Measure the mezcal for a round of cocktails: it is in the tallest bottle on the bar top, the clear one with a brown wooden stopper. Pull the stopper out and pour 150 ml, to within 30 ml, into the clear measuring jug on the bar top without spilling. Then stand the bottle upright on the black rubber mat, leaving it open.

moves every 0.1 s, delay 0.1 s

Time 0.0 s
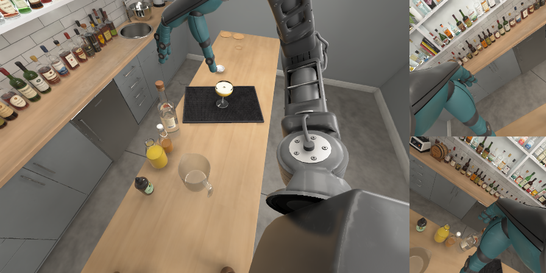C556 R491553335500600499405500532096t515488623i521606624m504606625r487607622e570567362 L424554264500600500594500467096t515512623i521394624m504394625r487393622e438531168 E429556

hold
B500500496
B500500485
B500500470
B500500455
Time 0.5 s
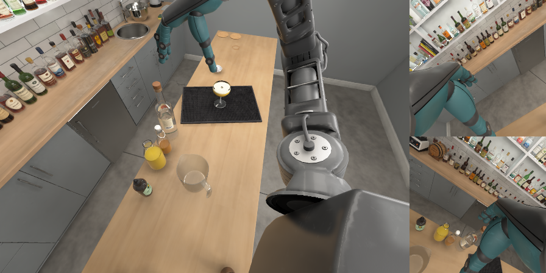C556 R492553335500600499406500534096t515488623i521606624m504606625r487607622e570567362 L425554266500600500594500466096t515512623i521394624m504394625r487393622e439531168 E429556

B500500443
B500500434
B500500428
B500500424
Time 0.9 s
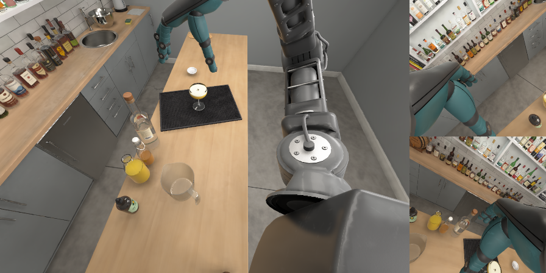C557 R493550332499600499406500534096t515488623i521606624m504606625r487607622e569564359 L425551263500600500594500465096t515512623i521394624m504394625r487393622e439528164 E429556

B500500425
B500500429
B500500436
B500500446
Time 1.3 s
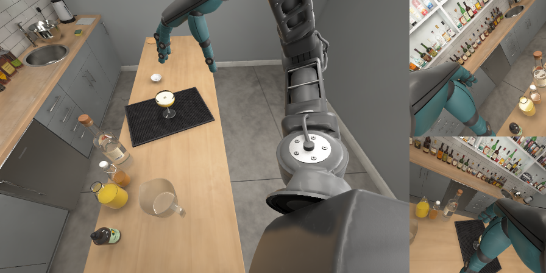C556 R493549333499600499406500534096t515488623i521606624m504606625r487607622e570563360 L425550264500600500594500465096t515512623i521394624m504394625r487393622e439527165 E429556

B500500459
B500500474
hold
hold
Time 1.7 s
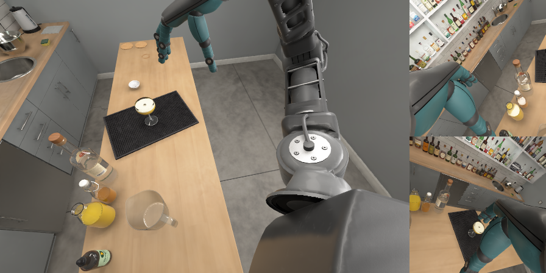C556 R493547331499600499405500532096t515488623i521606624m504606625r487607622e572561358 L426548260500600500594500467096t515512623i521394624m504394625r487393622e441525163 E429556

hold
B500500499 E507501
E525502
E542503
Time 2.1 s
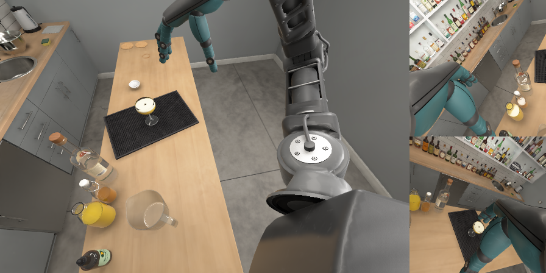C556 R493547331500600499405500533096t515488623i521606624m504606625r487607622e572561358 L426548260500600500594500467096t515512623i521394624m504394625r487393622e441525164 E430556

E547503
hold
hold
hold
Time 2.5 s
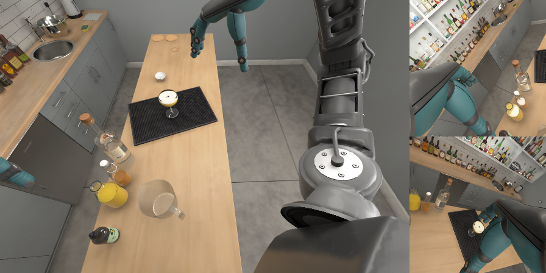C557 R506551334499600499411500546096t515488623i521606624m504606625r487607622e588565349 L429552274500600500588500453096t515512623i521394624m504394625r487393622e429529176 E439557

hold
hold
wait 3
R497501500498498500500
R490502501494495501500
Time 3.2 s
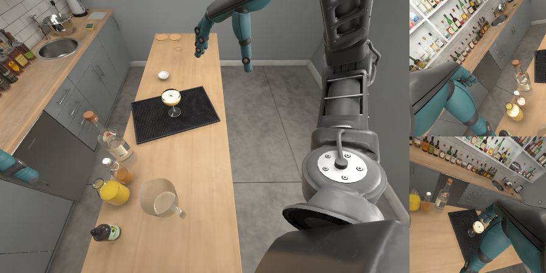C557 R508551333499600499412500548096t515488623i521606624m504606625r487607622e591565347 L430552276500600500587500451096t515512623i521394624m504394625r487393622e428529178 E440557

R481504502488491502500
R473507502483488503500e483510507
R464509503478485504500e478515510
R457511505473484506500e474517510
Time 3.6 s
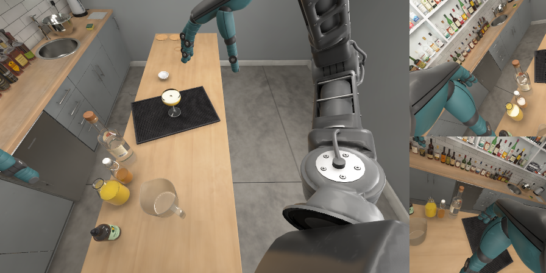C557 R499553333498598480406506535096t515488623i521606624m504606625r487607622e586568349 L430552276500600500587500451096t515512623i521394624m504394625r487393622e428529178 E440557

R450514508469484508500e473520508
R446517511467486510500e470523507
R441521515465490511500e468526505
R439527518465495511500e467528503
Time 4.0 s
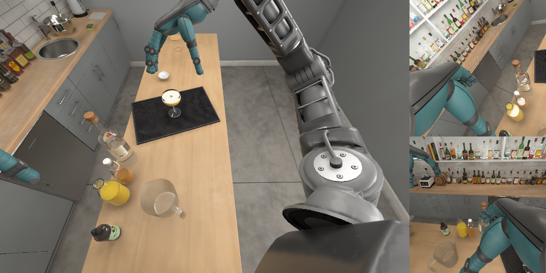C557 R477559335498579438401505510096t515488623i521606624m504606625r487607622e574577352 L430553276500600500587500451096t515512623i521394624m504394625r487393622e428529178 E440557

R439534521466499511500e468529500
R441541523468503509500e470529497
R444547524471507507500e473527495
R450549523475510505500e476527493
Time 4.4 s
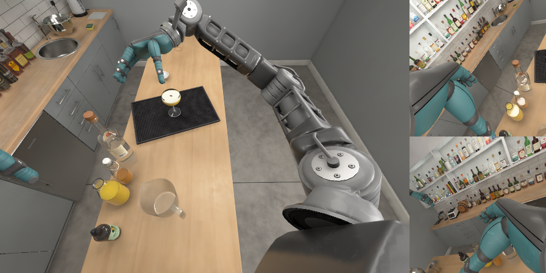C557 R452572342490540409400496509096t515488623i521606624m504606625r487607622e560588353 L430552276500600500587500451096t515512623i521394624m504394625r487393622e428529178 E440557

R458549520480511503500e480523493
R467545516485510501500e484519493
R476536513489509500500e488515494
R484526508493506499500e493509496
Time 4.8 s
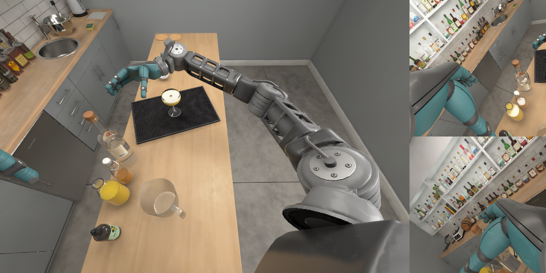C557 R435590349476514404403498524096t515488623i521606624m504606625r487607622e550598350 L430552276500600500587500451096t515512623i521394624m504394625r487393622e428529178 E440557

R492513504497503499500
hold
R500500500500501500500
hold
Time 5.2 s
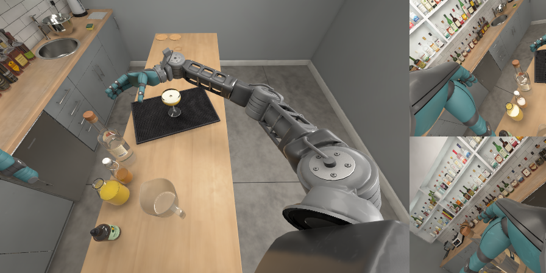C557 R431595351472510404404500528096t515488623i521606624m504606625r487607622e548600348 L430552276500600500587500451096t515512623i521394624m504394625r487393622e428529178 E440557

R500500500
R495501497
R486507489
R475515480499500500500
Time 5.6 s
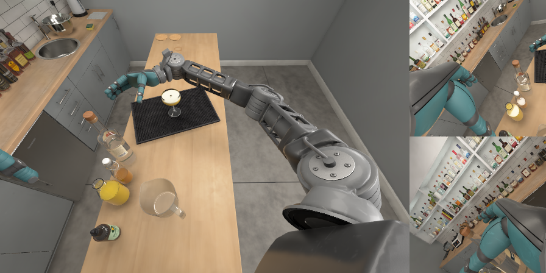C557 R430596350472510405404500528096t515488623i521606624m504606625r487607622e548600348 L430552276500600500587500451096t515512623i521394624m504394625r487393622e428529178 E440557

R467523474
R465531472498501501500
R469539473e477518485
R475546476e480518484
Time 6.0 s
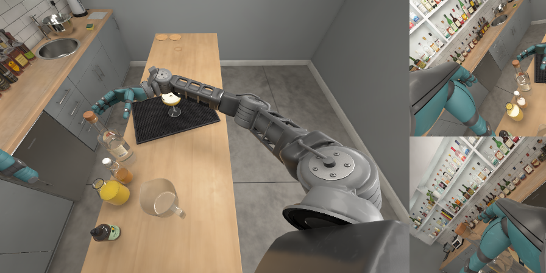C557 R417606339471508404404500529096t515488623i521606624m504606625r487607622e539606344 L430552276500600500587500451096t515512623i521394624m504394625r487393622e428529178 E440557

R481550480e481518483
R486553482499500500500e483520481
R490555485e483519480
R492553488e483516480
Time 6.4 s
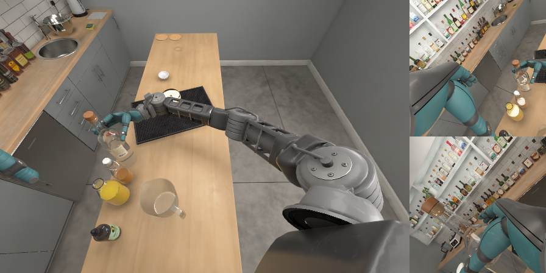C557 R410628330471507404404500529096t515488623i521606624m504606625r487607622e531614337 L430552276500600500587500451096t515512623i521394624m504394625r487393622e428529178 E440557

R494546490e484512482
R497538492e485509485
R498530495e488505486
R499520497e491503491
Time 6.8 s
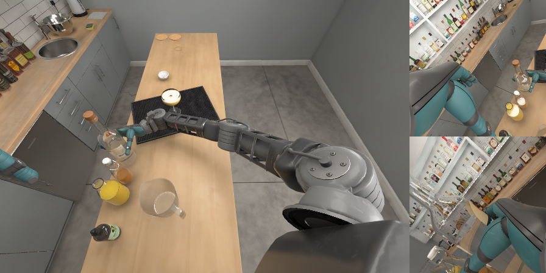C557 R408646326471506404404500529096t515488623i521606624m504606625r487607622e524619329 L430552276500600500587500451096t515512623i521394624m504394625r487393622e428529178 E440557

R499509498e496501496
hold
hold
hold
Rt500505501i500495501m500495500r500495500
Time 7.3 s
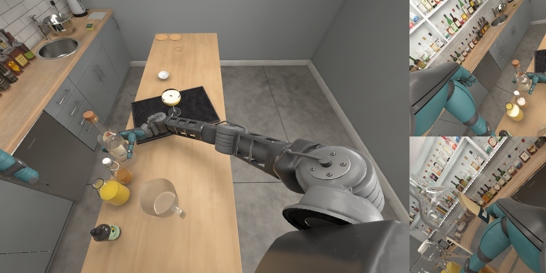C557 R408649325471507404404500529096t515488623i521606624m504606625r487607622e521620327 L430552276500600500587500451096t515512623i521394624m504394625r487393622e428529178 E440557

hold
Rt500505501i500493501m500495500r500495500
Rt500506500i500494500m500495500r500495500
Rt500506500m500495500r500495500
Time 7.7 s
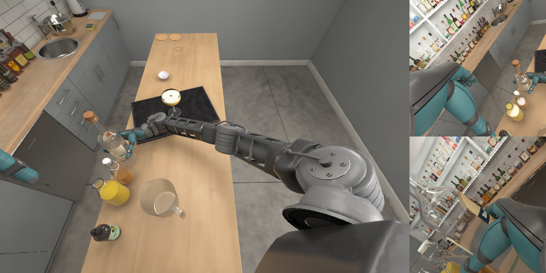C557 R408649325471507404404500529091t515494624i521598626m504601625r488601622e521620327 L430552276500600500587500451096t515512623i521394624m504394625r487393622e428529178 E440557

Rt500505500i500496500m500495500r500495500
Rt500505500i500495500m500495500r500495500
Rt500506500i500495500m500495500r500495500
Rt500506500i500496500m500495500r500495500
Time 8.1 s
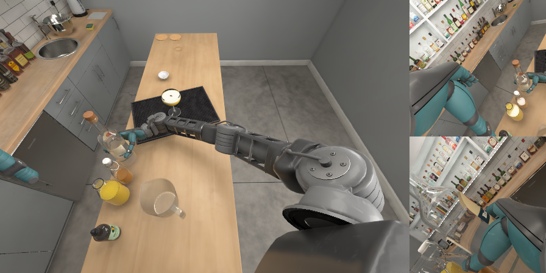C557 R408649325471507404404500529077t515501624i521592625m504594625r488594622e521620327 L430552276500600500587500451096t515512623i521394624m504394625r487393622e428529178 E440557

Rt500505500i500495500m500495500r500495500
Rt500505500i500495500m500495500r500495500
Rt500505500i500495500m500495500r500495500
Rt500505500i500495500m500495500r500495500
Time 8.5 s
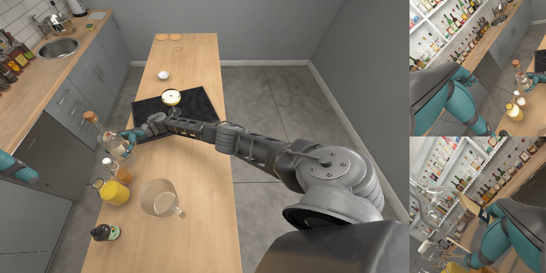C557 R408649325471507404404500529064t515508624i521586625m504588625r488588622e521620327 L430552276500600500587500451096t515512623i521394624m504394625r487393622e428529178 E440557

Rt500504500i500501500m500495500r500495500
Rt500499500i500501500m500495500r499500500
Rm500495500r500501500
Rm500499500
Rt501517499i500492500m500497499r500498500
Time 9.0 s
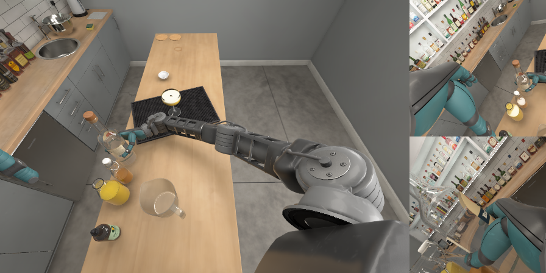C557 R408649325471507404404500529060t515508624i521586625m504581625r487586622e521620327 L430552276500600500587500451096t515512623i521394624m504394625r487393622e428529178 E440557

Rt502534494i500482498m500491498r500496500
Rt504546487i499474496m500486497r500493500
Rt503542487m500486497r500492499
Rm500486497
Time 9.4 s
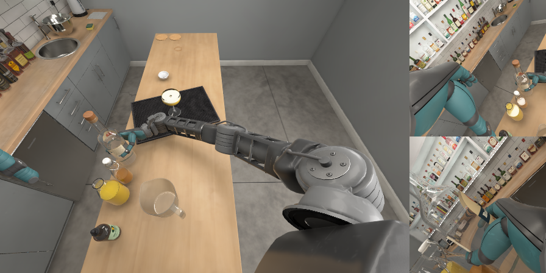C557 R408649325471507404404500529051t516514624i521582625m504580625r487584622e521620327 L430552276500600500587500451096t515512623i521394624m504394625r487393622e428529178 E440557

Rr501492499
hold
hold
hold
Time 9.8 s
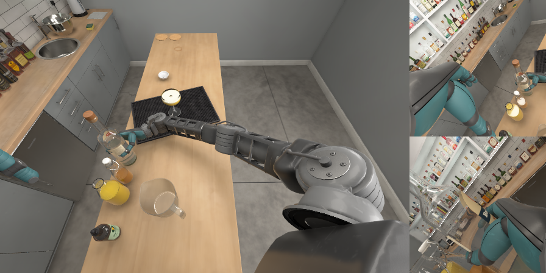C557 R408649325471507404404500529051t516514623i520581625m504580625r488584621e521620327 L430552276500600500587500451096t515512623i521394624m504394625r487393622e428529178 E440557

Li501500500r500507501
Li502500500m501500500r500533498
Lm502500500r502561474
Li502500500r502553453
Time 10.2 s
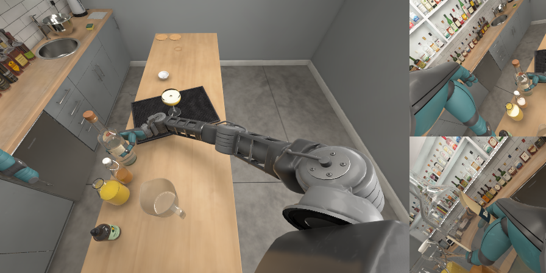C557 R408649325471507404404500529051t516514623i520581625m504580625r488584621e521620327 L430552276500600500587500451096t515512623i522395624m505394625r487418621e428529178 E440557

Lr504527451
Lr501507474
Lr500502493
Lr500500496
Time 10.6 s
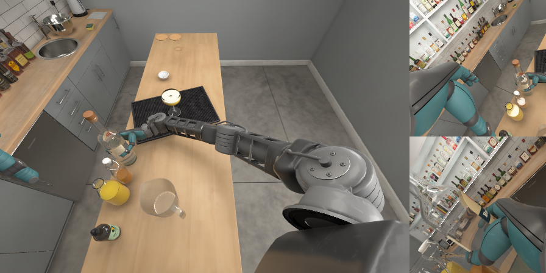C557 R408649325471507404404500529051t516514623i520581625m504580625r488584621e521620327 L430552276500600500587500451096t515512623i524395624m506394625r490460570e428529178 E440557

R500496502 L500500500500501500500t500490501i500514501m500511500
R500488502t502541489 L501500501500503500500t500488501i500515501m500512500
R501476501 L502501504500506500500t500486501i500512500m500512500
R501463500 L505501509500510500500t500488500i500511500m500512500
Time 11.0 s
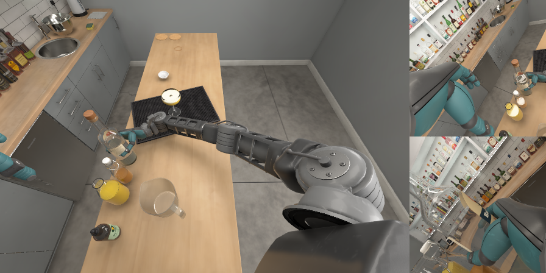C557 R408647325471507404404501529051t513515623i520582625m503580625r487584621e522620327 L430552276500600500586500449080t515502624i524409626m506404625r490460567e427529178 E440557

R505455500501498500500 L509500516500512500500t500487500i500512500m500512500
R511452498501495500500e520487520 L514500522500513500500t500488500i500505500m500512500
R519453496501492500500e521485520 L517501528500513500500t500496500i500504500m500505500
R529461494501490500500e525487518 L519502531500512500500t500497500m500504500
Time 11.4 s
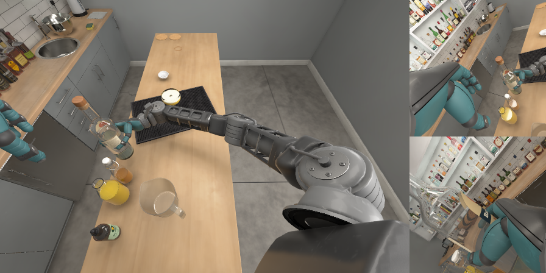C557 R412630324476507403403500524051t512515623i520581625m503580625r487584621e530618334 L435552283500600500576500435053t515487624i524419626m506419625r490460567e427531182 E440557

R538473491500489500500t507541489i501477497r500492499e530491515 L520502532501512500500t500498500i500503500r500500499
R545487490500489500500e533495512 L520503533501511500500t501486498i499508499m500508498r500500497
R547498489501489500500e533501506 L519505532500511500500t500497500i500503500m500502500r500500499
R547506489501489500500e532506500 L520507532500510500500t500502500i500498500m500499500r500500501
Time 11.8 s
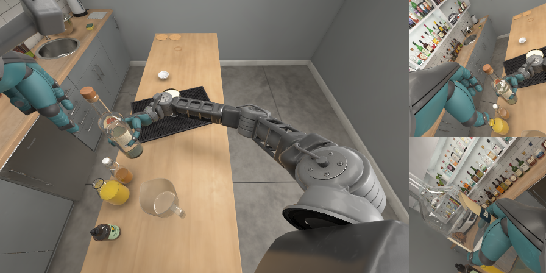C557 R429621321490507401400501510051t513515623i520581625m503580625r487584621e542614340 L443553296500600500564500423039t516479624i523425625m506425624r490460565e430531192 E440557

R546510489500489501500e530506499 L519509532501510500500
R546513489500489501500e529501500 L519510532501510501500
R542511491501490500500e526498502 L518513531501510501500
R535507493501491500500e520496502 L517515528500509500500e511506521
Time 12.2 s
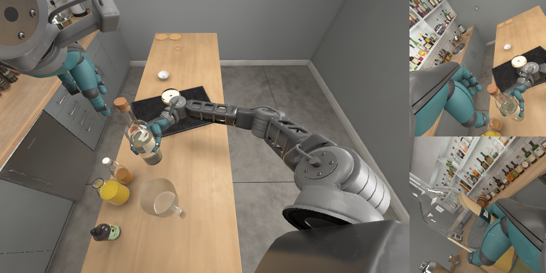C557 R449626316505506400400500495051t513514623i520581625m503580625r487584621e555616341 L451557310500600500552500414047t515484624i524422625m506422625r490460566e435534203 E440557

R524503495500493500500e512497502 L514517524500507500500e511501516
Re504498501 L511513518e511493509
R502499500 L506510511e508493504
Rt507541488 Le504496501
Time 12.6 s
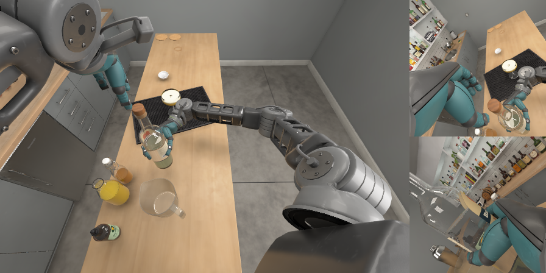C557 R458628314513506401401501487051t513515623i520581625m503580625r487584621e561615341 L456564319500600499545500410047t515484624i524421625m506422625r490460566e440534211 E440557

L500501501
R499498501502499501500
hold
hold
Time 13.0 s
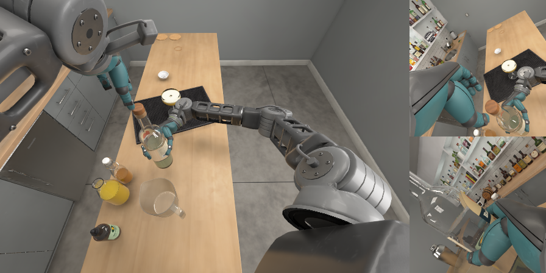C557 R458628314514507401401500486051t514515623i520581625m503580625r487584621e561615341 L457564319500600500545500411047t515484624i524421625m506422625r490460566e441533211 E440557

L500501501t500489500i500511500m500510500
L501503501t500488500i500512500m500511500
L501505501t500489500i500512500m500512500
L501505501t500498500i500502500m500501500
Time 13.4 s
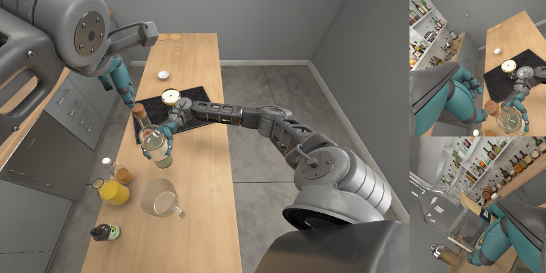C557 R458628314514507401401500486051t514515623i520581625m503580625r487584621e561615341 L457565319500600500545500411028t515474624i524432625m506431625r490460566e441533211 E440557

L501505501t501485496i499508498m500507498r500500498
L502505501t500497500i500503500m500503500r501500500
L501506501t501491498i499506499m500505499r500500499
L501505501t499504502i500499501m500500501r500500501
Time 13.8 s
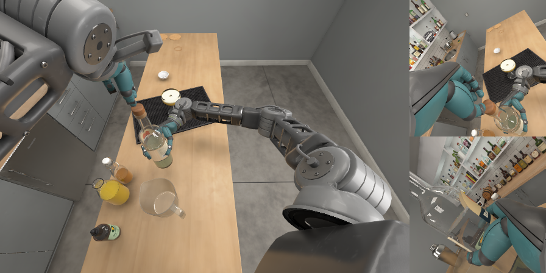C557 R458628314514507401401500486051t514515623i520581625m503580625r487584621e561615341 L458568320500600500545500411013t516466623i523438625m506437624r490460565e440534211 E440557

L501505501t500492498i500505499m500505499r500500499
L500505501t499505502i501498501m500499501r500500501
Rt508541488 L500505500t500504501
L500505500
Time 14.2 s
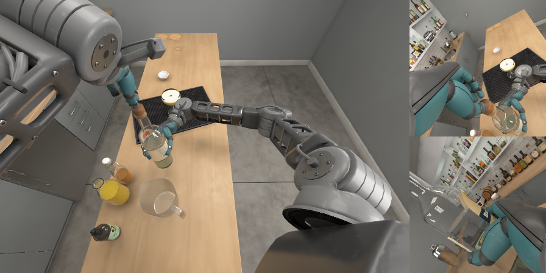C557 R458628314514507401401500486051t514515623i520581625m503580625r487584621e561615341 L458570320500600500545500411011t515465624i524439625m506439625r490460566e440535212 E440557

L500505500i500499500
L499504501t500501500
L500499500
hold
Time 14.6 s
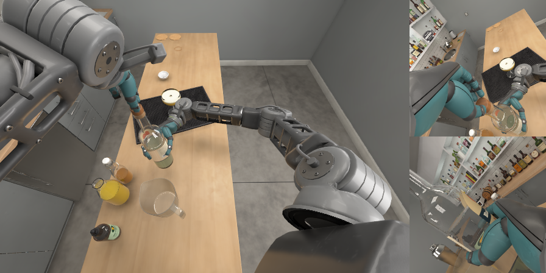C557 R458628314514507401401500486051t515515623i520581625m504580625r487583621e561615341 L458571320500600500545500411016t515468624i524437625m506437625r490460566e440536212 E440557

Lt500502500
L499500501t500501500
hold
hold
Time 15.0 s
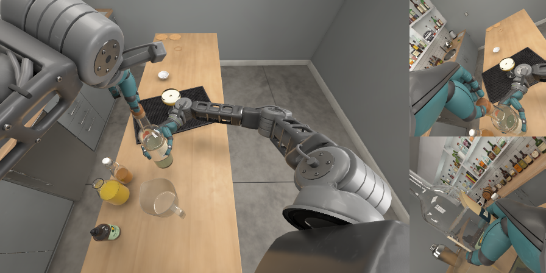C557 R458628314514507401401500486051t515515623i520581625m504580625r487583621e561615341 L458571320500600500545500411017t515469624i524437625m506437625r490460566e440535212 E440557

Rt505541488m501487496 Lt500509500i500492500m500492500
L500499500t500514500i500489500m500489500
Lt500514500i500491500
L501500500t500505500
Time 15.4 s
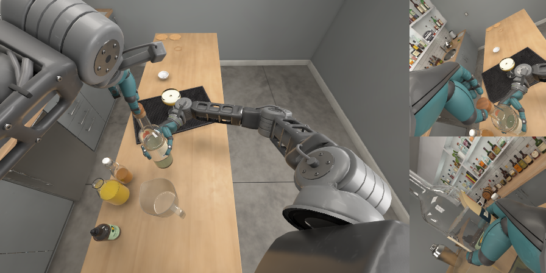C557 R458628314514507401401500486051t515515623i520581625m504580625r487583621e561615341 L458571320500600500545500411035t515479624i524429625m506429625r490460566e440535212 E440557

L501502500t500499500
L500503500t500497500
L499506500
L499508500
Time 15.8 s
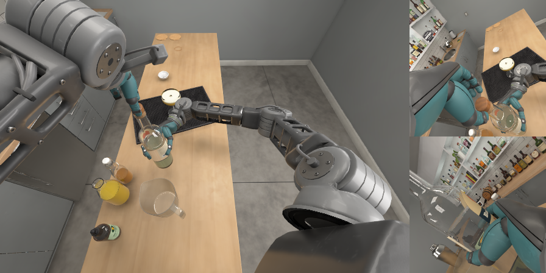C557 R458628314514507401401500486051t515515623i520581625m504580625r487583621e561615341 L458572320500600500545500411039t515480624i524427626m506426625r490460566e440536212 E440557

L500508501
L500506501
hold
L500501500
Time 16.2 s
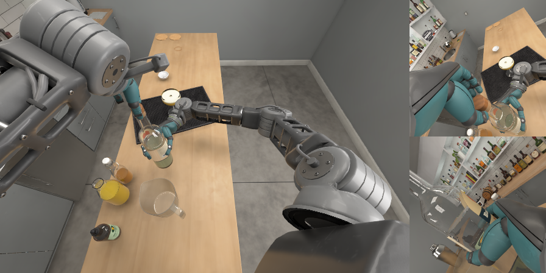C557 R458628314514507401401500486051t515515623i520581625m504580625r487583621e561615341 L458575320500600500545500411039t515480624i524427626m506426625r490460566e439537212 E440557

hold
hold
Lt500495500i500506500m500506500
Lt500489500i500512500m500512500
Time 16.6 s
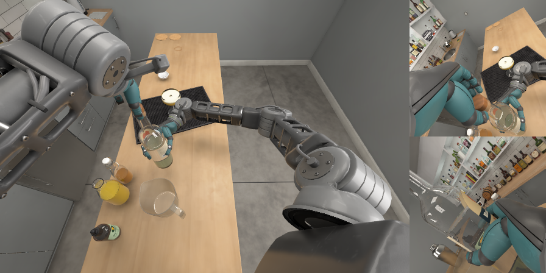C557 R458628314514507401401500486051t515515623i520581625m504580625r487583621e561615341 L458575320500600500545500411039t515480624i524427626m506426625r490460566e439537212 E440557

Lt500489500i500513500m500512500
Lt500490500i500506500m500505500
Lt501492498i499504498m500503498r500500499
Lt502475491i497512495m500510494r500500497
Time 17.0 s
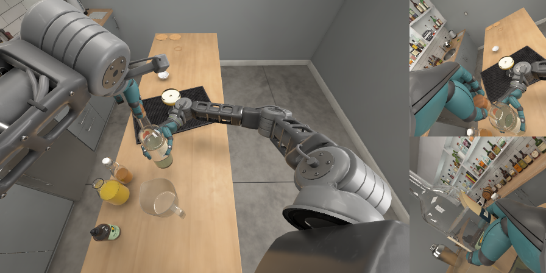C557 R458628314514507401401500486051t515515623i520581625m504580625r487583621e561615341 L458575320500600500545500411023t515474625i525436626m506435626r490460566e439537212 E440557

Lt505462482i496520492m499519490
Lt505459479i496522491m499520490r500500497
Lt506458479i497524490m499522489r500500497
Lt506459480
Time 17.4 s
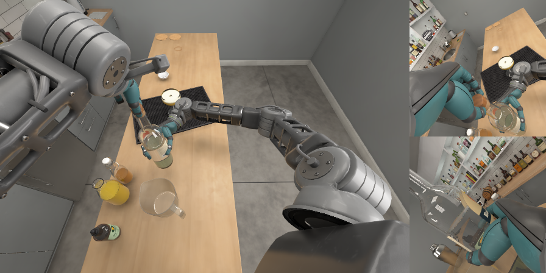C557 R458628314514507401401500486051t515515623i520581625m504580625r487583621e561615341 L458575320500600500544500410020t514471624i523436625m504435625r490459563e439537212 E440557

Lt507460480i496522491r500500497
Li492522491m506517492
Lr500499497
Li496525489m505519490r500499497
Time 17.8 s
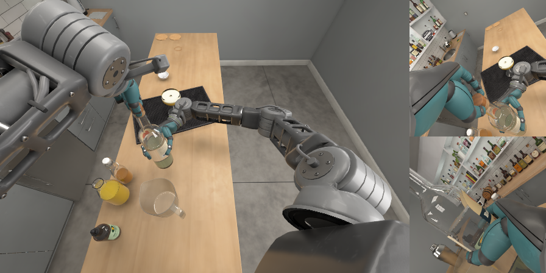C557 R458628314514507401401500486051t515515623i520581625m504580625r487583621e561615341 L458575320500600500545500410018t515470624i523435626m501438625r490459559e439537211 E440557

Li498528488m502518491
Lt500466485i496524491m502512494r500499498
Lt499472488i488523491m503502500
Lt499472488i487522492r500499499
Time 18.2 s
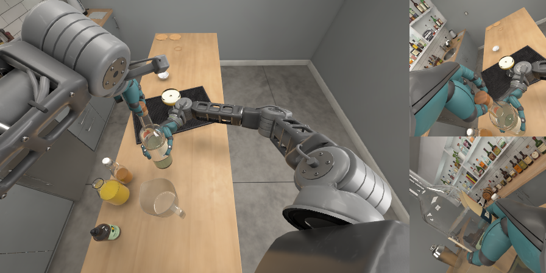C557 R458628314513507401401499487050t514515623i521580625m504580625r487584621e561615341 L458575320500600500545500411014t518468623i531433626m504445622r490458556e439537211 E440557

Li492527490
Lt498479492i494524491m501499501r500499499
Lt497483494i496523492m501496502r500499500
L500500501501500499500
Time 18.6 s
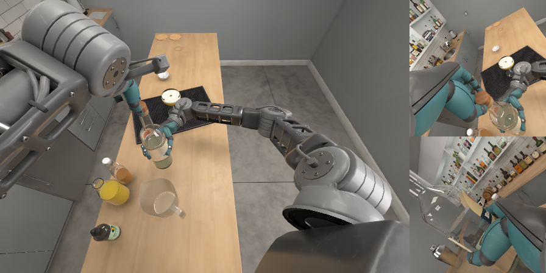C557 R458628314513507401401499486050t513515623i521580625m504580625r487584621e561615341 L458575320499600500545500411015t518468624i524431627m505445622r490457555e439537211 E440557

Rt508541489i500479497 Lt498481493
Lt499478491i496525491m501498501
L500499500t500481493i497520493m501500500
Lt501494498i499507498m500500501
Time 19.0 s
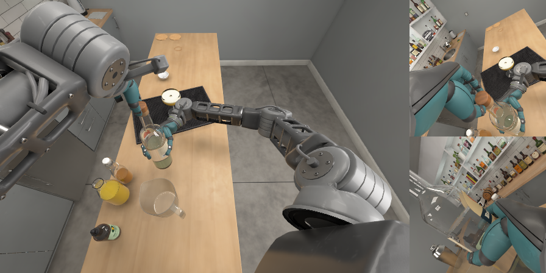C557 R458628314513507401401499487050t513515623i521580624m504580625r487584621e561615341 L458575320500600501545500411013t512467623i525433626m506444622r490456555e438537211 E440557

Lt506504501i500497500m500499500
Rt509541488 Lt505506501i499495500m499496500
Lt504507501i499494500m500494500
Lt502508501m500489502r500502504
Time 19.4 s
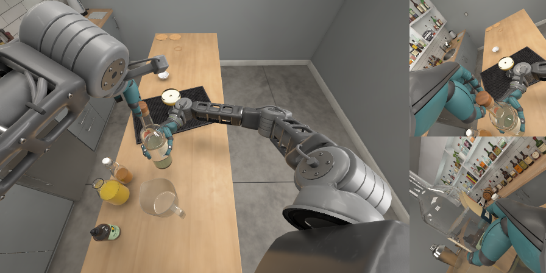C557 R458628314513507401401499487050t514515623i521580624m504580625r487584621e561615341 L458575320500600501545500411020t515471623i525429626m506442622r490456555e438537211 E440557

Lt500505501i499500500m501487503r500503506
Li500503499m501488502r500503507
Lt499500500m501492501r500501506
Li500502499m500499500r500500504
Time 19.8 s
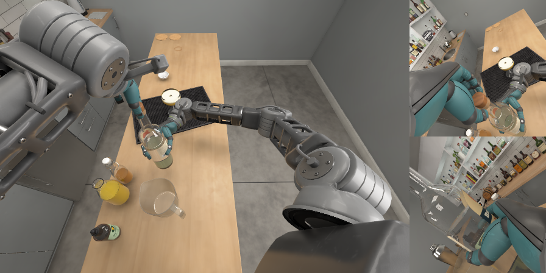C557 R458628314513507401401500486050t516515623i520580624m504580625r487583621e561615341 L458575320500600501545500411034t516477624i524428626m506428625r490460562e438537211 E440557

Lm500503500
Lr500500501
Li500501500
L502500501m500501500r500500501
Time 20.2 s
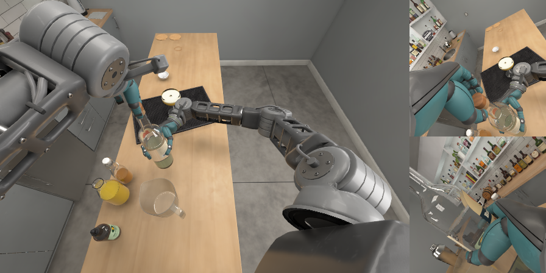C557 R458628314514507401401500486050t516515623i520580624m504580625r487583621e561615341 L458575320500600501545500411032t515477624i524430625m507429625r490460565e438537211 E440557

L504500502
hold
L501499501
Lm500501500
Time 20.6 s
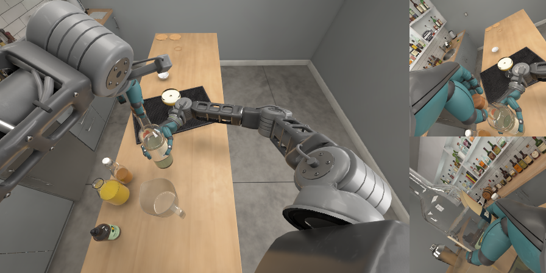C557 R458628314514507401401500486050t516515623i520580624m504580625r487583621e561615341 L459575320500600501545500411032t515477624i524430625m507429625r490460566e439537212 E440557

hold
L500500501t500495500i500505500
Lt500496500i500504500
Lt501490498i499504499m500506498r500500499
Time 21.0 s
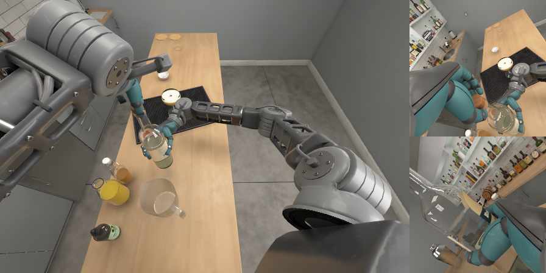C557 R458628314514507401401500486050t516515623i520580624m504580625r487583621e561615341 L460575320500600501545500411028t515474624i524433625m507430625r490460566e439537212 E440557

Lt502478492i498509497m499513495r500500497
Lt503468486i498514495m499518493
Lr500500497
Rt505540489m500487497r501492499 Lt502476491i499511497r500500497
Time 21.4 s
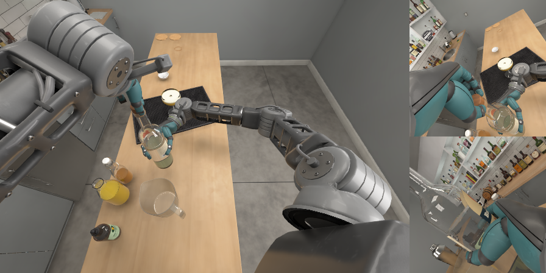C557 R458628314514507401401500486050t516515623i520580624m504580625r487583621e561615341 L460575320500600501545500411019t516468623i523437624m506431625r490460563e439537212 E440557

hold
Lr500500497
hold
Lr500499497
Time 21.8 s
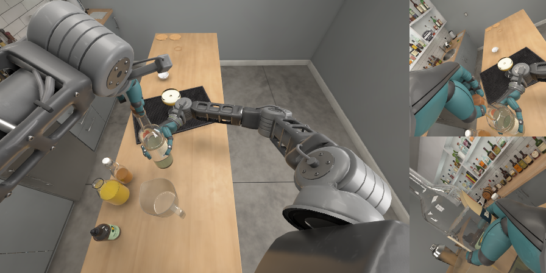C557 R458628314514507401401500486050t515515623i520580624m504580625r487583621e561615341 L460575320500600501545500411019t516468623i524438624m506432625r490459560e439537212 E440557

hold
hold
Lr500499498
hold
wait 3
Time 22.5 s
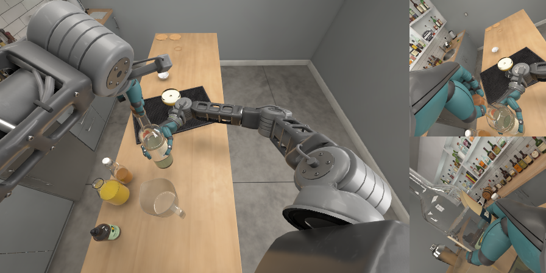C557 R458628314514507401401500486050t515515623i520580624m504580625r487583621e561615341 L460575320500600501545500411019t516469623i524438624m506432625r490458556e439537212 E440557

hold
Lt501487496i499505498m500509497
Lt500499500i500501500m500501500
Lt500502500i500498500m500498500
Lt500503500i500496500m500496500
Lt500503500
Lt500502500
Li500499500m500501500
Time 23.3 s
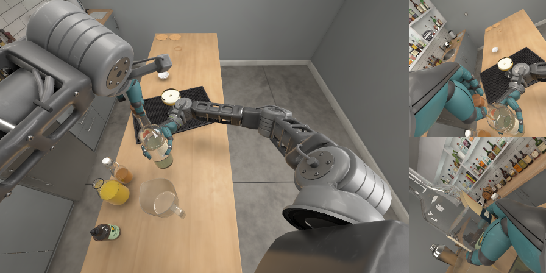C557 R458628314514507401401500486050t515515623i520580624m504580625r487583621e561615341 L460575320500600501545500411026t516472623i524434624m506428625r490458556e439537212 E440557

Lt500503500i500498500m500502500r500501504
L499500500t500504501i500497501r500501505
L497500499r500501505
Lr500501504
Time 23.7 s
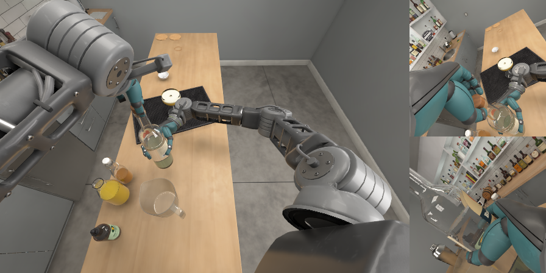C557 R458628314514507401401500486050t515515623i520580624m504580625r487583621e561615341 L459575320500600501545500411030t516475624i524432625m506429625r490459559e439537212 E440557

hold
L500499500
hold
hold
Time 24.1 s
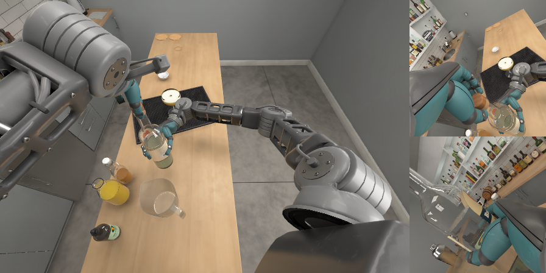C557 R458628314514507401401500486050t515515623i520580624m504580625r487583621e561615341 L459575320500600501545500411032t515477624i524430625m506429625r490460563e439537211 E440557

Rt504540489r500492499
hold
Lt500488500i500511500m500511500r500500503
Lt500490498i499505499m500504499r500500502
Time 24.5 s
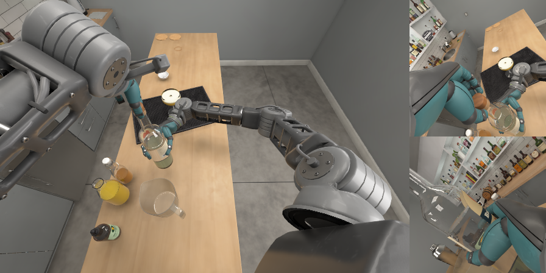C557 R458628314514507401401500486050t514515623i520580624m504580625r487583621e561615341 L459575320500600501545500411032t515477624i524430625m506430625r490460563e439537211 E440557

Lt502475492i498512497m500511496r500500499
Lt504462482i497517493m499516491r500500497
Lt505460481i497521492m499519491r500500497
Lt505461480i497523491m499521490r500500497
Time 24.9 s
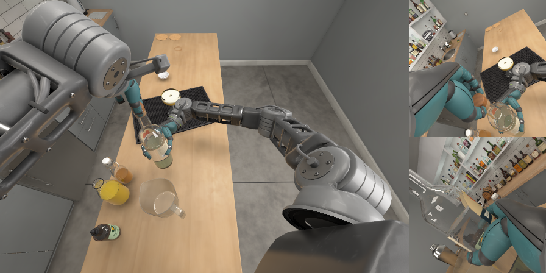C557 R458628314514507401401500486050t514515623i520580624m503580625r487583621e561615341 L459575320500600501545500411021t515470624i524434625m506434625r490460563e439537211 E440557

Lr500500497
hold
Lr500499497
hold
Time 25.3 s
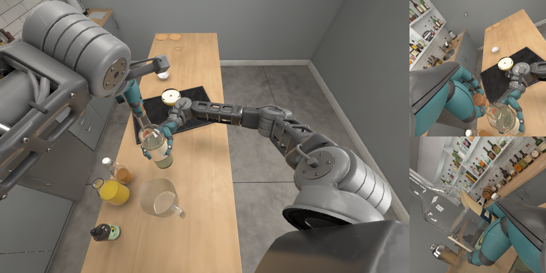C557 R458628314514507401401500486050t514515623i520580624m503580625r487583621e561615341 L459575320500600501544500410019t514469623i524435625m503434625r490460560e438537211 E440557

hold
Lm502522490r500499498
hold
hold
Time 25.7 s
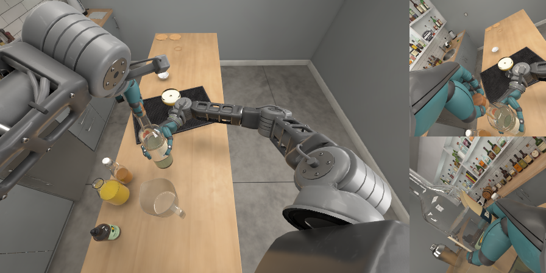C557 R458628314514507401401500486050t514515623i520580624m503580625r487583621e561615341 L459575320500600501545500410020t514469623i525435625m505433625r490458557e438537211 E440557

hold
hold
hold
L499499501
hold
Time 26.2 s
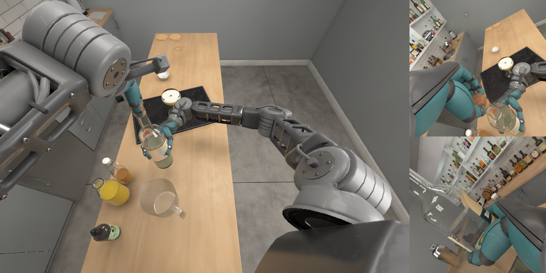C557 R458628314514507401401500486050t514515623i520580624m503580625r487583621e561615341 L459575320500600501545500411020t515469623i525435625m506433625r490458556e438537211 E440557

hold
L500499500
Lt507461481r500499500
L500496500
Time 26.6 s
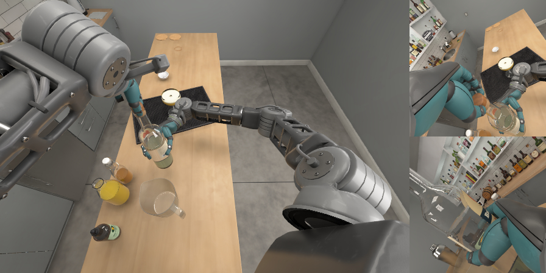C557 R458628314514507401401500486050t514515623i520580624m503580625r487583621e561615341 L459575320500600501545500411020t515469624i525435625m506433625r490458556e439537212 E440557

L500494500
L500490501
L500486501
L500480501
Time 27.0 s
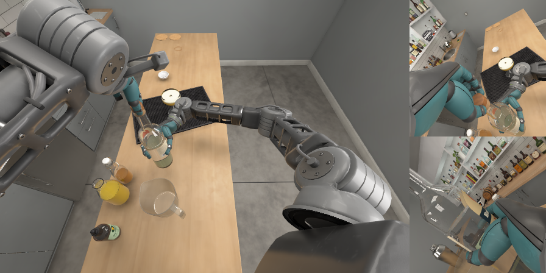C557 R458627314514507401401499486050t516515623i521580624m504580625r487583621e561615341 L459574320500600500545500411020t516470624i525436625m506434625r490457556e439537212 E440557

L499480498t505464483i496520493m499520491
L496483490t503466484i496519493m499517492e499490491
R500496500 L492487481500499500500t502465484
R503493498500499498500 L489495471499492500500m500517492
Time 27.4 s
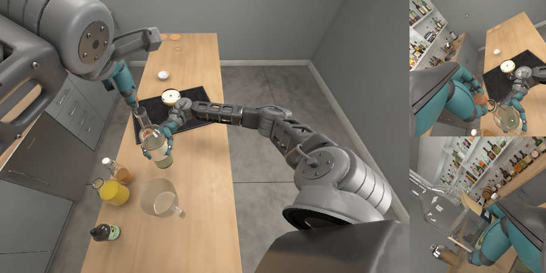C557 R458628314514507401401500486050t514515623i520580624m503580625r487583621e561615341 L458565317500600501545501411020t518470624i525435625m505435625r490457556e440534210 E440557

R507487496500497495500 L487503464499485500500t502464483i496521492
R512482493500495492500 L486511460500481500500
R515479491500494490500t507540489 L485515458500480500500t502461480i496522491m500519490e487492469
R518479489499494488500 L485520458499480500500e489494470
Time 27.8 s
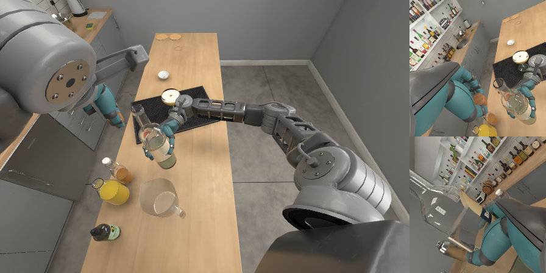C557 R462623312519505402402508481050t514515623i520580624m503580625r487583621e563612343 L453567302500600501563501422020t518470624i524435625m505435625r490457556e434531199 E440557

R519480488499493488500 L485524457499480500500m501519491e489497471
R520484488499493488500 L484529456499480500500e488502472
R520486488499493488500 L484531456499481500500e489503473
R521489488500493488500 L485534458499481500500e489506475
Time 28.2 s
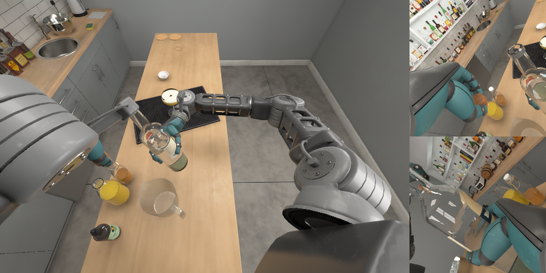C557 R470616307528499404407525472050t515515623i520580624m504580625r487583621e568606346 L446578284500600501582501443020t518470624i523435625m505435624r490457556e429530186 E440557

R521491487500493488500 L485536459499481500500e490507477
R521494487499494488500 L485538460499482500500t501461480e490509479
R521497487499494488500 L486539460499482500500e491511481
R521500487499493488500 L487540462500482500500e491512483
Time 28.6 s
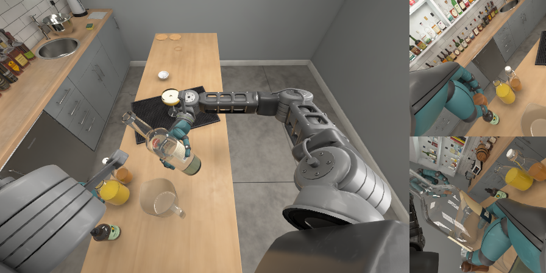C557 R480613302536491407416540463050t515515623i520580624m504580625r487583621e572600347 L440593266500600501594500467020t518470624i524435625m505435625r490457556e425533176 E440557

R521503487499493488500 L486541463500482500500e492514485
R521506487499493488500 L487542464499482500500e492516488
R521509487499493488500 L488544465499482500500e492518490
R520512487499493488500 L488545468499482500500t500461481e492519493
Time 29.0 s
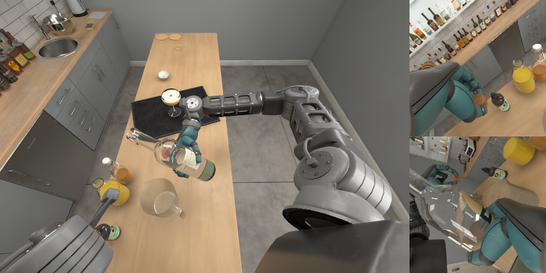C557 R489615297543482412428553454050t515515623i520581624m504580625r487583621e576597348 L435611251500600501600500492020t517470624i524435625m505435625r490457556e422539169 E440557

R520515487499493488500 L488546469499481500500e492521495
R520519488499493488500 L489547471500481500500e492525496
R519522489500493488500 L491548472500480500500e493525499
R517526489500493488500 L492548475500480500500e494526502
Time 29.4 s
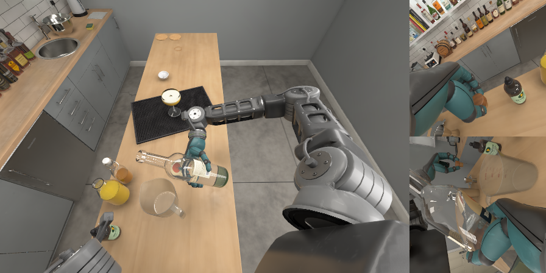C557 R498622292548472417444563447050t515515623i520581624m504580625r487583621e577598347 L430630238500600501598500520020t516470624i524435625m505435625r490457556e418548166 E440557

R516528490499493489500 L492547479499481501500e494527504
R516531490499494489500 L493547483499485500500e496527507
R515533491499494488500 L495547487500489500500
R514532493500494489500 L497542492
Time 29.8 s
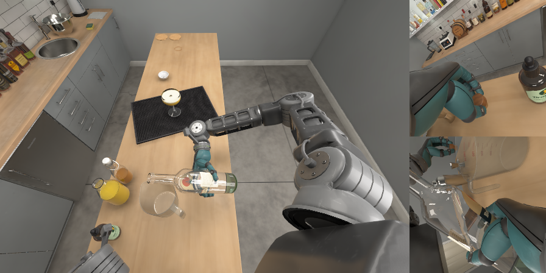C557 R505634288549462422461570441050t515515623i521581624m504580625r487583621e576603345 L428650229500600500590500543020t515470624i524435625m505435625r490457556e416559168 E440557

R511526494500495490500 L499537496
R508513497501498491500 L500528500e499522504
R506503500502499493500 L500521502e500522501
L500511502e500515498
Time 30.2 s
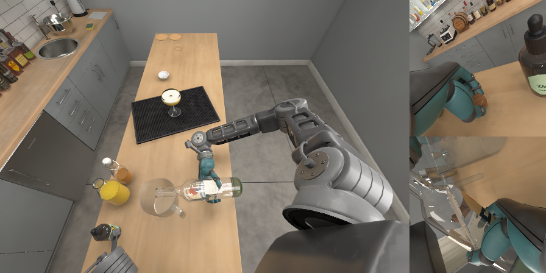C557 R509644286547454425475575439050t515515623i521581624m504580625r487583621e575608343 L427664228500600500589500546020t515470624i524435625m505435625r490457556e415569170 E440557

R501497500501500499500
Rt504539489i500478497m501486496 L500499500
R500498500
hold
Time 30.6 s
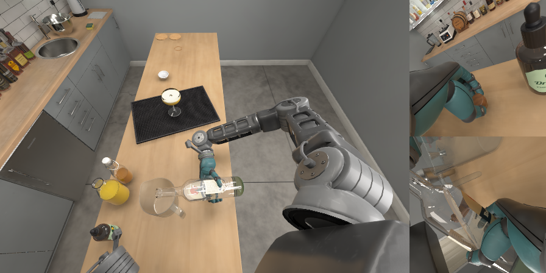C557 R510643286547454425476576439050t515515623i521581624m504580625r487583621e575607344 L427665228500600500589500546020t515470624i524435625m505435625r490457556e415572169 E440557

hold
L500501500t501466484i497519493m500517492
L500503501t500469487i498517494m500516493
L500505501t500471488i498516494m501515493
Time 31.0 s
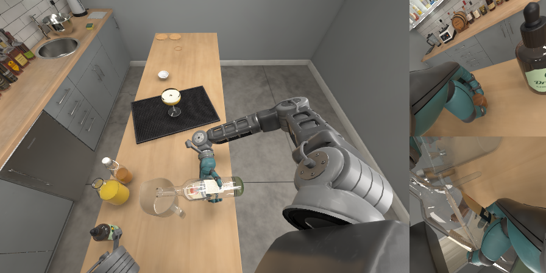C557 R510643286547454425476576439050t514515623i521581624m504580625r487584621e575607344 L427666228500600500589500546020t514470624i524435625m505434625r490457556e415573170 E440557

L499506500t500473489i498515495
L499506500t501474490i497514495m500515494
L500506500
L500500500t505473490
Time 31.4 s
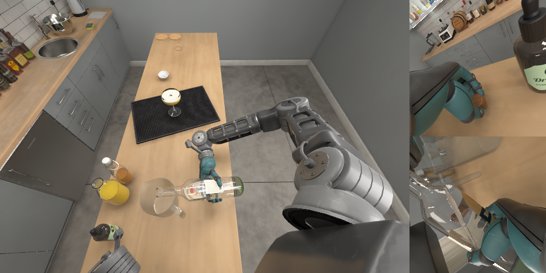C557 R510643286547454425476576439050t514515623i521581624m504580625r487584621e575607344 L427668228500600500589500546020t511470623i525437625m506433625r490457556e415574170 E440557

Lt506471489m500517493
L500500500
hold
Lt506471489
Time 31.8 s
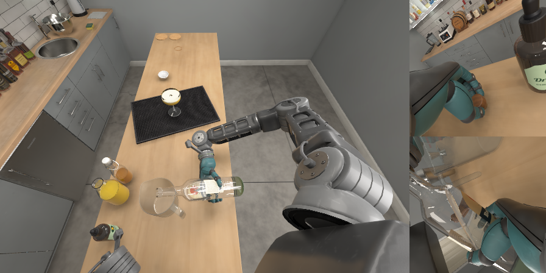C557 R510643286547454425476576439050t514515623i521581624m504580625r487584621e575607344 L427668228500600500589500546020t511470624i525437624m507433625r490457556e415574170 E440557

hold
Lt506476492i497511497m499513495
Lt502491498i499504499m499505499
Lt499501500i500499500m500499500
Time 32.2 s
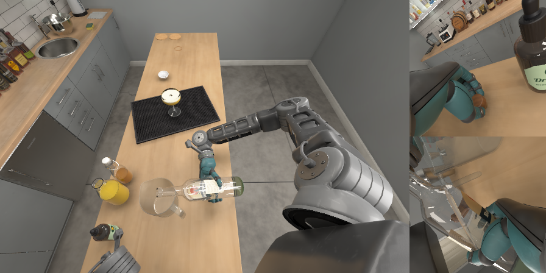C557 R510643286547454425476576439050t514515623i521581624m504580625r487584621e575607344 L427668228500600500589500546021t513471624i524436625m507433625r490457556e415574170 E440557

Lt499503500i500497500m501497500
Lt499504500i500496500m501495500
Lt501509500i500491500m500492500r500502504
Lt502507500i499494500m499495500r500503506
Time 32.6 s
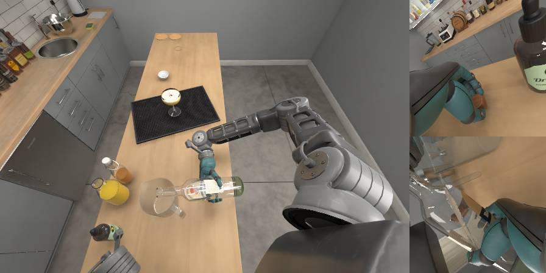C557 R510643286547454425476576439050t514515623i521581624m504580625r487584621e575607344 L427668228500600500589500546029t512475624i525432625m507429625r490457556e415574170 E440557

Lt503504500m499499500r500502507
Rt506539489m500486496r501491499 Lt502500500r500501506
Lm500502500
hold
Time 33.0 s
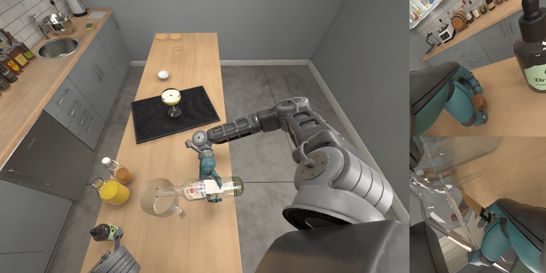C557 R510643286547454425476576439050t515515623i521581624m504580625r487584621e575607344 L427668228500600500589500546039t514480624i524427625m506426625r490460564e415574170 E440557

hold
R501496500501500498500 L499493501t500509500i500491500m500491500
R502495500501500496500 L498485500
R504493500502500494500 L493477500
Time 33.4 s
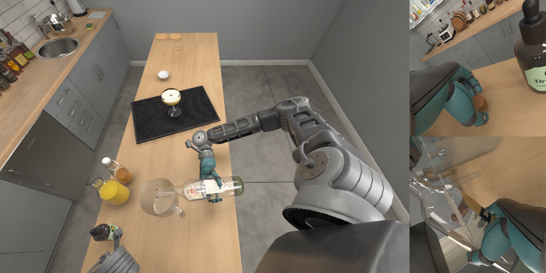C557 R510642286546453424478576439050t515516623i521581624m504580625r487583621e575607344 L427666228500600500589500546047t515484624i524422625m507422625r490460565e415574170 E440557

R505491500502500493500 L488474499r500500501
R505490501502500492500 L477472497e500479482
R505491501502500491500 L468473496
R504492500501500493500 L467479496500499500500
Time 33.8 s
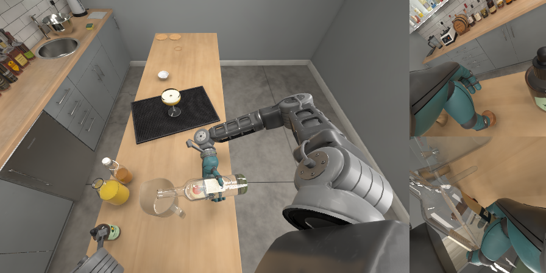C557 R511640286541450423486579441050t515516623i521581624m504580625r487583621e577604344 L420655227500600500589500546055t514489624i524418625m507418625r490460566e415568164 E440557

R503494500501500495500 L474487497
L485493498
R500497500
hold
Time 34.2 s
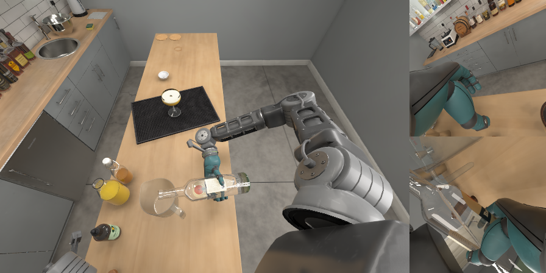C557 R512639286537448423491581441050t516516623i521581624m504580625r487583621e578602345 L411651226500600500589500546056t515489624i524418625m507418625r490460566e416564157 E440557

hold
hold
hold
L500501501
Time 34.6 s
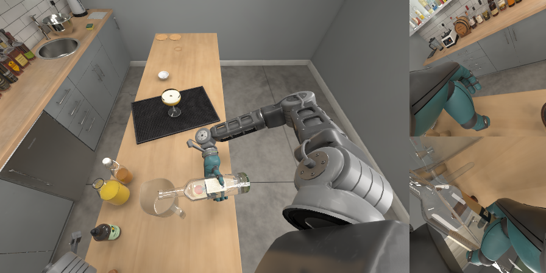C557 R512639286537448423491581441050t516516623i521581624m504580625r487583621e578602345 L411651226500600500589500546056t515489624i524418625m507418625r490460566e416564157 E440557

hold
hold
L500500500
hold
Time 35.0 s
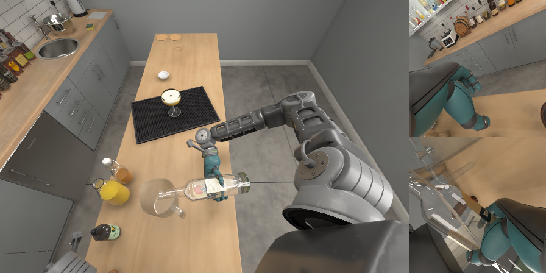C557 R512639286537448423491581441050t516516623i521581624m504580625r487583621e578602345 L411651226500600500589500546056t515489624i524418625m507418625r490460566e416564158 E440557

hold
Rt504539489
hold
hold
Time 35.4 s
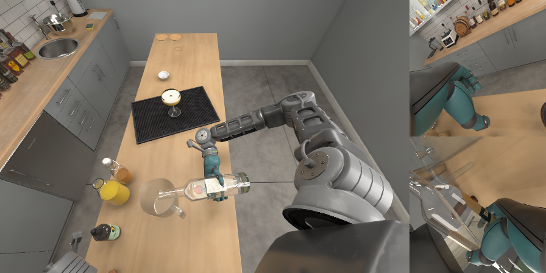C557 R512639286537448423491581441050t515516623i521581624m504580625r487583621e578602345 L411651226500600500589500546056t515489624i524418625m507418625r490460566e416564157 E440557

hold
R502492500502500496500
R503485500502500491500
R504478501503500486500
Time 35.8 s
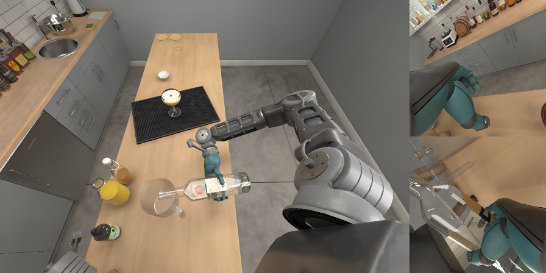C557 R513637286536448423494581442050t515516623i521581624m504580625r487583621e578602345 L411651226500600500589500546056t515489624i524418625m507418625r490460566e416564158 E440557

R503475500503500484500t504544486i500473496m501484497r500493500
R502475500503500485500
R501479500502500489500
R500487500501500494500
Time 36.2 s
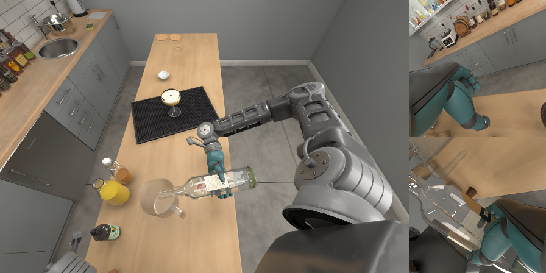C557 R513628286524444421511583445049t515516623i521581624m504580625r487584621e581595347 L411651226500600500589500546056t515489624i524418625m507418625r490460566e416564157 E440557

hold
hold
R500498500501500500500
hold
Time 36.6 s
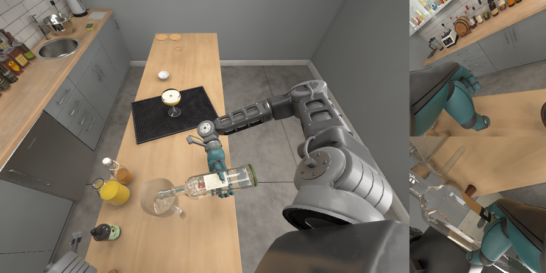C557 R513626287522443420514582445049t515516623i521581624m504580625r487584621e582593347 L411651226500600500589500546056t515489624i524418625m507418625r490460566e416564157 E440557

hold
hold
hold
hold
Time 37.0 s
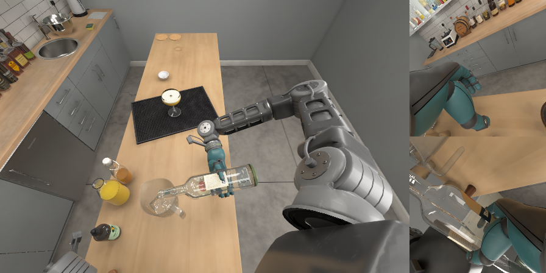C557 R513626287522444420515583446049t515516623i521581624m504580625r487584621e582593347 L411651226500600500589500546056t515489624i524418625m507418625r490460566e416564157 E440557

hold
hold
hold
hold
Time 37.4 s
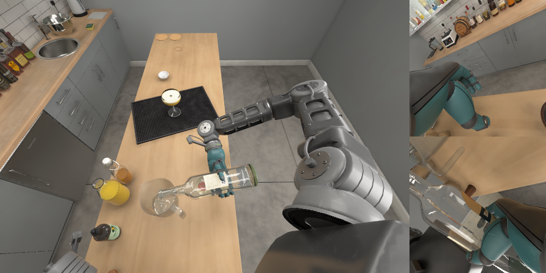C557 R513626287522444420515583446049t515516623i521581624m504580625r487584621e582593347 L411651226500600500589500546056t515489624i524418625m507418625r490460566e416564157 E440557

hold
hold
hold
hold
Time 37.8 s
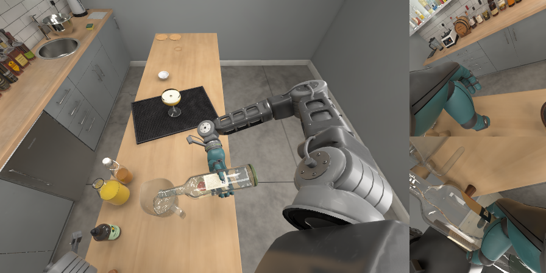C557 R513626287522444420515583446049t515516623i521581624m504580625r487584621e582593347 L411651226500600500589500546056t515489624i524418625m507418625r490460566e416564157 E440557

hold
hold
hold
hold
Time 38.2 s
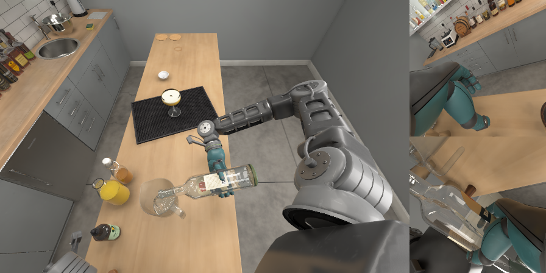C557 R513626287522444420515583446049t515516623i522581624m504580625r487584621e582593347 L411651226500600500589500546056t515489624i524418625m507418625r490460566e416564157 E440557

hold
hold
hold
hold
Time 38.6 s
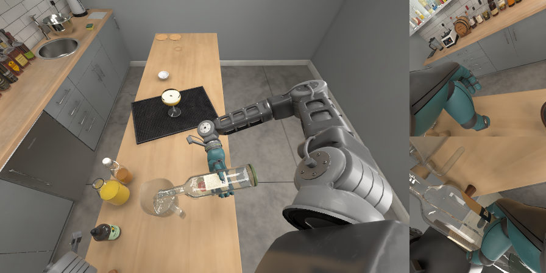C557 R513626287522444420515583446049t515516623i522581624m504580625r487584621e582593347 L411651226500600500589500546056t515489624i524418625m507418625r490460566e416564157 E440557

hold
hold
Re503506498
hold
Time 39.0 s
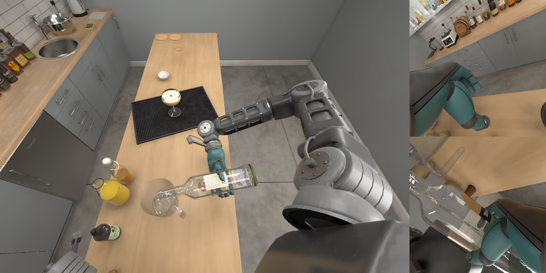C557 R513626287522444420515583446049t515516623i522581624m504580625r487584621e582593347 L411651226500600500589500546056t515489624i524418625m507418625r490460566e416564157 E440557

R500498499e504511495
Re505512493
Re505514492
Re504514493
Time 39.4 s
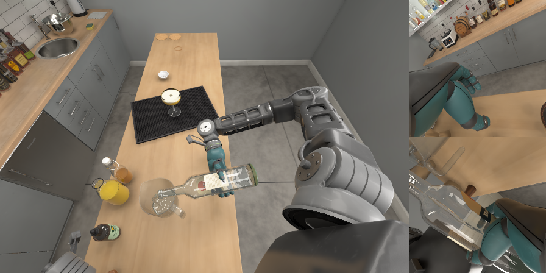C557 R513625286522444420514583446049t515516623i522581624m504580625r487584621e584597345 L411650226500600500589500546056t515489624i524418625m507418625r490460566e416563157 E440557

R500498500e506518490
Re508526485
R501505498500500503500e505525485
R500514501499499511500e500525486
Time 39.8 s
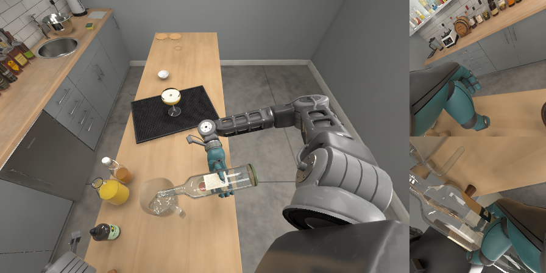C557 R513625286522444420514583446049t515516623i522581624m504580625r487584621e586602342 L411650226500600500589500546056t515489624i524418625m507418625r490460566e416563157 E440557

R498524499497500516500e496527486
R496526499497500519500e492523489
R495524499498500519500e491522489
R493521499498500519500e490520489
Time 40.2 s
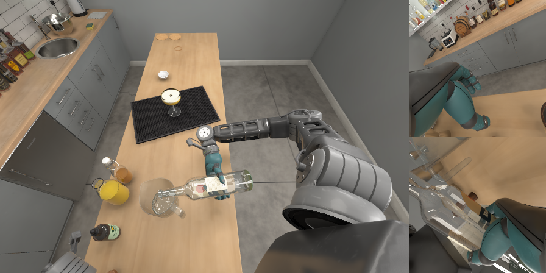C557 R512636287535447423496581442049t514516623i522581624m504580625r487584621e585613336 L411650226500600500589500546056t515489624i524418625m507418625r490460566e416563157 E440557

R491516499498500519500e489519490
R488510499498500519500e488516492
R489504504500503517500e494508496
R492495515504509513500e507492503
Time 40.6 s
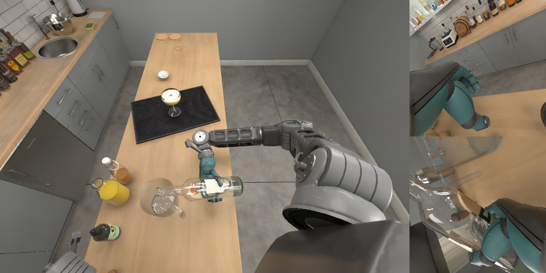C557 R509643286548455425474575439049t512516623i522581624m504580625r487584621e581622332 L411650226500600500589500546056t515489624i524418625m507418625r490460566e416563157 E440557

R495488526507514510500e518479509
R496485532509516508500
R495486533509516508500
R495486535508515508500e518481504
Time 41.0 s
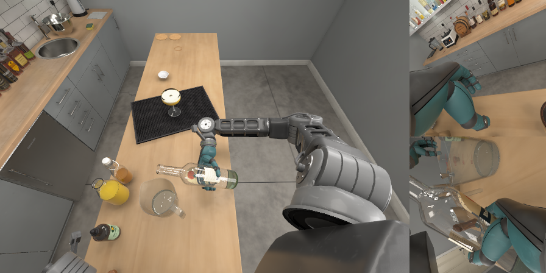C557 R506639296537469413452574453049t512516623i522581624m504580625r487584621e586616334 L411651226500600500589500546056t515489624i524418625m507418625r490460566e416563157 E440557

R495486537508515508500
R494486538508516508500t507544485i499473495m500483496r501493500
R494487539508516508500
R493487540508515508500
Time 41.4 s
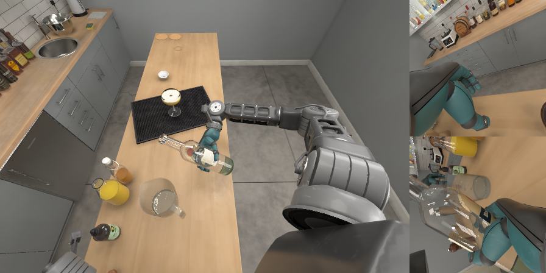C557 R503635312519483403435572475049t512516623i522581624m504580625r487585622e593608336 L411651226500600500589500546056t515489624i524418625m507418625r490460566e416563157 E440557

R493488541508515508500
R493488543508516508500
R494489543508516508500
R493490543508515508500
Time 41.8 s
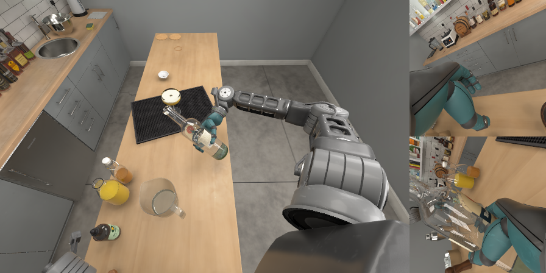C557 R499632327501493400425566495049t512516623i522581624m504580626r488585622e597605335 L411651226500600500589500546056t515489624i524418625m507418625r490460566e416563157 E440557

R493491543508515508500
R493491543508516508500e501503498
R493491543508516508500e500503498
R493492543508516508500e498506498
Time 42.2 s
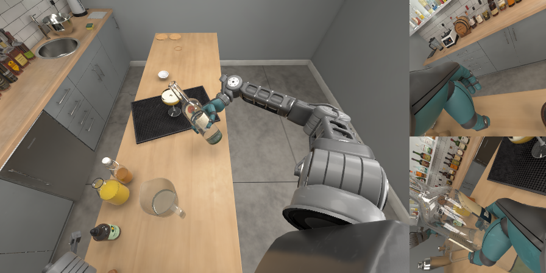C557 R495629347476504403419554522049t512516623i522581624m504580626r488585622e598607333 L411651226500600500589500546056t515489624i524418625m507418625r490460566e416563157 E440557

R493493542508516508500e497507498
R493495541508516508500e497507498
R493496541509516508500e495508498
R493497540509516508500e495510497
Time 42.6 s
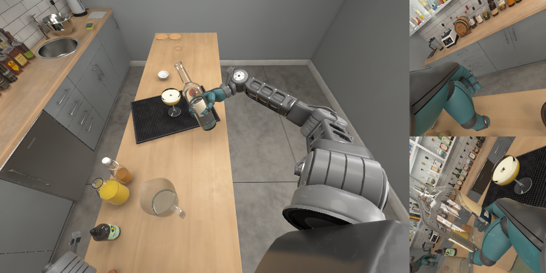C557 R491627365454510412421541546049t512516623i522580624m504580626r488585622e597609332 L411650226500600500589500546056t515489624i524418625m507418625r490460566e416563157 E440557

R494498537508516508500e494511496
R494499535508516508500e494512495
R494501534508516508500e493513495
R495503533508516508500
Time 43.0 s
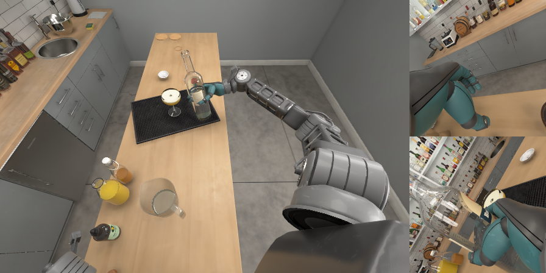C557 R488627381434512426430525567049t512516623i522580624m504580626r488585622e594614331 L411651226500600500589500546056t515489624i524418625m507418625r490460566e416563157 E440557

R495504530508516508500
R495504528509516508500
R495507525509516508500
R496509524508515507500
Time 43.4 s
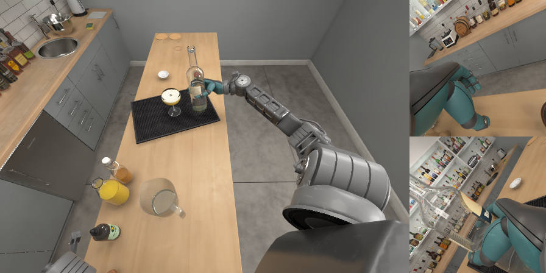C557 R485630394418510444445509583049t512516623i522580624m504580626r488585622e590622327 L411650226500600500589500546056t515489624i524418625m507418625r490460566e416563157 E440557

R496513522506512506500
R496517521
R496520517
R498519511
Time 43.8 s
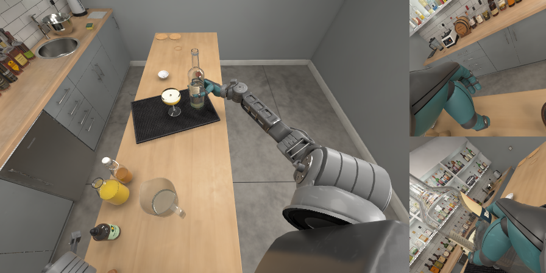C557 R483637403410507456456500590049t512516623i522580624m504580626r488584622e582629324 L411650226500600500589500546056t515489624i524418625m507418625r490460566e416563157 E440557

R499514505
R499507502
hold
hold
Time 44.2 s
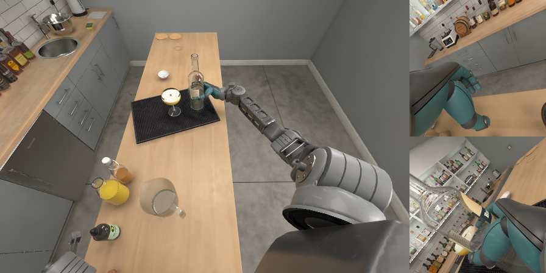C557 R482642405410507456456500590049t512516623i522580624m504580626r488584622e576630325 L411650226500600500589500546056t515489624i524418625m507418625r490460566e416563157 E440557

hold
hold
hold
R500497502
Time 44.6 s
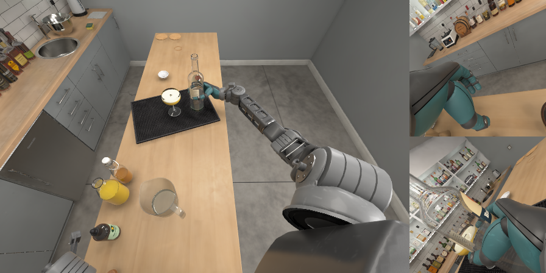C557 R482642405410507456456500590049t512516623i522580624m504580626r488584622e576630325 L411650226500600500589500546056t515489624i524418625m507418625r490460566e416563157 E440557

R500497502500501499500
R500497502
hold
hold
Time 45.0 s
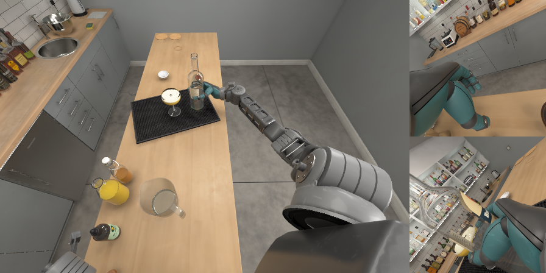C557 R482642405410507457457501590049t512516623i522580624m504580626r488584622e577630325 L411650226500600500589500546056t515489624i524418625m507418625r490460566e416563157 E440557

L503488504t500504500i500495500m500496500e501491503
L507475507500501500500t500516500i500483500m500484500
L511466513500505500500t501523499i500477499m500477500
L515465516499509500500
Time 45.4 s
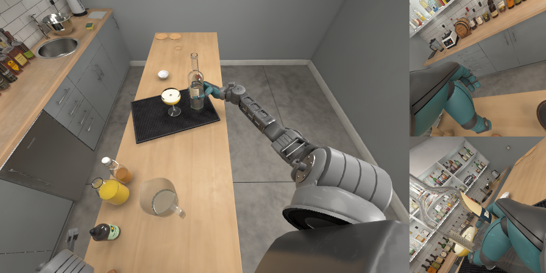C557 R482641405410507457457501590049t512516623i522580624m504580626r488584622e577630325 L413643227500600500589500545077t514499625i524406625m507407626r490460566e416560158 E440557

L518469519498513500500
L519476520498516500500
L521482521498518500500e502486513
L522486522499519500500e503487516
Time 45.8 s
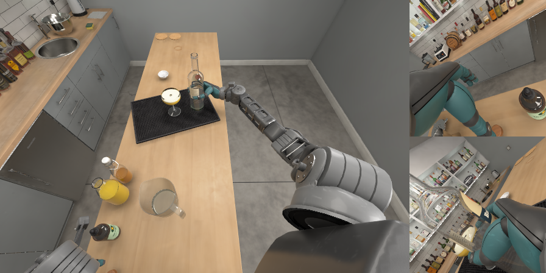C557 R482642405410507457457501590049t512516623i522580624m504580626r488584622e577630325 L420632235499600498596501527096t515512623i524394624m507394625r490460566e417554161 E440557

L522490523499519500500
L523493524498519500500
L524495524498518500500
L524496524499518500500
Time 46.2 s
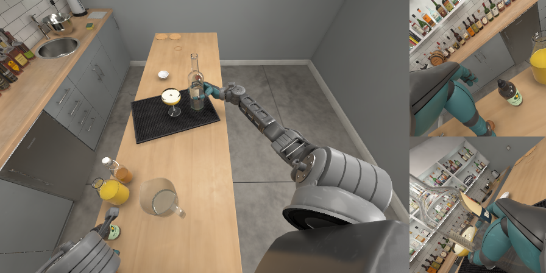C557 R482642405410507457457501590049t512516623i522580624m504580626r488584622e577630325 L430628244498600495600502499096t515512623i524394624m507394625r490460566e418550168 E440557

L523498524499519500500e504495519
L523499524498519500500e504494519
L522499523498518500500e503496517
L521498521499518499500e504497515
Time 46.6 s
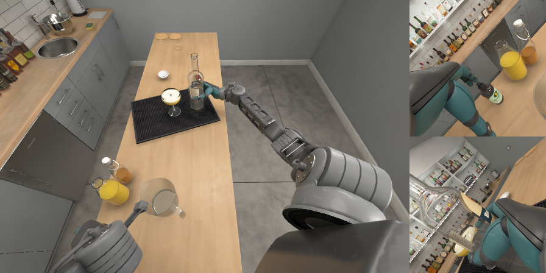C557 R482642405410507457457501590049t512516623i522580624m504580626r488584622e577630325 L439627254496600493596502473096t515512623i524394624m507394625r490460566e419548177 E440557

L517498518499515499500
L512497514499512500500
L507498508500507500500
hold
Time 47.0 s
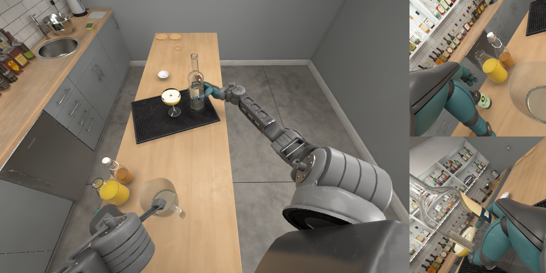C557 R482642405410507457457501590049t512516623i522580624m504580626r488584622e577630325 L446627261495600492589500454096t515512623i524394624m507394625r490460566e420548182 E440557

hold
hold
hold
hold
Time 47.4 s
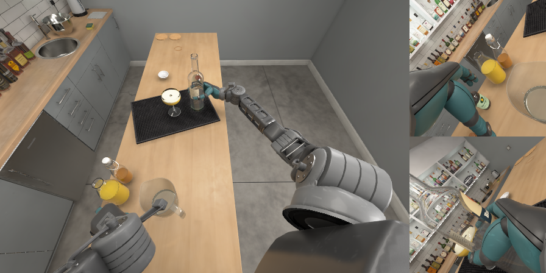C557 R482642405410507457457501590049t512516623i522580624m504580626r488584622e577630325 L446627261496600493588500453096t515512623i524394624m507394625r490460566e420547182 E440557

Lt500503499i500496498m500498499r500500501
Lt499511495i499487494m499491496r499498515
Lt499518490i498481488m498487492r497475542
Lt502519486i498481486m498481487r497438545
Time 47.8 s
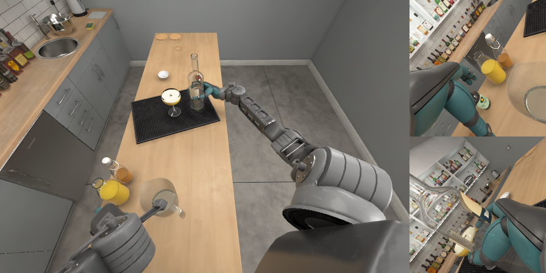C557 R482642405410507457457501590049t512516623i522580624m504580626r488584622e577630325 L446627261496600493588500453096t515520620i523385620m506388623r490460577e420548182 E440557

Lt501513488i498488489m498487490r498414518
Lm499490491r500435495
Lt498502497
Lt499501499r501491495
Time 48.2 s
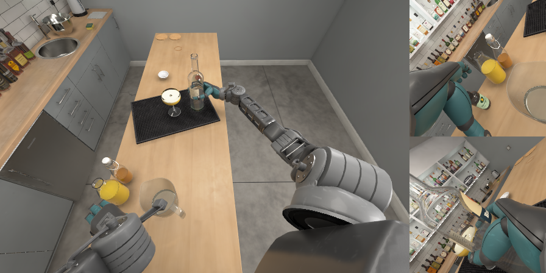C557 R482642405410507457457501590049t512516623i522580624m504580626r488584622e577630325 L446627261496600493588500453096t516536607i521370607m504372610r487374607e420548182 E440557

hold
L500499502503501497500r500499499
L501499504507503493500
L501499506511505490500
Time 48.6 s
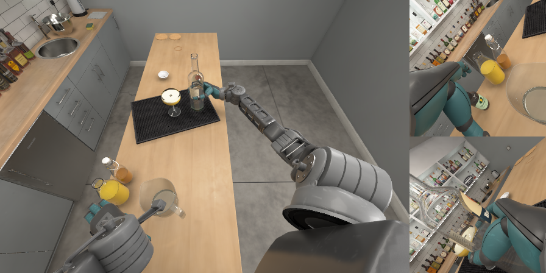C557 R482642405410507457457501590049t512516623i522580624m504580626r488584622e577630325 L446627261498600495588499452096t515536606i521370607m504370608r488369604e420548181 E440557

L501498507513506488500
L501498507514506487500
L501498507514506486500e495516466
L502499508514506486500e496516467
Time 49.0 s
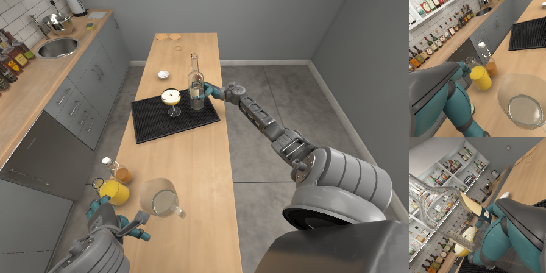C557 R482642405410507457457501590049t512516623i522580624m504580626r488584622e577630325 L447626265516598513583494445096t515536606i521370607m504370608r487369604e417554169 E440557

L501499508514505487500e497518469
L501499508515505487500e499520472
L501499508515506487500e500519474
L501500508514506486500
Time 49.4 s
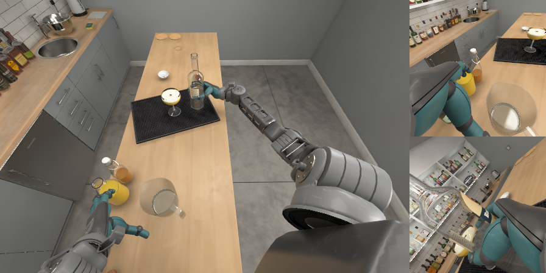C557 R482642405410507457457501590049t512516623i522580624m504580626r488584622e577630325 L449625268535589530577491436096t515536606i521370607m504370608r487369604e416561156 E440557

L501500508514506486500
R500498501 L501501508514505486500
L502500508514505487500
L502500509514506487500
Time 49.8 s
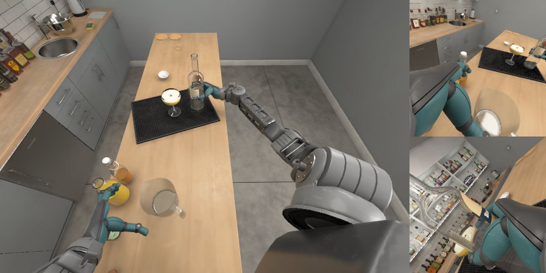C557 R482642405410507457457501590049t512516623i522580624m504580626r488584622e577630325 L451625272555572542569490428096t515536606i521370607m504370608r487369604e417569148 E440557

L502500509515506486500
L502501509515506486500e500505503
L502501509514506486500e498493511
L502500510514505487500e496483521
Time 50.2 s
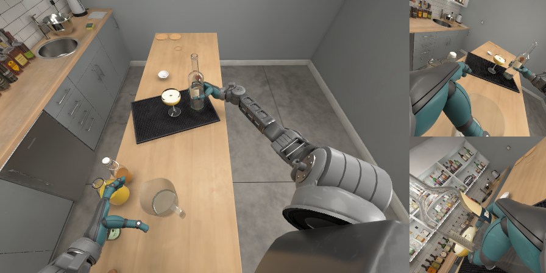C557 R483642405410507457457501590049t512516623i522580624m504580626r488584622e577630325 L452624276571551549560493420096t515536606i521370607m504370608r487369604e417574147 E440557

L500500510514504487500e496484523
L503499507512505489500
L502500506509504491500
L501501504505502495500
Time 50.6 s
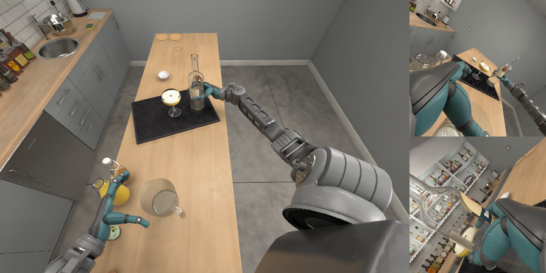C557 R482643405410507457457501590049t512516623i522580624m504580626r488584622e577630325 L453624279581529552554499416096t515536606i521370607m504370608r487369604e416569155 E440557

L500500502502501498500
hold
hold
hold
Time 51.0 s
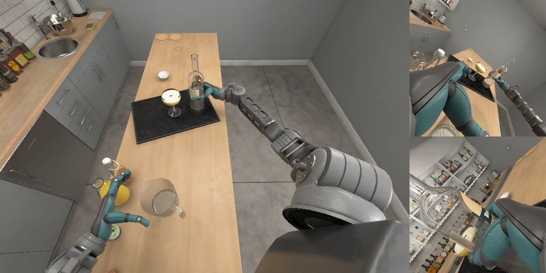C557 R482643405410507457457501590049t512516623i522580624m504580626r488584622e576630325 L454624280582524551553499415096t515536606i521370607m504370608r487369604e415570157 E440557

hold
L500499501
L500499502
hold
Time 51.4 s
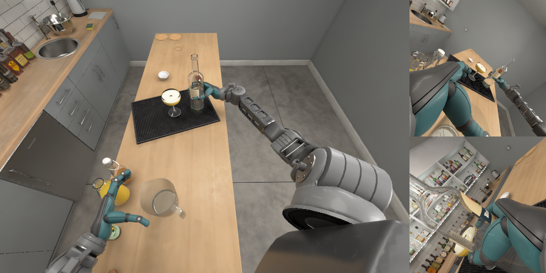C557 R482643405410507457457501590049t512516623i522580624m504580626r488584622e576630325 L454624280582524551553499415096t515536606i521370607m504370608r487369604e415570157 E440557

hold
hold
L501512501
L502526501
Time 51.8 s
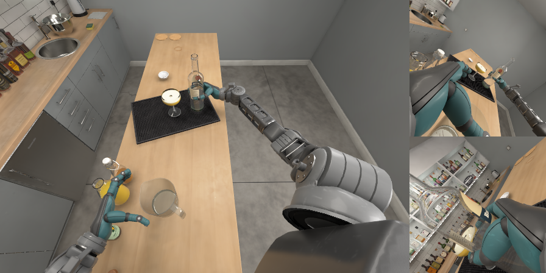C557 R482643405410507457457501590049t512516623i522580624m504580626r488584622e576630325 L454624280582524551553499415096t515536606i521370607m504370608r487369604e415570158 E440557

L503541502
L504548502
L504550502e503531515
L505546502e504528515
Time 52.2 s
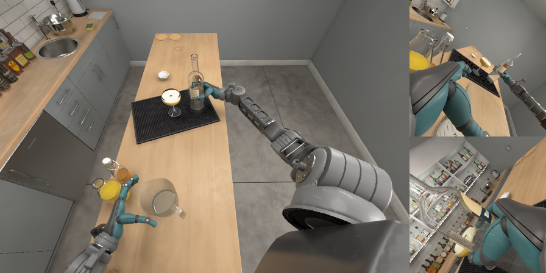C557 R482643405410507457457501590049t512516623i522580624m504580626r488584622e577630325 L455641281583524551553499415096t515536606i521370607m504370608r487369604e416580161 E440557

L507536502
L510526502
L511517503
L510512503
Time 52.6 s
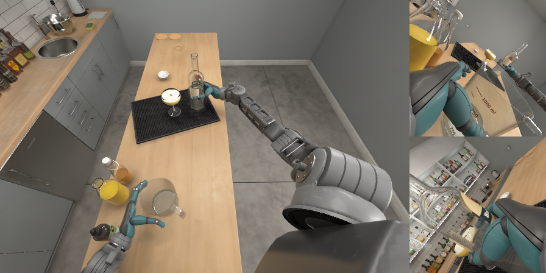C557 R482642405410507457457501590049t512516623i522580624m504580626r488584622e577630325 L458654281583524551553500415096t515536606i521370607m504370608r487369604e417590166 E440557

L506506502
hold
hold
hold
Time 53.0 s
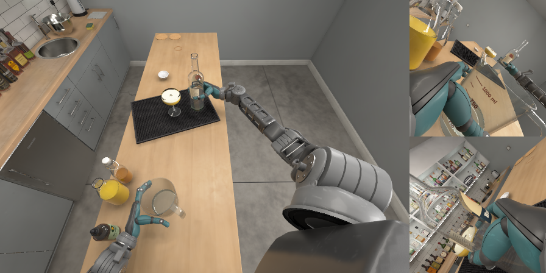C557 R482642405410507457457501590049t512516623i522580624m504580626r488584622e577630325 L461657282582524551553500415096t515536606i521370607m504370608r487369604e418593167 E440557

L502499502t500496505i500506505m500505505r500505505
L504499503
L504500503t500496504i500506505m500505504r500505504
Lt500496503i500505504m500505504r500506504
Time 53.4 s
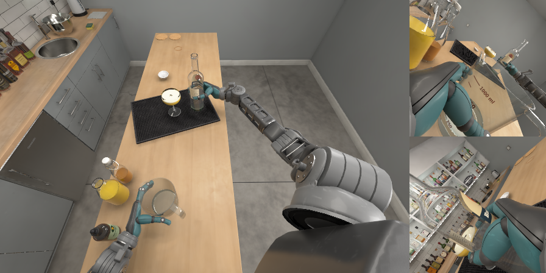C557 R482642405410507457457501590049t512516623i522580624m504580626r488584622e577630325 L462656282582524551553499415096t515533611i521375611m504374612r488374609e419594167 E440557

Li500505504m500505504r500505504
Lt500497502i500505504m500505504r500504504
Lt500497501i501500500m500505503r500504503
Lt500497501m500505503r500505504
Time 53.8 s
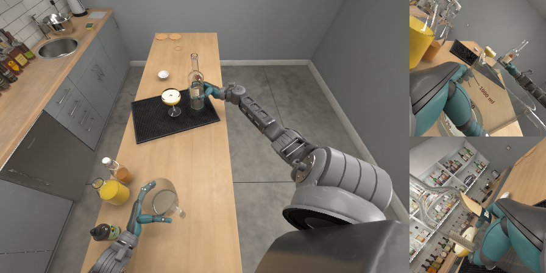C557 R482642405410507457457501590049t512516623i522580624m504580626r488584622e577630325 L462657283582524551553499415096t515529614i521380616m504380617r488379613e419594167 E440557

Lt500497501m500505503r500506504
Lt500504498m500504503r500505503
Lm500504503r500506503
Lm500504503r500506503
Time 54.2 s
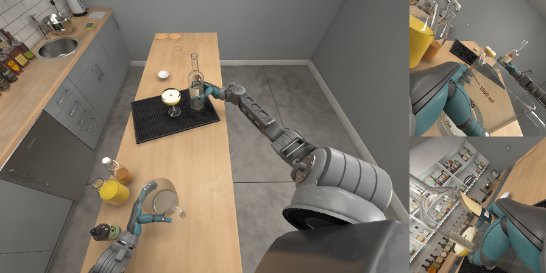C557 R482642405410507457457501590049t512516623i522580624m504580626r488584622e577630325 L462657282582524551553499415096t515529613i521379614m504386621r488386618e419594167 E440557

Lm500505503r500505503
Lm500505502r500504502
Lm500505502r500504502
Lm500505501r500505501
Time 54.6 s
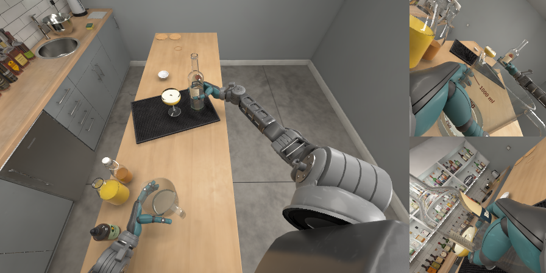C557 R482642405410507457457501590049t512516623i522580624m504580626r488584622e577630325 L462657283582524551553499415096t515532612i521379614m504392624r488392621e419594167 E440557

Lt500494503i499504502m500501500r500498499
Lt500480509i499512505m500506500
Lt501466513i499520507m500511501
Lt502461510i500523507m500515502r500506502
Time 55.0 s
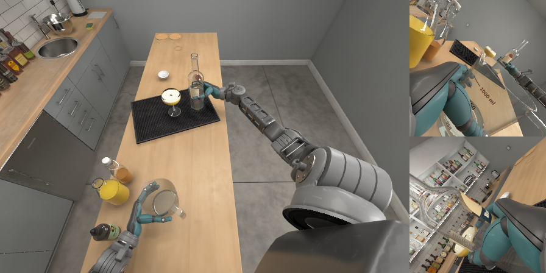C557 R482642405410507457457501590049t512516623i522580624m504580626r488584622e577630325 L462657283582524551553500415096t515519618i521387618m504395625r488391620e419594167 E440557

Lt503467506i500521506m500519501r500506502
Lt501466504i499521506m500521500r500506502
Lt500465504m500520500r500506501
Lt499464504i499518505m500518500
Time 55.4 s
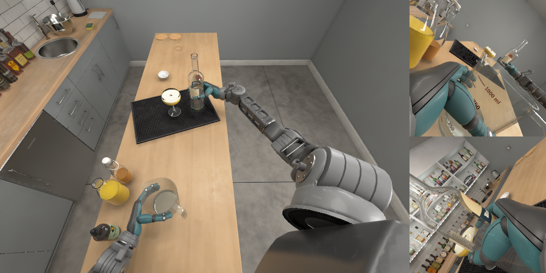C557 R482642405410507457457501590049t512516623i522580624m504580626r488584622e577630325 L462657283582524551553500415096t516516621i521392620m504398625r488397622e419594167 E440557

Lr500505501
R501498500 L500499501
R505495495 L500493501
R509491490501499499500 L500486501
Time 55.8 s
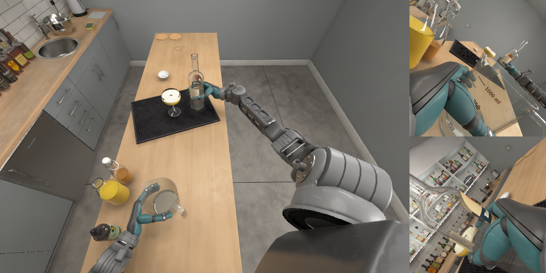C557 R483642405410507457457501590049t512516623i522580624m504580626r488584622e577630325 L462656283582524551553500415096t517515621i521391620m504397625r487398622e419594167 E440557

R512488482501496499500e522497493 L501477501t498465503m501519500r501505501
R513485477500493499500e524495493 L503470502
R511484469500490500500e524495492 L506461502
R507484462500488500500e522496490 L509455501t497467503r501507501
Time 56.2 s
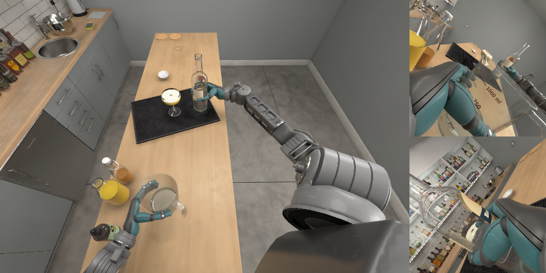C557 R488637396413508451451501587049t512516623i522580624m504580626r488584622e585629322 L463647283582524551553499415096t516514622i520390620m503396625r487397622e418591164 E440557

R501486459500488499500e520497490 L513452502500501499500
R497488458500489499500e516498490 L517453502499501498500
R493490459500490500500e513498491 L520455503498501496500t497469503i500522506m502522501r501509502
R491491459500490500500e510498492 L523457503497502495500
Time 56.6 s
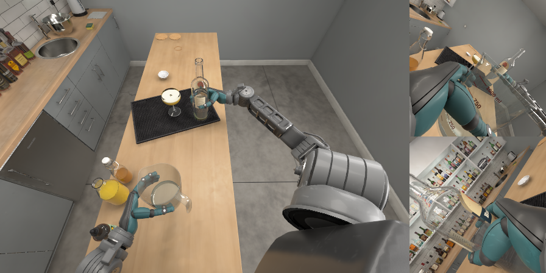C557 R489632378422508438438501578049t512516623i521580624m504580626r488584622e593628317 L469627283583524550552498415096t516514622i520388619m503395625r487396622e417587157 E440557

R488493459500490499500e508499494 L525459504497503494500
R487493459501490499500e506500495 L526459504497503493500t496470503m502523500
R485494459501490500500e505500496 L527458505497503493500
R484495459500491500500e503500497 L529459506496502493500
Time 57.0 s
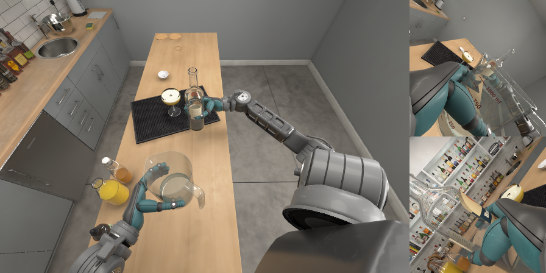C557 R485630360431508428427501569049t512516623i521580624m504580626r488584622e597628314 L479610284587519546548489413096t515514622i521388619m504395625r487396622e421599154 E440557

R484496459500491499500e502500498 L531461508496502493500
R484497459500490499500e501500499 L532462508496503493500
R484497459500490500500e499500500 L532463510496504492500t497472503r501511502
R484497459501490500500e499500501 L532464512495504491500
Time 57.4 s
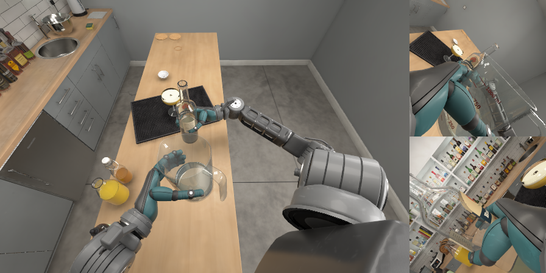C557 R479628342442507419419502558049t512516623i521580624m504580626r488584622e598629313 L492594287590513541543479412096t514514622i521388619m504395625r487395622e422603163 E440557

R486498458501490500500e498500502 L529466517493504489500
R487498459500490499500e497501502 L524468521492505488500
R490499465500491499500e497500502 L511477523493505488500
R493499473501493500500e498500503 L498487522494504490500
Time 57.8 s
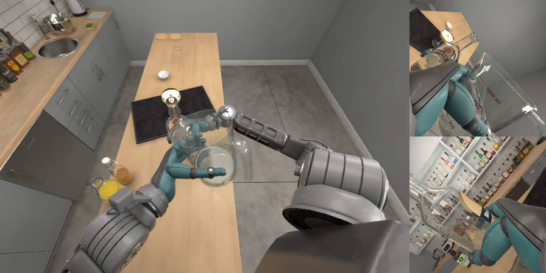C557 R473628324454507411411502546049t512516623i521580624m504580626r488584622e596629313 L504580294594502534532464413096t514514622i521388619m504395625r487395622e422600180 E440557

R497499484501496500500e500499502 L493495515496502494500t498472503i499523506m501524501r501512502
Re500499502 L496498506
L499499501500500499500
L499499500
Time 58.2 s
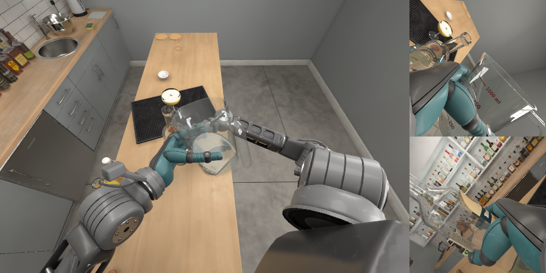C557 R473628318459507409409502541049t512516623i521580624m504580626r488584622e596630313 L502578299595496531527457414096t514514622i521388619m504395625r487396622e423598186 E440557

hold
Lt499472503i499522506
L499499501499500499500
L498498501497500497500
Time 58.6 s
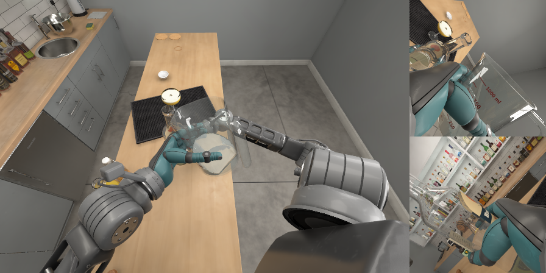C557 R473628318459507409409502542049t512516623i521580624m504580626r488584622e596630313 L502578299595496531527457414096t515514622i521388619m504395625r487396622e423599185 E440557

L497497502496500495500
L496496503495500493500r501513503
L495496503495500493500
L495495503495500493500
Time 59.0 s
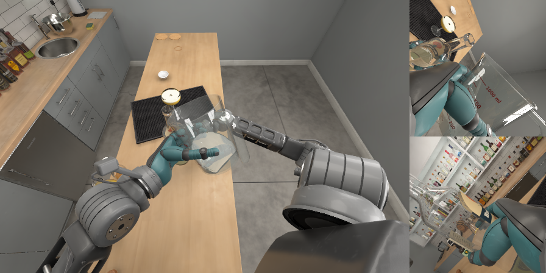C557 R473628318459507409409502542049t512516623i521580624m504580626r488584622e596630313 L501577299594490532523450416096t516514622i520388619m504395626r487396622e423599186 E440557

L495495503495500493500
L496496503495500492500i499522506r501511502
L496496503495500492500
L495496503495499493500
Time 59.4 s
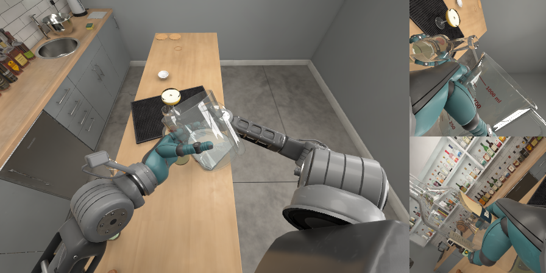C557 R473628318459507409409502542049t512516623i521580624m504580626r488584622e596630313 L499575300593482533517442420096t516514622i520388619m504395626r487396622e424600186 E440557

L496496503495499494500
L497497502496500495500
hold
hold
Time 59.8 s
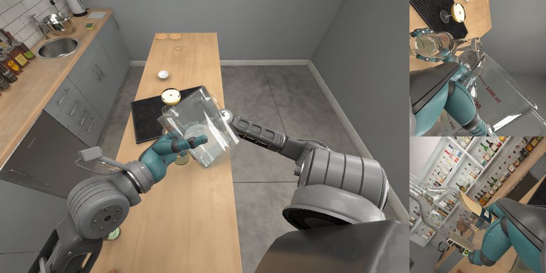C557 R473628318459507409409502542049t512516623i521580624m504580626r488584622e596630313 L497573301591477534512436424096t516514622i520388619m504395626r487396622e424601187 E440557

hold
L499499501499500499500t496471503i500522506
L499498502498500498500
L498498503497499498500
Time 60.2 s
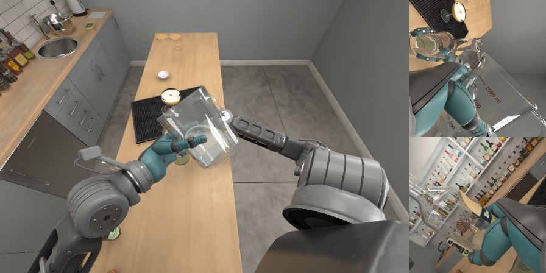C557 R473628318459507409409502542049t512516623i521580624m504580626r488584622e596630313 L497573302591476534512435425096t516514622i520388619m504395626r487396622e424601187 E440557

L497497504497499497500
L497498504496499497500
L497498503496500497500
L497498503496500497500
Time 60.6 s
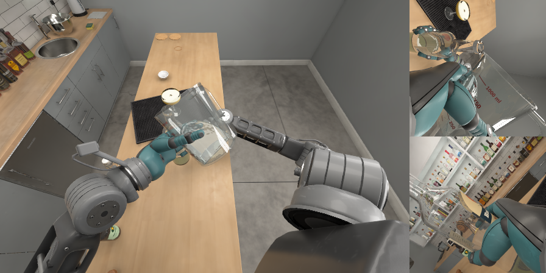C557 R473628318459507409409502542049t512516623i521580624m504580626r488584622e596630313 L496573303590475537510431428096t516514622i520388619m504395626r487396622e424600187 E440557

L497497504496499496500
L498497503497499497500
L498498502498500498500
L499499502499500499500
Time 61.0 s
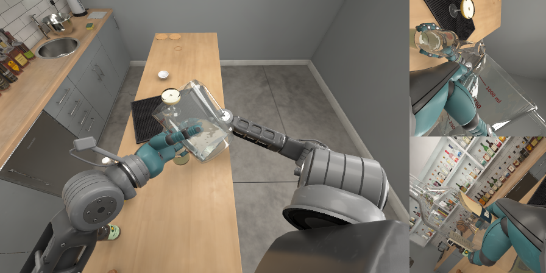C557 R473628318459507409409502542049t512516623i521580624m504580626r488584622e596630313 L495572304588473539507427432096t516514622i520388619m504395626r487396622e424599188 E440557

hold
hold
L500499500
hold
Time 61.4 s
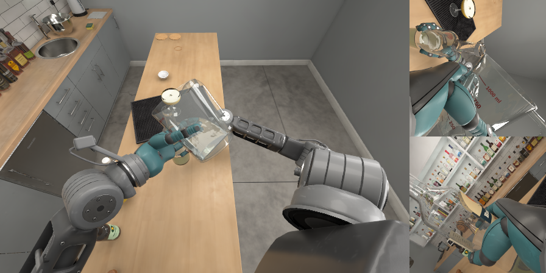C557 R473628318459507409409502542049t512516623i521580624m504580626r488584622e596630313 L495572304588472539507427432096t516514622i520388619m504395626r487396622e424599189 E440557

hold
hold
hold
hold
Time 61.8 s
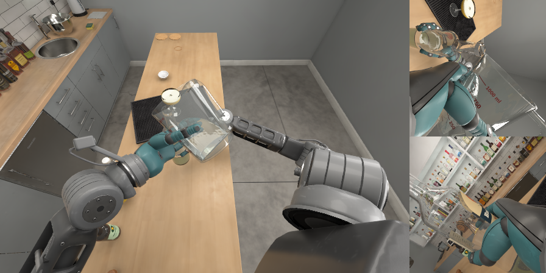C557 R473628318459507409409502542049t512516623i521580624m504580626r488584622e596630313 L495572304588472539507427432096t516514622i520388619m504395626r487396622e424599189 E440557

hold
hold
hold
hold
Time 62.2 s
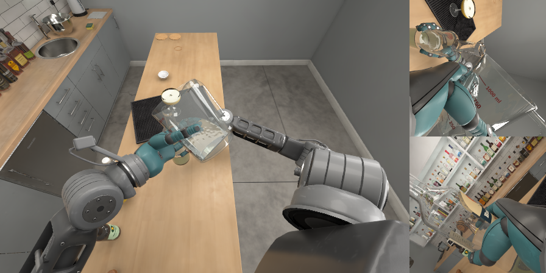C557 R473628318459507409409502542049t512516623i521580624m504580626r488584622e596630313 L495572304588472539507427432096t516514622i520388619m504395626r487396622e424599189 E440557

hold
hold
hold
hold
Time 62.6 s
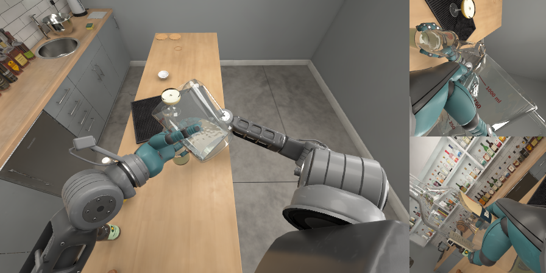C557 R473628318459507409409502542049t512516623i521580624m504580626r488584622e596630313 L495572304588472539507427432096t516514622i520388619m504395626r487396622e424599189 E440557

L500499501499500500500
L500498501498500499500
hold
L500498501499500498500t495471503i501521506m502524501r501510502
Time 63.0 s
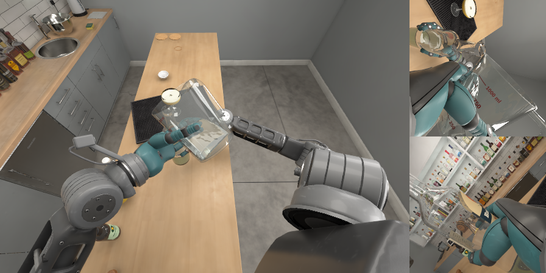C557 R473628318459507409409502542049t512516623i521580624m504580626r488584622e596630313 L495572304588472539506426434096t516514622i520388619m504395626r487396622e424599189 E440557

L499498501498500498500
L499497501498500498500e498495500
L499497501498500498500
hold
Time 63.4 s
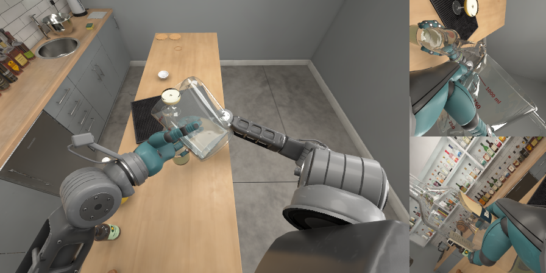C557 R473628318459507409409502542049t512516623i521580624m504580626r488584622e596630313 L495571305587471540504424435096t515514622i521388619m504395626r488396622e424598189 E440557

L500498501499500498500
L500498501498500498500
L499498501498500498500
hold
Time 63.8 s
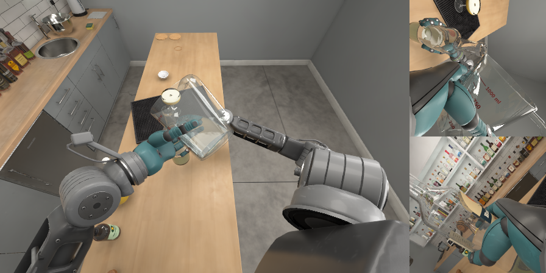C557 R473628318459507409409502542049t512516623i521580624m504580626r488584622e596630313 L494571305586470541502422437096t515514622i522388619m504395626r488396622e424598189 E440557

Lt498471503i499521506m501525500
hold
hold
hold
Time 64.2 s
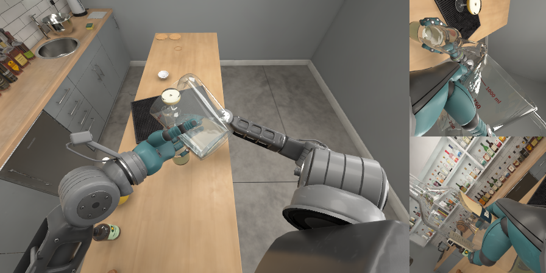C557 R473628318459507409409502542049t512516623i521580624m504580626r488584622e596630313 L494570305586469541502422437096t515514622i521388619m504395626r488396622e424598189 E440557

hold
hold
hold
hold
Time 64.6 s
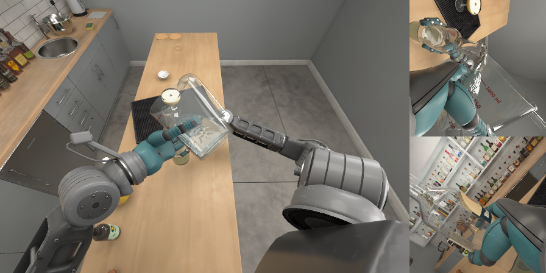C557 R473628318459507409409502542049t512516623i521580624m504580626r488584622e596630313 L494570305586469541502422437096t515514622i521388619m504395626r488396622e424598189 E440557

hold
hold
L500498501499499499500
hold
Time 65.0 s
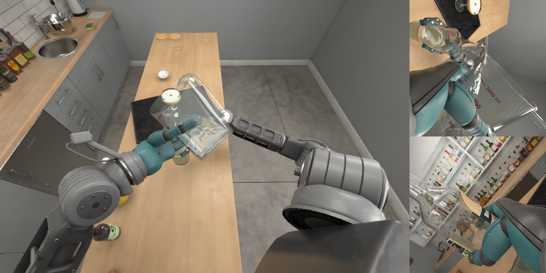C557 R473628318459507409409502542049t512516623i521580624m504580626r488584622e596630313 L494570305586469541502422438096t515514622i521388619m504395626r488396622e424598189 E440557

L499498501499500498500
L499498501
L500498501499500499500
hold
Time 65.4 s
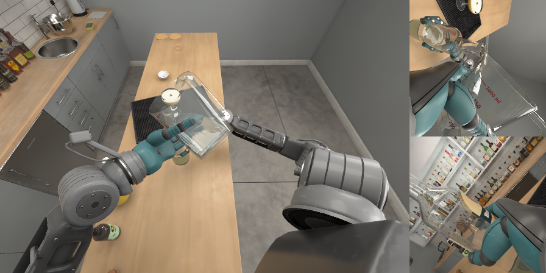C557 R473628318459507409409502542049t512516623i521580624m504580626r488584622e596630313 L494570305585468541500421439096t515514622i521388619m504395626r488396622e424598189 E440557

L500499500
hold
hold
Lt499471503i499522506
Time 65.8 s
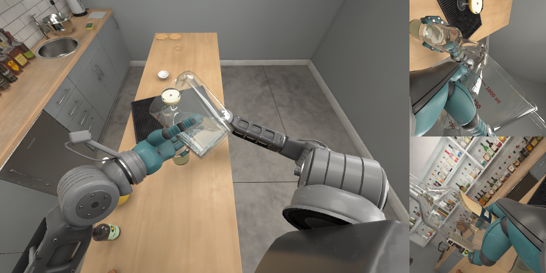C557 R473628318459507409409502542049t512516623i521580624m504580626r488584622e596630313 L494570305585468542500421439096t515514622i521388619m504395626r488396622e424597189 E440557

hold
hold
hold
hold
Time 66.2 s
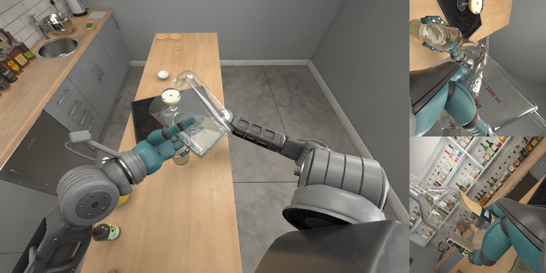C557 R473628318459507409409502542049t512516623i521580624m504580626r488584622e596630313 L494570305585468542500421439096t516514622i521388619m504395626r488396622e424597189 E440557

hold
hold
hold
hold
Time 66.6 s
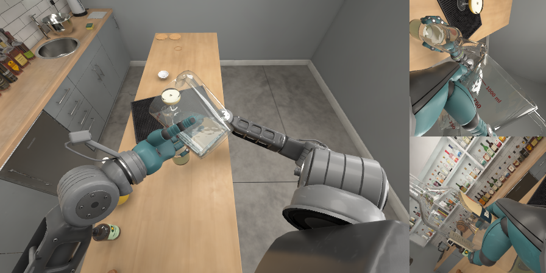C557 R473628318459507409409502542049t512516623i521580624m504580626r488584622e596630313 L494570305585468542500421439096t516514622i521388619m504395626r488396622e424597189 E440557

L500498501500500499500
L500498501499500499500
L499498501499500499500
L499498501499500499500
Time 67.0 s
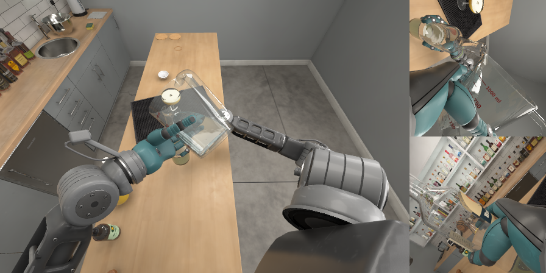C557 R473628318459507409409502542049t512516623i521580624m504580626r488584622e596630313 L494569305585468542500420440096t516514622i521388619m504395626r488396622e424597190 E440557

L500498501499500498500
L500497500498500498500
hold
L499498501499500499500t497471503
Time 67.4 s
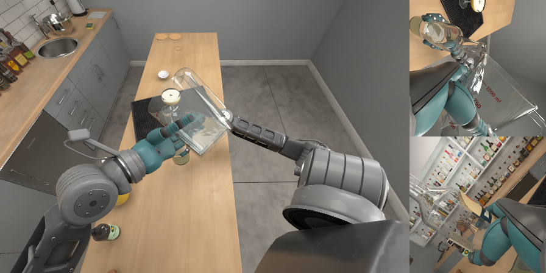C557 R473628318459507409409502542049t512516623i521580624m504580626r488584622e596630313 L494569305584467543498419441096t516514622i521388619m504395626r488396622e424597190 E440557

L500499501
hold
hold
hold
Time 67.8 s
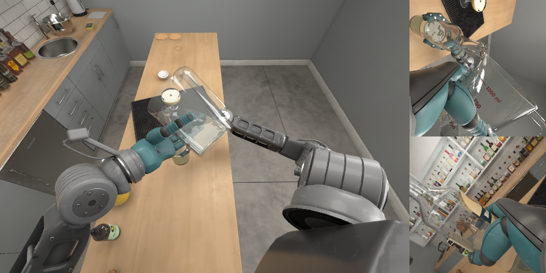C557 R473628318459507409409502542049t512516623i521580624m504580626r488584622e596630313 L494569305584467543497419442096t516514622i521388619m504395626r488396622e424597190 E440557

hold
hold
hold
hold
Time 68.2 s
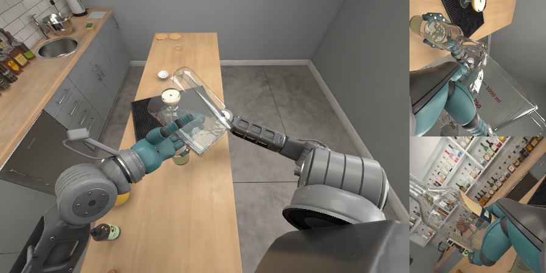C557 R473628318459507409409502542049t512516623i521580624m504580626r488584622e596630313 L494569305584467543497419442096t516514622i521388619m504395626r488396622e424597190 E440557

hold
hold
hold
Lt496471503i500522506r501510502
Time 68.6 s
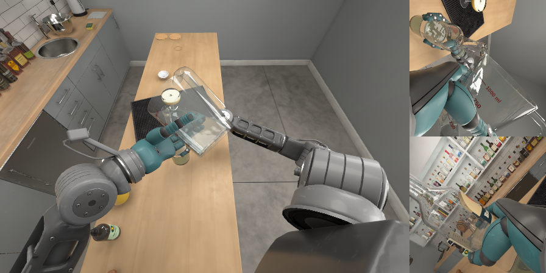C557 R473628318459507409409502542049t512516623i521580624m504580626r488584622e596630313 L494569305584467543497419442096t516514622i521388619m504395626r488396622e424597190 E440557

L500500500501500501500
L501501500502500502500
L501503499504500504500
L501504499505500505500
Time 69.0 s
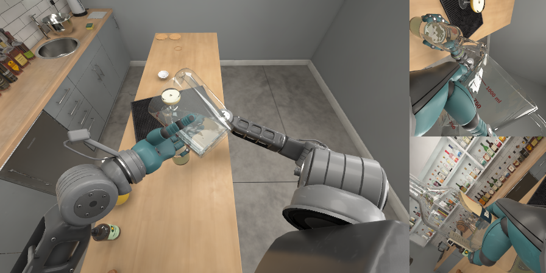C557 R473628318459507409409502542049t512516623i521580624m504580626r488584622e596630313 L494569305585467542499420440096t516514622i521388619m504395626r488396622e424597190 E440557

L501504499505500505500
L501504500504500505500
L501503500504500505500
L500502500503500504500
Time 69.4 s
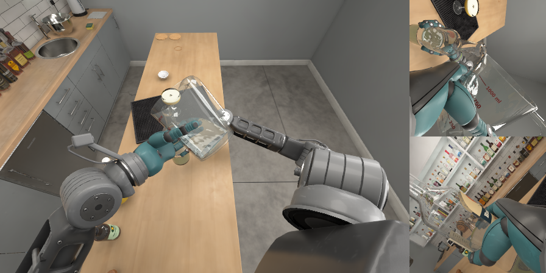C557 R473628318459507409409502542049t512516623i521580624m504580626r488584622e596630313 L495571305587471540505424435096t516514622i521388619m504395626r488396622e424598189 E440557

L500501500
hold
hold
hold
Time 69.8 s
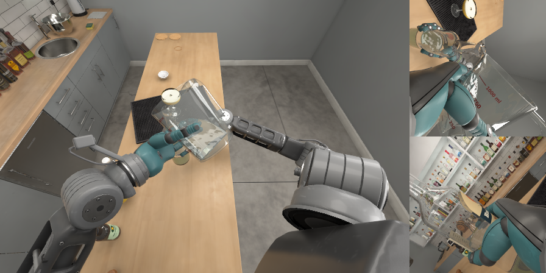C557 R473628318459507409409502542049t512516623i521580624m504580626r488584622e596630313 L495572305588473540507426433096t516514622i521388619m504395626r488396622e424598189 E440557

hold
hold
hold
hold
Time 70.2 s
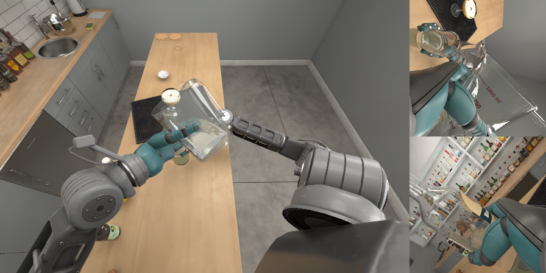C557 R473628318459507409409502542049t512516623i521580624m504580626r488584622e596630313 L495572305588473540507426433096t516514622i521388619m504395626r488396622e424598189 E440557

hold
hold
hold
hold
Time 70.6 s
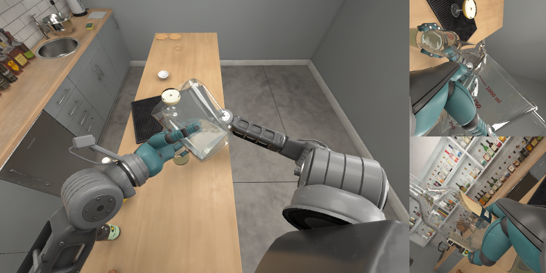C557 R473628318459507409409502542049t512516623i521580624m504580626r488584622e596630313 L495572305588473540507426433096t516514622i521388619m504395626r488396622e424598189 E440557

hold
L500499500500500499500
L500498501499500498500
L500497501498500497500
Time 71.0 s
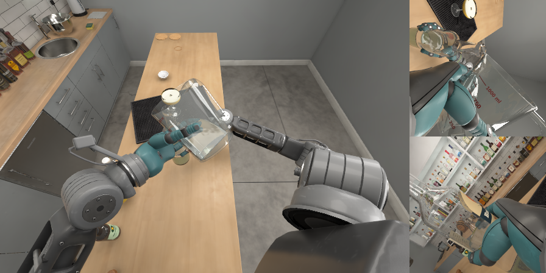C557 R473628318459507409409502542049t512516623i521580624m504580626r488584622e596630313 L495572305587472540506426434096t516514622i521388619m504395626r488396622e424598188 E440557

L499496501497500497500
L499496501497500497500
L499495501497500496500
L499496501497500496500
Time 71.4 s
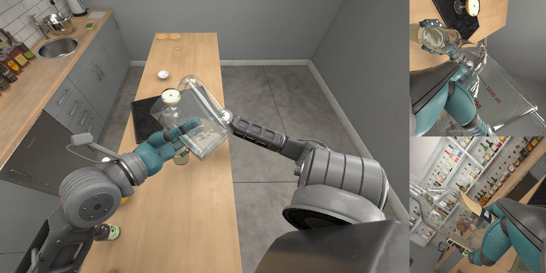C557 R473628318459507409409502542049t512516623i521580624m504580626r488584622e596630313 L494571305586470541503423437096t516514622i521388619m504395626r488396622e424598189 E440557

L499496501497500497500
L499496501497500498500
L499496502498500498500
L499497502498500498500
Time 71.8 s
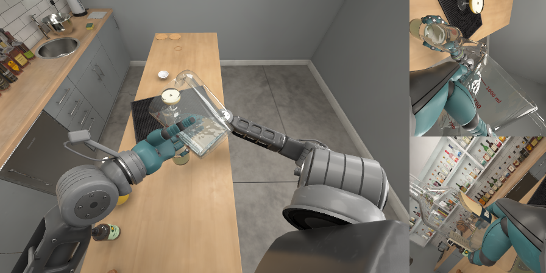C557 R473628318459507409409502542049t512516623i521580624m504580626r488584622e596630313 L494569305585468542500420440096t516514622i521388619m504395626r488396622e424597189 E440557

L500498501498500498500
L500498500499500498500
L500498500499500498500
L500498501
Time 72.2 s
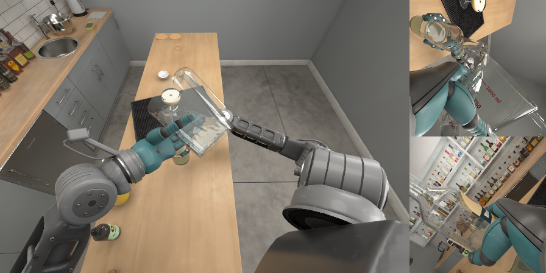C557 R473628318459507409409502542049t512516623i521580624m504580626r488584622e596630313 L494569305584467543497419442096t516514622i521388619m504395626r488396622e424597190 E440557

L500498501499500499500
hold
hold
hold
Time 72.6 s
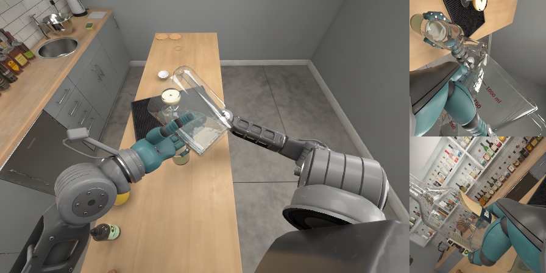C557 R473628318459507409409502542049t512516623i521580624m504580626r488584622e596630313 L494568306584466543496418443096t516514622i521388619m504395626r488396622e424597190 E440557

hold
hold
hold
L499499501
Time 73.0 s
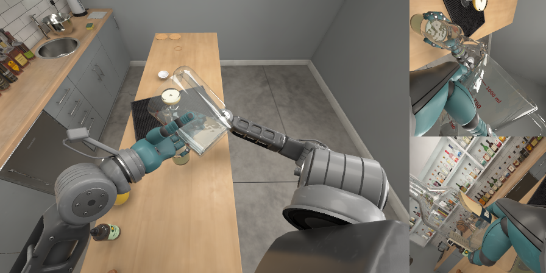C557 R473628318459507409409502542049t512516623i521580624m504580626r488584622e596630313 L494568306584466543496418443096t516514622i521388619m504395626r488396622e424597190 E440557

hold
hold
hold
hold
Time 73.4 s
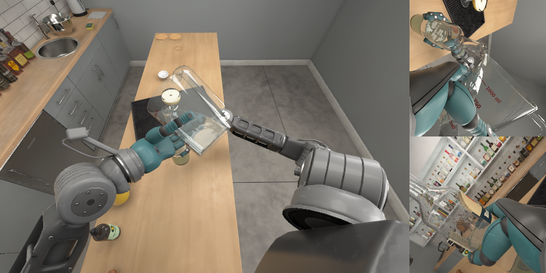C557 R473628318459507409409502542049t512516623i521580624m504580626r488584622e596630313 L494568306584466543496418443096t516514622i521388619m504395626r488396622e424597190 E440557

hold
hold
hold
hold
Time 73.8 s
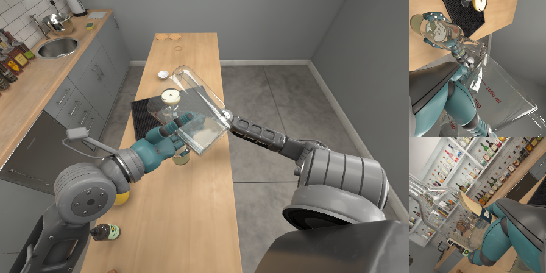C557 R473628318459507409409502542049t512516623i521580624m504580626r488584622e596630313 L494568306584466543496418443096t516514622i521388619m504395626r488396622e424597190 E440557

L501500500501500501500
L501502499503500503500
L501503499504500504500
L501504499504500505500
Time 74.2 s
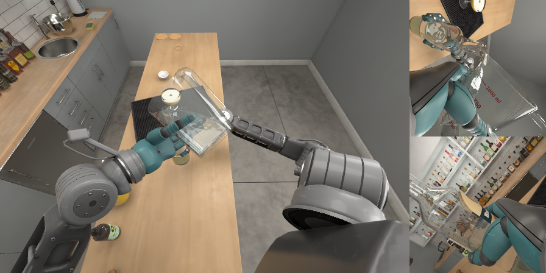C557 R473628318459507409409502542049t512516623i521580624m504580626r488584622e596630313 L494569305584467542499420440096t516514622i521388619m504395626r488396622e424597190 E440557

L501504500505500505500
L501504500505500505500
L501504499504500505500
L501503499504500505500
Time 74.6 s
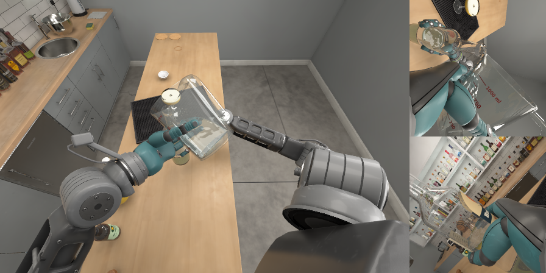C557 R473628318459507409409502542049t512516623i521580624m504580626r488584622e596630313 L495571305587471540504424435096t516514622i521388619m504395626r488396622e424598189 E440557

L501502499503500504500
L501501500502500502500
hold
hold
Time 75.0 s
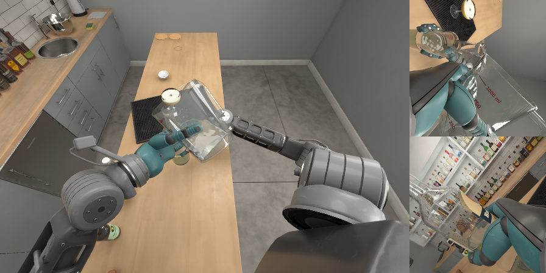C557 R473628318459507409409502542049t512516623i521580624m504580626r488584622e596630313 L495572304588473539508427432096t516514622i521388619m504395626r488396622e424598188 E440557

hold
hold
hold
hold
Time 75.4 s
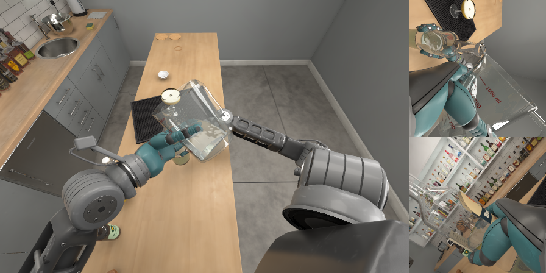C557 R473628318459507409409502542049t512516623i521580624m504580626r488584622e596630313 L495572304588473539508427432096t516514622i521388619m504395626r488396622e424599188 E440557

hold
hold
hold
hold
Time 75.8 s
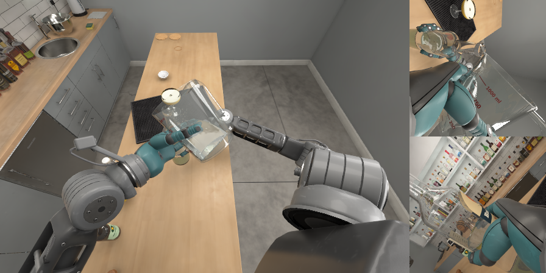C557 R473628318459507409409502542049t512516623i521580624m504580626r488584622e596630313 L495572304588473539508427432096t516514622i521388619m504395626r488396622e424599189 E440557

hold
hold
L502500498502500502500
L505501495504500505500
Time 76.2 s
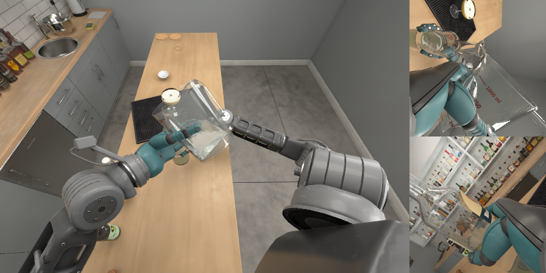C557 R473628318459507409409502542049t512516623i521580624m504580626r488584622e596630313 L495572304588473539508427432096t516514622i521388619m504395626r488396622e424599189 E440557

L508502493507500507500
L510502492508500509500e497496495
L511503491509500510500e496495494
L511503490510501511500e497496494
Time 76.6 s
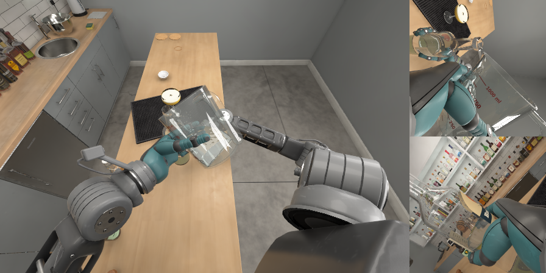C557 R473628318459507409409502542049t512516623i521580624m504580626r488584622e596630313 L499574301591480537516435426096t516514622i521388619m504395626r488396622e423598187 E440557

L510503491510501511500
R500499502 L510503491509500510500
R504500509501502500500 L510505489509499510500
R509501518501504500500 L508507487509498511500
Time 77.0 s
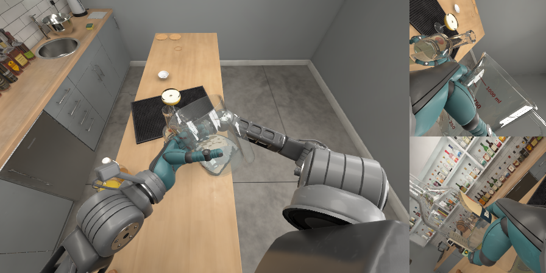C557 R473629319458507409409502542049t512516623i521580624m504580626r488584622e596630313 L503576297593489535525449417096t516514622i521388619m504395626r488396622e422597184 E440557

R513501530501507500500 L501511487509497511500
R515501538501509500500 L494516488508497511500
R514501542501509500500e504498500 L485521489508497511500
R513501544500509500500e502497504 L478525489508497511500e496503470
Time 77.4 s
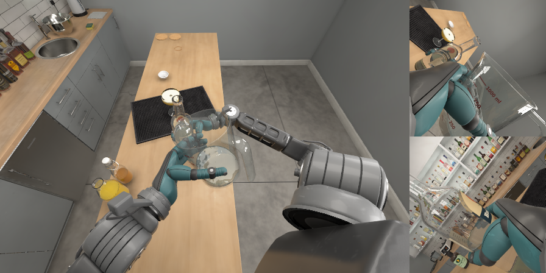C557 R478630332449507414414502551049t512516623i521580624m504580626r488584622e598630311 L503582292593500538535465413096t516514622i521388619m504395626r488396622e422600179 E440557

R510500545501509500500e499497506 L471530490508497511500e496500466
R509499545501509500500e496498507 L468534492508497510500e497498467
R507499545501509500500e494498509 L466537493508497510500e498495470
R507499545501509500500e493498510 L467539494507497510500e497491475
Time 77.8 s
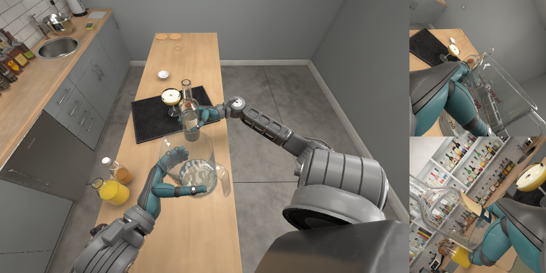C557 R482631351438507422421502562049t512516623i521580624m504580626r488584622e597629313 L491595288590509543544481412096t516514622i521388619m504395626r488396622e421600165 E440557

R506499545501509500500e491498511 L468540495507498509500t498471503i499523506m501524500e496488481
R505500545500509500500e490497512 L470541497507498508500e496485488
R504501546500509499500e489497513 L471542497506497508500e495485495
R503502546501510499500e488498513 L474543498505498508500e496488500
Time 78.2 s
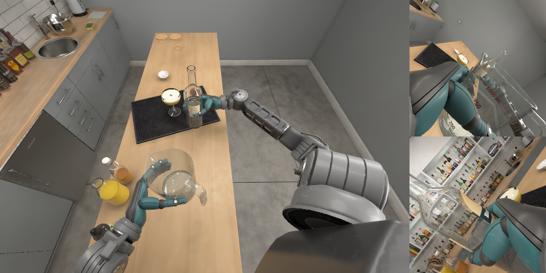C557 R483632370429506430430502571049t512516623i521580624m504580626r488584622e593628317 L478613286587516547548496413096t516514622i521389619m504395626r488396622e420596157 E440557

R503504545501511500500e487498512 L477546498503499505500e497491507
R502505544501511500500e486498511 L481547499e498494512
R502508540501511499500e486499509 L484547499e500502514
R502509535501510499500e487501508 L488546500e502509514
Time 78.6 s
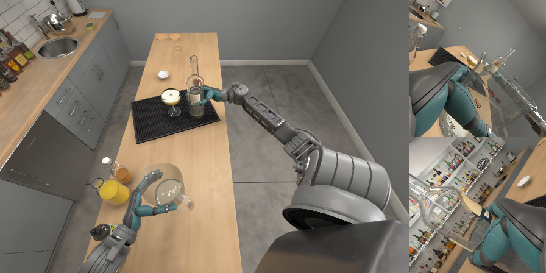C557 R484635389419507441441502581049t512516623i521580624m504580626r488584622e587628322 L469633285585519549550503413096t516514622i521389619m504395626r488396622e418592159 E440557

R501511527500506500500e487500508 L493540500e503512513
R501511522 L496532501e504513510
R500510516 L498523501e504511507
R501509511501501499500 L499517500e503508505
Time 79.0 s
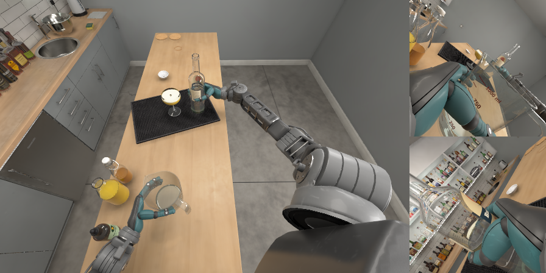C557 R484640399416506447447502585049t512516623i521580624m504580626r488584622e581628326 L466648285585519549550502413096t516514622i521389619m504395626r488396622e419596164 E440557

R500506505 L499509500e501503503
R500501502
L499499502
hold
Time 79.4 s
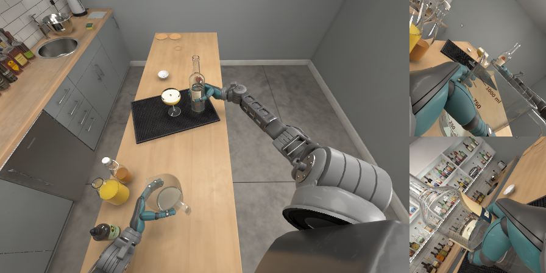C557 R484642401415507448448502585049t512516623i521580624m504580626r488584622e578628327 L466652284585519549550502413096t516514622i521389619m504395626r488396622e420598166 E440557

hold
L500501501
L500504501
L500505501
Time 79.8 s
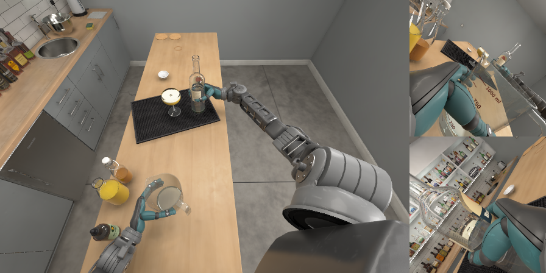C557 R484642401415507448448502585049t512516623i521580624m504580626r488584622e578628327 L466652285585519549550502413096t516514622i521389619m504395626r488396622e420598166 E440557

L500505500
L500505501
L500505501
L500503501
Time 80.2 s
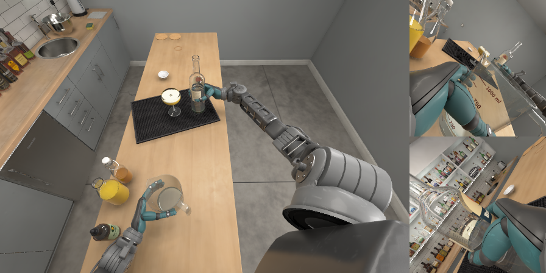C557 R484642401415507448448502585049t512516623i521580624m504580626r488584622e578628327 L466655285585519549550502413096t516514622i521389619m504395626r488396622e420599167 E440557

L499503500
L499503500
L500503501
L500503501
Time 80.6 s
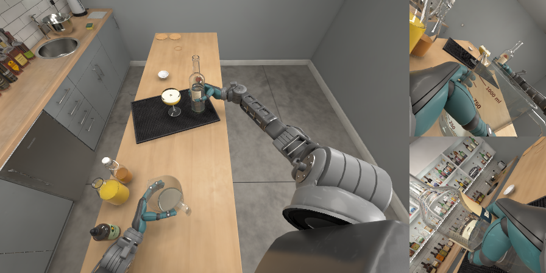C557 R484642401415507448448502585049t512516623i521580624m504580626r488584622e578628327 L466657284585519549550502413096t516514622i521389619m504395626r488396622e421600167 E440557

L500503501
L500499501
hold
hold
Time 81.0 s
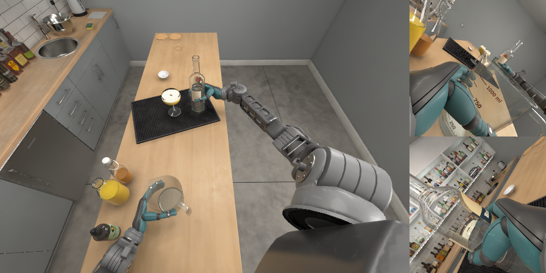C557 R484642401415507448448502585049t512516623i521580624m504580626r488584622e578628327 L466657285585520549550502413096t517514622i521389619m504395626r488396623e421601167 E440557

hold
hold
hold
R500499501 Lt498481503i500514504m501514501r500505501
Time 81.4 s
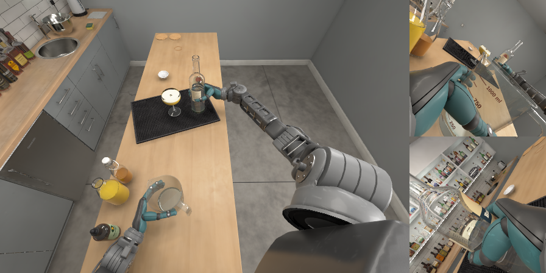C557 R484642401415507448448502585049t512516623i521580624m504580626r488584622e578628327 L466657285585519549550502413096t517514622i521389619m504395626r488396623e421601167 E440557

R500501501 Lt499497501i500502501m500502500r500501500
R500503501 Lt500502500i500498499m500498499r500498499
R500504501 Lt500503499i500497498m500497498r500497498
R500504501 Lt501505498i500493495m500493496r500494497
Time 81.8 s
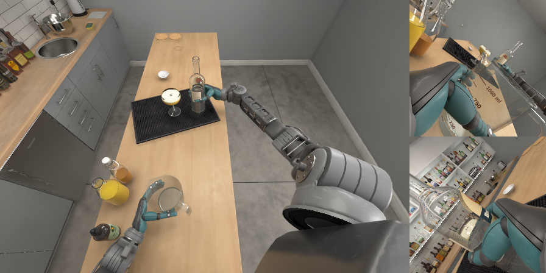C557 R484644401415507448448502585049t512516623i521580624m504580626r488584622e578628327 L466657285585519549550502413096t516518621i521385618m504393625r488394622e421601167 E440557

R500504501 L499500500t500515491i500486489m500483488r500480487
R499504501 Lt502523480i500487491m500482487r500478485
R499504501 Lt500515486
R500504501 L500500501t498507493m500492494r500493494
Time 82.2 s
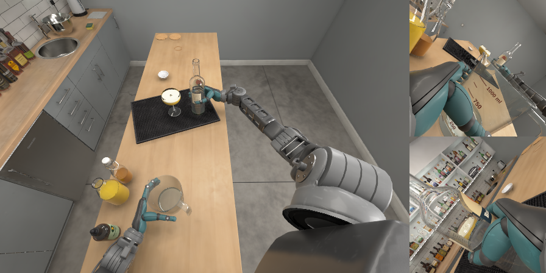C557 R484646401415507448448502585049t512516623i521580624m504580626r488584622e576629326 L466657284585519549550502413096t518532611i521372608m504375612r488373608e421600167 E440557

R501505501 Lt499503496
R500498500 L500500500
hold
R500498499
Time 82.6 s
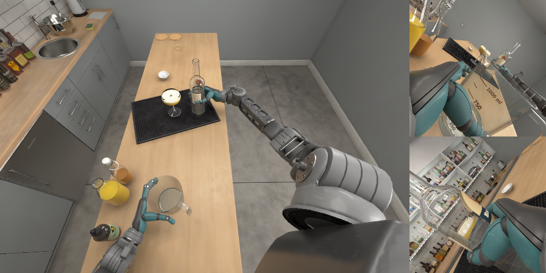C557 R484646401415507448447502585049t513516623i522580624m504579626r488584622e576629326 L466657284585519549550502413096t516537606i521370607m504370608r487369605e421601167 E440557

hold
hold
hold
Rt506543486 L497495499
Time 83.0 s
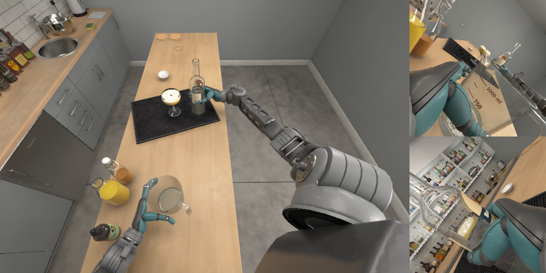C557 R484646401415507448448502585049t513516623i522580624m504579626r488584622e576629326 L466657284585519549550502413096t516537606i521370607m504370608r487369605e421600167 E440557

R500500500500500500500t505534493i499481499m500490498r500498500 L495490498
Rt502504504i499503504m500508501r500510501 L492486498
Rt502478502i499520502m500519501r500516500 L492483497
Rt502476499i500521498m500521500r500520499 L490478496
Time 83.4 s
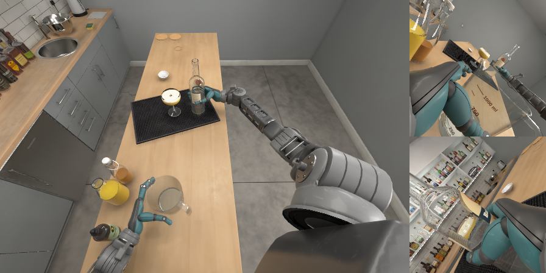C557 R484646401415507448448502585060t513511626i521589627m504584626r488590623e576629326 L463652284585519549550502413096t516537606i521370607m504370608r487369605e420598166 E440557

Rt503476495i500515496m500519498 L489474496
Rt501485495i500509496r500507499 L489469496
Rt500495498 L488466496
Rt500502501 L488463496
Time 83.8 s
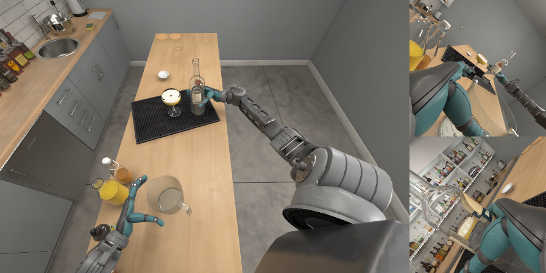C557 R484646401415507448447502585096t516484622i521608623m504606625r488607621e576629326 L459641282585520549550502413096t516537606i521370607m504370608r487369605e418590162 E440557

R500500500 L488463496
L489464496
Ri501503499 L490466496
Ri501502499 L491472497
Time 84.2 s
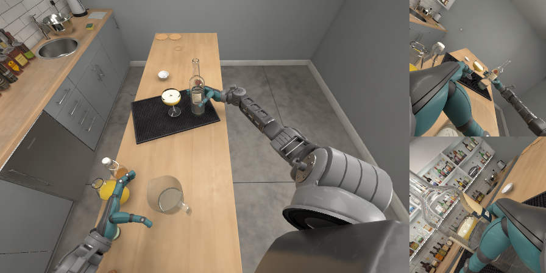C557 R484646401415507447447502585096t515487623i521607624m504607625r488607621e576629326 L454626280585520549550502413096t516537606i521370607m504370608r487369605e416578157 E440557

L494480498
Ri500498501 L497490499
hold
Ri499497501
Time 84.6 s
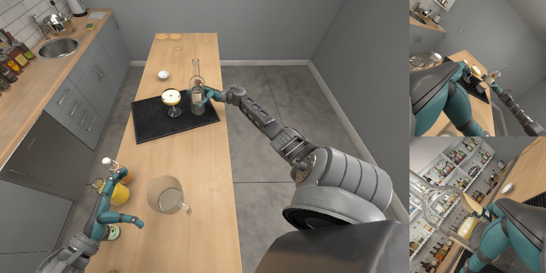C557 R484646401415507448448502585096t515488623i522608623m504607625r488607621e576629326 L452619279585520549550502413096t516537606i521370607m504370608r488369605e416571155 E440557

hold
Ri500499500
hold
R500501499
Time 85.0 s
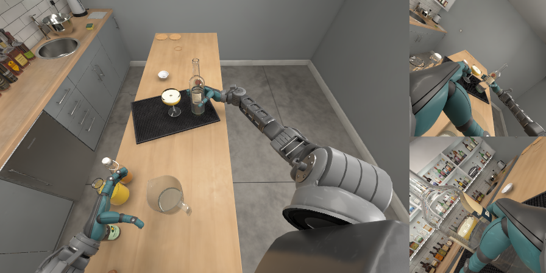C557 R484646401415507448448502585096t515488623i521605624m504607625r488607621e576629326 L452619279585520549550502413096t516537606i521370607m504370608r488369605e416571155 E440557

hold
hold
hold
R505499503
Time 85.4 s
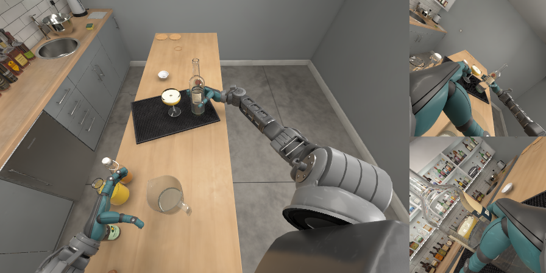C557 R484647401415507448448502585096t515488623i521605624m504607625r488607621e576629326 L452619279585520549550502413096t516537606i521370607m504370608r488369605e416571155 E440557

R511498506
R517496510
R521494513
R527491517
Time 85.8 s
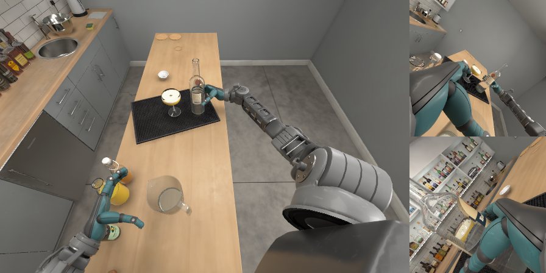C557 R489646404415507448448502585096t515488623i521605624m504607625r488607621e577628327 L452619279585520549550502413096t516537606i521370607m504370608r488369605e416571155 E440557

R532489519
R536486521
R537484522
R531484519
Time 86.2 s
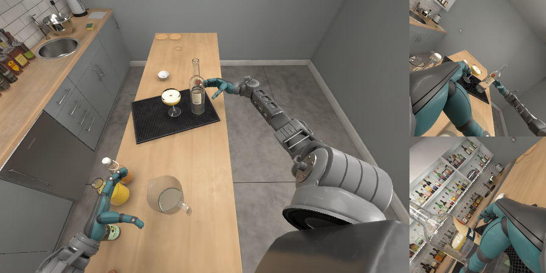C557 R503641412415507448448502585096t515488623i521605624m504607625r488607621e579623331 L452619279585520549550502413096t516537606i521370607m504370608r488369605e416571155 E440557

R523487513
R512493506 L500500499
hold
hold
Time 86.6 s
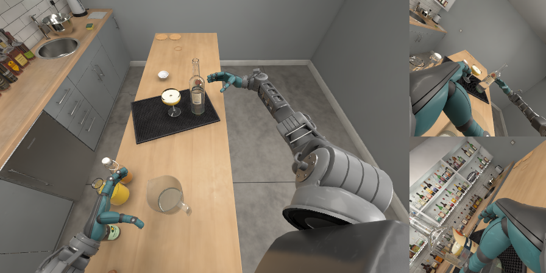C557 R511637417415507448448502585096t516488623i521605624m504607625r488607621e579618335 L452619279585519549550502413096t516537606i521370607m504370608r488369605e416571155 E440557

hold
hold
hold
hold
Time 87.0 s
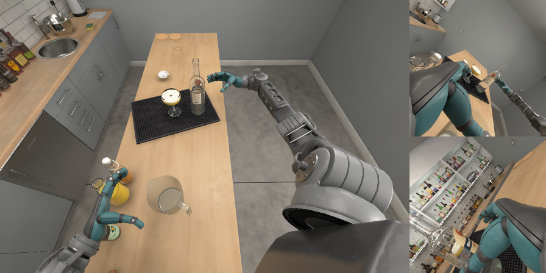C557 R511636417415507448448502585096t515488623i521605624m504607625r488607621e579618335 L452619279585520549550502413096t516537606i521370607m504370608r488369605e416571155 E440557

hold
hold
hold
hold
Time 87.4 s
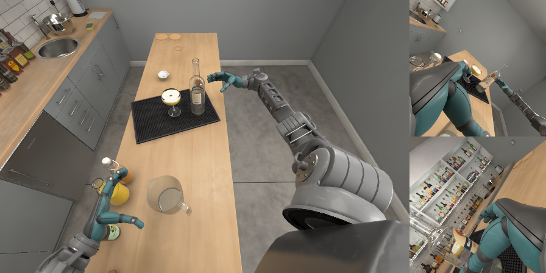C557 R511636417415507448448502585096t515488623i521605624m504607625r488607621e579618335 L452619279585520549550502413096t516537606i521370607m504370608r488369605e416571155 E440557

hold
hold
hold
hold
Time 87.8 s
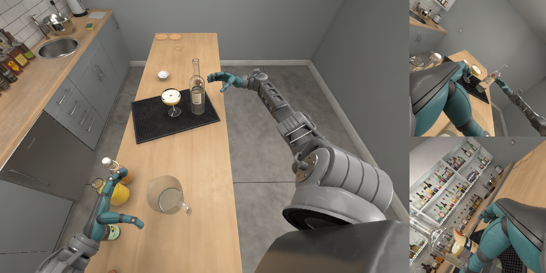C557 R511637417415507448448502585096t516488623i521605624m504607625r488607621e579618335 L452619279585520549550502413096t516537606i521370607m504370608r488369605e416571155 E440557

hold
hold
hold
hold
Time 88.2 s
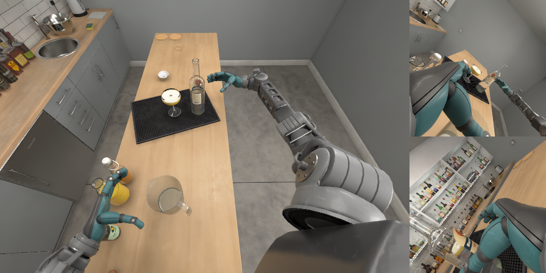C557 R511637417415507448448502585096t515488623i521605624m504607625r488607621e579618335 L452619279585520549550502413096t516537606i521370607m504370608r488369605e416571155 E440557

done
